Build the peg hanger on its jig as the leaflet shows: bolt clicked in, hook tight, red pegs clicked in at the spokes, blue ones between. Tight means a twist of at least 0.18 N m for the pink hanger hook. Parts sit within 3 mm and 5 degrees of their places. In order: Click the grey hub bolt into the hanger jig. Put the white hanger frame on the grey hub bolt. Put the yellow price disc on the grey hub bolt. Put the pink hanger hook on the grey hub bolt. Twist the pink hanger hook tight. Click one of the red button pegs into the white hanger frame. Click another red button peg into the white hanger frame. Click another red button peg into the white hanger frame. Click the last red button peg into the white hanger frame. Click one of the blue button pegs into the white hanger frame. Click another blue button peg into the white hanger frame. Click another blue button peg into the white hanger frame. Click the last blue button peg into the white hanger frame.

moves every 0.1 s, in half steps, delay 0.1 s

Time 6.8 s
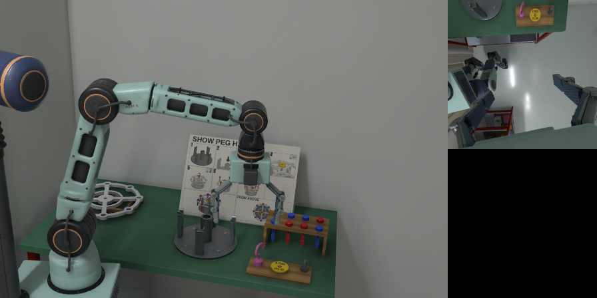C523 R519678544499600500600501498138e431601549

hold
R500496500
R500484500e500484500
R500468500e500466500
R500454500e500456500
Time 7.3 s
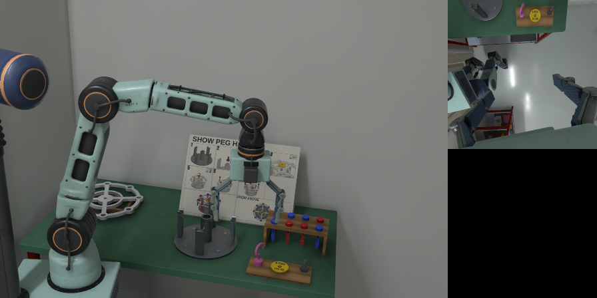C523 R519674544499600500600501498138e431598549

R500446500e500458500
R500450500e500460500
R500460500e500460500
R500464500e500460500
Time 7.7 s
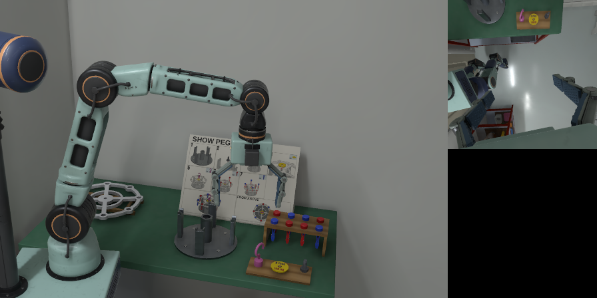C523 R519664544499600500600501498138e431589549

R500460500e500458500
R500460500e500458500
R500462500e500458500
R500470500e500458500
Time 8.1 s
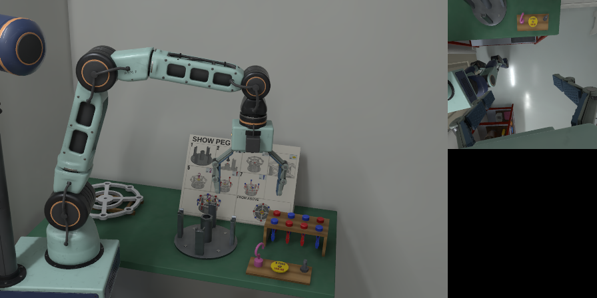C523 R519656544499600500600501498138e431582549

R500484500e500472500
hold
hold
hold
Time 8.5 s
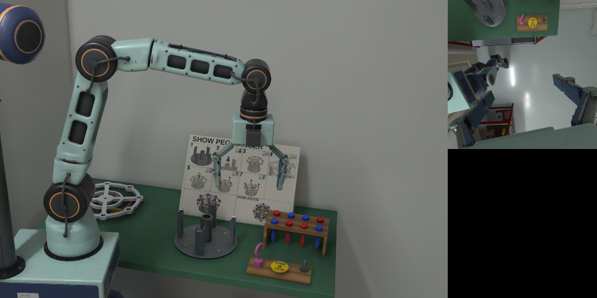C523 R519653544499600500600501498138e431576549

hold
hold
B499497495
B498490485
B496482473
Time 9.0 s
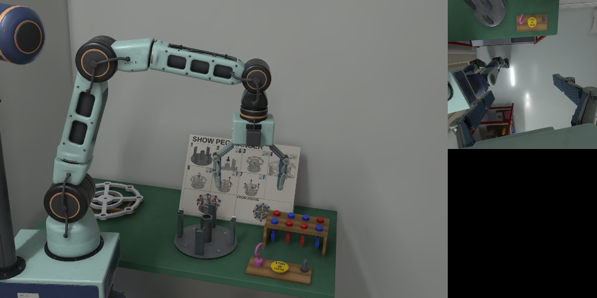C523 R519653542499600499600501497138e432576548

B494475462
B493471455
B493471454
B494473458
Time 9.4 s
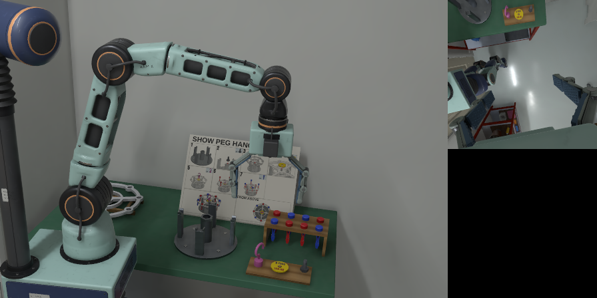C523 R531653524499600500599501484138e445576541

B495478465
B496485477
B498493490
hold
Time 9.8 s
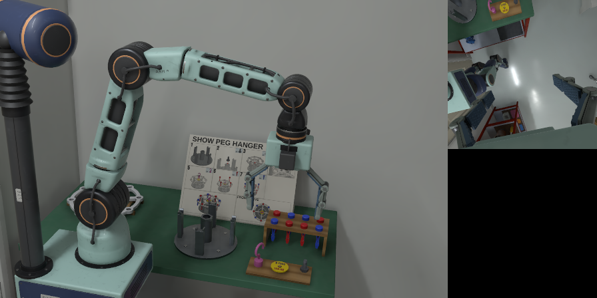C523 R537653513499600500597501476138e452576537

hold
hold
hold
hold
hold
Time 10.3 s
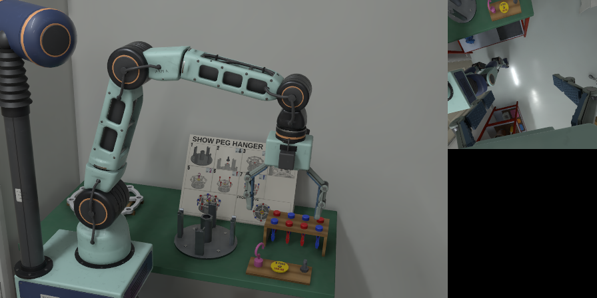C523 R536653513499600500597501477138e452576537

R506514516500500500460
R513532533500500500460
R523550555500500500460
R528560568500500500460
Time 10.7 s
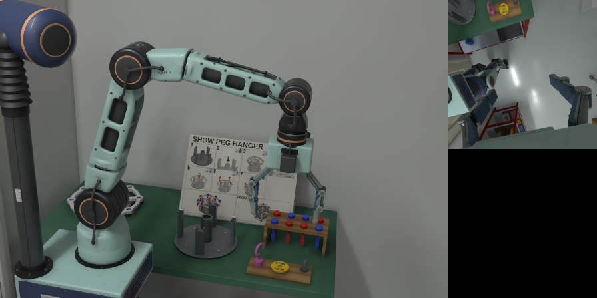C523 R539659520499600500597501477114e454577538

R530566576500500500460
R532568578501500498460
R530568576501500498460
R530566576501500498466
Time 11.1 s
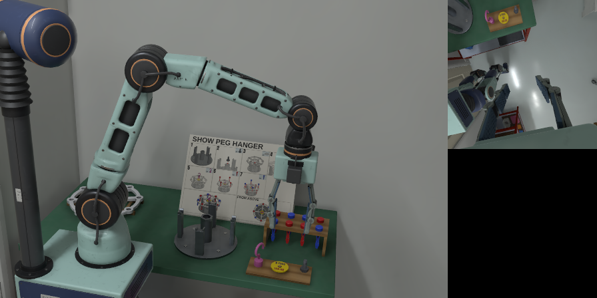C523 R546674536499600500597501477056e461579540

R532568578
R532570578
R530568576
R530566576
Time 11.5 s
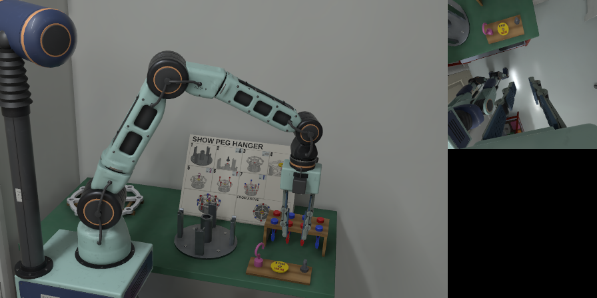C523 R552687551499600500597501477036e469583543

R530568576
R532568578
R532568578
R532568578
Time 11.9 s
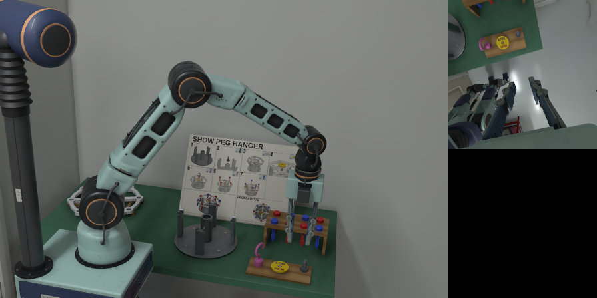C523 R559702568499600500597501477036e481590550

R530568576
R530568576
R532568578
R532568578
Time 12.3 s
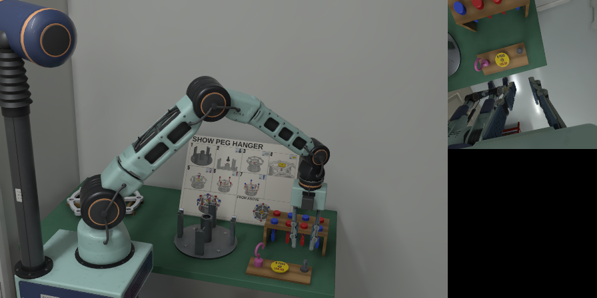C523 R565717584499600499597501477036e492601559

R528566575
R527560567
R521544551
R513528533
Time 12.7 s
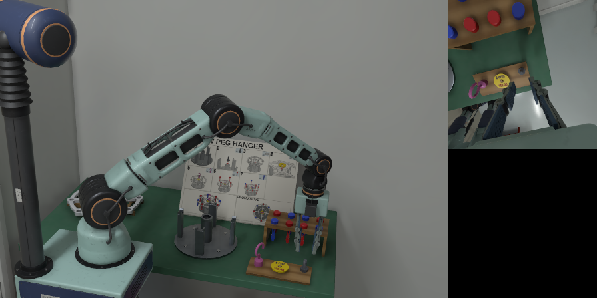C523 R572732601499600499597501477036e502618570

R507512515
R502504504
hold
hold
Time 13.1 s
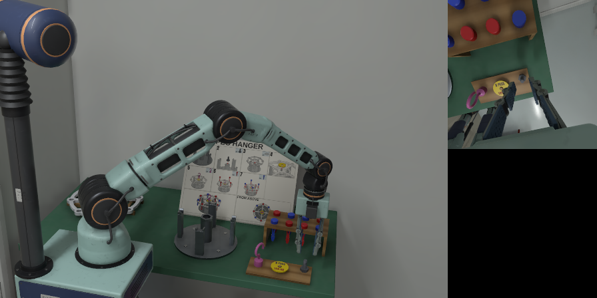C523 R573734603500600500597500477036e503620571

hold
hold
hold
R500520500
R500538500
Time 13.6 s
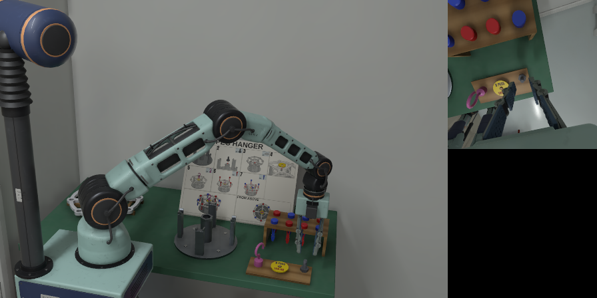C523 R573734603500600500597500477036e503619571

R500546500
R499544502
R500538500
R500528500
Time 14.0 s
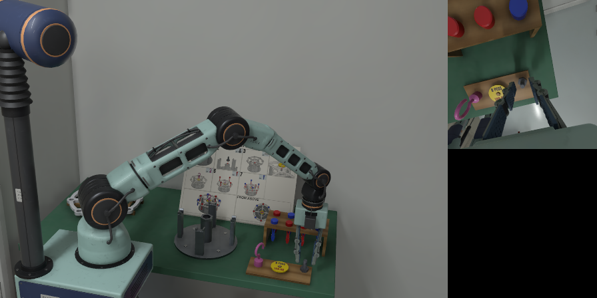C523 R572743603500600500597500477036e505624572

R500514500
R500504500
hold
R500500500502500501464
hold
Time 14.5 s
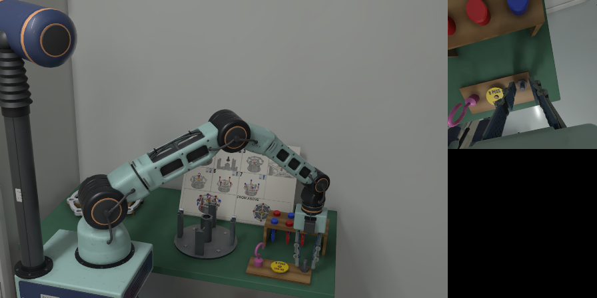C523 R573746603500600500597500477036e506626572

hold
hold
hold
hold
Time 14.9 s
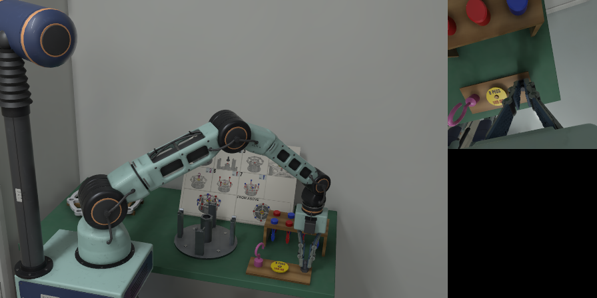C523 R573746603500600501597501477011e506627572

hold
hold
hold
hold
R500476500
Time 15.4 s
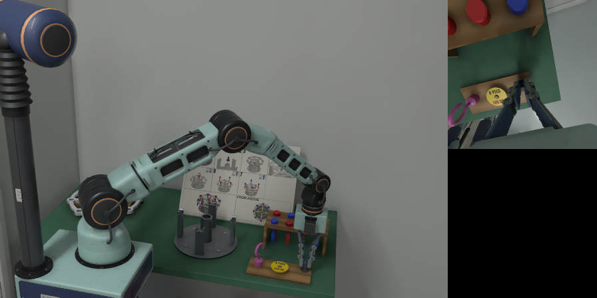C523 R573746603500600501597501477010e506627572

R496452502
R485430507
R472422512
R456426521
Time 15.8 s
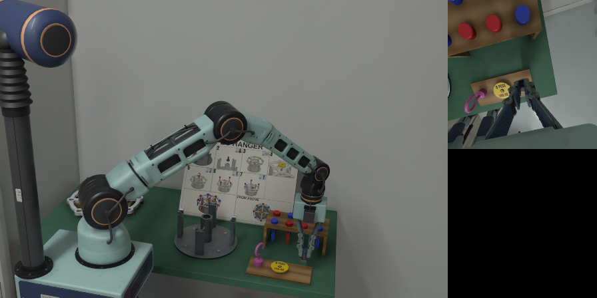C523 R570733604500600501597500477010e501617571

R442438528499504502500e458444500
R433458534499510502500
R428472538499514502500
R422482539499516502500
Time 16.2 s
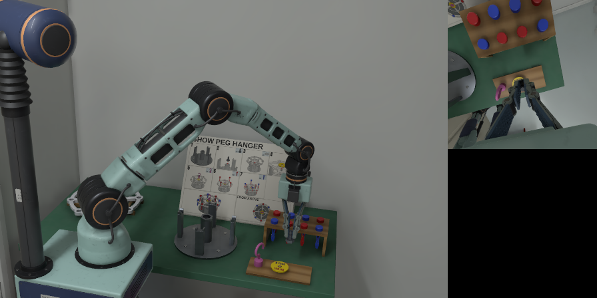C523 R558723610500600500596500472010e494608572

R418486541500518500500
R411486545502520501500
R404484548501520503500
R403484550499520502500
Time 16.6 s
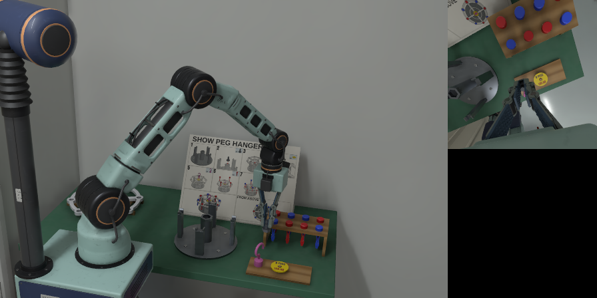C523 R537719621500600501590500457010e480597577

R403486550499520502500
R403486550501520503500
R403484550501518503500
R402484547499518502500
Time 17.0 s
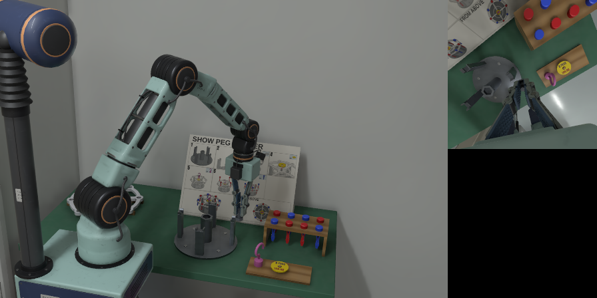C523 R516716632500600501583500444010e468592581

R404486548499518502500
R413492545502514501500
R429500536502510501500
R455514523
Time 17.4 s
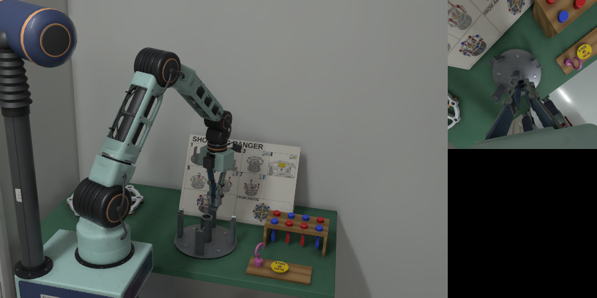C523 R498714642501600500576500435010e458589584

R478524511
R495520504
hold
R500500500500500500500
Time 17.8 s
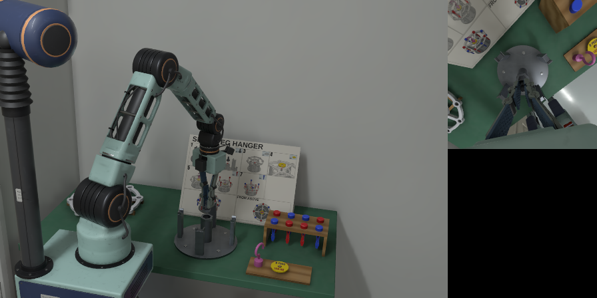C523 R495718643500600501576500435010e458590586

hold
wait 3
R502514501497496501500
R501528503497494501500
R501530503
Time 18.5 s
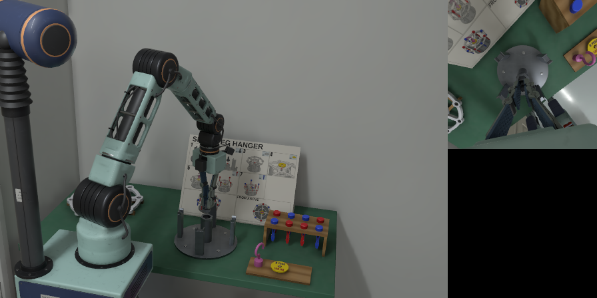C523 R495719643500600499577500436011e460592588

R500524500500498500500
R501520498
R500522500
R500524500
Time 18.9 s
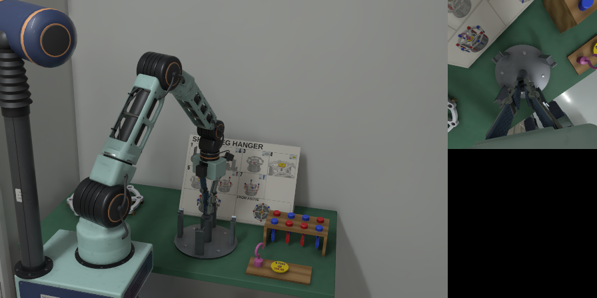C523 R495724644500600499578500438010e461594590

R500526500
R500524500
hold
hold
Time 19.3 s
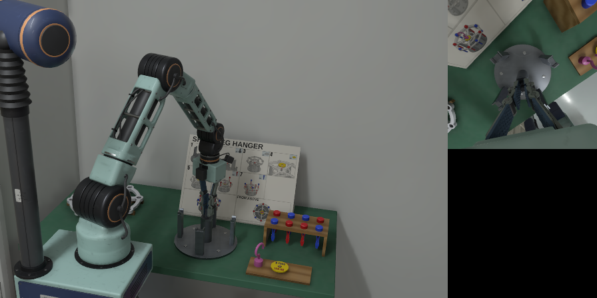C523 R495726644500600499578500438010e461595591

R501508498
R501498498
R501496498
hold
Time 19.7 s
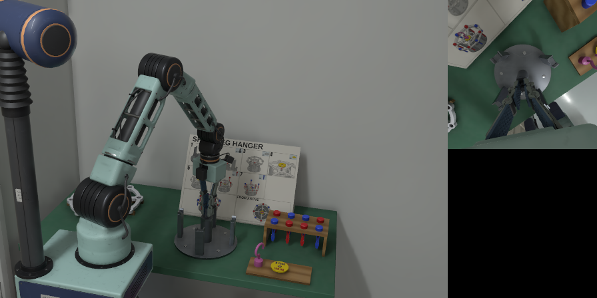C523 R495726644500600499578500438011e461594590

hold
R500498500498500499521
hold
hold
hold
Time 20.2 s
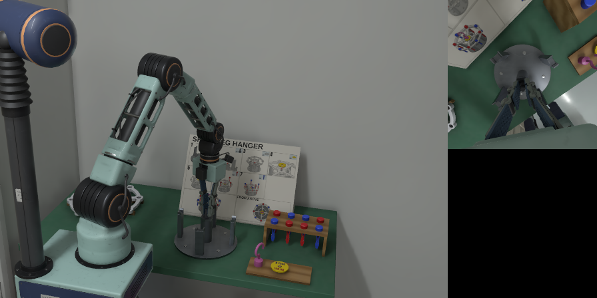C523 R495726643500600499578499438019e461594591

hold
hold
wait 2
R500476500
R498452499
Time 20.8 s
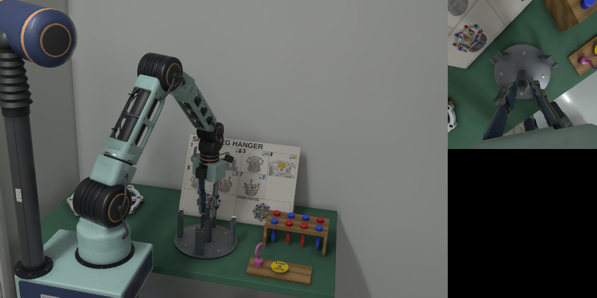C523 R495725643500600499578499438032e460593590

R496440502
R489446505500500500540
R474468516499500502540
R456492525499500502540
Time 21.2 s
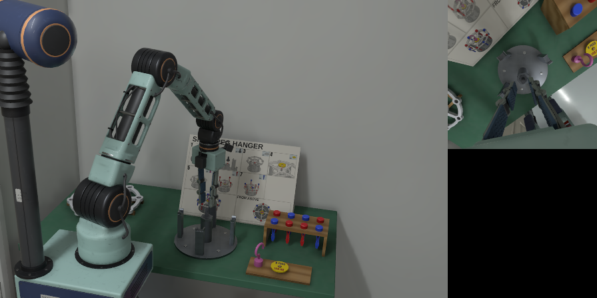C523 R494714644500600499578499438033e457590586

R437512539
R421520548
R412522554
R409524554
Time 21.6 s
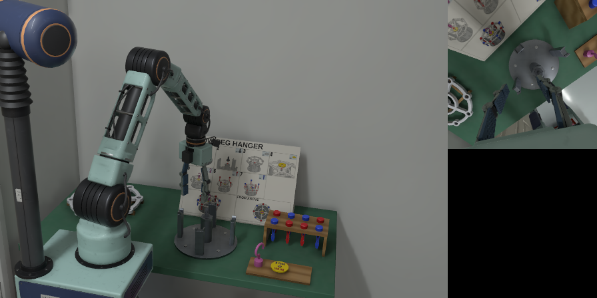C523 R479716653500600498578499438073e451591592

R407524555502498501500
R408524556
R409524554
R407524555
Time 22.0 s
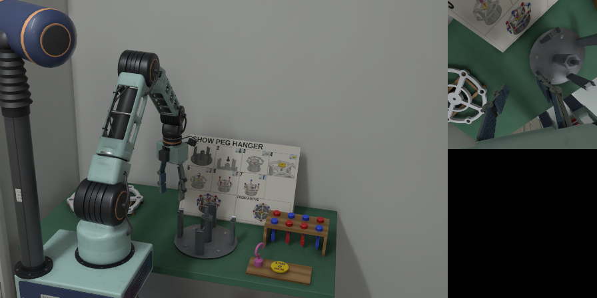C523 R459721666500600499579499438073e444596601

R407522555
R408522556
R408524556
R408524553
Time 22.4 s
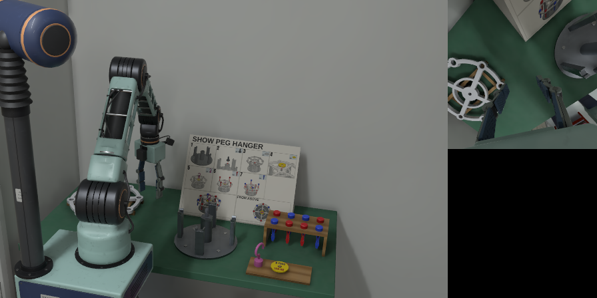C523 R439726678500600498579499438073e434604610

R407524555
R407524555
R408524556
R408522556
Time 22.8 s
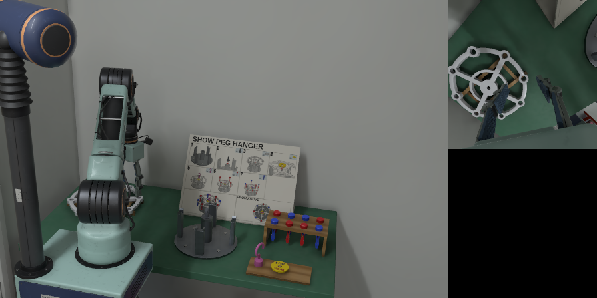C523 R422731688500600498579499438073e427612616

R413522552
R419520546
R436516536
R459512525
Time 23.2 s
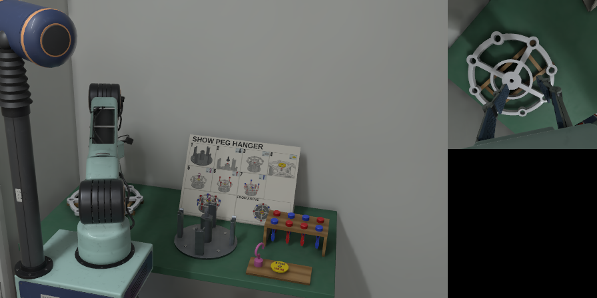C523 R401736701500600498579499438073e415629624

R481506514503500502500
hold
hold
hold
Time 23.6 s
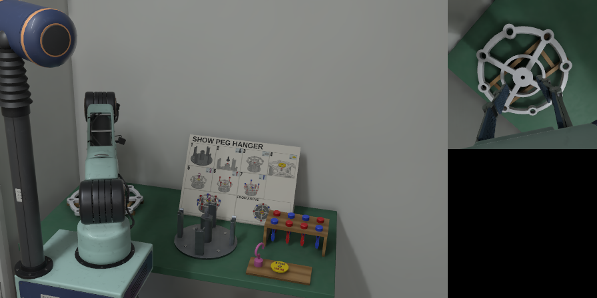C523 R397737704500600500579500438073e414631625

hold
hold
hold
R503516502499498497500
R508532503
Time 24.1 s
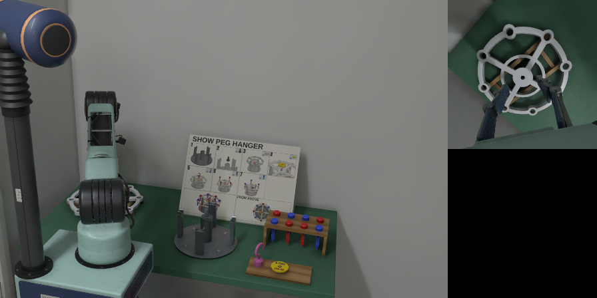C523 R398738704500600500579500439073e414632625

R506542502
R505538503
R502532501
R500528500
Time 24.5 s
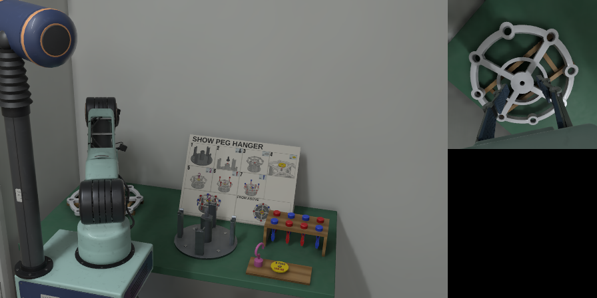C523 R399746704501600499579499439073e414637627

hold
R500504500
R500500500
hold
R500500500500500500460
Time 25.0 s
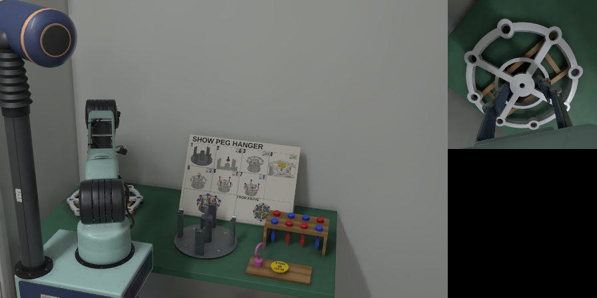C523 R399748704501600500579499439073e414638627

R500500500500500500460
R500500500500500500460
R500500500500500500460
R500500500500500500490
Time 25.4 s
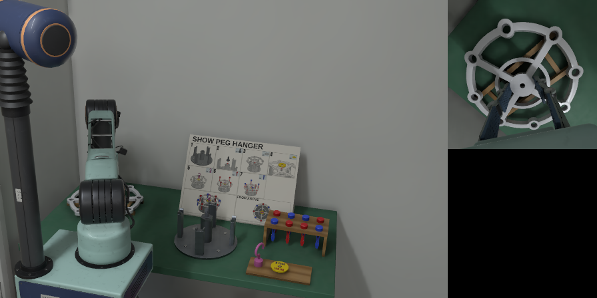C523 R399748704501600500579499439057e414638627

R500500500500500500490
R500500500500500500490
hold
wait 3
R501478498
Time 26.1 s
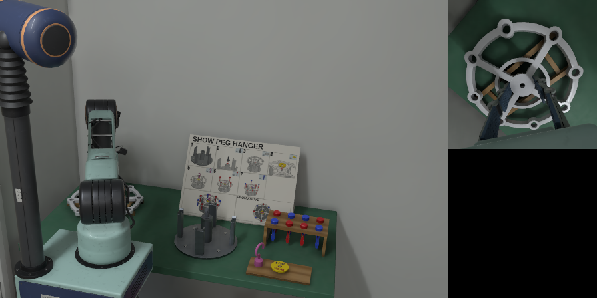C523 R399748704501600500579499439057e414638627

R502452497
R509426494
R521418488e521440480
R538422477
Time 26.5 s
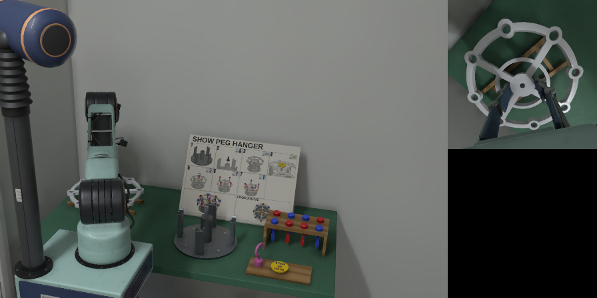C523 R401735703501600500579500439057e416628624

R552434468
R568452457498504499500
R581466449498510499500
R589478445499512502500
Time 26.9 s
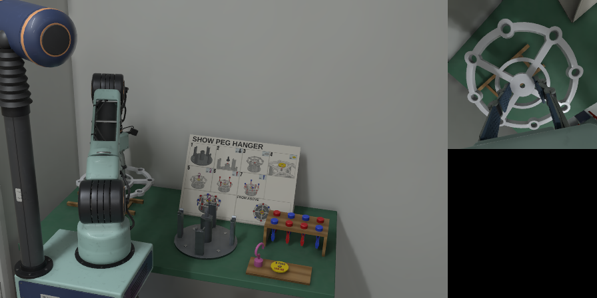C523 R415724694501600500577500436057e424612616

R593482443497512501500
R592484444498512499500
R592486444498512499500
R593486443498512499500
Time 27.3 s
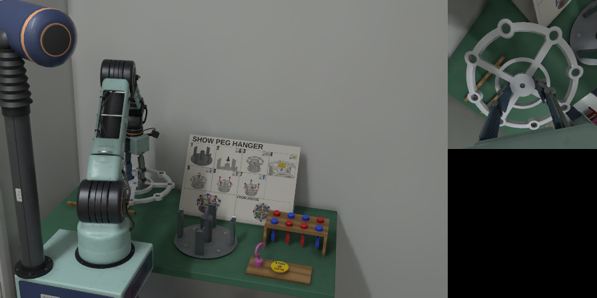C523 R435720681500600500571500429057e433601607

R595486444498510499500
R593484443498510499500
R593484443498510499500
R593486443500510500500
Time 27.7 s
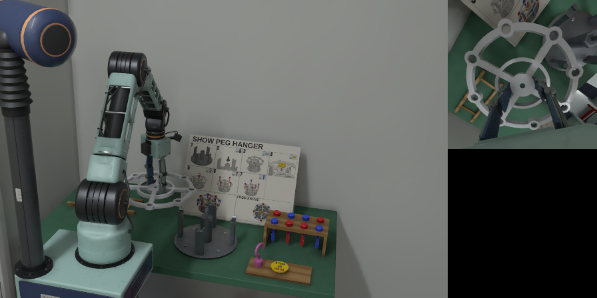C523 R455717668500600500565500424057e440594599

R594486441500512500500
R593484443498512499500
R593484443498510499500
R592486444498510499500
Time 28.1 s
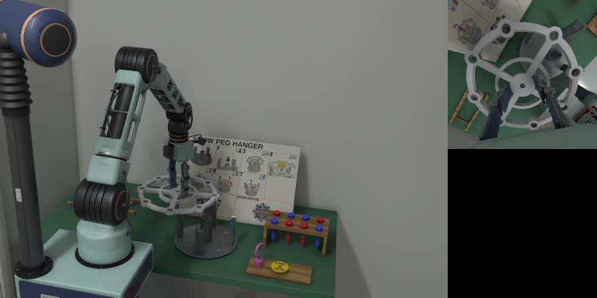C523 R472714657500600500559500420057e446591593

R592488444497510501500
R583490450500508500500
R567498459500506500500
R541514472
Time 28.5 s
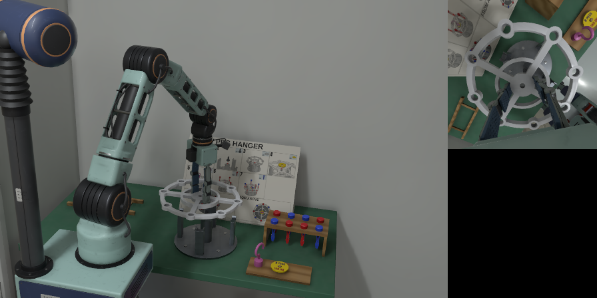C523 R492712644500600500554500416057e453588586

R520526489
R507520497
hold
hold
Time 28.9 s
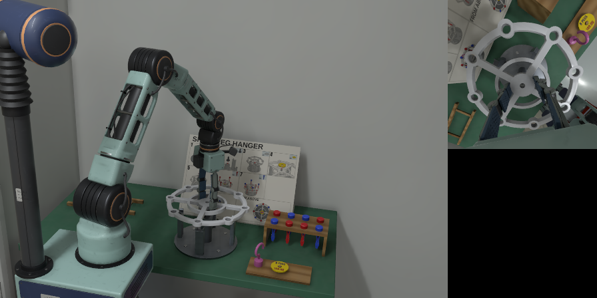C523 R495716643500600499553499416057e455590587

hold
hold
R500500500
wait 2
R500512500
R500524500
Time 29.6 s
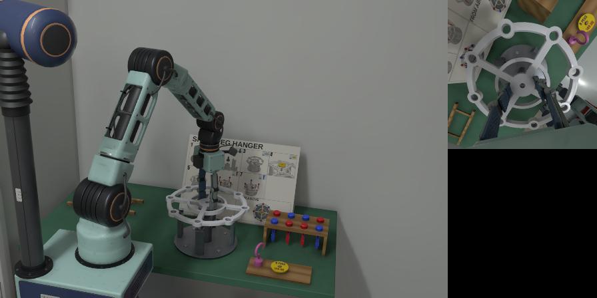C523 R495716643500600499553499416057e455590587

R499530502
R501526503
R500524500501500498500
R500524500
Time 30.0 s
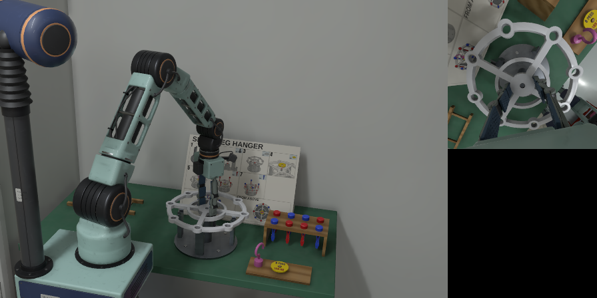C523 R495723643500600499553499416057e457593591

R500520500
R500518500
R500510500
hold
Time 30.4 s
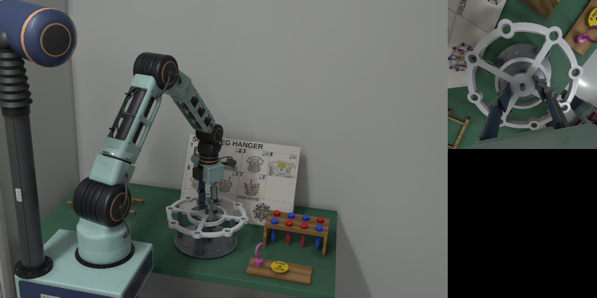C523 R495726643500600499553499415057e458594592

hold
R500504500500500500515
hold
hold
hold
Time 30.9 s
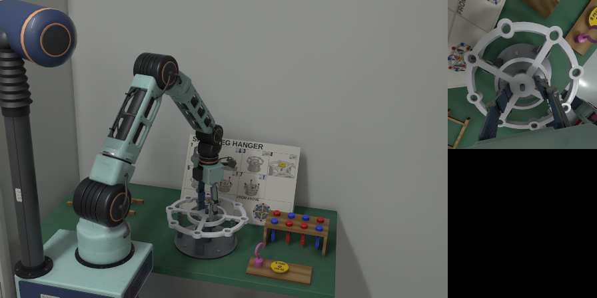C523 R495727643500600499553499415072e458594593

hold
hold
R500480500
R502458497
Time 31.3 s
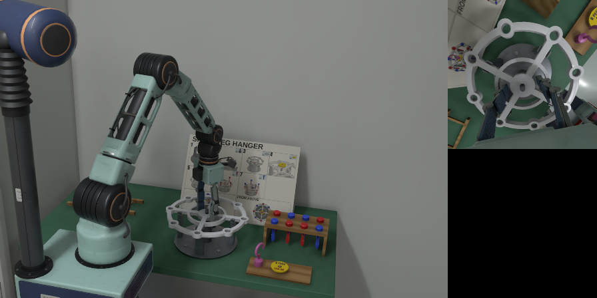C523 R495727643500600499553499415072e458594593

R514448490
R528456480500500500497
R550474466499502502500
R568492454500506500500
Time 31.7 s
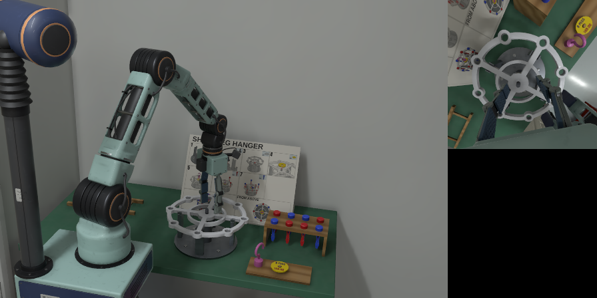C523 R499717640501600500553499415069e457590587

R579504445500508500500
R583508443500508500500
R582508445500508500500
R585508444500508500500e545512480
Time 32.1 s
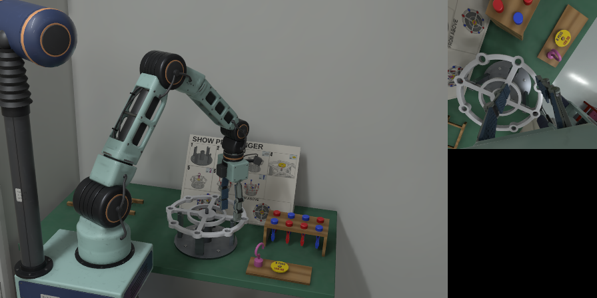C523 R518718626500600500548500412069e466591583

R585506444500510500500
R584508441500510500500
R583508443501508498500
R583512443501508498500
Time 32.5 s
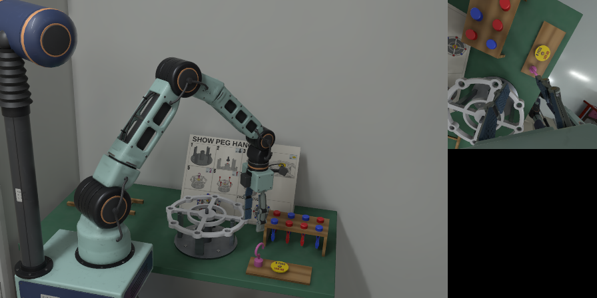C523 R536719614500600500542500409069e476595579

R578526447499508497500
R571544454498506499500
R553564466
R535572478
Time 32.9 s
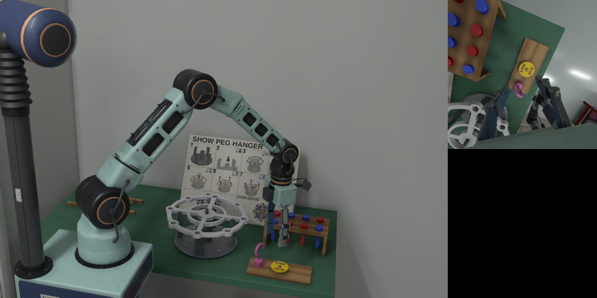C523 R550728604499600500538500408069e487603577

R517560490
R505542496
R500520500
R500506500501500498500
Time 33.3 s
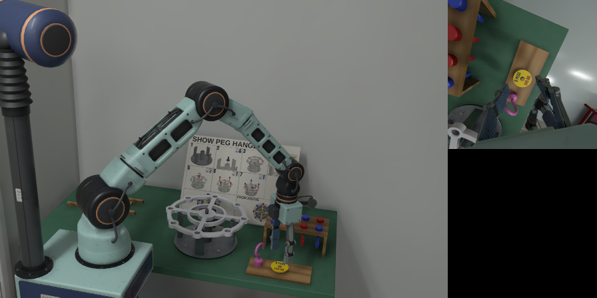C523 R553738602500600500538500408069e492609579

hold
hold
hold
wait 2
R500514500
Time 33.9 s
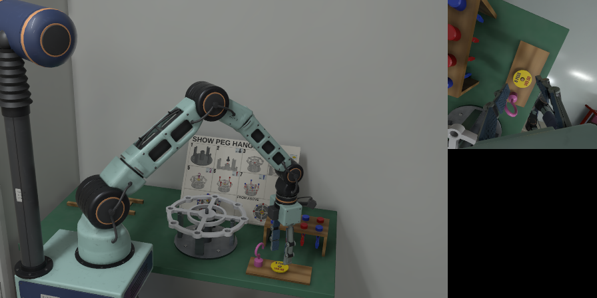C523 R553738602500600500538500408069e492609578

R500530500499500502500
R500536500
R500534500
R500528500
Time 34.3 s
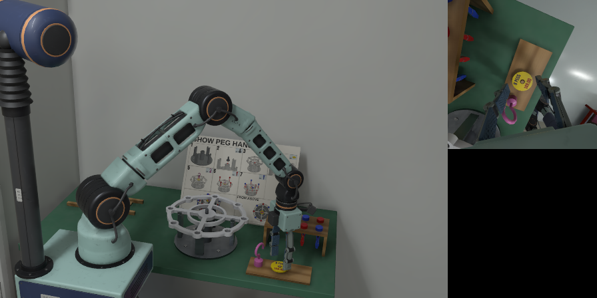C523 R552745602499600500538500408069e494613580

R500522500
R502512501
R500504500
hold
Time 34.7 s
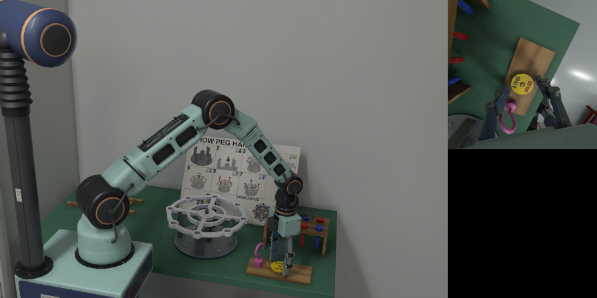C523 R553748602499600500538500408069e495615580

R500500500500500500460
R500500500500500500460
R500500500500500500460
R500500500500500500460
R500500500500500500490
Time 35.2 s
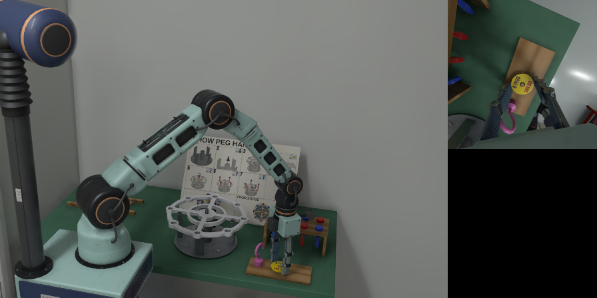C523 R553748602499600500538500408055e495615580

R500500500500500500490
R500500500500500500490
hold
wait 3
R500476500
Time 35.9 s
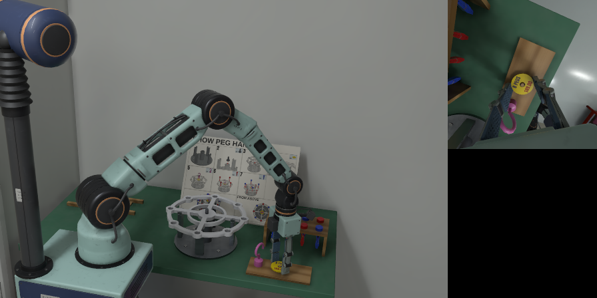C523 R553748602499600500538500408054e495615580

R500452500
R498428499
R496420499
R487420508
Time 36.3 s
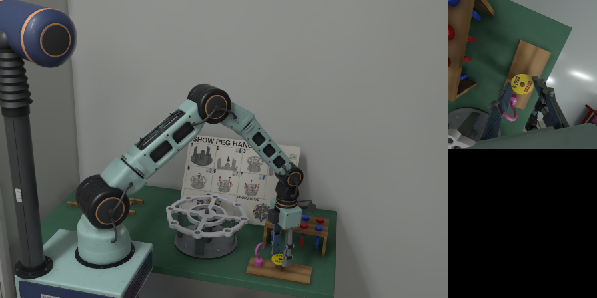C523 R553737602500600500538500408054e490607578

R474432516
R453452533
R432472546
R420482556
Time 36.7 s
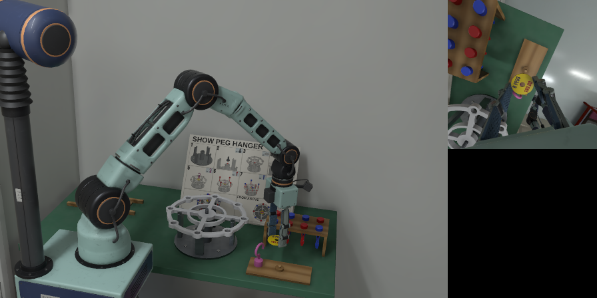C523 R545724607500600500538500408054e480598579

R413484559499498502500
R411484562
R412484561
R412484561500498500500
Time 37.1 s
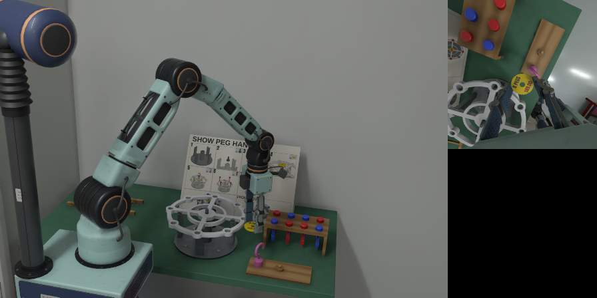C523 R526720621500600499539499408054e469593583

R410484560
R411484558
R413484559
R422484553
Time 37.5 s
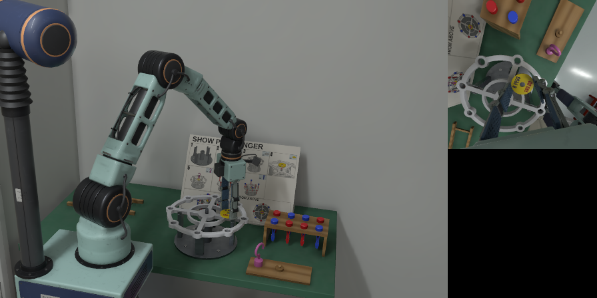C523 R510717632501600499540499408054e461590585

R432490546499498502500
R455502530
R477512516
R491512506502500501500
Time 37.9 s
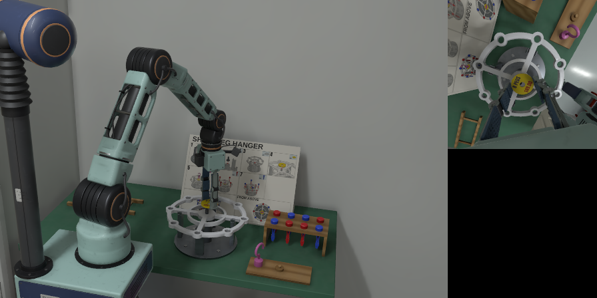C523 R496715642500600498540498409054e454590588

hold
hold
hold
hold
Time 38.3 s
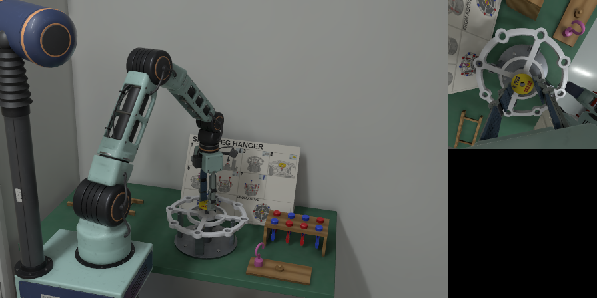C523 R494716643500600499540499408054e454590588

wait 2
R502510501
R502522501
R500526500
R500524500
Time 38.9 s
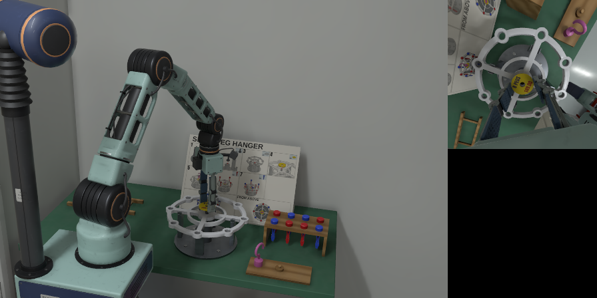C523 R495719643500600499540499409054e455592590

R500520500
R499518502
R499510502
R500504500
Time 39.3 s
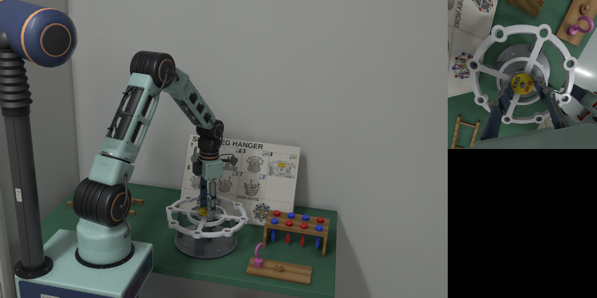C523 R495724643500600499540499408054e456593592

hold
hold
R500500500500500500514
hold
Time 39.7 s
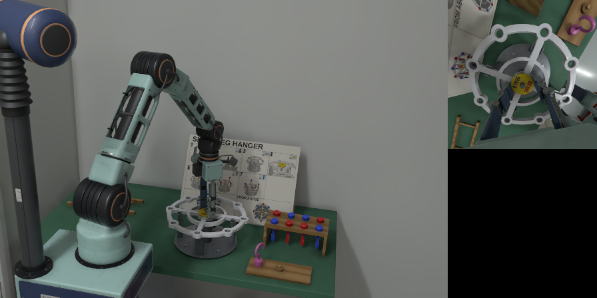C523 R495724643500600499540499409054e456593592

hold
hold
hold
hold
R501480498
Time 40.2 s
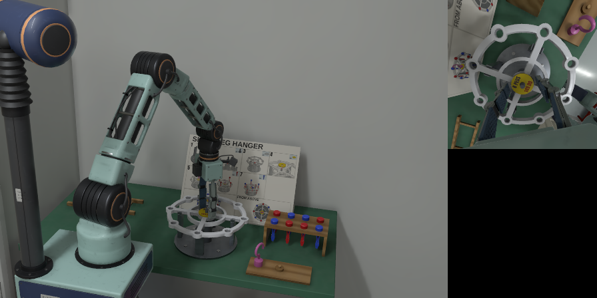C523 R495724643500600499540499409068e456593592

R505462496
R516456487500498500500
R529464476500494500480
R543482466500484500500
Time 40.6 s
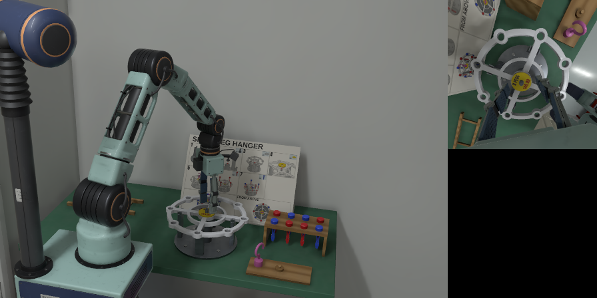C523 R497716641500600499541499409068e455590587

R551500458500474500500
R559508453500468500500
R560510452500466500500
R561510450500464500500
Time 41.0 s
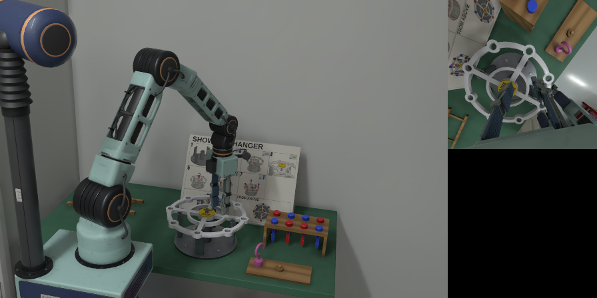C523 R508716631500600500559500419048e462590582

R560510452500464500500
R561510450500466500500
R562510448500466500500
R562510448498464499500
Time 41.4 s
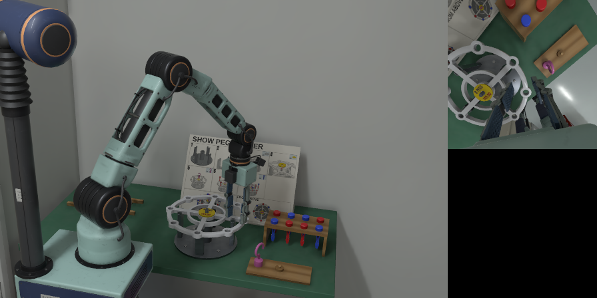C523 R521718621499600500578501437048e471591577

R560510452498466499500
R554514457500474500500e540514474
R546520461500482500500
R530526474
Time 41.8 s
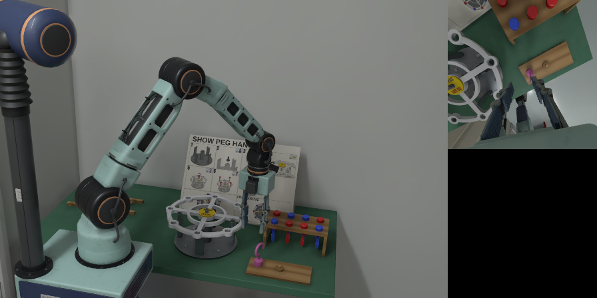C523 R533721610499600500590501456048e479595573

R512528489
R504520498
hold
hold
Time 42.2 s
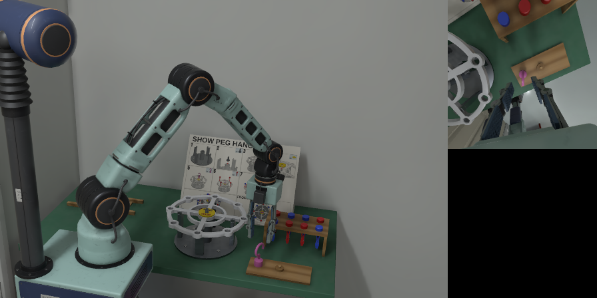C523 R536726608499600499591501458048e482597573

hold
hold
R500500500500498500500
hold
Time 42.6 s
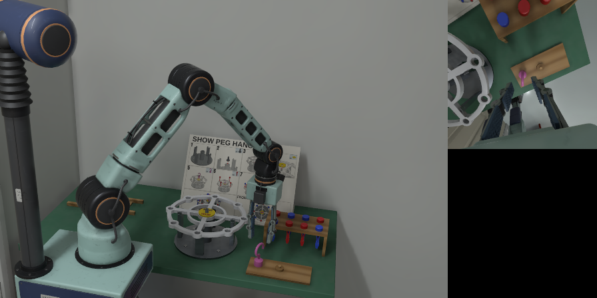C523 R536726608499600499591501459048e481597573

R500500500500500500500
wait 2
R501520498500498500500
R501544498500496500500
R501564498
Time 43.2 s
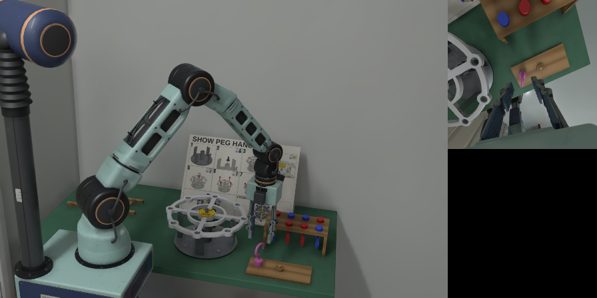C523 R536727608499600499591500459048e482597573

R500570500
R500568500
R500558500
R500544500
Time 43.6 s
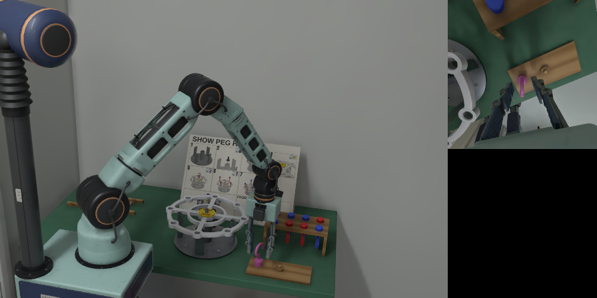C523 R536743608499600499592501460048e490606578

R500530500
R500516500
hold
hold
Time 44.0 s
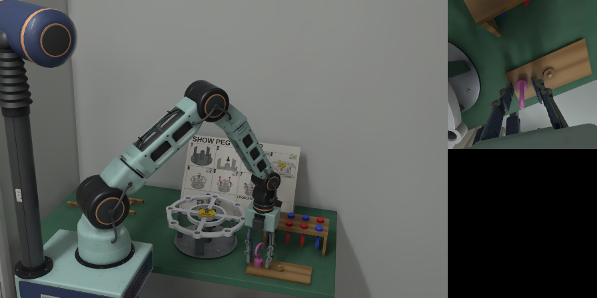C523 R536749608499600499592501460048e491609579

R500498500500500500460
R500498500500500500460
R502500501500500500460
R500500500500500500460
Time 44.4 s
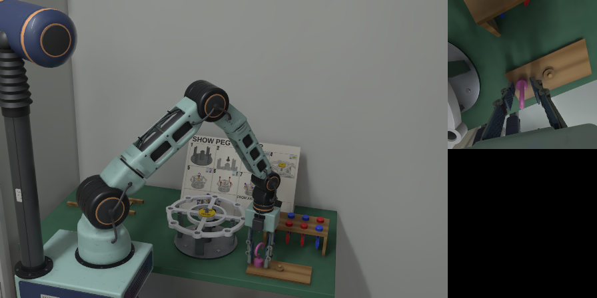C523 R536749608499600499592501460036e491609579

R500500500
hold
hold
hold
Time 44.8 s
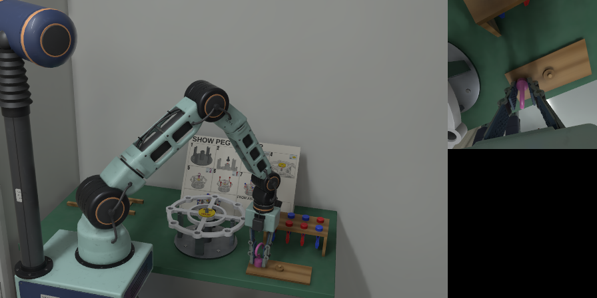C523 R536749608499600499592501460026e491609579

R500478500
R500454500
R498430499
R496418502
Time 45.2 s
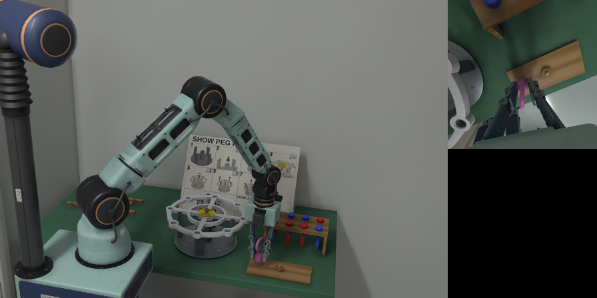C523 R536740608499600500592500460026e487603577

R487416508500498500500
R478424519499490502500
R472444522499464502500
R471464524500436500500
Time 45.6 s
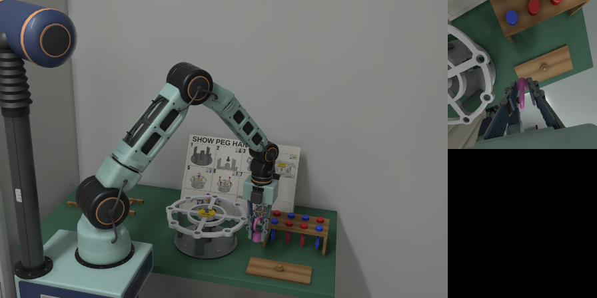C523 R532724611499600499596500472026e479595573

R469478524500420500500
R466484528500416500500
R465490529500418500500
R465490529500420500500
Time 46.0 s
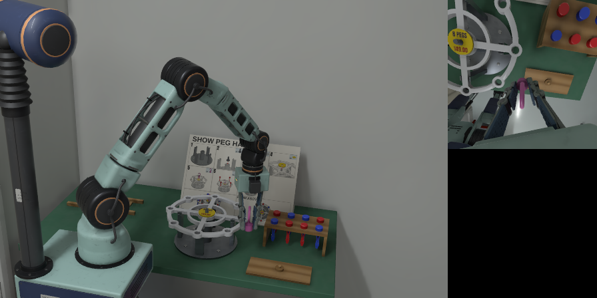C523 R526720616500600499597500525026e478593571

R463490528500420500500
R462492530500418500500
R462492530500418500500
R465492529500418500500
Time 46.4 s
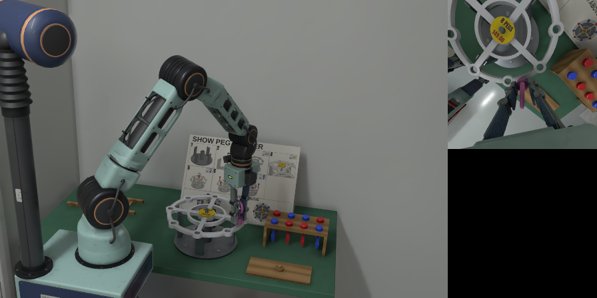C523 R517718624500600499558500581026e477592569

R465492529502420501500
R462492530501418503500
R462492530499418502500
R464492531500418500500
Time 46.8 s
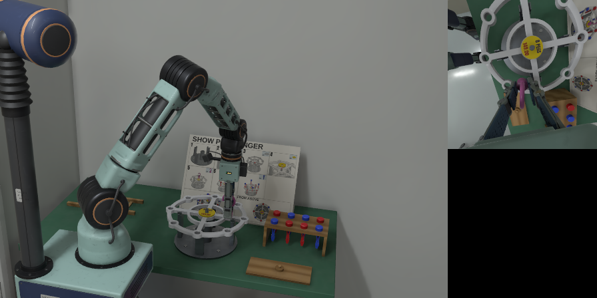C523 R510716630500600499501501600026e477592569

R464492531500418500500
R463492528500420500500
R462492530500418500500
R463492528500420500500
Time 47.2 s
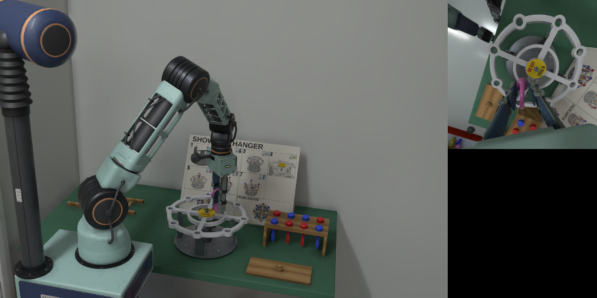C523 R502714637500600499443501582026e479593569

R467492526499428502500
R474496523501442503500
R480506518502466501500e514512505
R484514513500488500500e509510508
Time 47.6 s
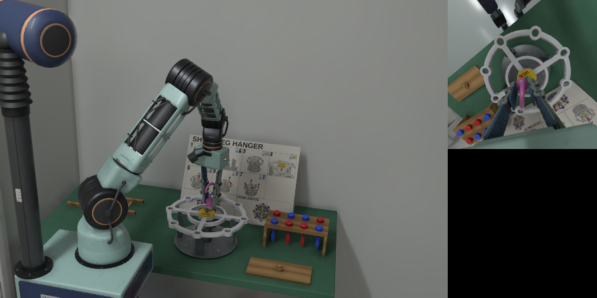C523 R496714642500600499414500551026e481595570

R491510506500498500500
R496504502
hold
hold
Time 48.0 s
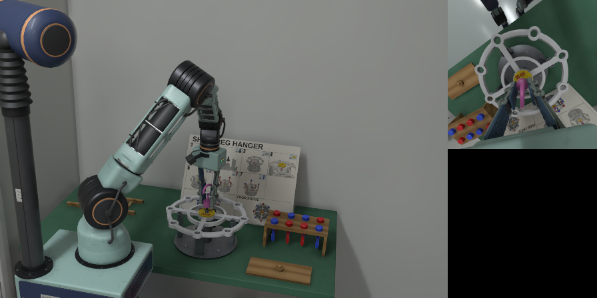C523 R495715643500600499413500550026e482596571

hold
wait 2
R499510502
R498522506
R499524504
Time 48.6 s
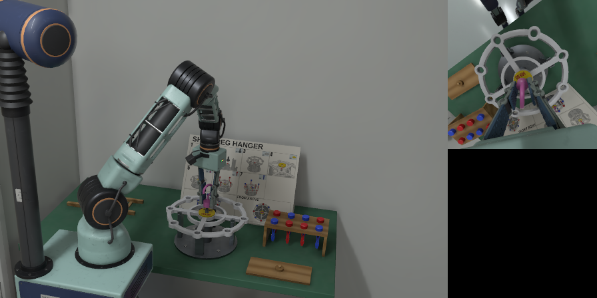C523 R494717643499600499413500550026e482597572

R501520503501500498500
hold
R500506500
hold
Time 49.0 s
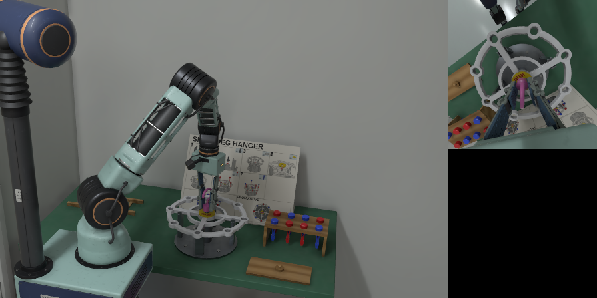C523 R494719643500600500413500550026e483598573

hold
R502504501500522500500
R502504501500550500500
R502504501500580500500
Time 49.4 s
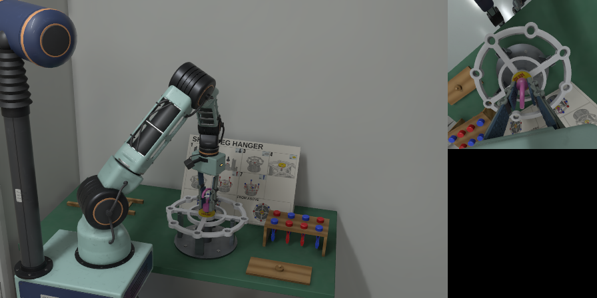C523 R494719643500600499424500564026e481597574

R500504500500600500500
R500504500501612498500
R500504500501614498500
R500504500500614500500
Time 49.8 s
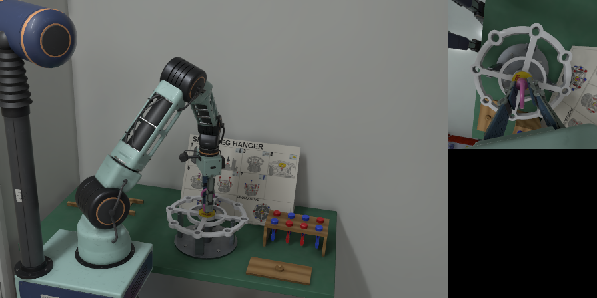C523 R494720643500600499492501600026e475594578

R500504500502614501500
R499504502500614500500
R499504502500614500500
R499504502500612500500
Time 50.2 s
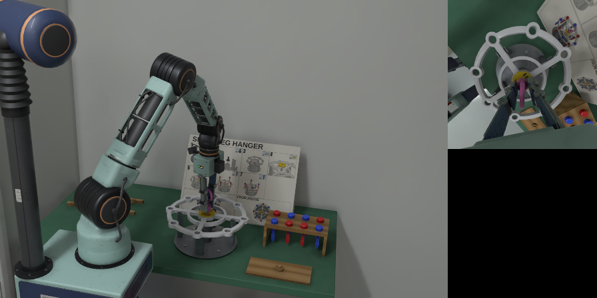C523 R494720643500600499569501573026e468592582

R499504502501614498500
R499504502501614498500
R498504503502614501500
R498504503502612501500
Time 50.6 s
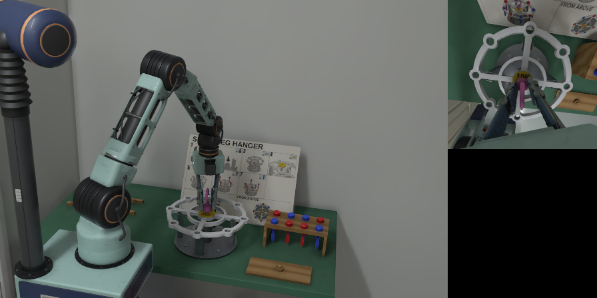C523 R494720643500600499600500497026e462591585

R498504503500614500500
R498504503500614500500
R498504503502612501500
R498504503502614501500
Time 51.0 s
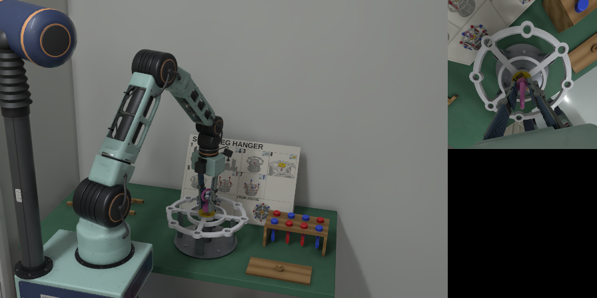C523 R494720643500600499565500424026e456591589

R498504503500614500500
R498504506500614500500
R498504506502614501500
R498504506502612501500
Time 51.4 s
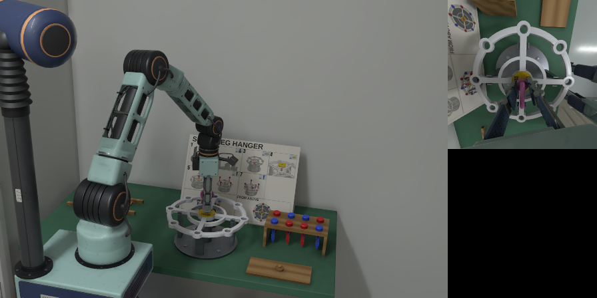C523 R494720643500600499486499401026e450592593

R497504505502614501500
R497504505500614500500
R497504505500614500500
R497504505502614501500
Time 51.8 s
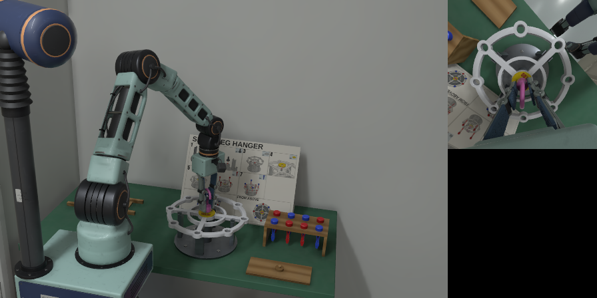C523 R494720643500600499417500445026e444594598

R497504505502614501500
R497504505502614501500
R497504505500608500500
R497504505502590501500
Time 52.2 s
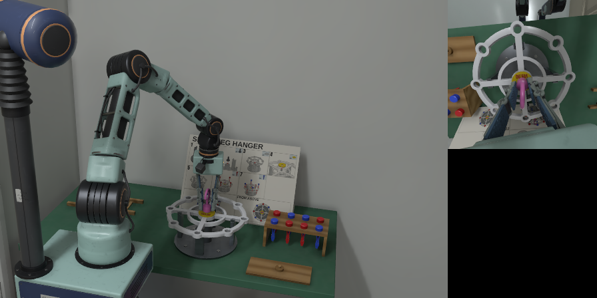C523 R495720643501600499401501515026e439596601

R497504505502566501500
R497504505501536503500
hold
hold
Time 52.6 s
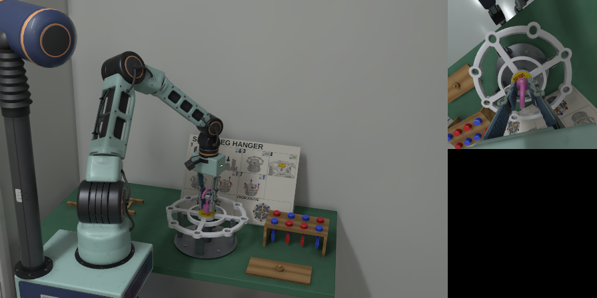C523 R495720643501600499415501553026e435598604

R497504505502500501536
hold
hold
hold
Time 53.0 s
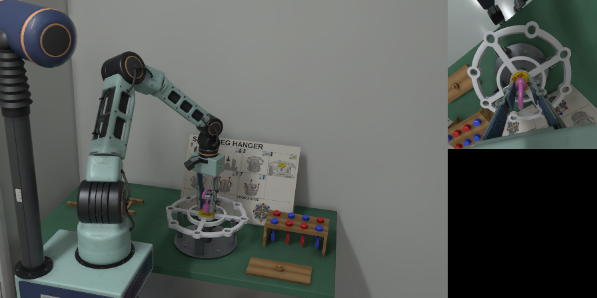C523 R494721643500600499415501553045e435598604

hold
hold
R500500500500496500500
R500500500500478500500
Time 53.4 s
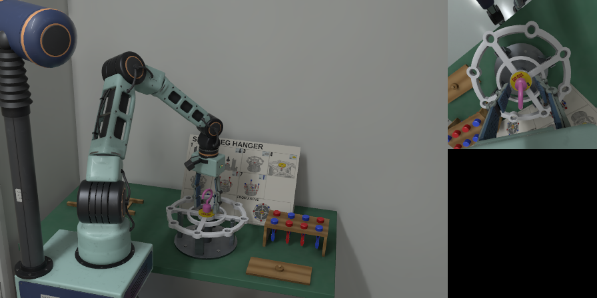C523 R494721643500600499414500552062e435598604

R500498500500452500500
R500498500500422500500
R498498499500400500500
R498498499500392500500
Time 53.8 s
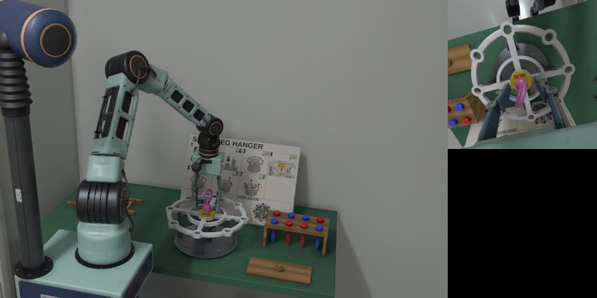C523 R494720643500600499400500500062e440596601

R501500498501390498500
R501500498501388498500
R501500498500388500500
R500500500500390500500
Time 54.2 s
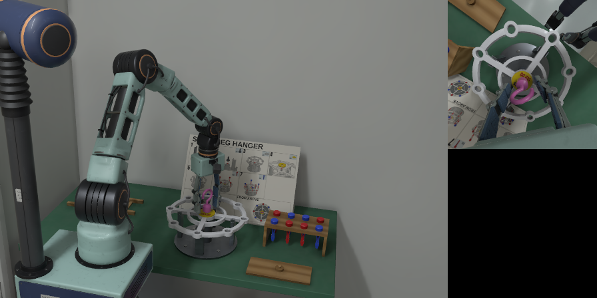C523 R494720643500600500433500426062e446593596

R500500500500390500500
R500500500500390500500
R502498501500390500500
R500500500500390500500e534496479
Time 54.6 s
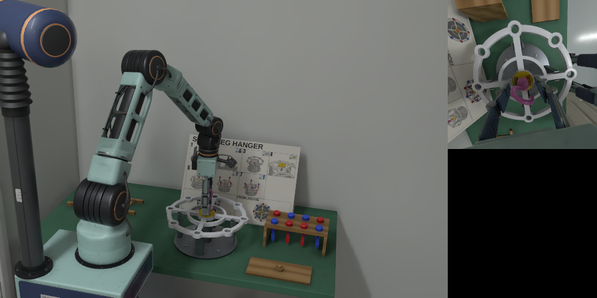C523 R494720643500600500510500400062e452592592

R501500498500390500500
R501500498500388500500
R500500500500388500500
R500500500500390500500
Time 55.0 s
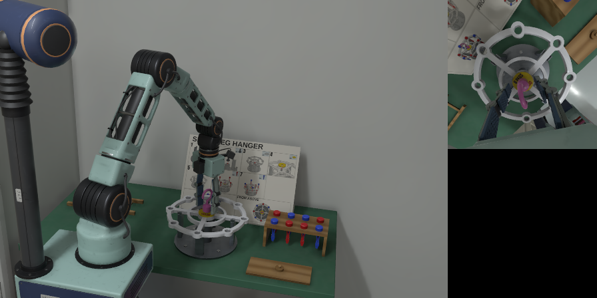C523 R494720643500600500581500441062e458591588

R501500498500390500500
R501500498500390500500
R500502500498390499500
R500502500498390499500
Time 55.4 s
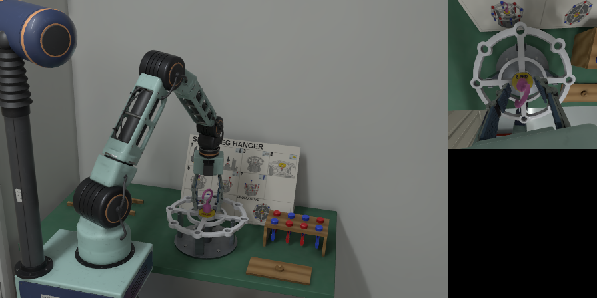C523 R494720643500600499598500520062e464592585

R500500500500390500500
R501500498500388500500
R500500500500388500500
R500500500500388500500
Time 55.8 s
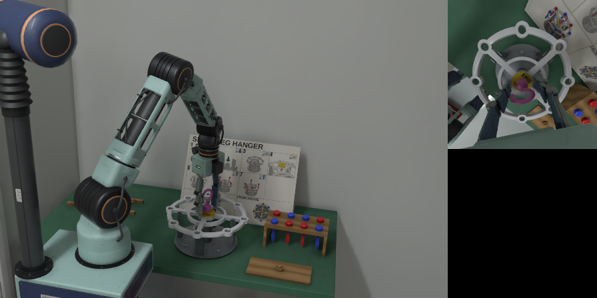C523 R494720643500600499551500586062e470593581

R500500500500388500500
R501500498500390500500
R500500500500390500500
R500500500500390500500e538516480
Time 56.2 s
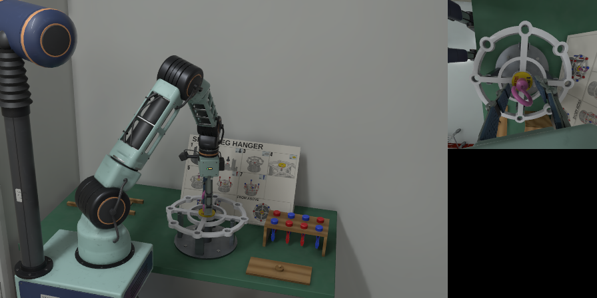C523 R494720643500600500470500595062e476595577

R500502500499392502500
R503500499500412500500
R500500500500438500500
R498500499500466500500
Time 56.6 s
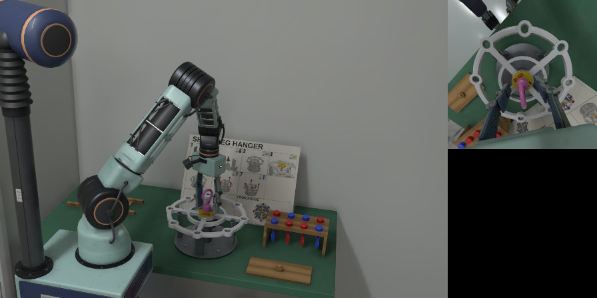C523 R494720643500600500420500560062e482597574

R500502500500490500460
R500502500500500500460
R500500500500500500460
R500500500500500500460
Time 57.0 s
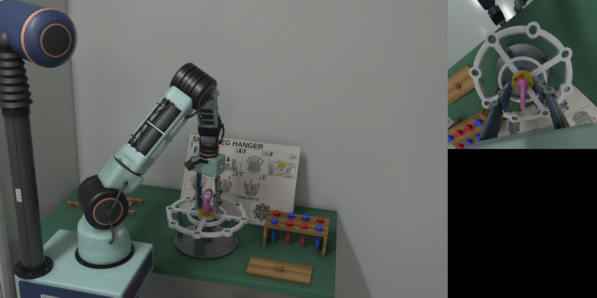C523 R494720643500600500415500552044e483598573

R500500500500502500460
R500500500500502500470
hold
hold
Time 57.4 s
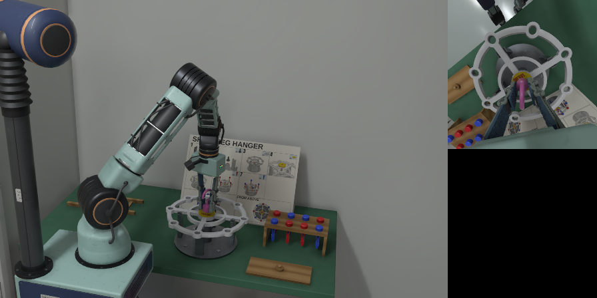C523 R494720643500600500415500553026e483598574

hold
hold
R500500500500522500500
R500502500500550500500
R500502500500580500500
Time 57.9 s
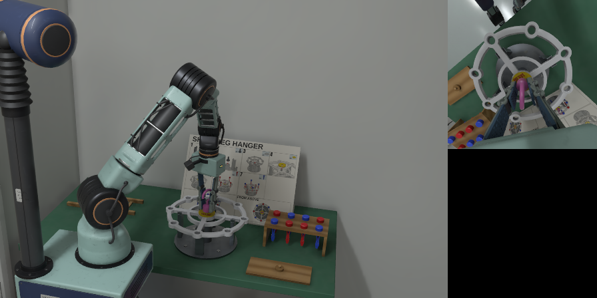C523 R494720643500600500422500562026e481597574

R500502500500600500500
R499502502500610500500
R499502502500612500500
R499502502500612500500
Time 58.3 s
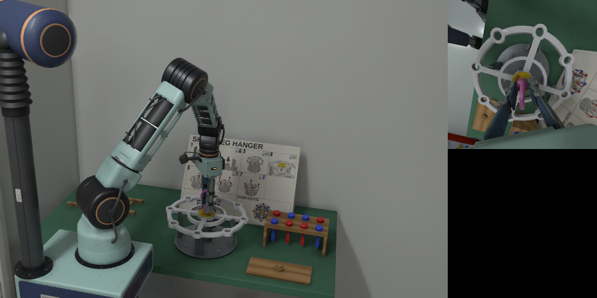C523 R494721643500600499485501599026e475595578

R499502502501612498500
R499502502501612498500
R499502502500610500500
R499502504502610501500
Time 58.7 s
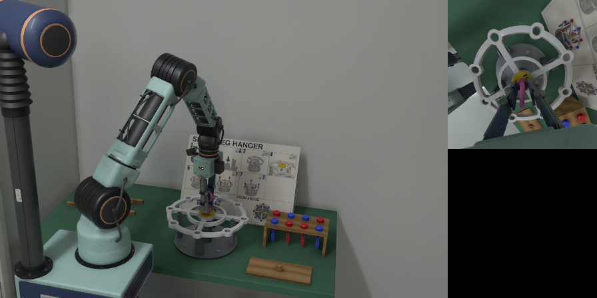C523 R494721643500600499556501583026e470593581

R499502504503612499500
R499502504501612498500
R499502504500612500500
R499502504502612501500
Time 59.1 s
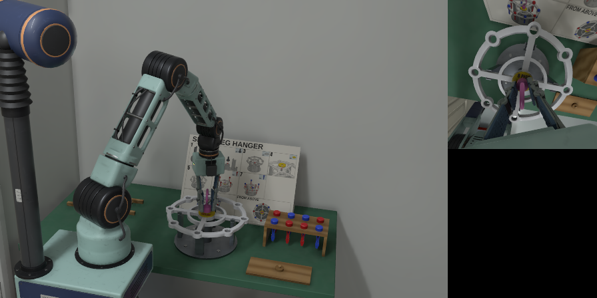C523 R494721643500600499600500503026e462592586

R499502504503612499500
R499502504501612498500
R499502504500612500500
R499502504502610501500
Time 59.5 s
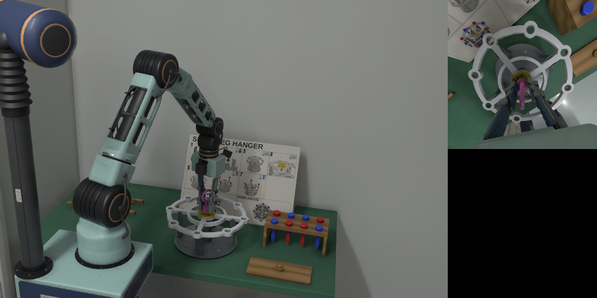C523 R494721643500600499569499427026e456592590

R499502504503610499500
R499502504501612498500
R499502504500612500500
R499502504502612501500
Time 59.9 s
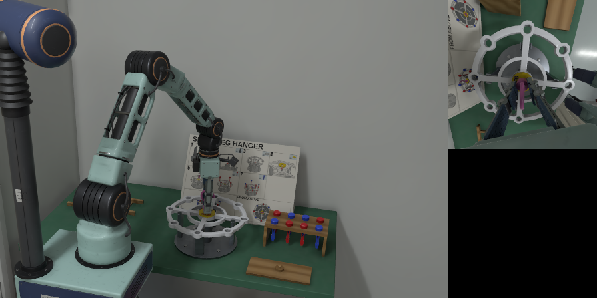C523 R494721643500600499492499400026e450593594

R498502503502612501500
R498502503500610500500
R498502503500612500500
R498502503500612500500
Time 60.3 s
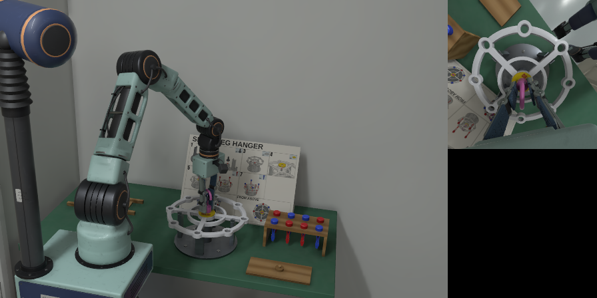C523 R495721643500600499421499439026e444594598

R497502505502612501500
R497502505502612501500
R497502505502608501500
R497502505500588500500
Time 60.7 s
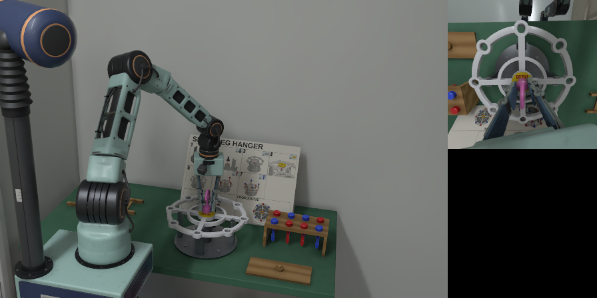C523 R495721643500600499402500519026e437597603

R497502505500564500500
R495502504502534501500
hold
hold
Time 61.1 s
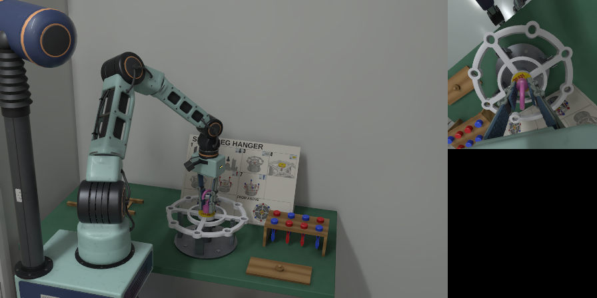C523 R495721643501600499417501556026e435599605

R497502505501498503536
hold
hold
hold
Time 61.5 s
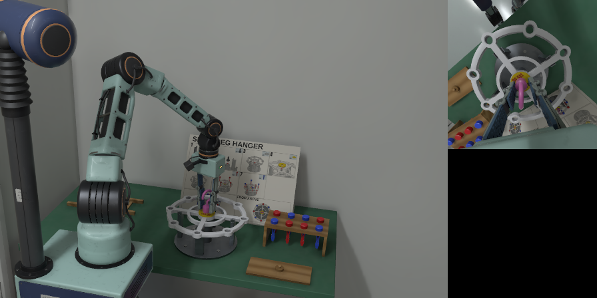C523 R494721644500600499417501556044e435599605

hold
hold
R500500500500496500500
R500500500500478500500
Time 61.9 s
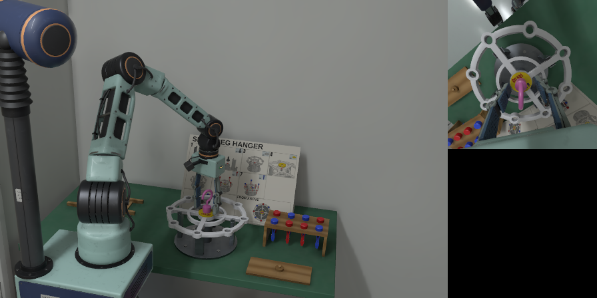C523 R494721643500600499417500555062e435599605

R500500500501452498500
R501500498501422498500
R499500497500400500500
R500500500500392500500
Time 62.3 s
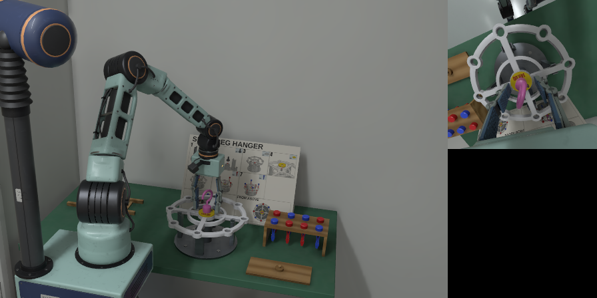C523 R494721643500600500401500514062e439596601

R500498500500390500500
R500498500500388500500
R502500501501388498500
R500500500501388498500
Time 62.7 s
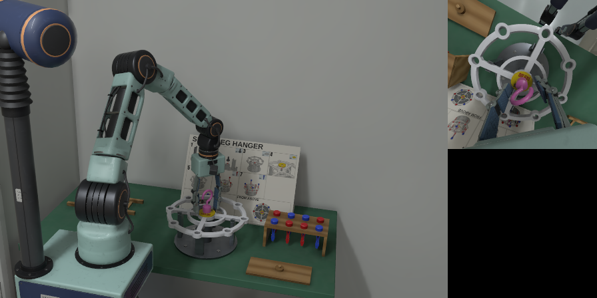C523 R494721643500600500423500436062e446594597

R501500498500388500500
R501500498500390500500
R500500500500390500500
R500500500500390500500
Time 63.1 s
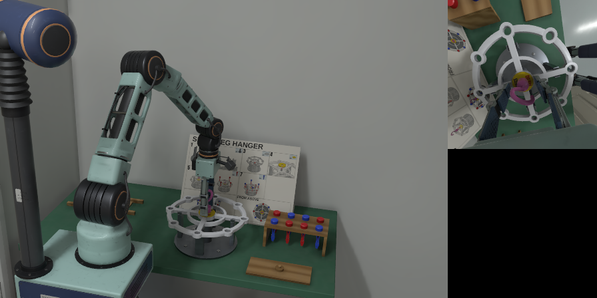C523 R494721643500600500496500400062e452592593

R500500500500390500500e534496479
R500500500500390500500
R501498498500388500500
R500500500500388500500
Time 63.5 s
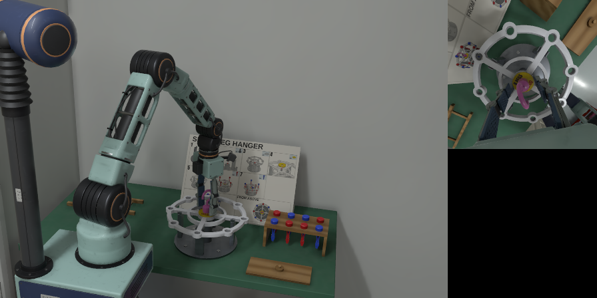C523 R494721643500600500571500430062e458592589

R500500500500388500500
R500500500500390500500
R501500498500390500500
R501502498500390500500
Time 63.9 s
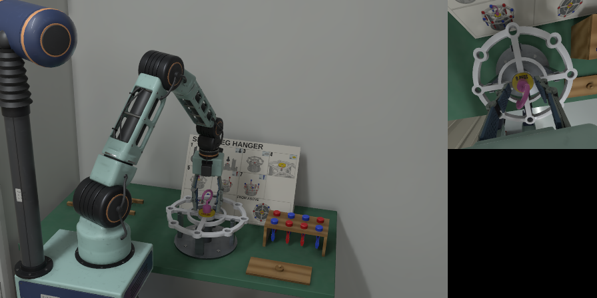C523 R494721643500600500600500506062e464592585

R500500500500388500500
R500500500501390498500
R500500500501390498500
R501500498500388500500
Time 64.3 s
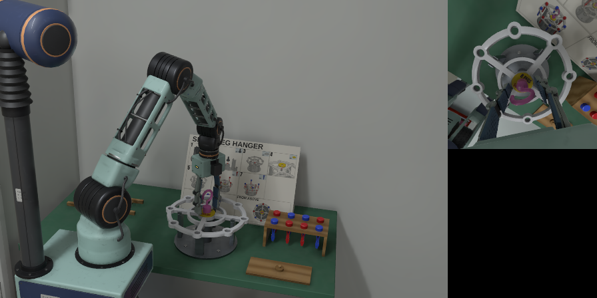C523 R494721643500600500562500578062e470593581

R500500500498390499500
R500502500498390499500
R500502500500390500500
R501500498499390502500
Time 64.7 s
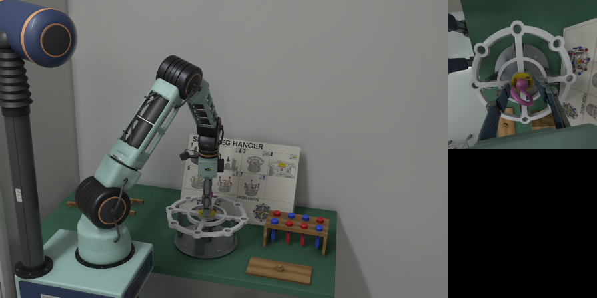C523 R494721643500600499484501599062e476595578

R501500498499392502500e539516478
R500500500500412500500
R500500500500436500500
R498500499500466500500
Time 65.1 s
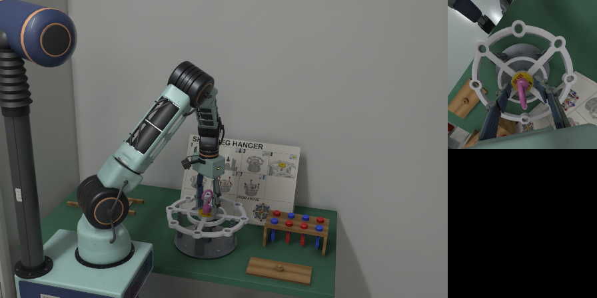C523 R494721643500600499422500563062e483598574

R500500500500490500460
R500500500500500500460
R500500500500502500460
R500500500500500500460
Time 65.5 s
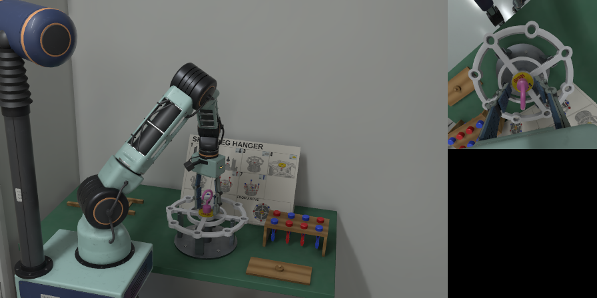C523 R494721643500600499417501555057e483598574

R500500500500500500460
R500500500500500500469
hold
hold
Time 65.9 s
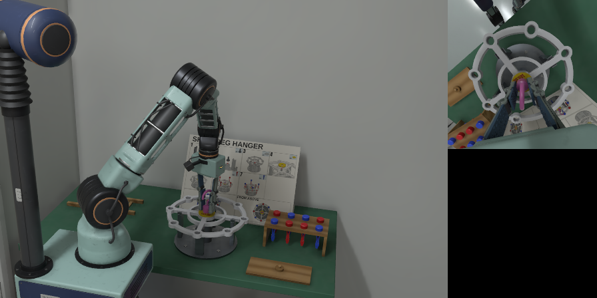C523 R494721643500600499417501555026e483598574

hold
hold
R502502501500524500500
R502502501500552500500
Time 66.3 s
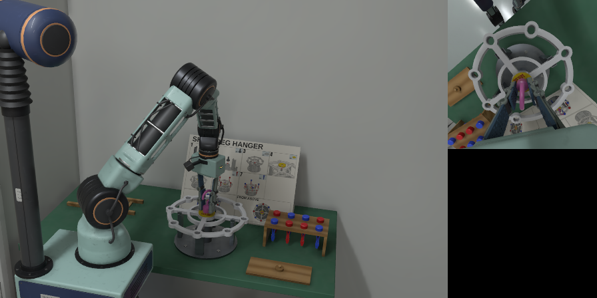C523 R494721643500600499421500561026e482598574

R500502500500580500500
R500502500501600498500
R499502502501610498500
R501502503500612500500
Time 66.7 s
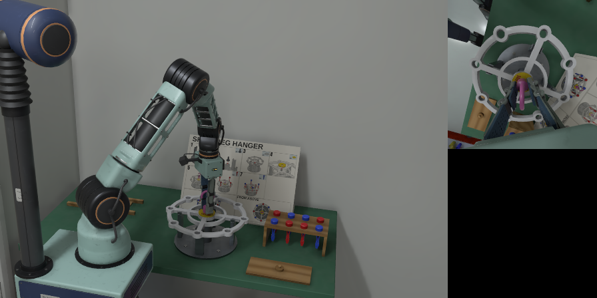C523 R494721643500600500479500598026e476595578

R501502503500612500500
R501502503501612498500
R501502503501614498500
R501502503501614498500
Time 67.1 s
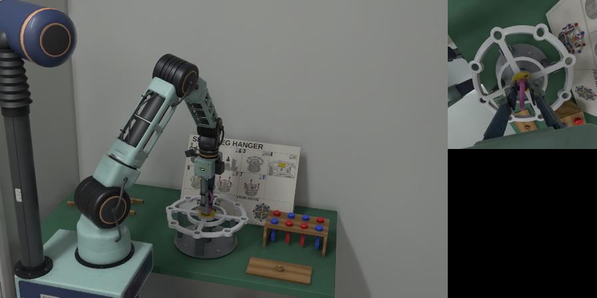C523 R494722643500600499559501581026e470593582

R501502503501614498500
R501502503501612498500
R501502503503612499500
R501502503503612499500
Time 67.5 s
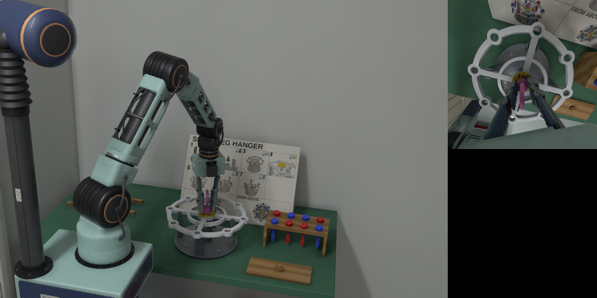C523 R494722643500600499600500509026e464592586

R501502503500614500500
R499502504500612500500
R498502503500614500500
R498502503501612498500
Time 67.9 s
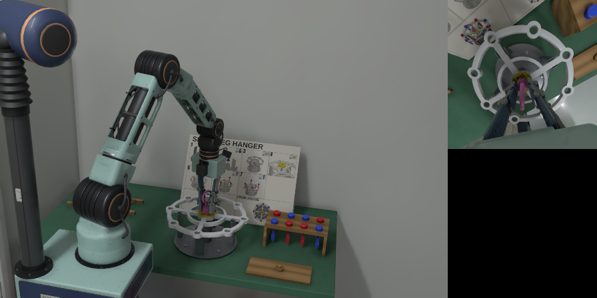C523 R494722643499600499572500431026e458592590

R498502503501612498500
R498502503500612500500
R498502503502612501500
R498502503502612501500
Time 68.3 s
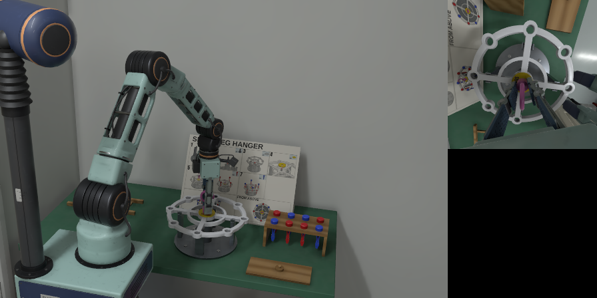C523 R495722643500600499497499400026e451593594

R498502503500614500500
R497502505500612500500
R497502505500614500500
R497502505502612501500
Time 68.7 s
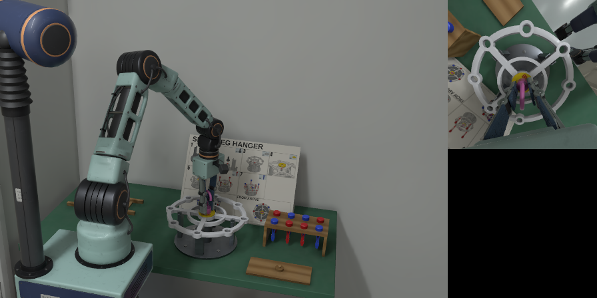C523 R495722643500600499422499437026e445594598

R497504505502612501500
R497504505502610501500
R497504505502598501500
R497504505500584500500
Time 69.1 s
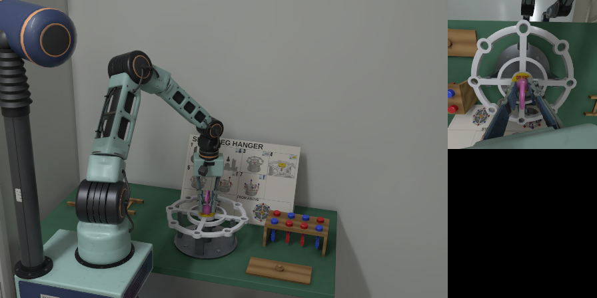C523 R495722642500600500401500512026e439597602

R497502505499568502500
R497504505501554503500
R497504505502540501500
R495502507502532501500
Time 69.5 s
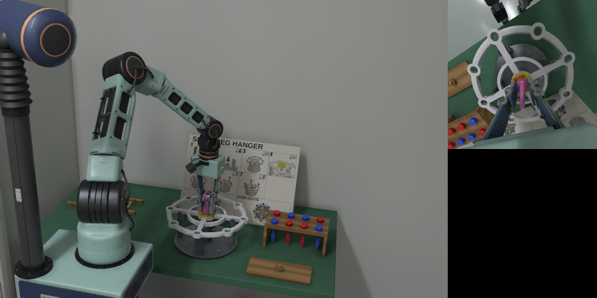C523 R495722642500600499413501549026e436598605

R495502507502518501500
hold
hold
R497504505502518501500
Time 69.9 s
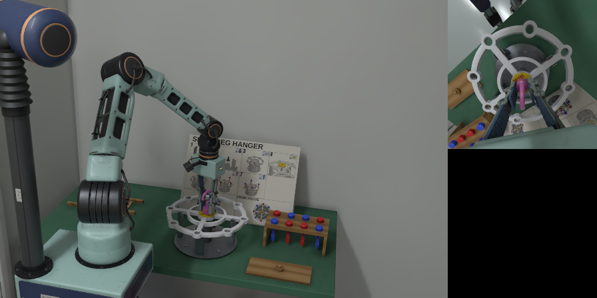C523 R495722642500600499419501558026e434599605

R497504505502532501500
R497504505500526500500
hold
hold
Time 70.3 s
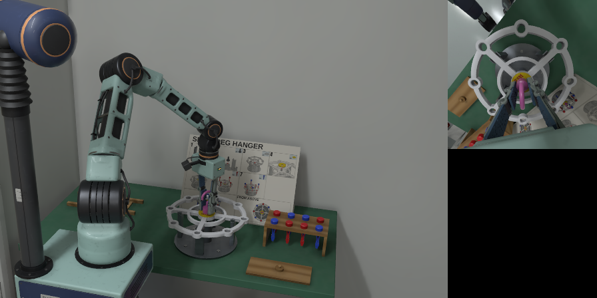C523 R495722643501600499429501570026e433600606

R497504505502502501536
hold
hold
hold
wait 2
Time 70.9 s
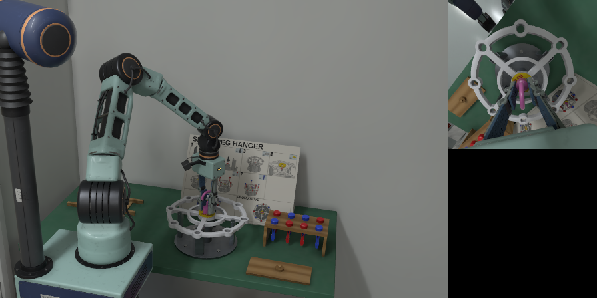C523 R495722643501600500429501570029e433600606

R497502501
hold
hold
hold
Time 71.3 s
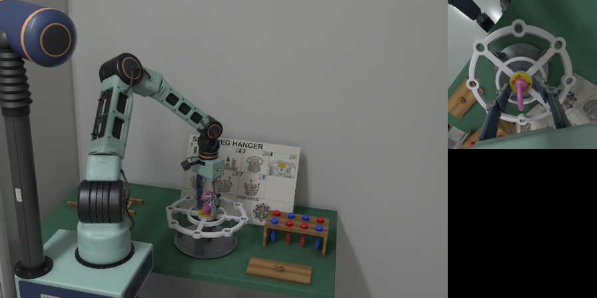C523 R494722643500600500429500571063e433600606

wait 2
R500478500
R500454500
R498428499
R500410500
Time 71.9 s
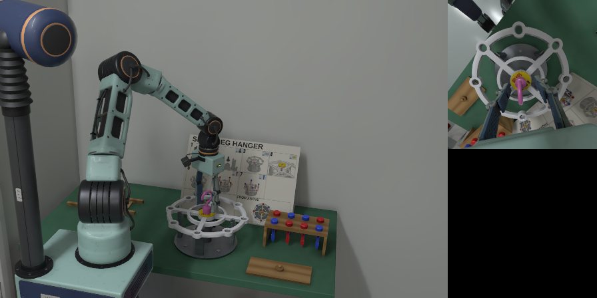C523 R494717643500600500429500571062e432598604

R501404498
R507410497497498501500e484482477
R518434498497490501500e497494491
R530464499497476501474e516500499
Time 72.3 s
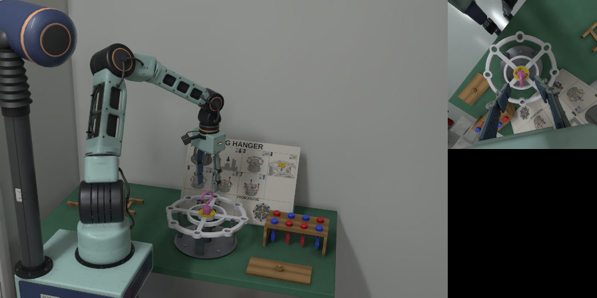C523 R495696643501600500428500570062e429591596

R541490497499454502500e533504506
R546506497498434499500e542506507
R548518497498424499500e544508506
R550520498498422499500
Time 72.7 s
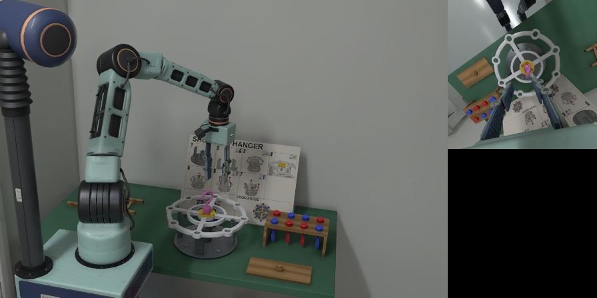C523 R504694643500600499407501537036e437592597

R550522498498420499500
R547522499501420498500
R548522497501420498500
R549520495498420499500
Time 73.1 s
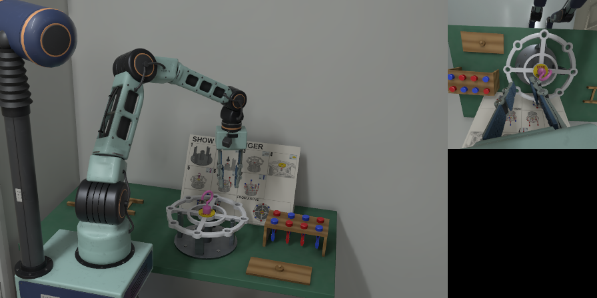C523 R515699642501600498402501478036e447595598

R550520498498420499500
R547522499499420497500
R548522497499420497500
R548520497499420497500
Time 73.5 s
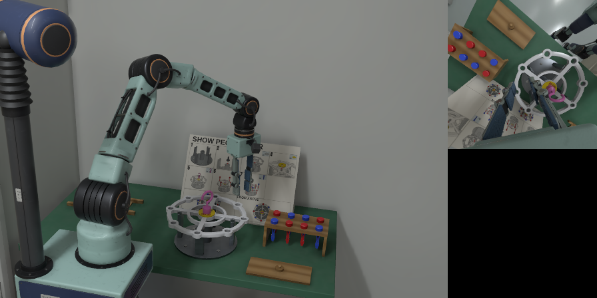C523 R524703641502600498427500431036e455597598

R551522496501420498500
R550522498501420498500
R551522496501420498500
R550522498499420497500
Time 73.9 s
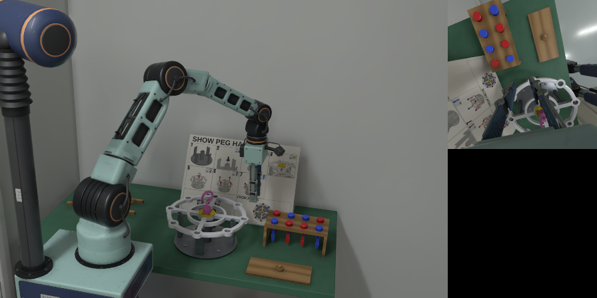C523 R536709640504600500487500401036e468602596

R550520498501420496500
R548522497502420497500
R551522496501418498500
R551522496501420498500
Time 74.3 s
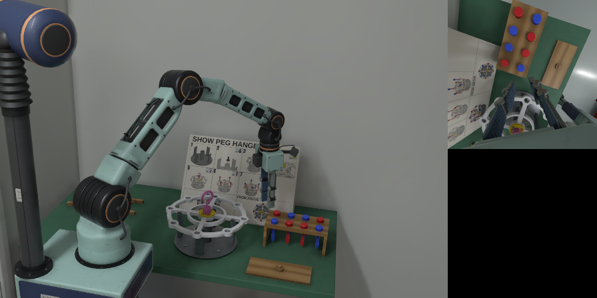C523 R547713640504600502546500411036e479607593

R550522498501420498500
R548522497499420497500
R547520496501426496500
R543520498501436498500
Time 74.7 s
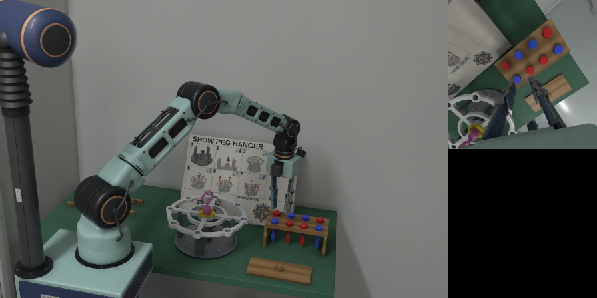C523 R557718639502600504588500452036e489615590

R533524498501460498500
R521528498
R509518501
hold
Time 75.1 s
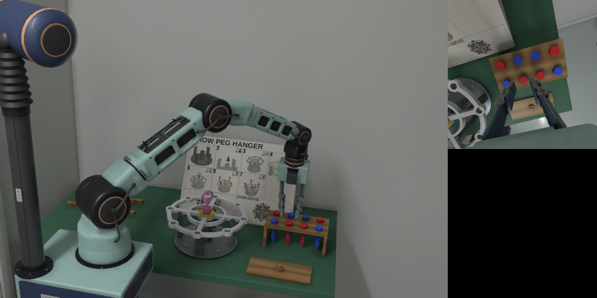C523 R563724638502600505597500475036e494621589

hold
hold
hold
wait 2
R500516500
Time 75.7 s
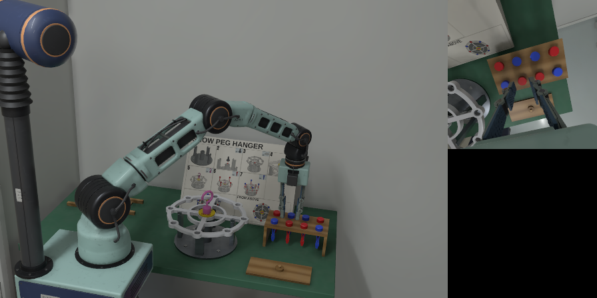C523 R564724639502600506597500474036e494621589

R500530500502500501500
R500536500
R500528500
R500516500
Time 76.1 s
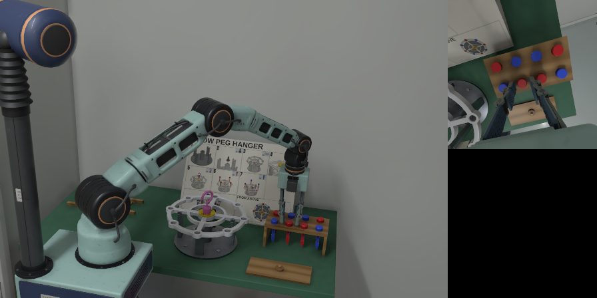C523 R564730639501600506597500474036e496624590

hold
hold
R500500500500500500464
hold
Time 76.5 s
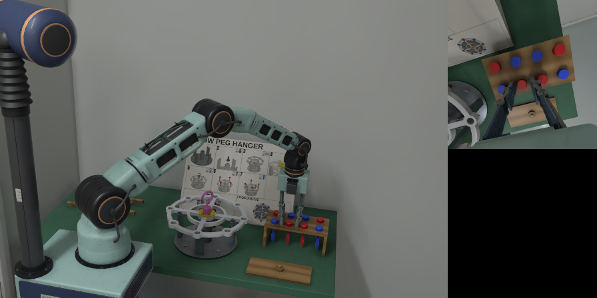C523 R564731638501600506597500474036e496624590

R500500500
hold
hold
hold
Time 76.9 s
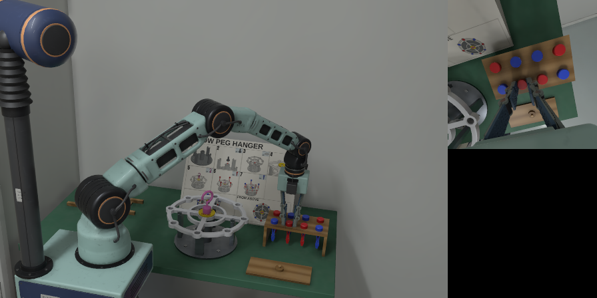C523 R564731639501600506597500474024e496624590

hold
hold
R500478500
R500454500
R500432500
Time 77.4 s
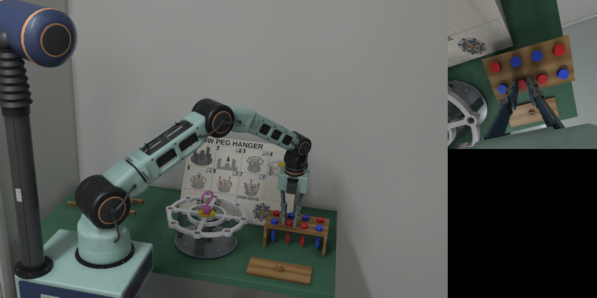C523 R564728639501600506597500474023e495622589

R498420499
R496414499
R491418499
R473434496
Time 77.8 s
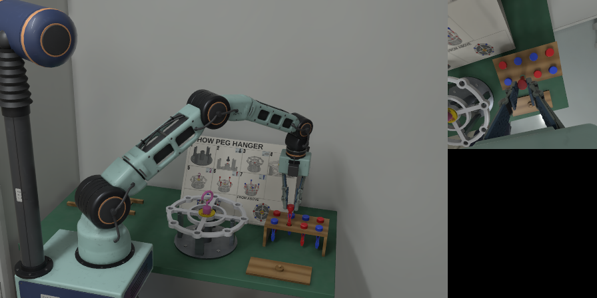C523 R563710639502600507597500474023e491614587

R455454495499500502500
R443476495
R436492495
R422500493
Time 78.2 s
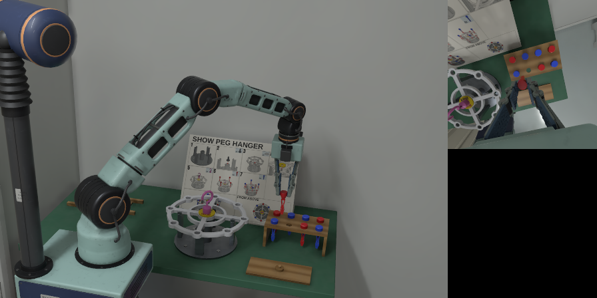C523 R553702638502600506597500474023e483604584

R409500491
R402500491
R409500491
R432500492
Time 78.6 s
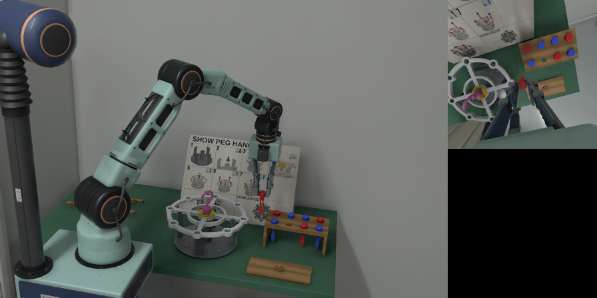C523 R534702636502600506597500474023e470592580

R456500497
R478500500
R493500500
hold
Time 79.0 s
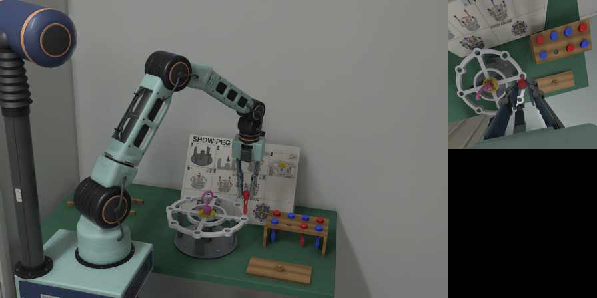C523 R525702635502600506597500474023e467590579

hold
hold
hold
hold
R500510500
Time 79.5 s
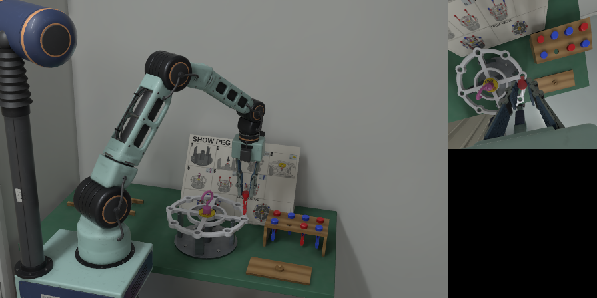C523 R525702635501600506597500474023e467590579

R499522502
R499530502
R499532502
R500544500
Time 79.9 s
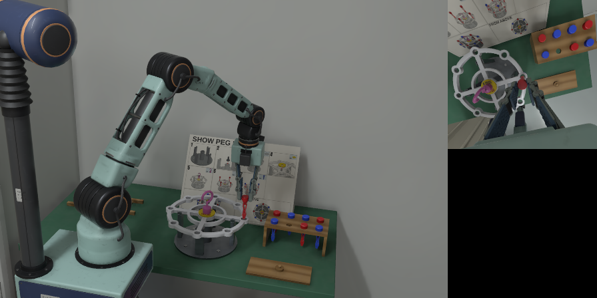C523 R525708635501600506597501474023e469592580

R500554500
R501554498
R499546497
R500534500
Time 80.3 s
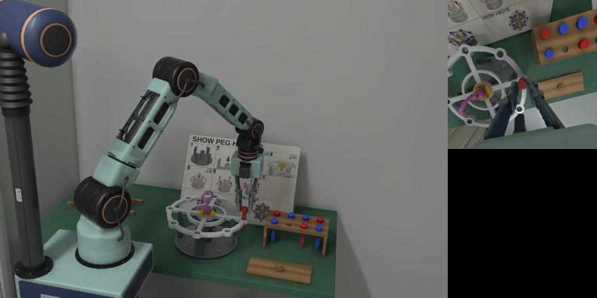C523 R525719635501600506597501474023e472595583

R500526500
R500516500
R500512500
R500510500
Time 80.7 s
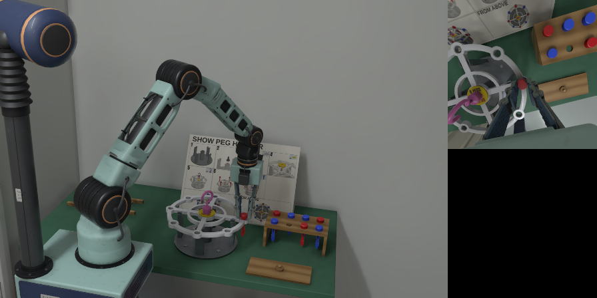C523 R525722635501600506597500475023e473597585

R500510500
R500510500
R500514500
hold
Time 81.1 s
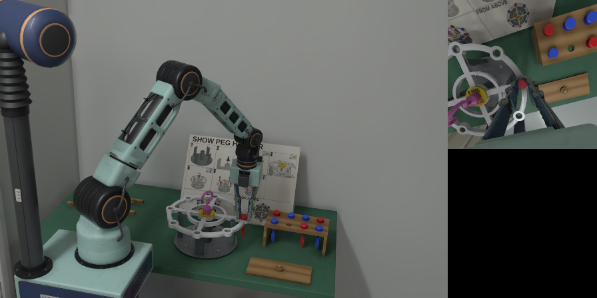C523 R525724635501600506597500475023e474598585

hold
R501506498
R501500498
R501498498
hold
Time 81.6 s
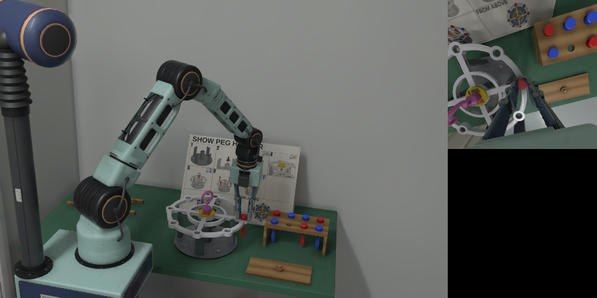C523 R525724635501600506597500475023e474597585

hold
R503498499500500500513
hold
R500498500
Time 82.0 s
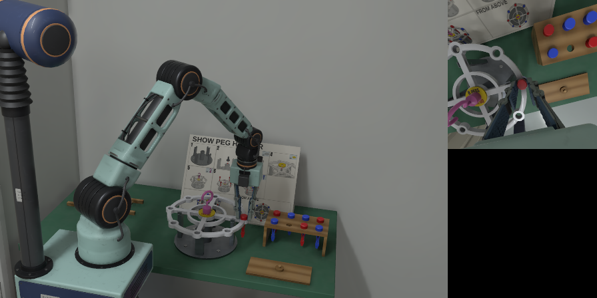C523 R525723635502600506597500474035e474597585

hold
hold
hold
hold
R502480501
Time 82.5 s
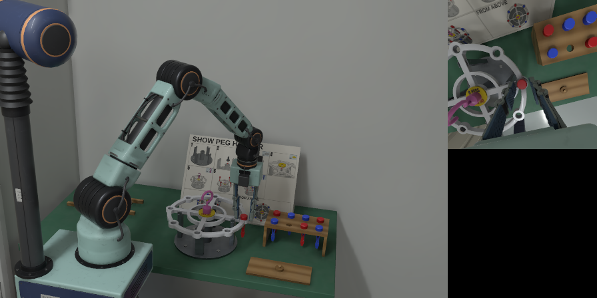C523 R525723635501600506597500474037e474597585

R505462503
R516458511
R531470522
R544492531
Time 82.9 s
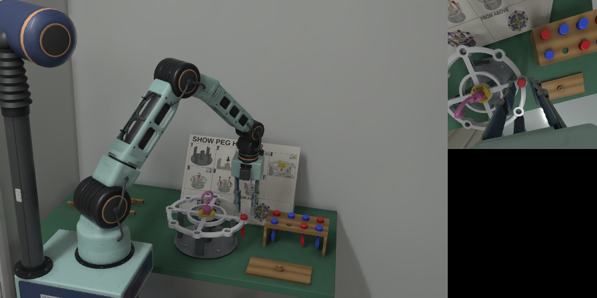C523 R528716637502600506597500475037e473597584

R553510536
R564522544
R574528551
R577528551
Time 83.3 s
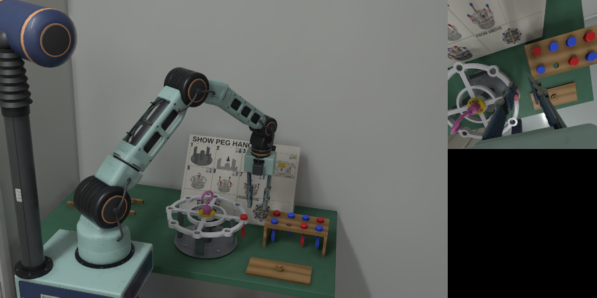C523 R538718644501600506597501474037e480605589

R572526547
R553518536
R535512527
R518506512
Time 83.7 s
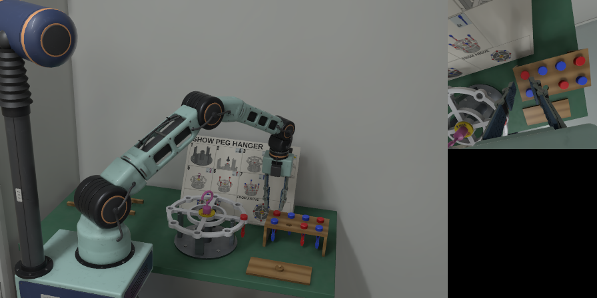C523 R554724654501600506597501474037e490625597

R507502505
hold
hold
hold
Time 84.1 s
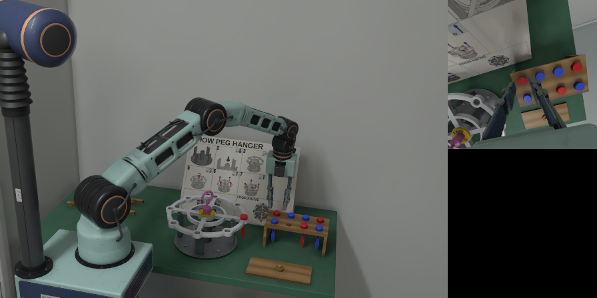C523 R555724655501600506597500474037e491626597

R500500500498500499500
hold
hold
R500514500
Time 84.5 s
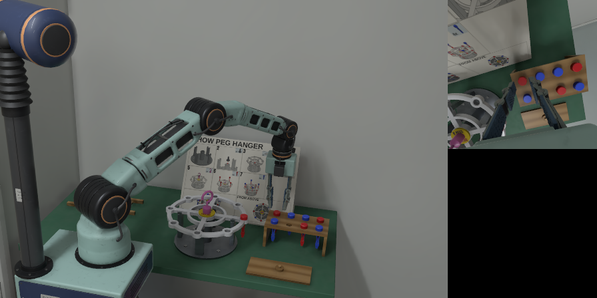C523 R555724655502600505597500474037e490626597

R500530500
R500536500
R500528500502500501500
R500514500
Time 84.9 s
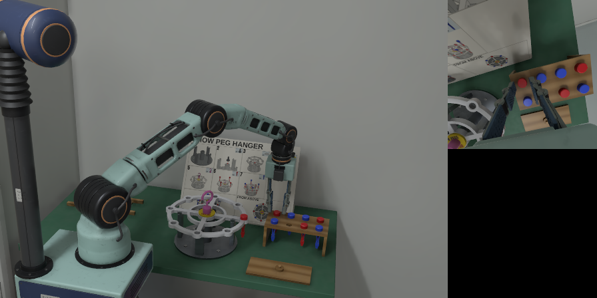C523 R555730655502600505597500474037e492628598

hold
R500500500
R500500500500500500463
hold
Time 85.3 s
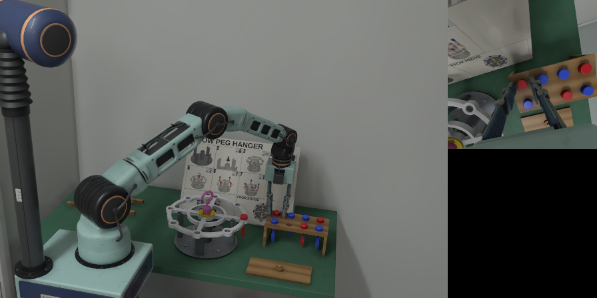C523 R555731655501600506597500474036e492629598

hold
hold
hold
hold
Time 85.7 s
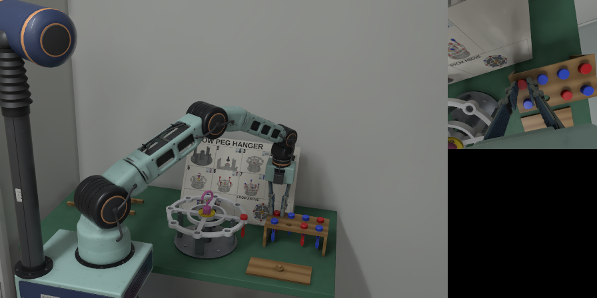C523 R555731655501600506597500474023e492629598

hold
hold
R500480500
R500458500
R500434500
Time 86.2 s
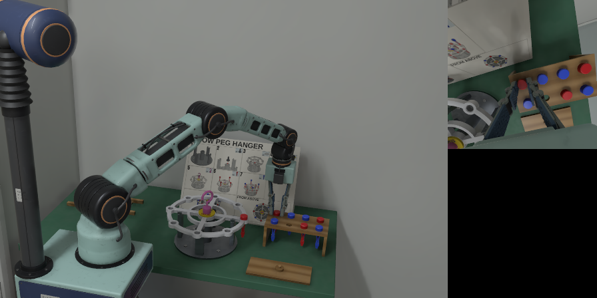C523 R555728655501600506597500474023e491626597

R500424500
R498416499
R493420500
R478432507
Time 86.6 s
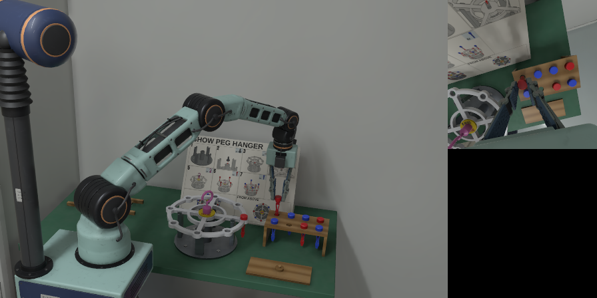C523 R555711655502600506597500474023e488620595

R462450513
R451474515
R444488517
R433498524
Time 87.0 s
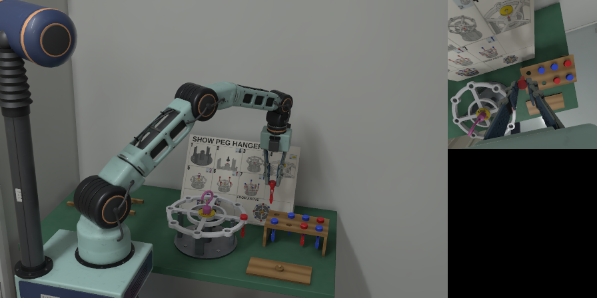C523 R547702658502600506597500474023e482612595

R420500528
R409500530
R405500529
R404500531
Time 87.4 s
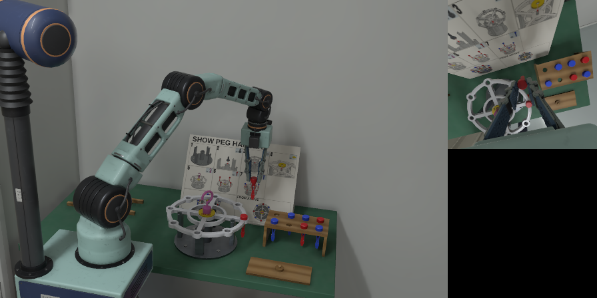C523 R529702664502600506597500474023e472605596

R404502531499500502500
R410500528
R420500525
R439500518
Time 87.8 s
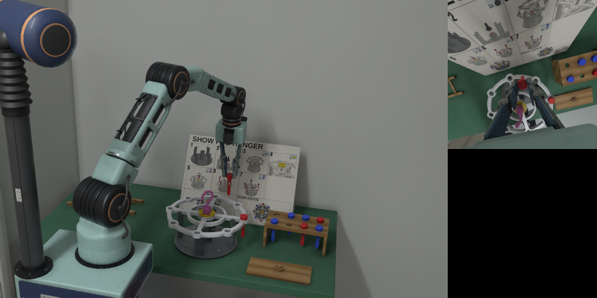C523 R509702671502600506597500474023e462600598

R459500513
R480500508
hold
hold
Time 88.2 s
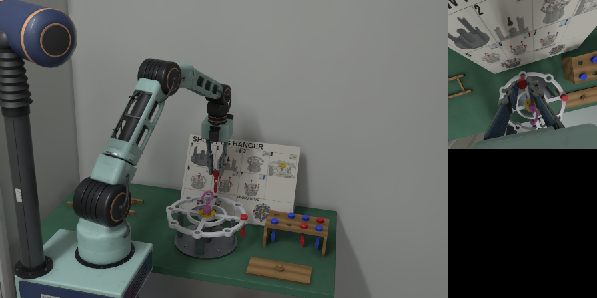C523 R501702673502600506597500474023e460599598

hold
hold
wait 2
R500508500
R503516499
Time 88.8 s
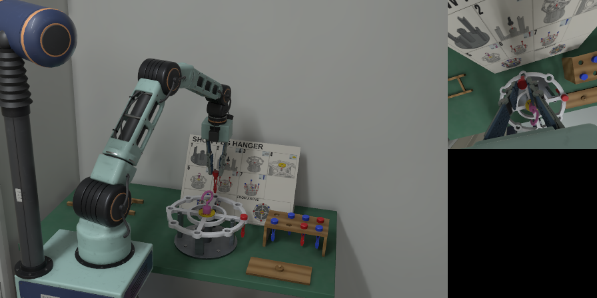C523 R502703673501600506597500474023e460600598

R503526499
R502532501
R500544500
R500554500
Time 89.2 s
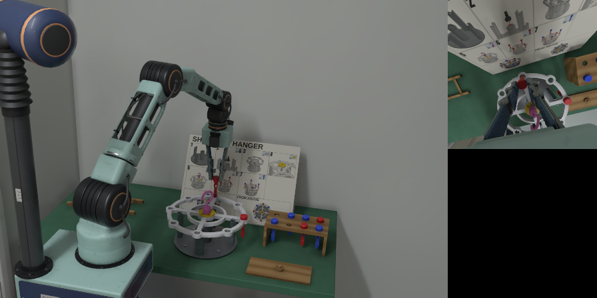C523 R502710673501600505597500474023e461602600

R500554500
R501546498
R501534498
R500524500
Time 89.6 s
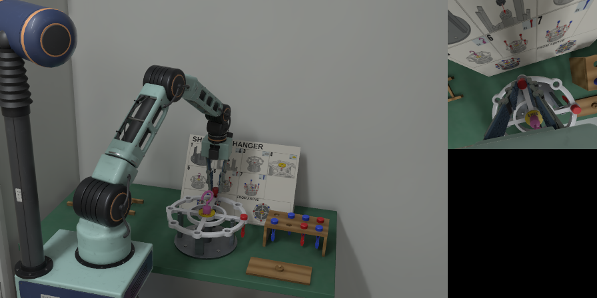C523 R502719673501600506597500474023e463605603

R500518500
R500512500
R500510500
R500510500
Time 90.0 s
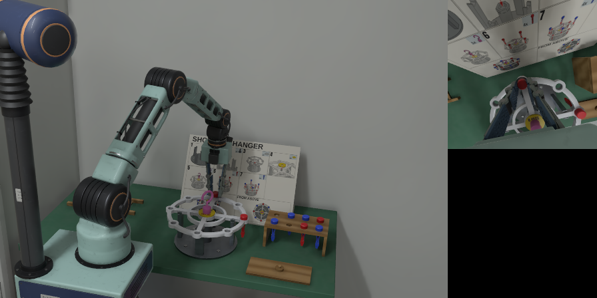C523 R502723673501600506597500474023e463607604

R500510500
R500512500
hold
hold
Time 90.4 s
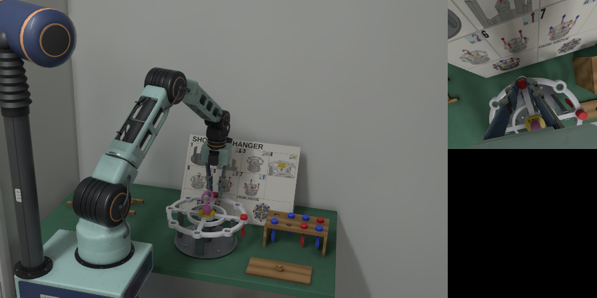C523 R502724673501600506597500474023e463607604

R502504501
R502498501
hold
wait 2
R502498501500500500513
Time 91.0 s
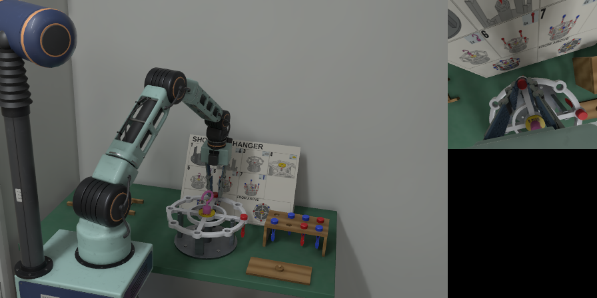C523 R502724673501600506597500474023e463607604

hold
R501498498
hold
R498500499
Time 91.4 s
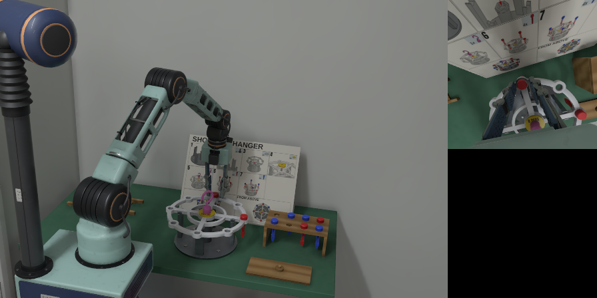C523 R502723673501600506597500474037e463607604

hold
hold
hold
R501482498
R505466496
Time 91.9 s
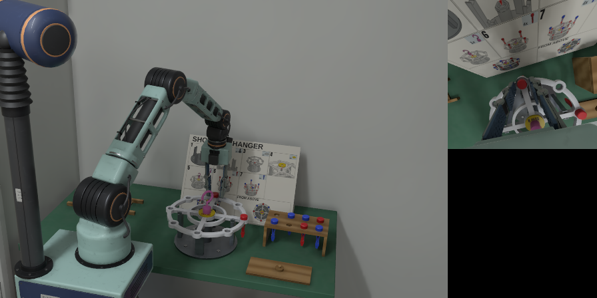C523 R502722673501600506597500474037e463606603

R521468490
R540484481
R562498470
R577504463503500499500
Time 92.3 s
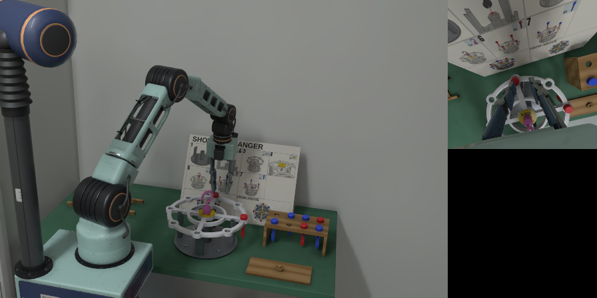C523 R510718669501600506597500474037e466605600

R586508457
R589508455
R591508456
R591508456501500498500
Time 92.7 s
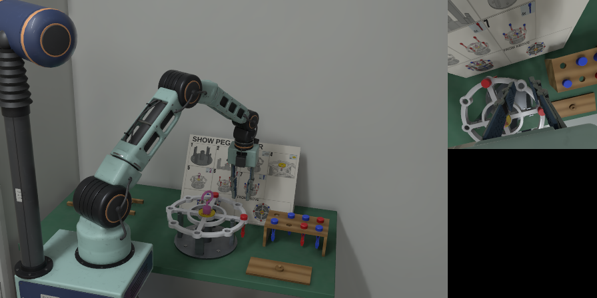C523 R526719660501600507597501474037e474607597

R592508454
R588506456501500498500
R588508456
R588508456503500499500
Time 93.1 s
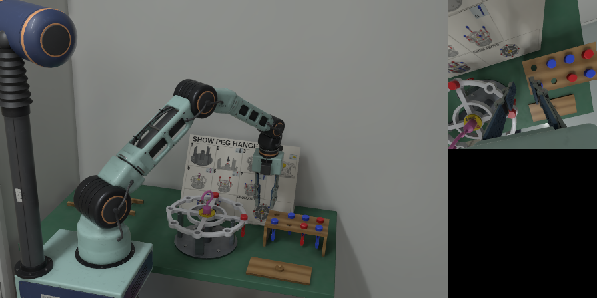C523 R548721649501600508597501475037e486614592

R589508455
R589508455502500497500
R583508460
R575506462
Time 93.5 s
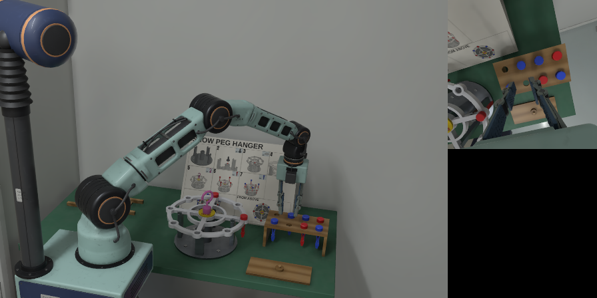C523 R567723640502600509597500475037e496623587

R558504472
R540504481
R518502491
hold
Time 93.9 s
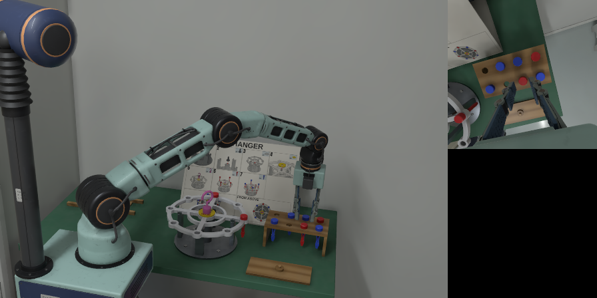C523 R576723635502600509597500475037e501629585

hold
hold
hold
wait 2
R499516502502502501500
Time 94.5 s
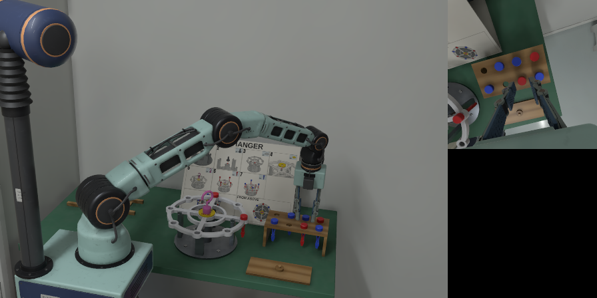C523 R576723635503600509597500475037e501629585

R498532503
R499538502
R501528503
R502514501
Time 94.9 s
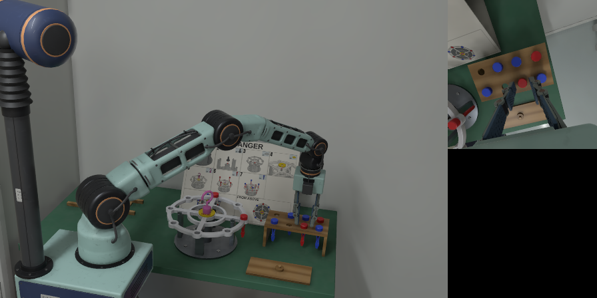C523 R576730635502599510596501474037e502632586

R500506500
hold
hold
hold
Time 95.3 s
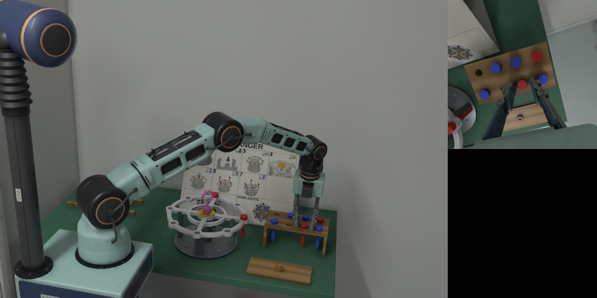C523 R575731635502599510596500474037e502632586

R502500501500500500463
hold
R500500500
hold
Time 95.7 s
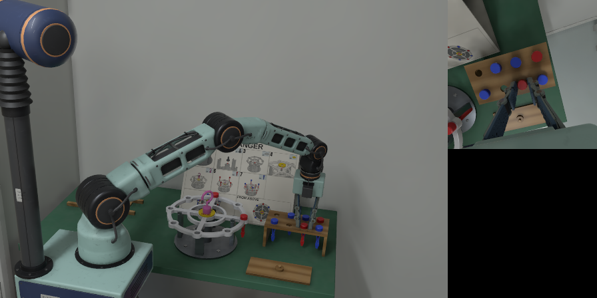C523 R576731635502599510596500474024e502632586

hold
hold
hold
hold
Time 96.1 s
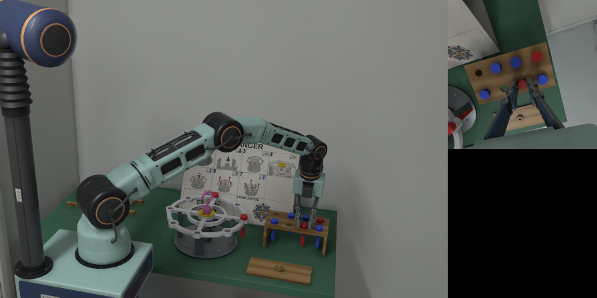C523 R576731635502599510596500474023e502632586

R500480500
R500456500
R498432499
R498422499
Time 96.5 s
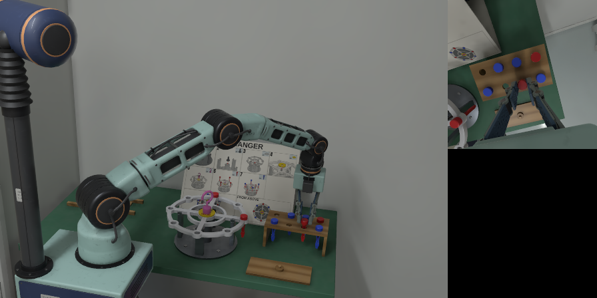C523 R576722635503599510596500474023e501628585

R497416498
R493420495
R478432490
R461452483
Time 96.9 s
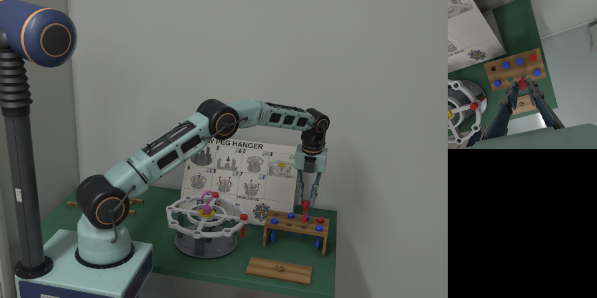C523 R574706634503599510596500474023e497620583

R450472478
R447490475
R433500471
R419500466
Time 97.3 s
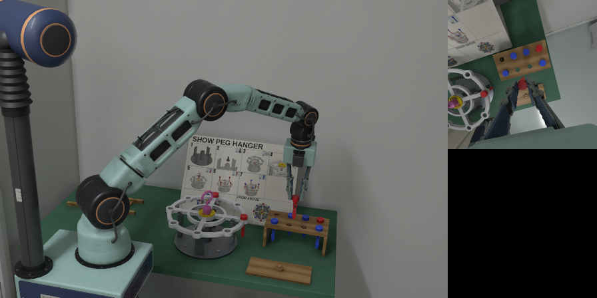C523 R561702629503599510596500474023e488605578

R408498464
R405498466
R403500467
R402500469
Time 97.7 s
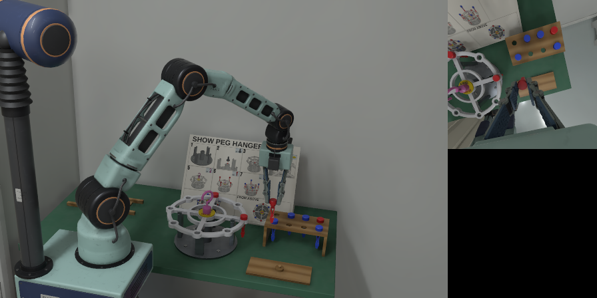C523 R541702622503599511596500474023e474590571

R401500471
R402500474
R402502476
R402500481
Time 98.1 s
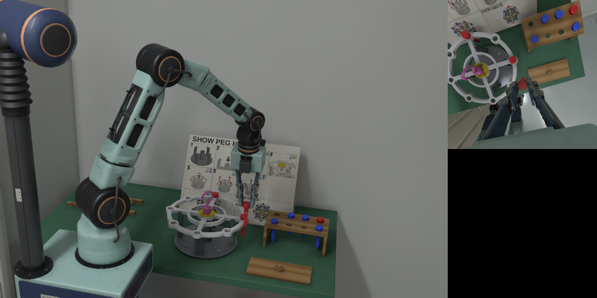C523 R519702616503599511596500474023e460582565

R399500481
R399500484
R403500486
R415500490
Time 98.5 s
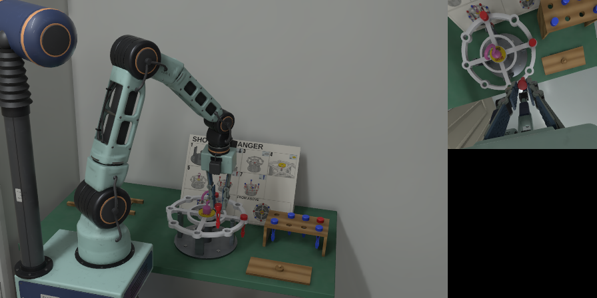C523 R498702613503599510596500474023e447576558

R435500492
R457500495
R480500498
R493500500
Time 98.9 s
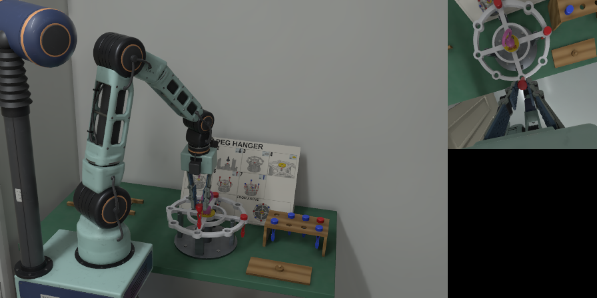C523 R488702612503599510597500474023e441575554

hold
hold
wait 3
R499508502
R499518502
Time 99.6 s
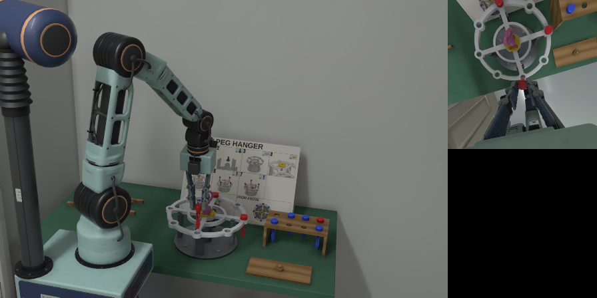C523 R487702612502599510597500474023e441575555

R499528502
R499534502
R500544500
R501552498
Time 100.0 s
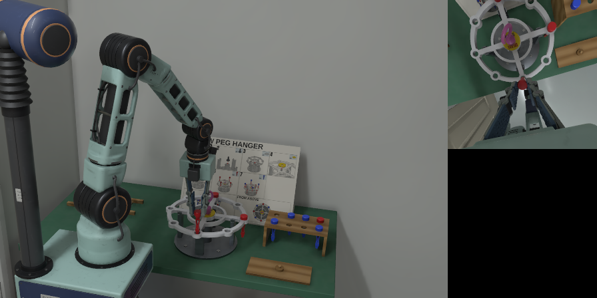C523 R487710612502599510597500474023e446576559

R501554498
R501546498
R500534500
R498524499
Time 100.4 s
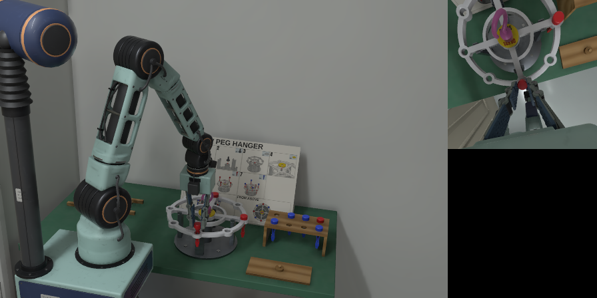C523 R487720612502599510597501474023e452579565

R498518499
R500512500
R502508501
R502508501
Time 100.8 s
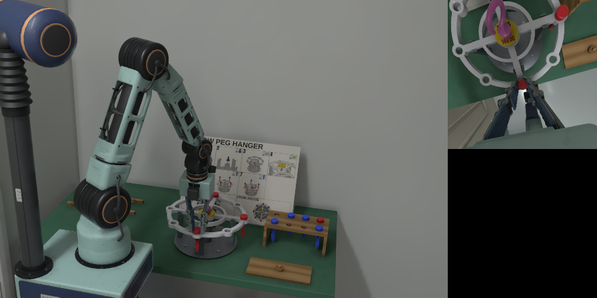C523 R487723612502599510597500474023e454580567

R500510500
R500512500
R500512500
hold
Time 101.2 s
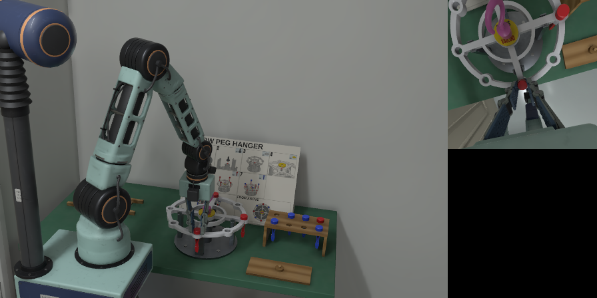C523 R487723612502599510597501474023e454580567

hold
R500506500
R500500500
R500498500
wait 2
R500498500500500500513
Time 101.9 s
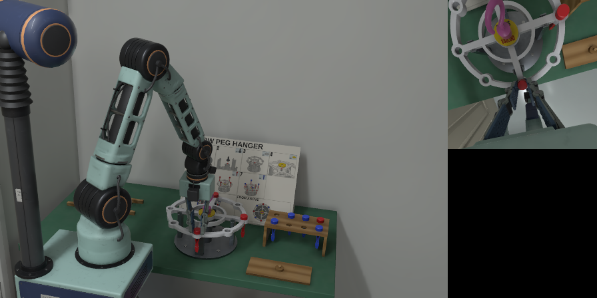C523 R487723612502599510597501474023e454580567

hold
hold
hold
hold
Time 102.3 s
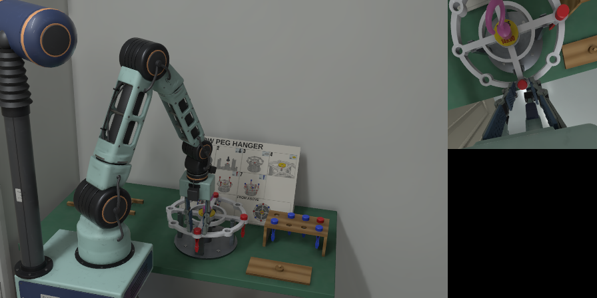C523 R487723612502599510597501474037e454580567

hold
R500482500
R504464501
R518468502501500498500
R535484505
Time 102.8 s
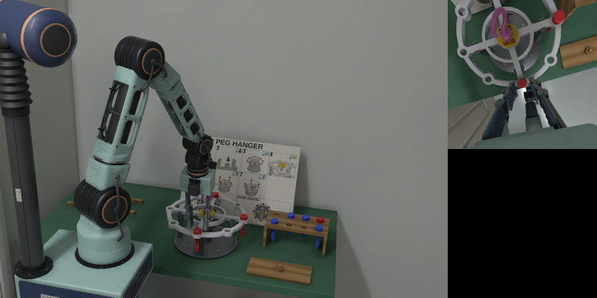C523 R488717612503599511597500474037e451579564

R561498513503500499500
R585504517506500499500
R597506521508500498500
R601506523509500497500
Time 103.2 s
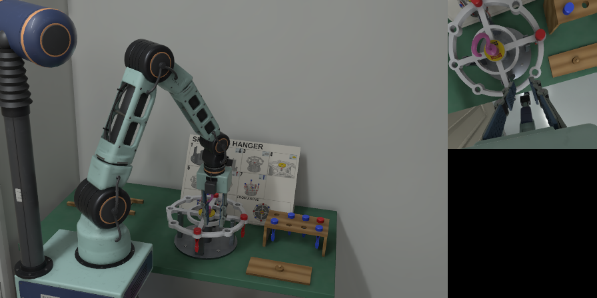C523 R505718615503599514597501474037e460582566

R602506524509500497500
R604506525509500497500
R601506526509500497500
R602506529509500494500
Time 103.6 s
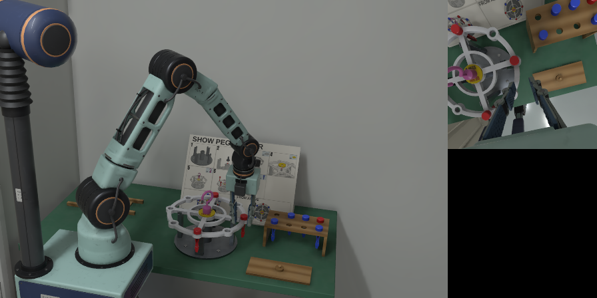C523 R527719621504598520597501474037e474589568

R601506533508502496500
R600506535509502497500
R600506535509500497500
R598504534511500495500
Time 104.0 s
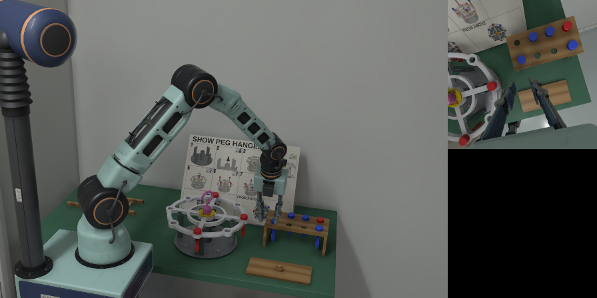C523 R547721627506597525597501474037e484597570

R600504538509500494500
R598506538508500496500
R596506540509500497500
R597506543509500497500
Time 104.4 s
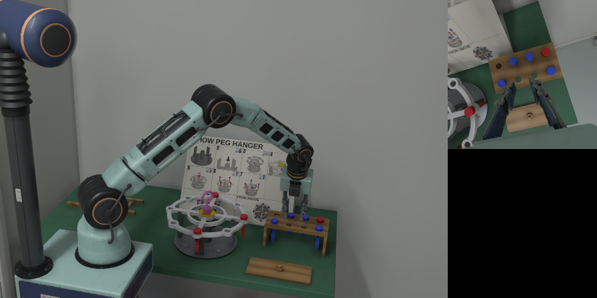C523 R571722635507595532597501474037e499614573

R591506541509500497500
R582506540508500496500
R564504530508502496500
R541502521
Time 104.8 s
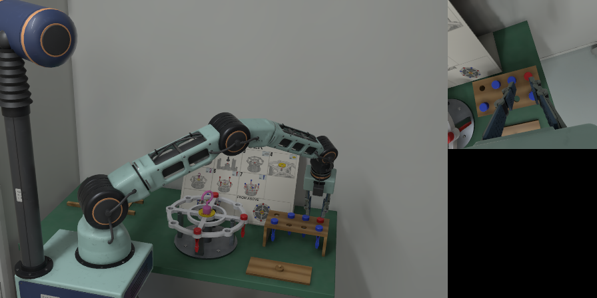C523 R588723643509593536597501474037e508634577

R521498512
R508498506502500497500
hold
hold
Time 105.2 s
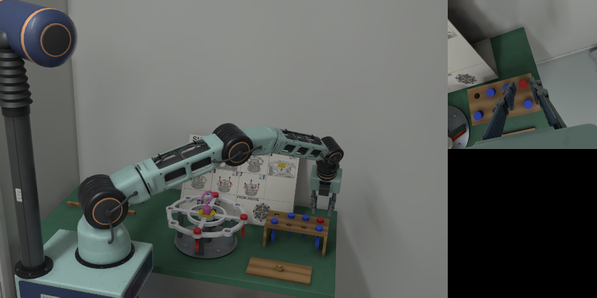C523 R591723644510592538597500474037e509638578

R500500500
hold
hold
R498516499
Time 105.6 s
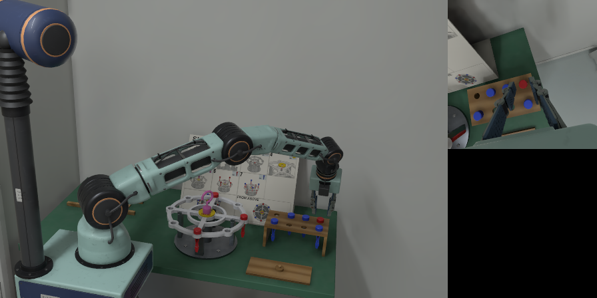C523 R591723644510592538597500474037e509637578

R498530499
R498536499499500502500
R503528499
R500516500
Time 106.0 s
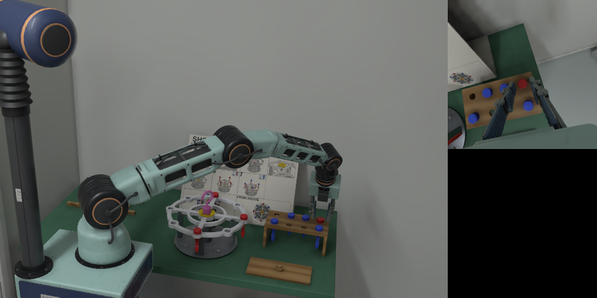C523 R591730644509592537597501474037e509641578

hold
R500498500
hold
R500500500500500500463
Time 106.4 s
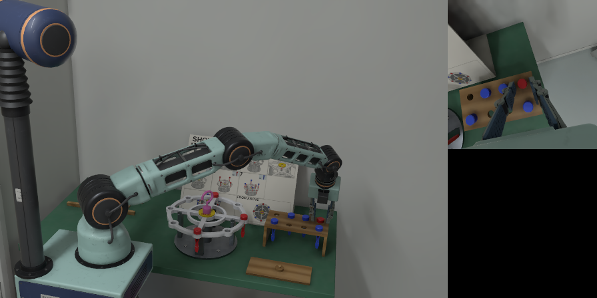C523 R591730644510592538597500474037e509641578

R500500500
hold
hold
hold
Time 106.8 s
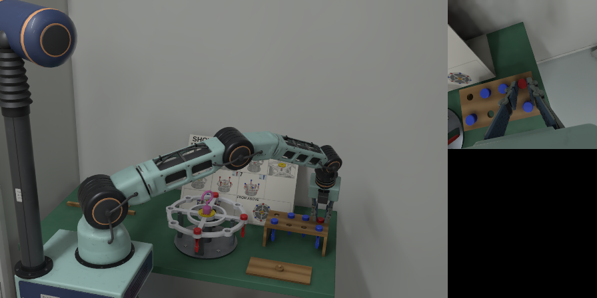C523 R591730644510592538597500474024e509641578

hold
hold
hold
R500478500
R500454500
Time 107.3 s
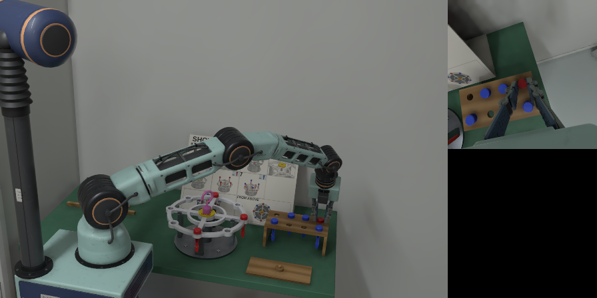C523 R591730644510592538597501474023e509640578

R500430500
R498420499
R497414501
R491416503
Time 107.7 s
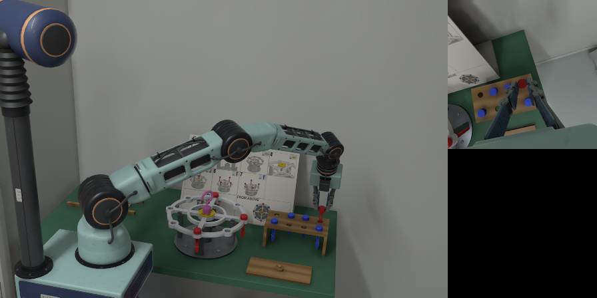C523 R591715644510592538597500474023e507633577

R472434512
R455456520
R444478525
R440492524
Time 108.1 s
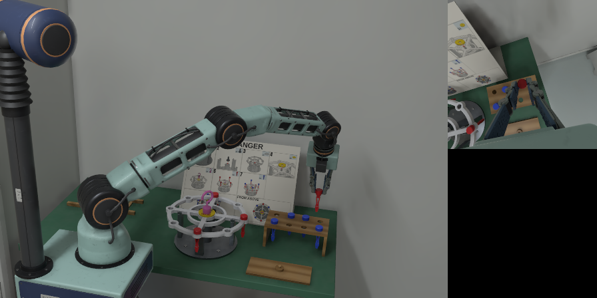C523 R584702647510592538597500474023e501621577

R426500527
R408498531
R398498532
R399500527
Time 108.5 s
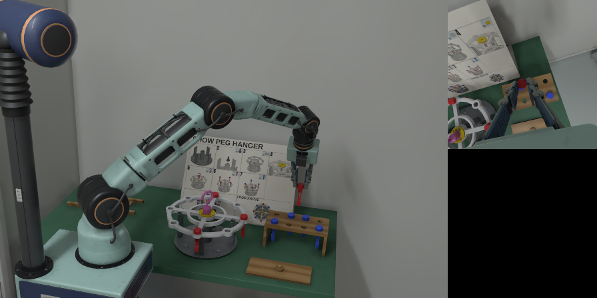C523 R567701654510592538597500474023e490607578

R399502523
R397500519
R395498515
R394500512
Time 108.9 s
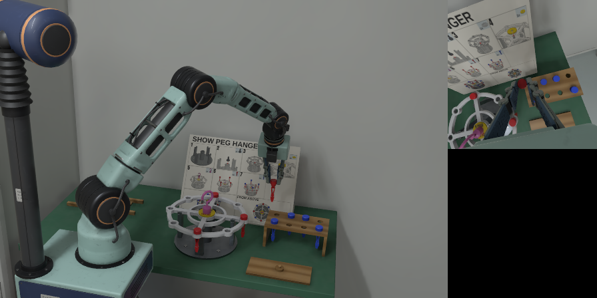C523 R544702659510592538597500474023e478596578

R395500508
R394500502
R395500498
R395500493
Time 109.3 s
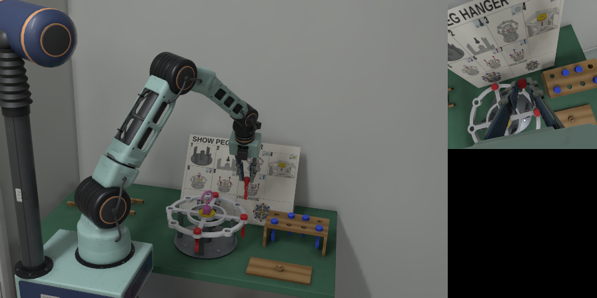C523 R524701660510592538597500474023e469590577

R395500491
R395500486
R396500482
R395500479
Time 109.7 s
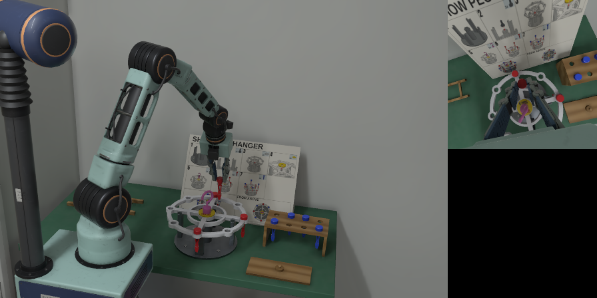C523 R499701658511592538597500474023e453582572

R398500476
R398500471
R405500469
R414500470
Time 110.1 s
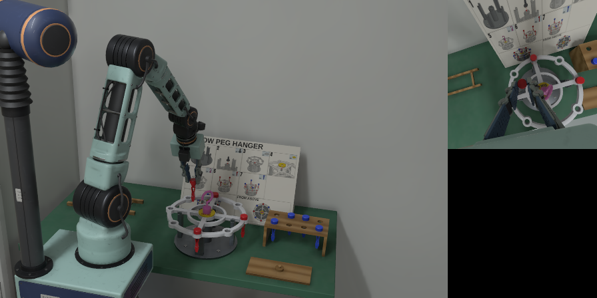C523 R479701653511592538597500474023e444578567

R434500476
R457500485
R478502492
hold
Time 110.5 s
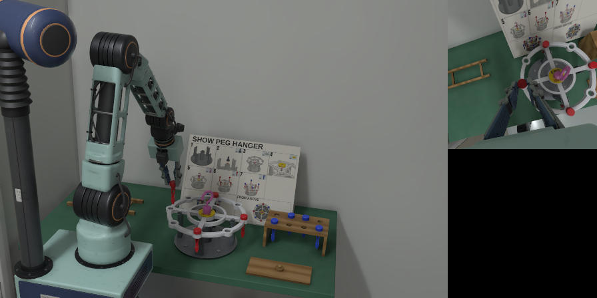C523 R464701648511592538597500474023e437576561

R500500500499500502500
hold
hold
hold
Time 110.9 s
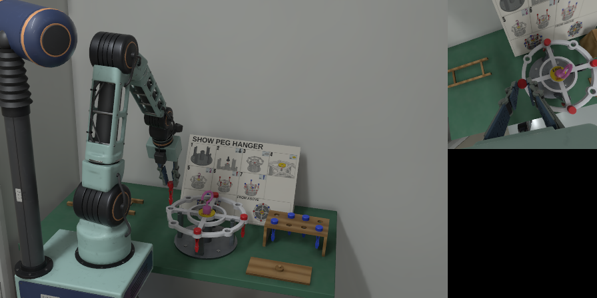C523 R464701648510592537597500474023e437576561

hold
R499510502
R499520502
R499528502
R500534500
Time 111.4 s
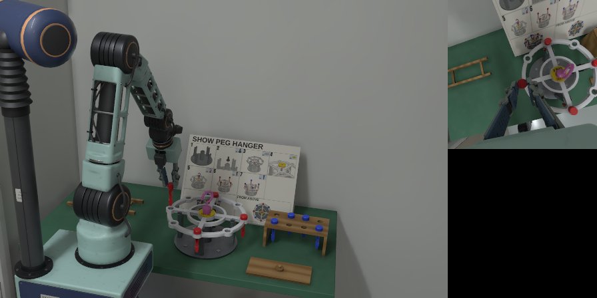C523 R463704648510592537597500474023e438577564

R501544498
R503554499
R502552501
R500546500
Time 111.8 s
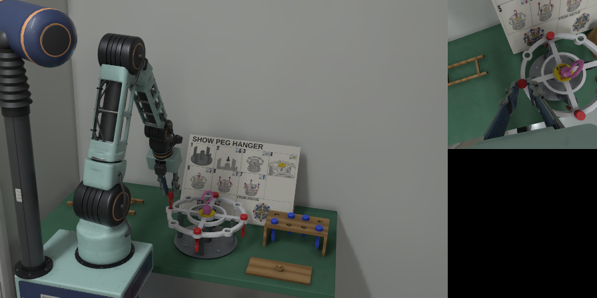C523 R463713648510592537597500474023e441579570

R501536498
R501526498
R500516500
R500512500
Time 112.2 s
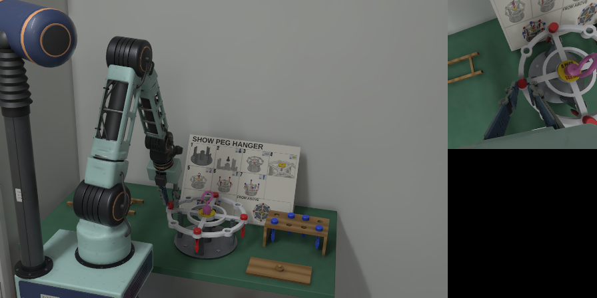C523 R463721648509592537597500474023e444582577

R502512501
R502510501
R502510501
R503514502
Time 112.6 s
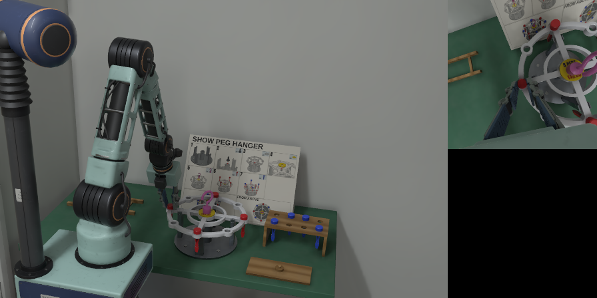C523 R463723648510592538597500474023e444582578

hold
hold
R503506502
R503500502
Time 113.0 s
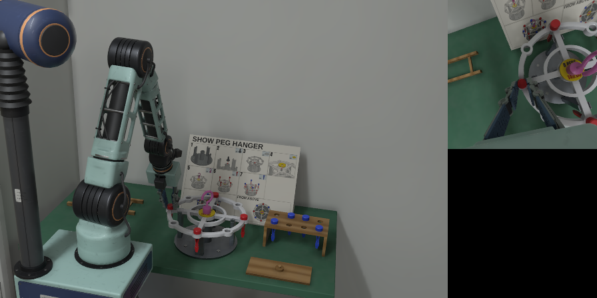C523 R463723648510592538597500474023e444582578

R503498502
hold
hold
R503498502500500500513
hold
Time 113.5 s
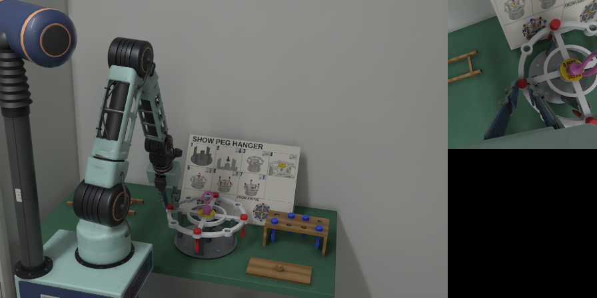C523 R463723648509592537597500475023e444582578

hold
hold
hold
hold
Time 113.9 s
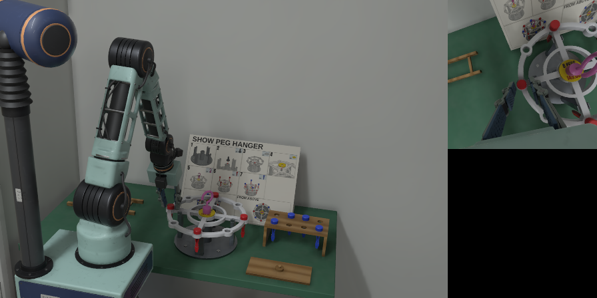C523 R464722648509592537597500474036e444582578

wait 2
R500478500
R502452501
R514428505
R530420513
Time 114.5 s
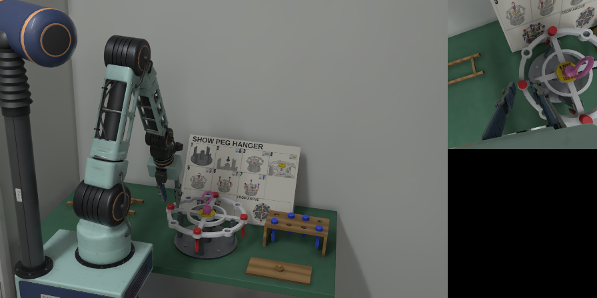C523 R465713649510592537597500474036e442579571

R555434526
R575460535
R591490541
R597508543497500501500
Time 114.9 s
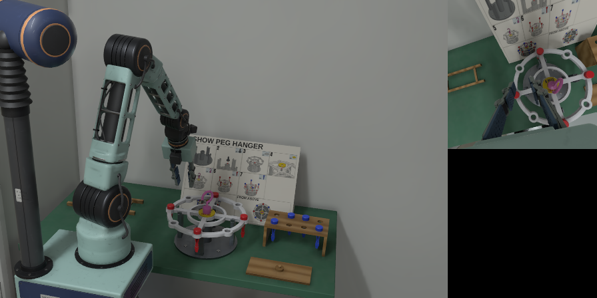C523 R480704655509593537597500474036e447580570

R599518539
R601520533497500501500
R603520527
R603520523498500499500
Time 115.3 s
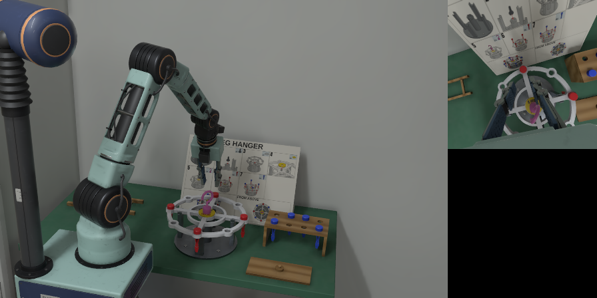C523 R502708663508594534597501475036e461587579

R604522515497500498500
R605522509
R605522502498502499500
R607520496497502501500
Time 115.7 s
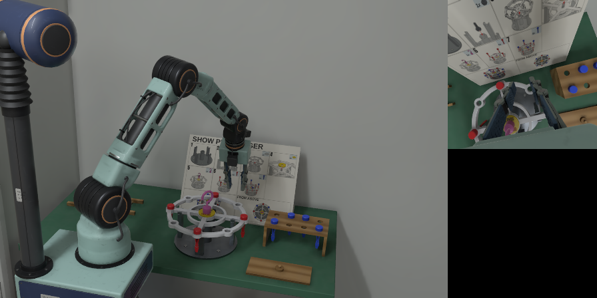C523 R525713664508594532597500474036e474597584

R604520489
R603522484498500499500
R601520477498500499500
R601520473498500499500
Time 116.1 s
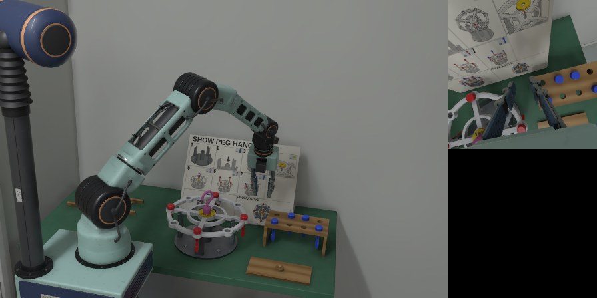C523 R547717661507595529597501475036e487609585

R600520467498500499500
R598520463498500499500
R594520463498500499500
R585518464
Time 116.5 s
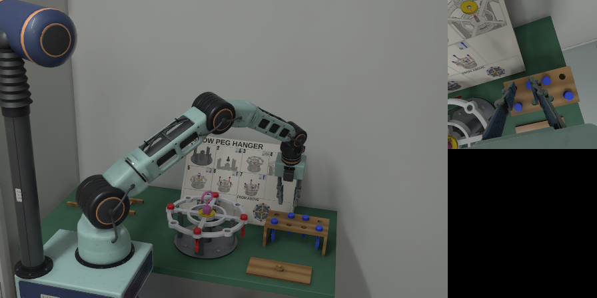C523 R568722653507596528597501475036e499622584

R567514473498502499500
R544508482
R520504492
hold
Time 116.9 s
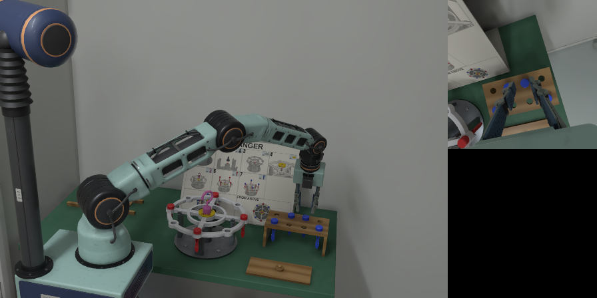C523 R579724648507596527597501474036e504631583

hold
hold
hold
hold
hold
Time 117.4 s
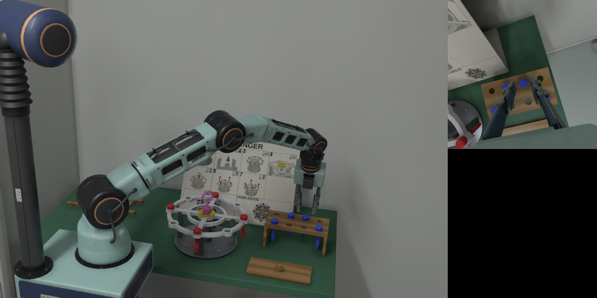C523 R579724649507596527597500474036e503631583

hold
R501514498
R502528497499498502500
R501534498
R502528501500500500500
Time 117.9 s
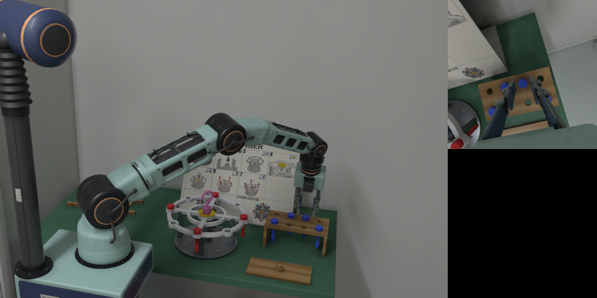C523 R579729648506596527597501475036e505634583

R500514500
hold
hold
hold
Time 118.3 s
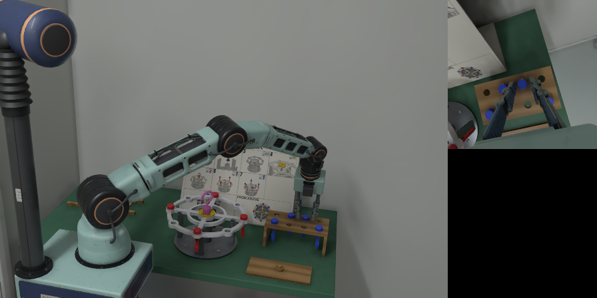C523 R579730648507596527597500475036e505634583

R500502500500500500464
hold
R500500500
hold
hold
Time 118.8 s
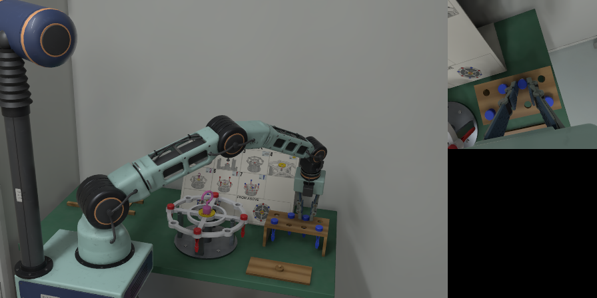C523 R579730648507596527597500475024e505634583

hold
hold
hold
R500480500
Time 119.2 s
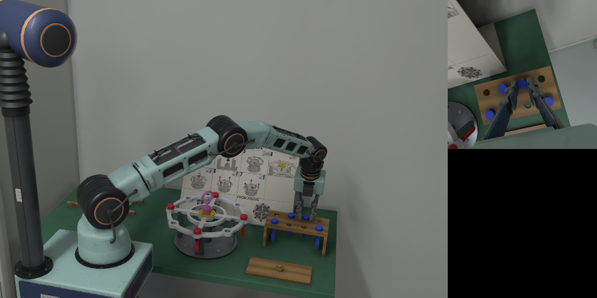C523 R579730648507596527597500475023e505634583

R500456500
R500432500
R500422500
R497416501
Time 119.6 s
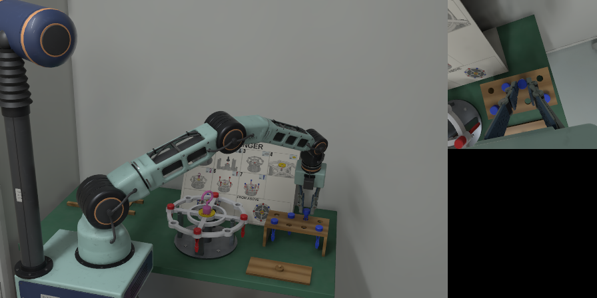C523 R579720648507596527597500474023e503629582

R492418502
R475432505
R457452507
R445474509
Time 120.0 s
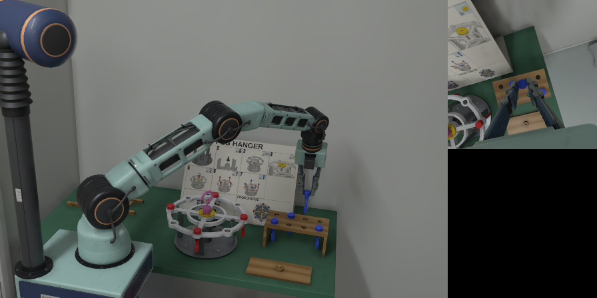C523 R576704649507596527597500474023e498619581

R441490508
R427500511
R412500515
R401500517
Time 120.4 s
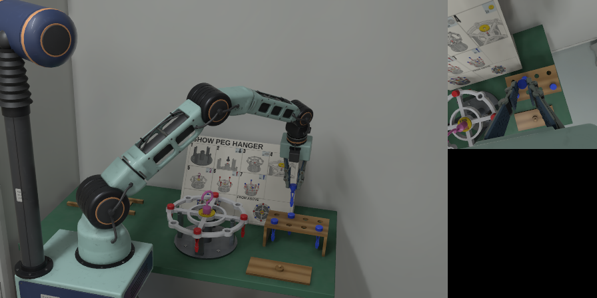C523 R561702651507596527597500475023e489606580

R398500517
R399500516
R399500516
R405500515
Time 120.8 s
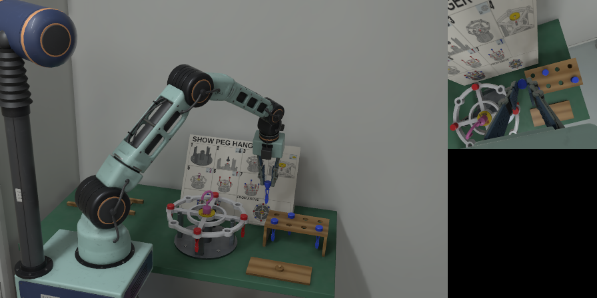C523 R539702655508596527597500474023e477596579

R412500515
R434500511
R457500507
R479500502
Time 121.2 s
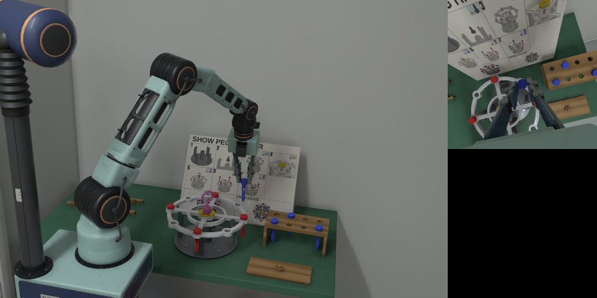C523 R523701658508596527597500475023e469591579

hold
hold
hold
hold
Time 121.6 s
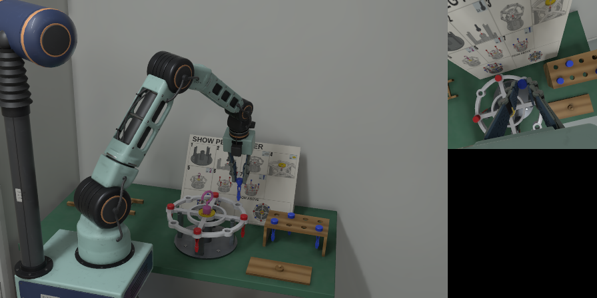C523 R521701658507596527597500475023e469591579

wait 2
R497510501
R497520501
R499528502
R500534500
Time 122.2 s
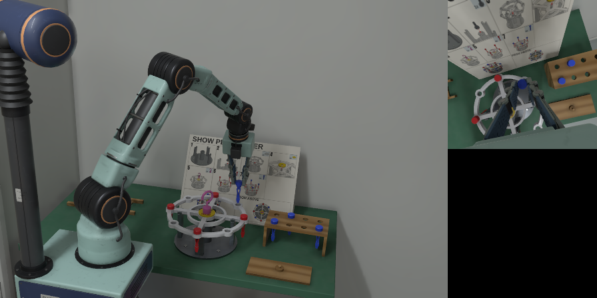C523 R521705658507596527597500475023e469592580

R500546500
R502554501
R501554498
R501546498
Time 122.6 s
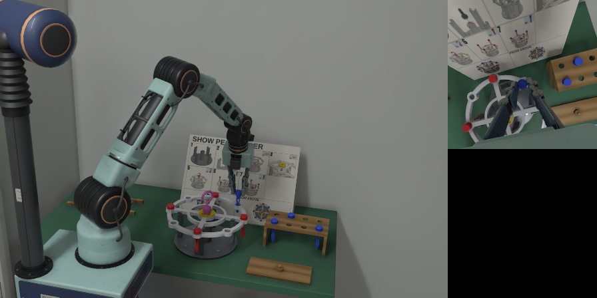C523 R521715658507596527597500475023e472595582

R499534497
R500524500
R500518500
R502512501
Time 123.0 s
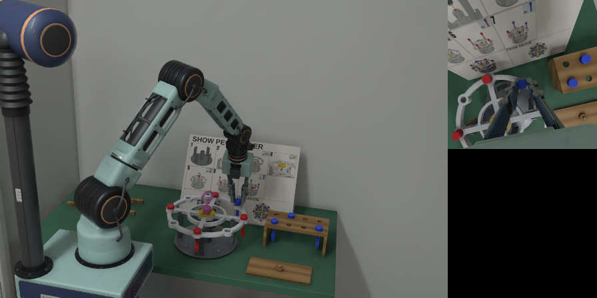C523 R521722658507596527597500475023e475598585

R501510498
R500508500
hold
R500506500
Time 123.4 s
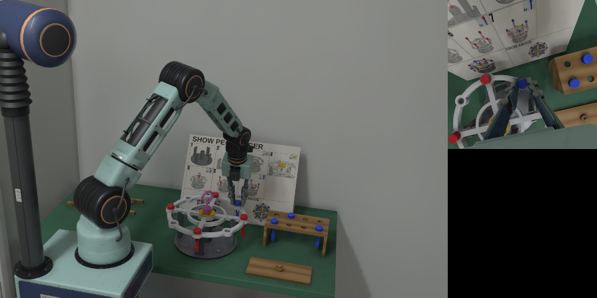C523 R521723658507596527597500475023e475599585

hold
hold
R500508500
R500510500
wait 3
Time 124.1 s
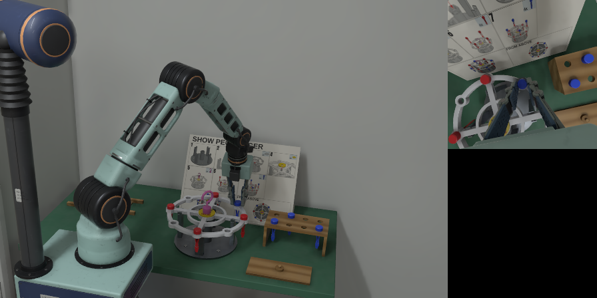C523 R521723658507596527597501475023e476599585

R500504500
R500500500
R500498500
hold
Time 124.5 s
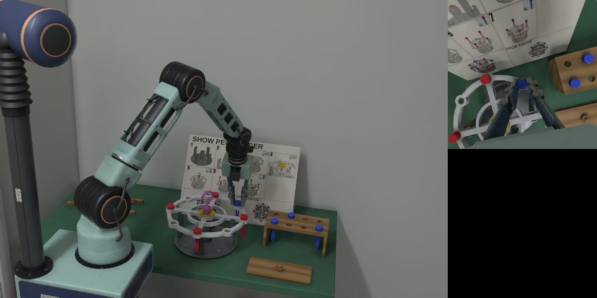C523 R521723658507596527597500475023e476599585

hold
hold
R500498500500500500513
hold
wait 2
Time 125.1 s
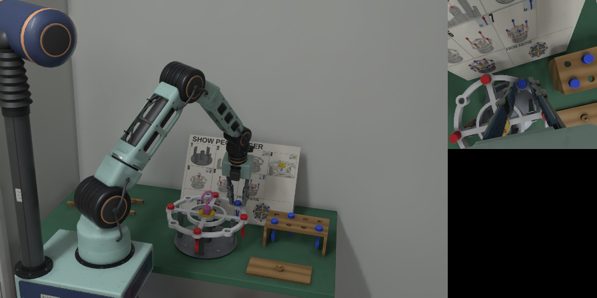C523 R521723658507596527597501475036e476599585

hold
hold
R503482499
R507466497
R520468492
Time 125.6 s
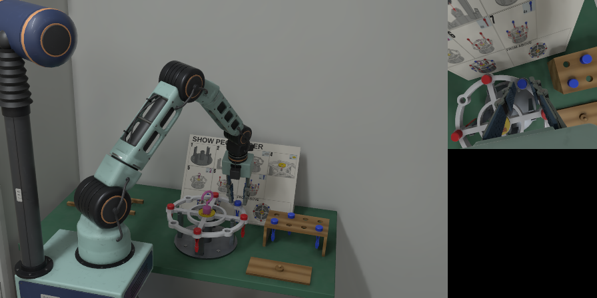C523 R521719658507596527597500475036e475597584

R535484485
R556500478
R573506472
R586508467
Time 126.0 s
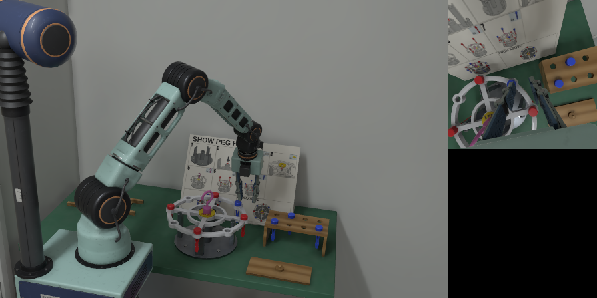C523 R533718653506596527597501475036e480599581

R593510464
R595510464
R595510464
R594508463
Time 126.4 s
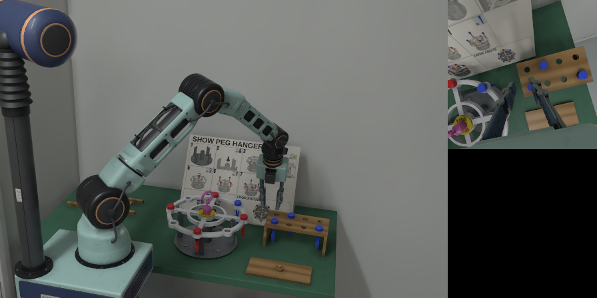C523 R553720645506596527597501475036e491607578

R594508463
R594510463499502497500
R593510464
R589510466
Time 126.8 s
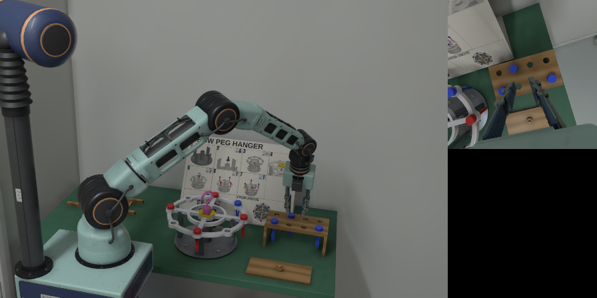C523 R570722638506596527597501474036e498615575

R581508471
R563506475
R539504486
R519502494
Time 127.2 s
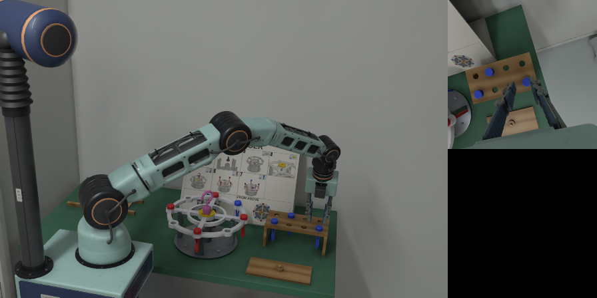C523 R587723632507596527597501474036e507630574

hold
hold
R500498500
hold
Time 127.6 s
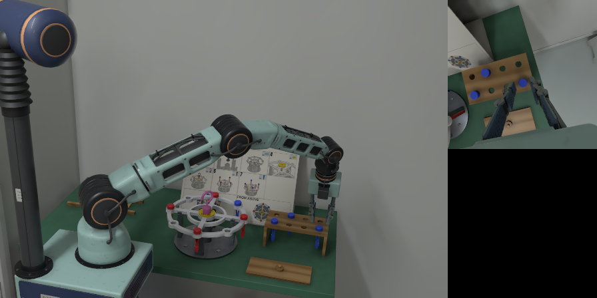C523 R587723631507596527597500474036e508630574

R500500500
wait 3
R500514500
R500530500
R500536500
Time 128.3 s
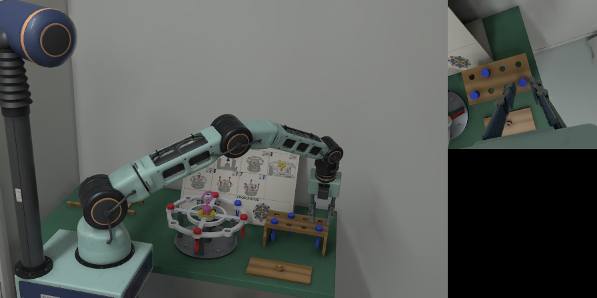C523 R587725631507596527597500474036e508632574

R500528500
R500516500
hold
hold
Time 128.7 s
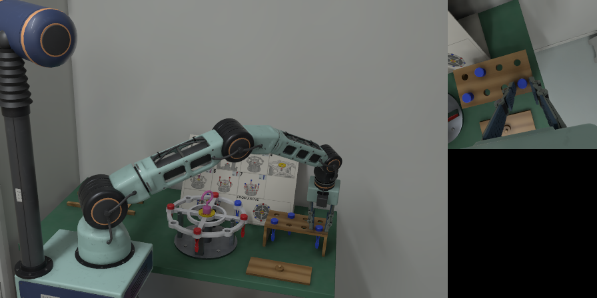C523 R587730631507596527597500474036e509634574

R500500500500500500464
hold
hold
hold
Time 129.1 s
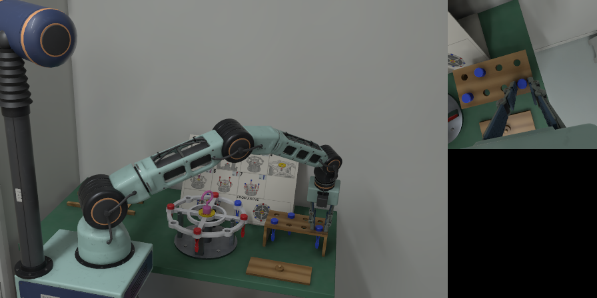C523 R587730631507596527597500474024e509634574

hold
hold
hold
hold
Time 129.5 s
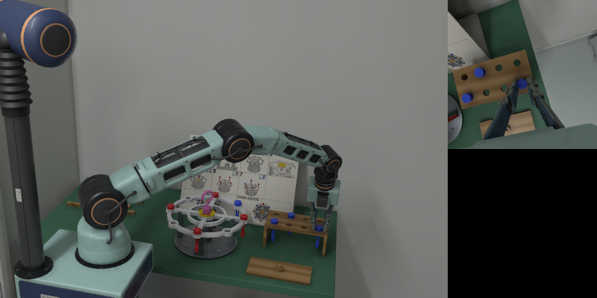C523 R587730631507596527597500474023e509634574

R500478500
R500454500
R498432499
R497422501
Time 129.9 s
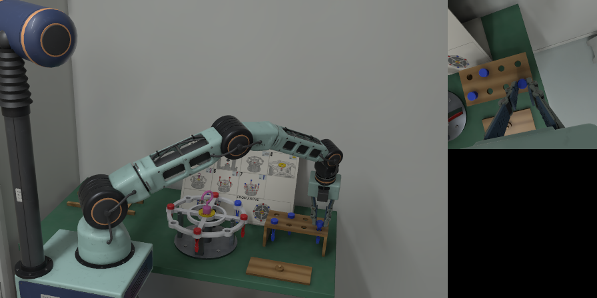C523 R587722631507596527597500474023e507629573

R499414502
R497416501
R485426494
R470434491
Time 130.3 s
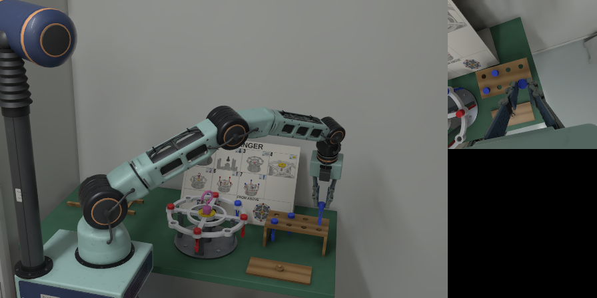C523 R586704631507596527597500474023e504622572

R454458490
R443482487
R433498485
R423500481
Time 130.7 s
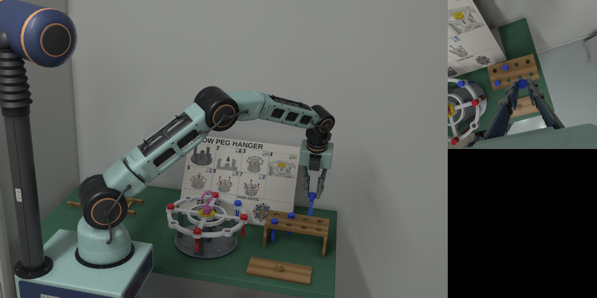C523 R576699629508596527597500474023e497611569

R412502480
R404504477
R401506475
R399504477
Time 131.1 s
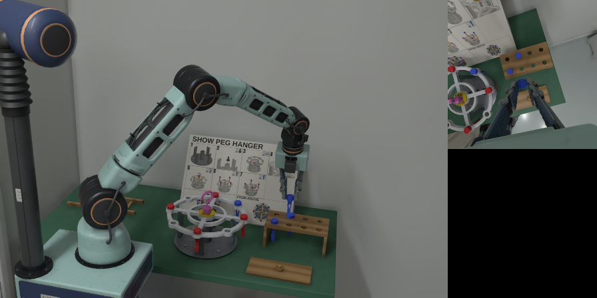C523 R554699624508596527597499474023e482593563

R399504477
R399506477
R399506477
R401504478
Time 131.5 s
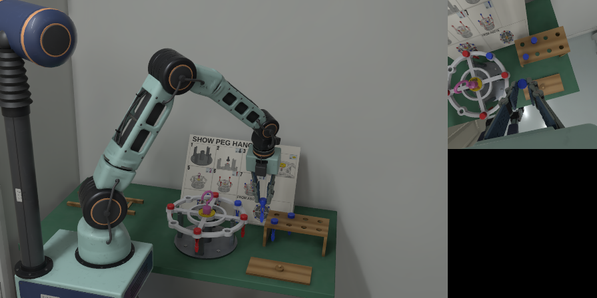C523 R532700619508596527596499474023e467583558

R404504477
R412504480
R434504486
R458502490
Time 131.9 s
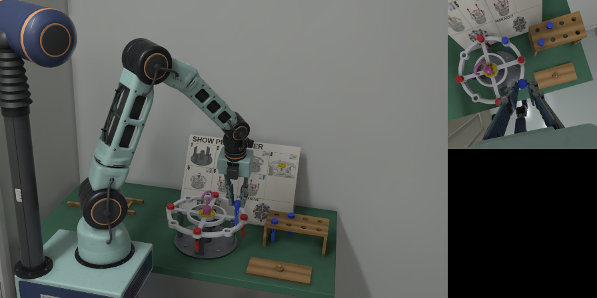C523 R514701615508596527597499474023e455578554

R481500496
R494500498
hold
hold
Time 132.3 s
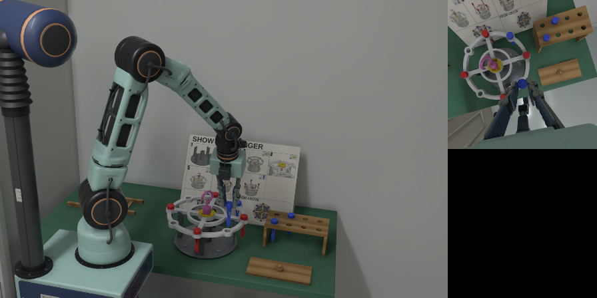C523 R511701615507596527597500474023e453577554

hold
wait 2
R497510501
R497522501
R497530501
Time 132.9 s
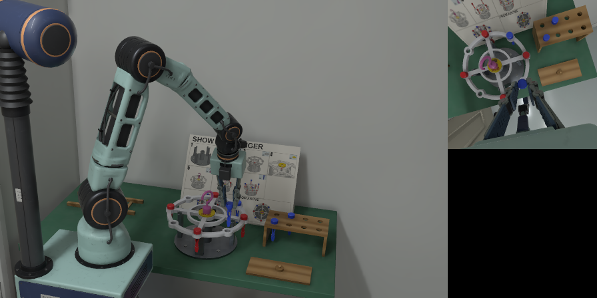C523 R511702615507596527597500474023e454578554

R498534499
R500544500
R500552500
R501552498
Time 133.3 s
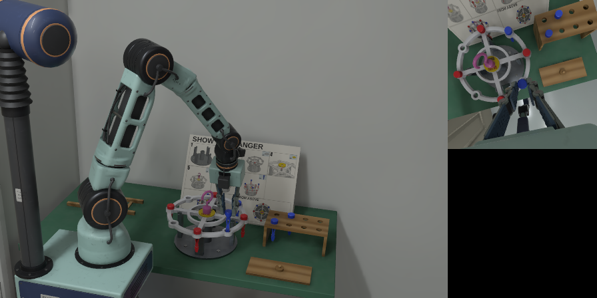C523 R510710615507596527597500474023e458579556

R501546498
R500536500
R500526500
R500516500
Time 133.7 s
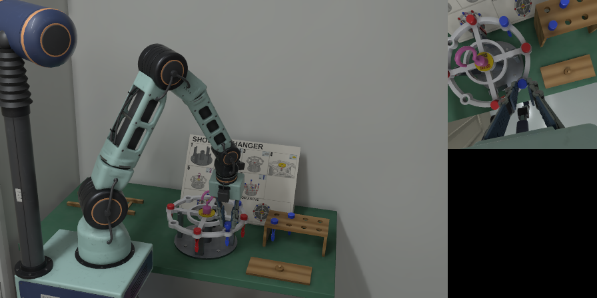C523 R510720615507596527597500474023e467583559

R500512500
R501510498
R501510498
hold
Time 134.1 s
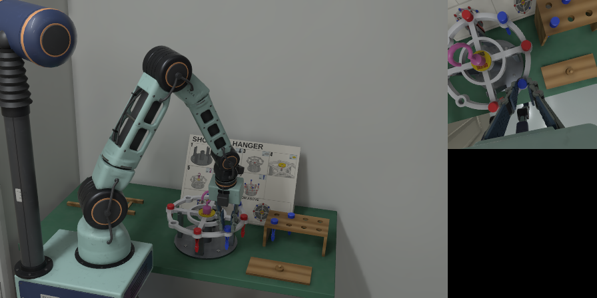C523 R510723615507596527597500474023e468584560

hold
R501506498
R501508498
hold
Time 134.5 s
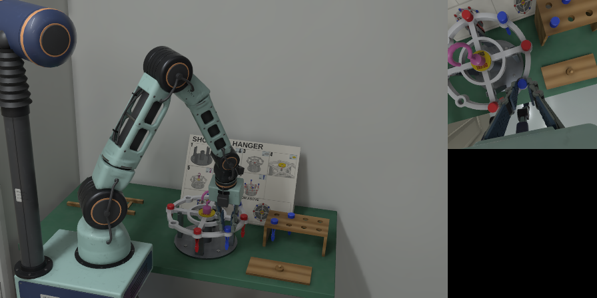C523 R510723615507596527597500474023e469584560

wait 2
R501502498
R501498498
hold
R501498498
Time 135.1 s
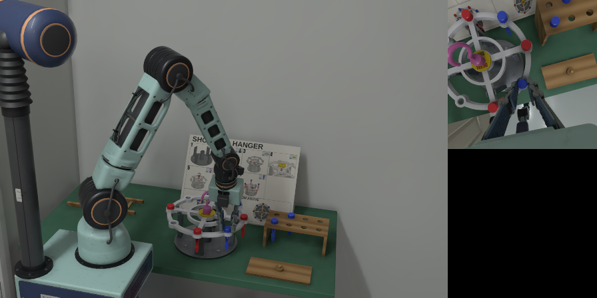C523 R510723615507596527597500474023e468584560

hold
hold
R501498498500500500513
hold
hold
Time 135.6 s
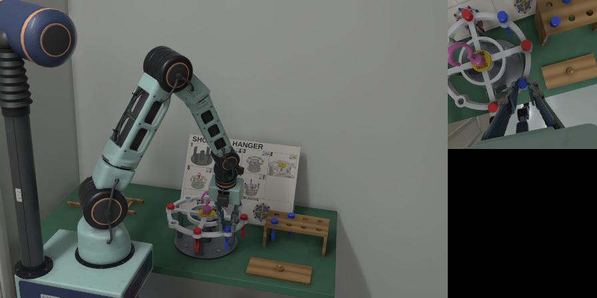C523 R510723615507596527597500474030e468584560

hold
hold
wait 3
R500480500
R503464502
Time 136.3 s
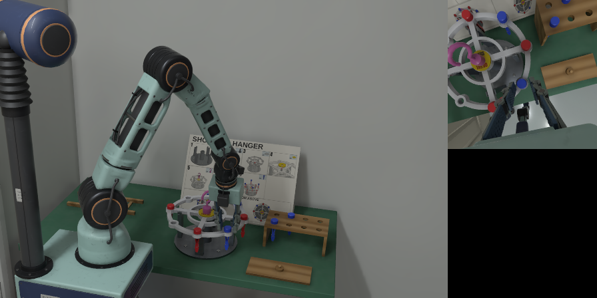C523 R510722615507596527597500474036e467583559

R515468510497500501500
R533486523494500501500
R556498541491500503500
R573504553489500505500
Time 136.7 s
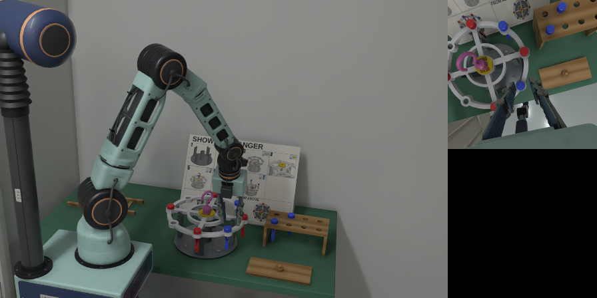C523 R516717618506597524597500474036e468585563

R584506558488500504500
R589506561486500503500
R588506563484500501500
R586506562486500503500
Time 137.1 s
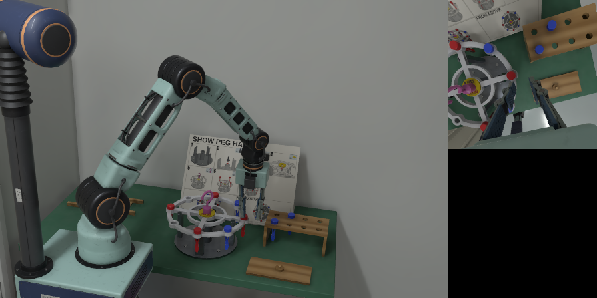C523 R534718630502599514597501474036e480597577

R577508553490500500500
R567514544493500500500
R542522531
R520530516
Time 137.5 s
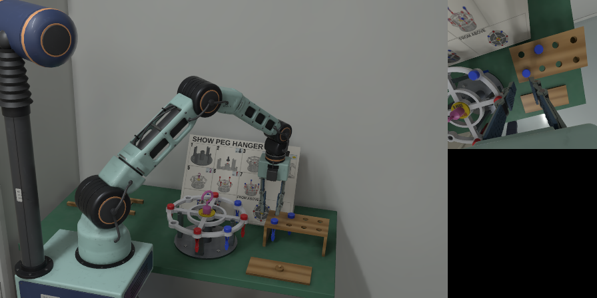C523 R550721641500600505597501474036e489613587

R508520506
hold
hold
hold
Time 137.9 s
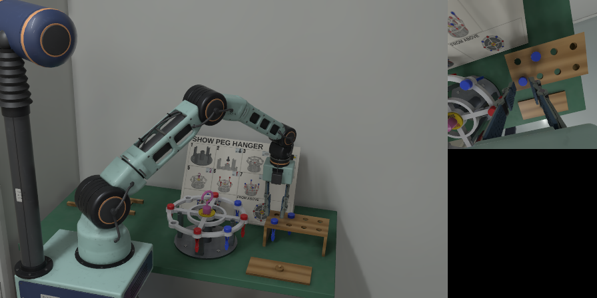C523 R551724642501600506597501474036e490614588

hold
hold
hold
R500514500498500499500
R501528498
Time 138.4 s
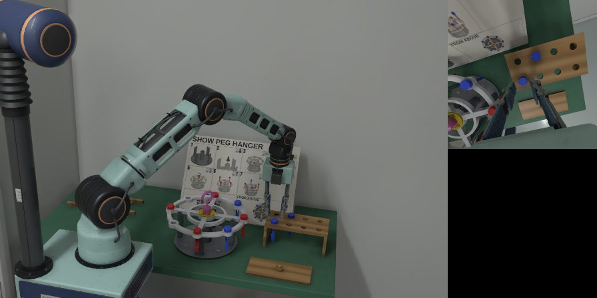C523 R551725642501600506597500474036e490615588

R500532500
R500524500
R500514500
hold
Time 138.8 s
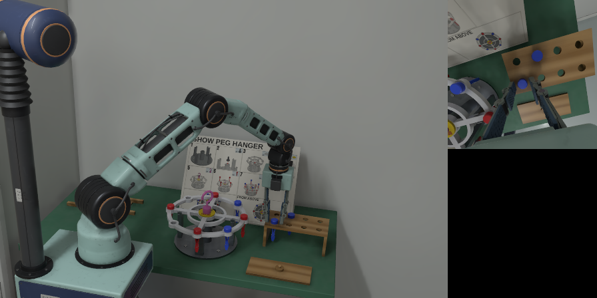C523 R551731642501600505597500474036e491617589

hold
R500500500500500500464
R500500500
hold
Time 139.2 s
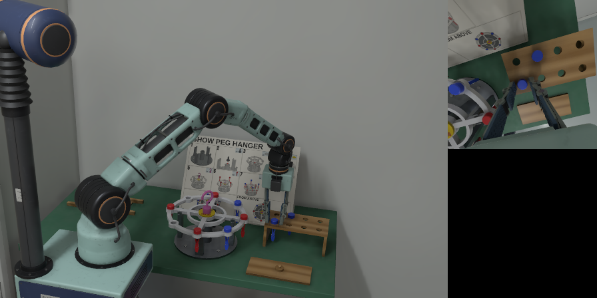C523 R551731642501600505597500474031e491617589

hold
hold
hold
hold
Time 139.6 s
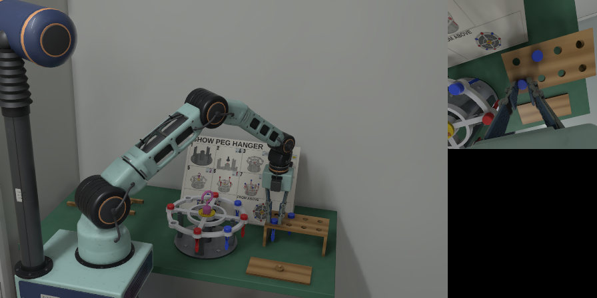C523 R551731642501600505597500474023e491617589

hold
R500476500
R500452500
R498428499
R498416499
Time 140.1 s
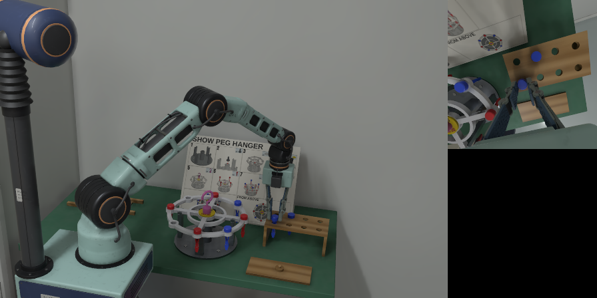C523 R551726642502600505597500474023e490615588

R497410501500500500500
R494414498
R478424492
R460440484
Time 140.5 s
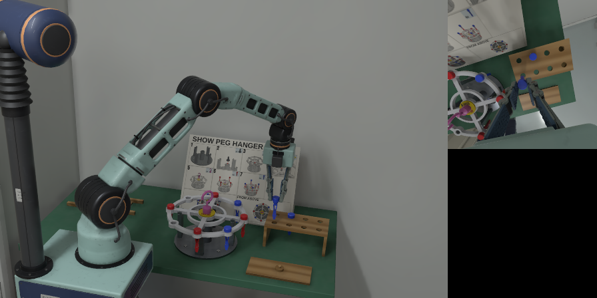C523 R550705642502600506597499474023e484604584

R449466479
R441488476
R429502473
R414504470
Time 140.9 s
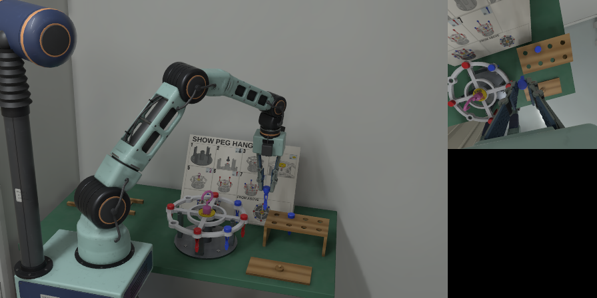C523 R539699637502600506597499474023e474594578

R402504469
R397506470
R394506473
R395504476
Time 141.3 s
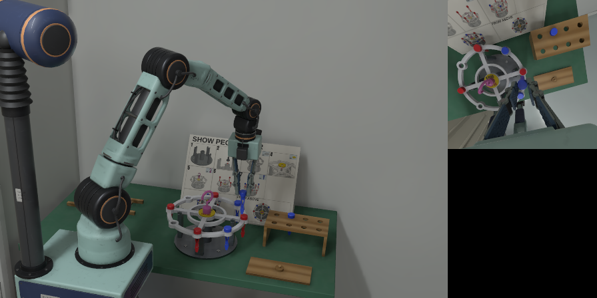C523 R520700632503600506597499474023e464586573

R393504479
R392506484
R390506487
R393504489
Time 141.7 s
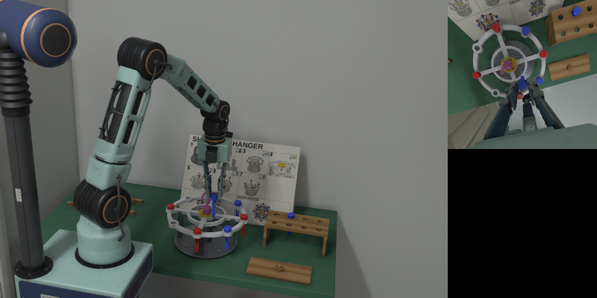C523 R494701627503600506597499474023e448578565

R396504492
R403504496
R428504499
R452502499
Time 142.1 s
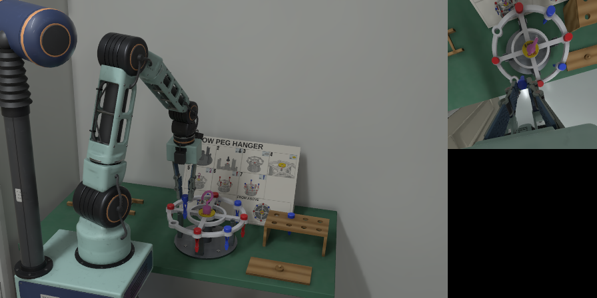C523 R472702626503600506597499474023e440576560

R477502499
R493500500
hold
hold
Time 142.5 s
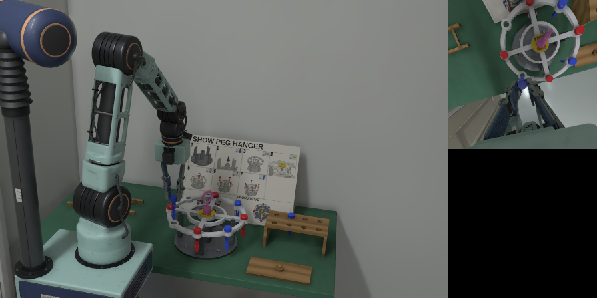C523 R468702626502600506597500474023e439576559

hold
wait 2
R501508503
R501518503
R502526501
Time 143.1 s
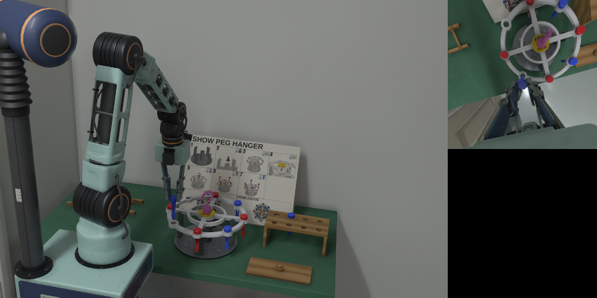C523 R468704626502600505597500474023e440576561

R500534500
R500544500
R500552500
R500554500
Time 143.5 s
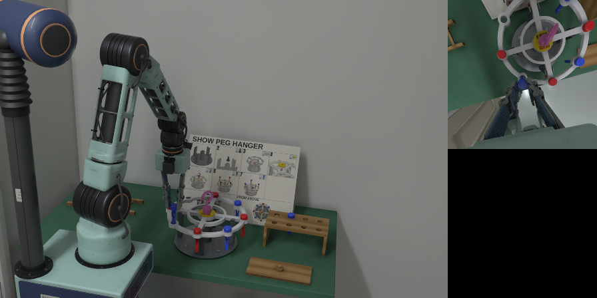C523 R468713626502600505597500474023e444578567

R501546498
R499536497e521512522
R500524500
R500516500
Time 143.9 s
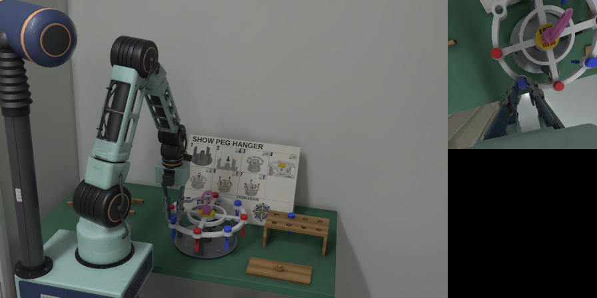C523 R468721626502600506597500474023e448581572

R500512500
R500510500
R502508501
R502506501
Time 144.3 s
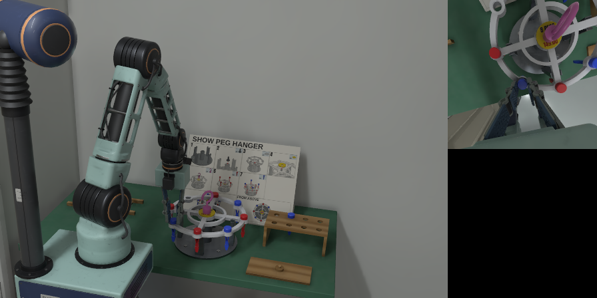C523 R468723626502600506597500474023e449581574

hold
hold
R502506501
R502508501
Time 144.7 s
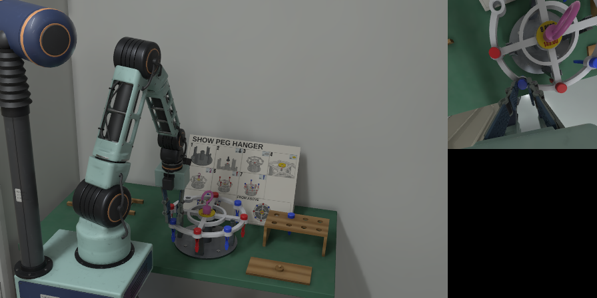C523 R468723626502600505597500474023e449581574

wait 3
R502502501
R502498501
hold
R502498501
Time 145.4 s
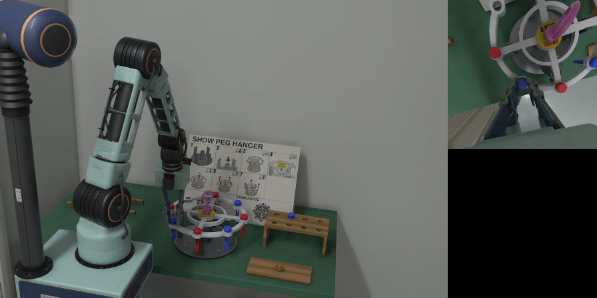C523 R468723626502600505597500474023e449581574

hold
hold
R502498501500500500513
hold
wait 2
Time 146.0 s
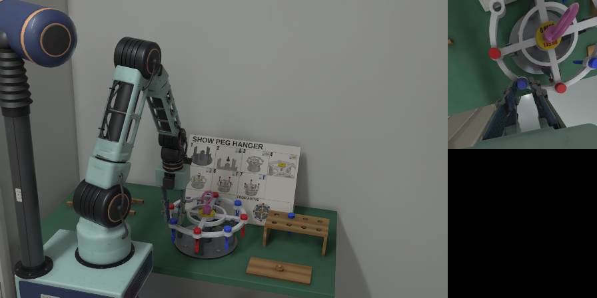C523 R468723626502600505597500474037e449581574

hold
hold
R501482498
R508466498
R527466499
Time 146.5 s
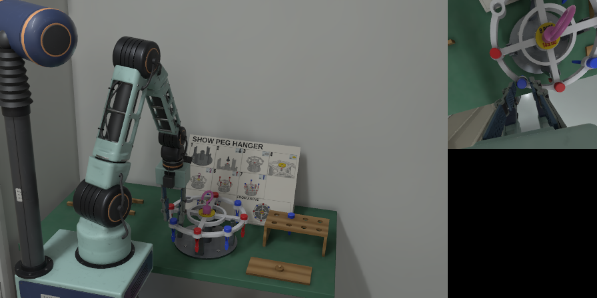C523 R468719626502600505597500474037e448580571

R550482501
R578494500502500501500
R595500500503500499500
R602502497
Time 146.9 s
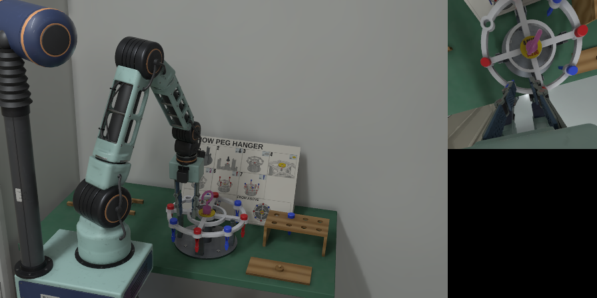C523 R484717625501600507597500474037e453581570

R603502498501500498500
R605502502504500498500
R603502505
R603502513
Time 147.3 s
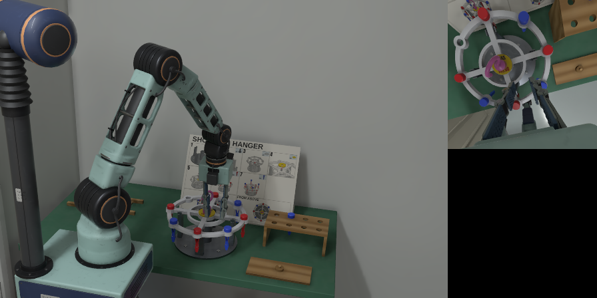C523 R506717626502600508597501475037e464586572

R601502519502500497500
R599502525504500498500
R598502531
R598502538504500498500
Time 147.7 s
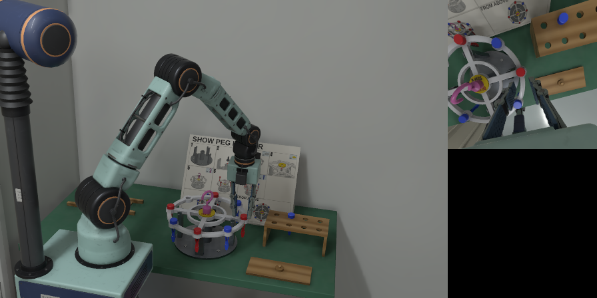C523 R528718630502600510597501475037e476594575

R593502545
R588502549504500498500
R589502554504500498500
R589502554
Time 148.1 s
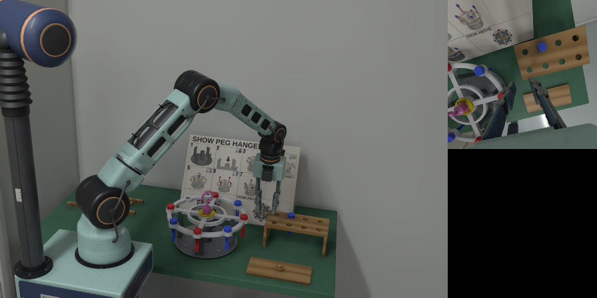C523 R546718639502599511597501475037e485603580

R586502555504500498500
R575506549
R562512540
R538522526502500497500
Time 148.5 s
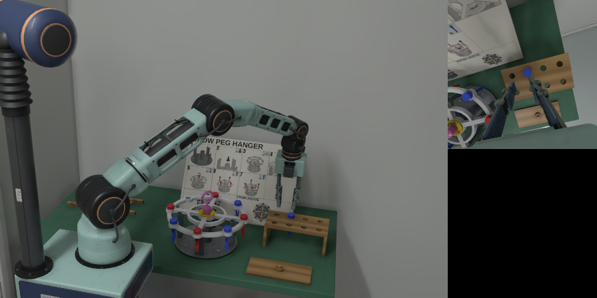C523 R564720651502599513597501475037e497626589

R518528512
R508518503
hold
hold
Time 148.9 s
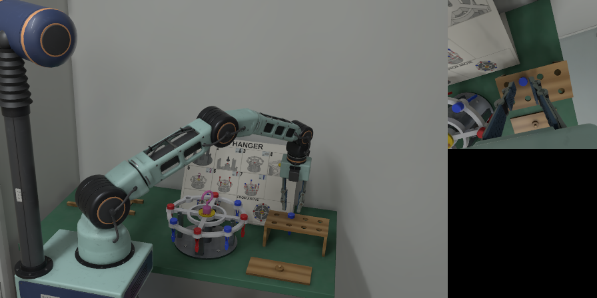C523 R567724652503599513597501475037e499630590

hold
hold
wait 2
R500514500
R500530500500502500500
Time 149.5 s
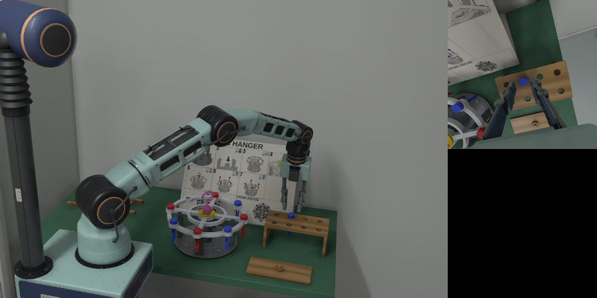C523 R567724652503599513597500475037e499630590

R502534501
R502526501
R500516500
hold
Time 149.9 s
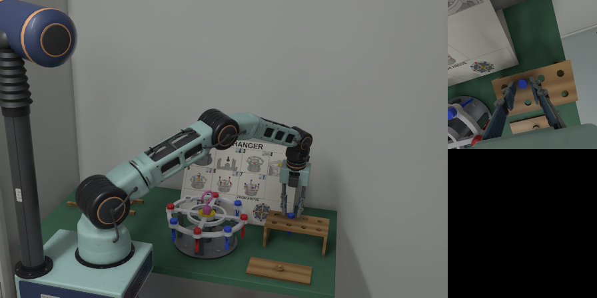C523 R567730652503599513597500474037e500633590

hold
R500498500501500498463
hold
hold
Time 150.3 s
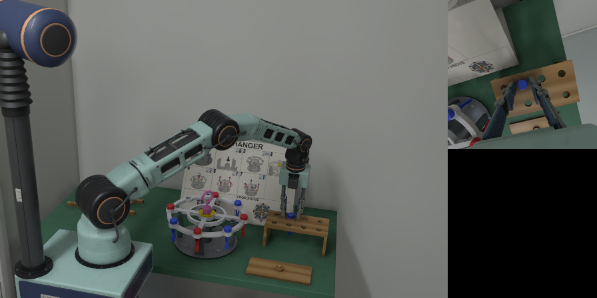C523 R567731652504599514597500474033e499632590

hold
hold
hold
hold
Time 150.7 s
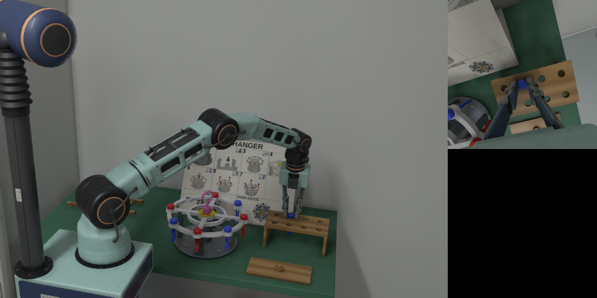C523 R567730652504599514597500474023e499632590

hold
R500480500
R500458500
R500432500
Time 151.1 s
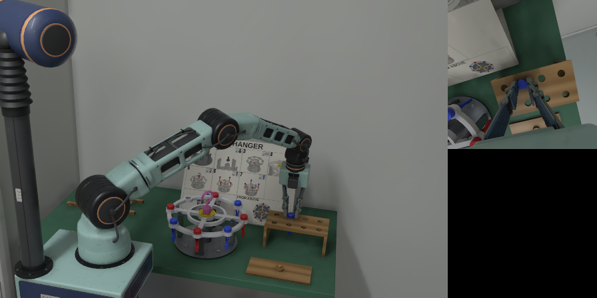C523 R567728652504599514597500474023e499630590

R498420499
R496414499
R491418499
R475432497
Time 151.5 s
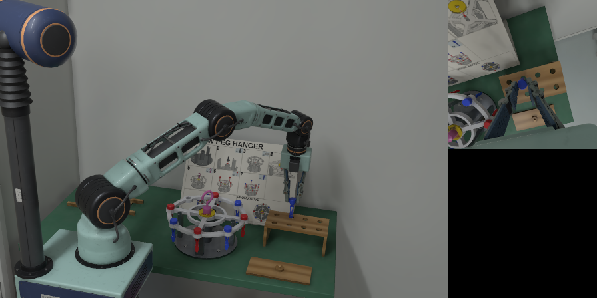C523 R567713652504599514597500474023e497624588

R456454494
R447474493
R440490492
R425500492
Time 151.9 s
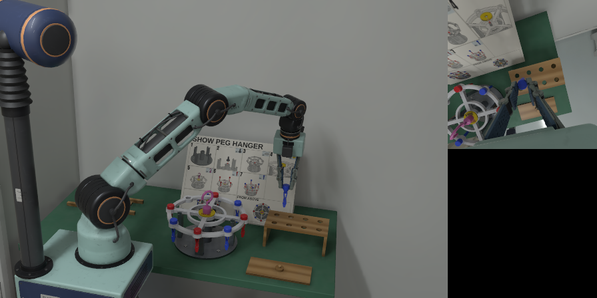C523 R557702651504599514596499474023e488609585

R410502494
R399500498
R397500502
R398500507
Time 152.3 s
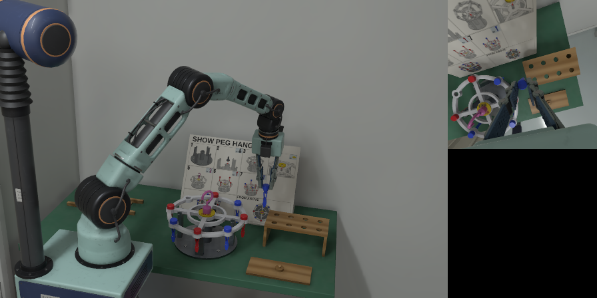C523 R540702650505599514597499474023e479599582

R397500512
R397500516
R399500520e461478497
R401500527
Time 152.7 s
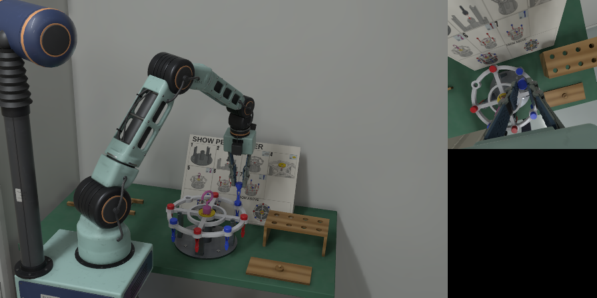C523 R515702653505599514597499474023e465590580

R404500531
R402500537
R404500541
R413500542499500502500
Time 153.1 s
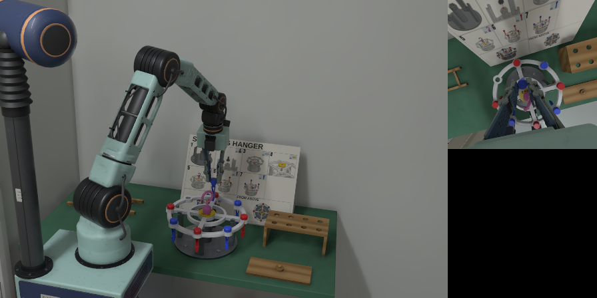C523 R494702661504599514597499474023e457588583

R422500539
R440500531
R461500522
R482500509
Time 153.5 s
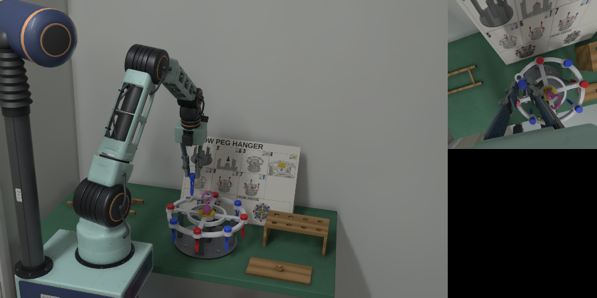C523 R479702668504599513597499474023e452588587

hold
hold
R500500500
hold
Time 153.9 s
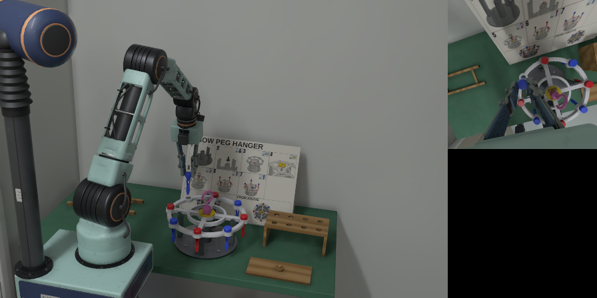C523 R478702669504599513597500474023e452588587

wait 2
R502510501
R503518502
R502526504
R501532503
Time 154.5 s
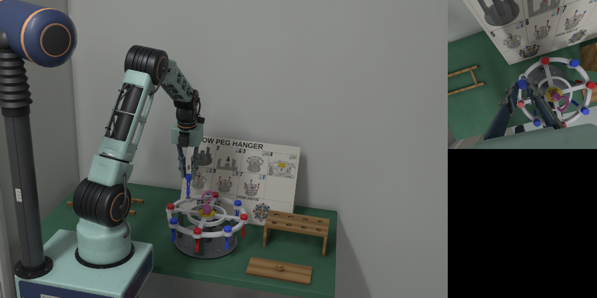C523 R478705670504599513597500474023e453590588

R500544500
R501554498
R500552500
R500546500
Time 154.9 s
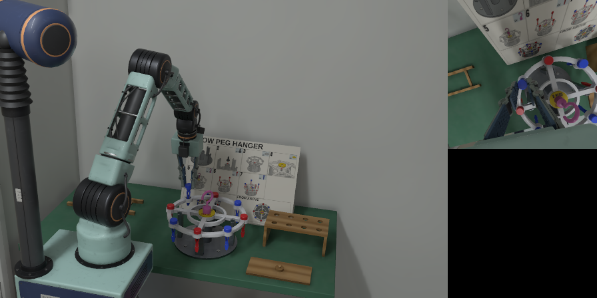C523 R478716669504599513597500474023e455593593

R500536500
R501526498
R501516498
R500512500
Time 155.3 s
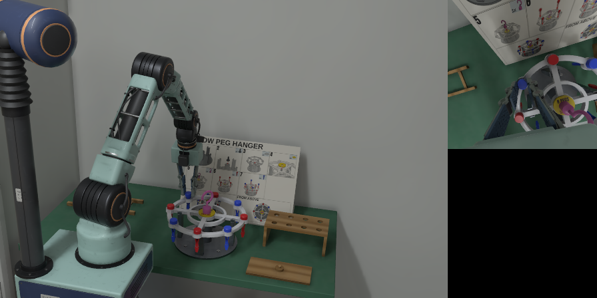C523 R478722669504599513597500474023e456596595

R501510503
R501508503
R502508501
hold
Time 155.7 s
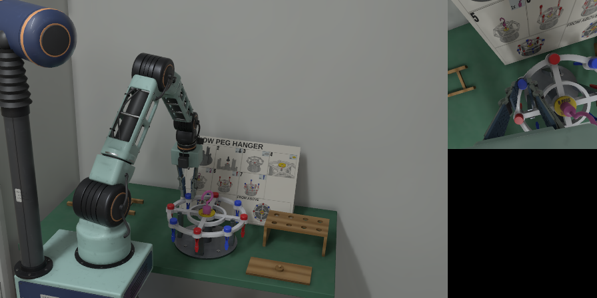C523 R478723669504599513597500474023e456596596

hold
R501508503
R501510503
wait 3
R501504503
R501500503
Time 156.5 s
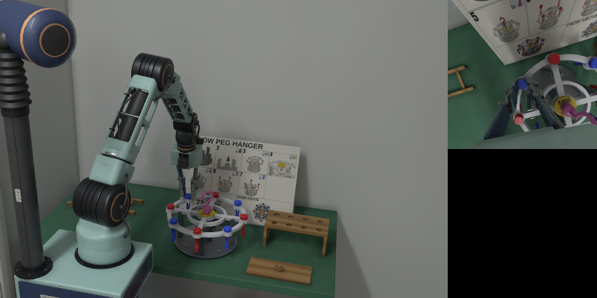C523 R478723669504599513597499474023e456596596

R501498503
hold
hold
R501498503502500501513
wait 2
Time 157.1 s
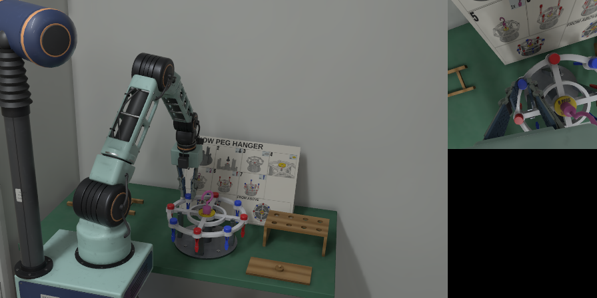C523 R478723669504599514597500474028e456596596

hold
hold
hold
R501484498497500501500
R501462498
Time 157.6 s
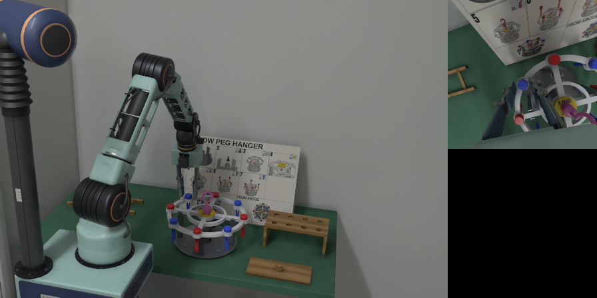C523 R478723669503599513597500474036e456595595

R500438500496500502500
R498424499493500503500
R498414499492500502500
R496412495492500502540
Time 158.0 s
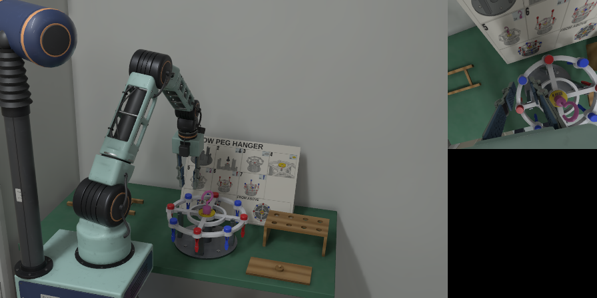C523 R478708669502599510597500474036e454591590

R496412485491500503540
R495414472491500503540
R493424464492500502540
R492436463493500503531
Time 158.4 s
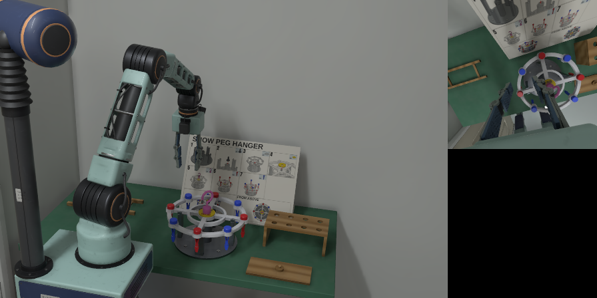C523 R477690665501600504597500474066e450586583

R493454468
R495472479496500502500
R497488491
hold
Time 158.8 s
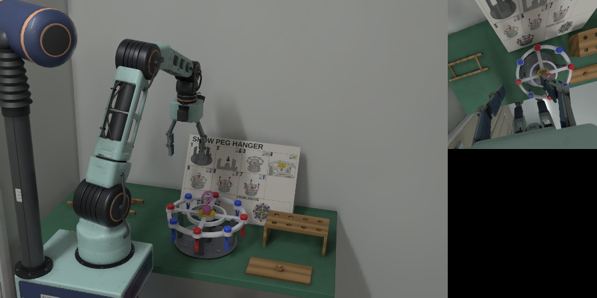C523 R476681659500600501596501474090e448583579

hold
hold
hold
hold
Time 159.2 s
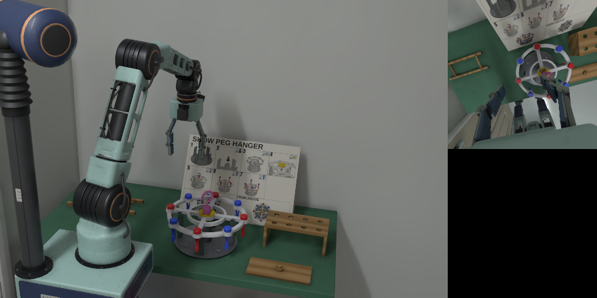C523 R476681659499600501596501474090e448584579

hold
hold
hold
hold
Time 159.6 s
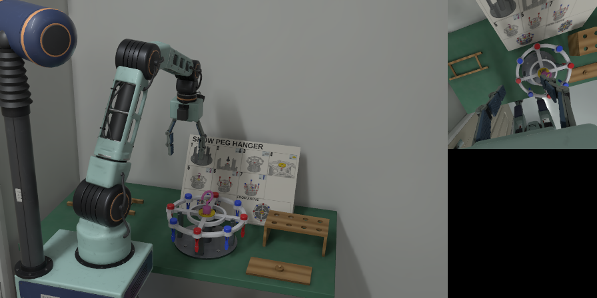C523 R476681659499600501596501474090e448584579

hold
hold
hold
hold
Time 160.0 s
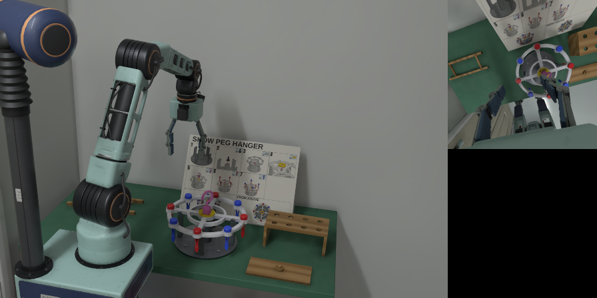C523 R476681659499600501596501474090e448584579

done
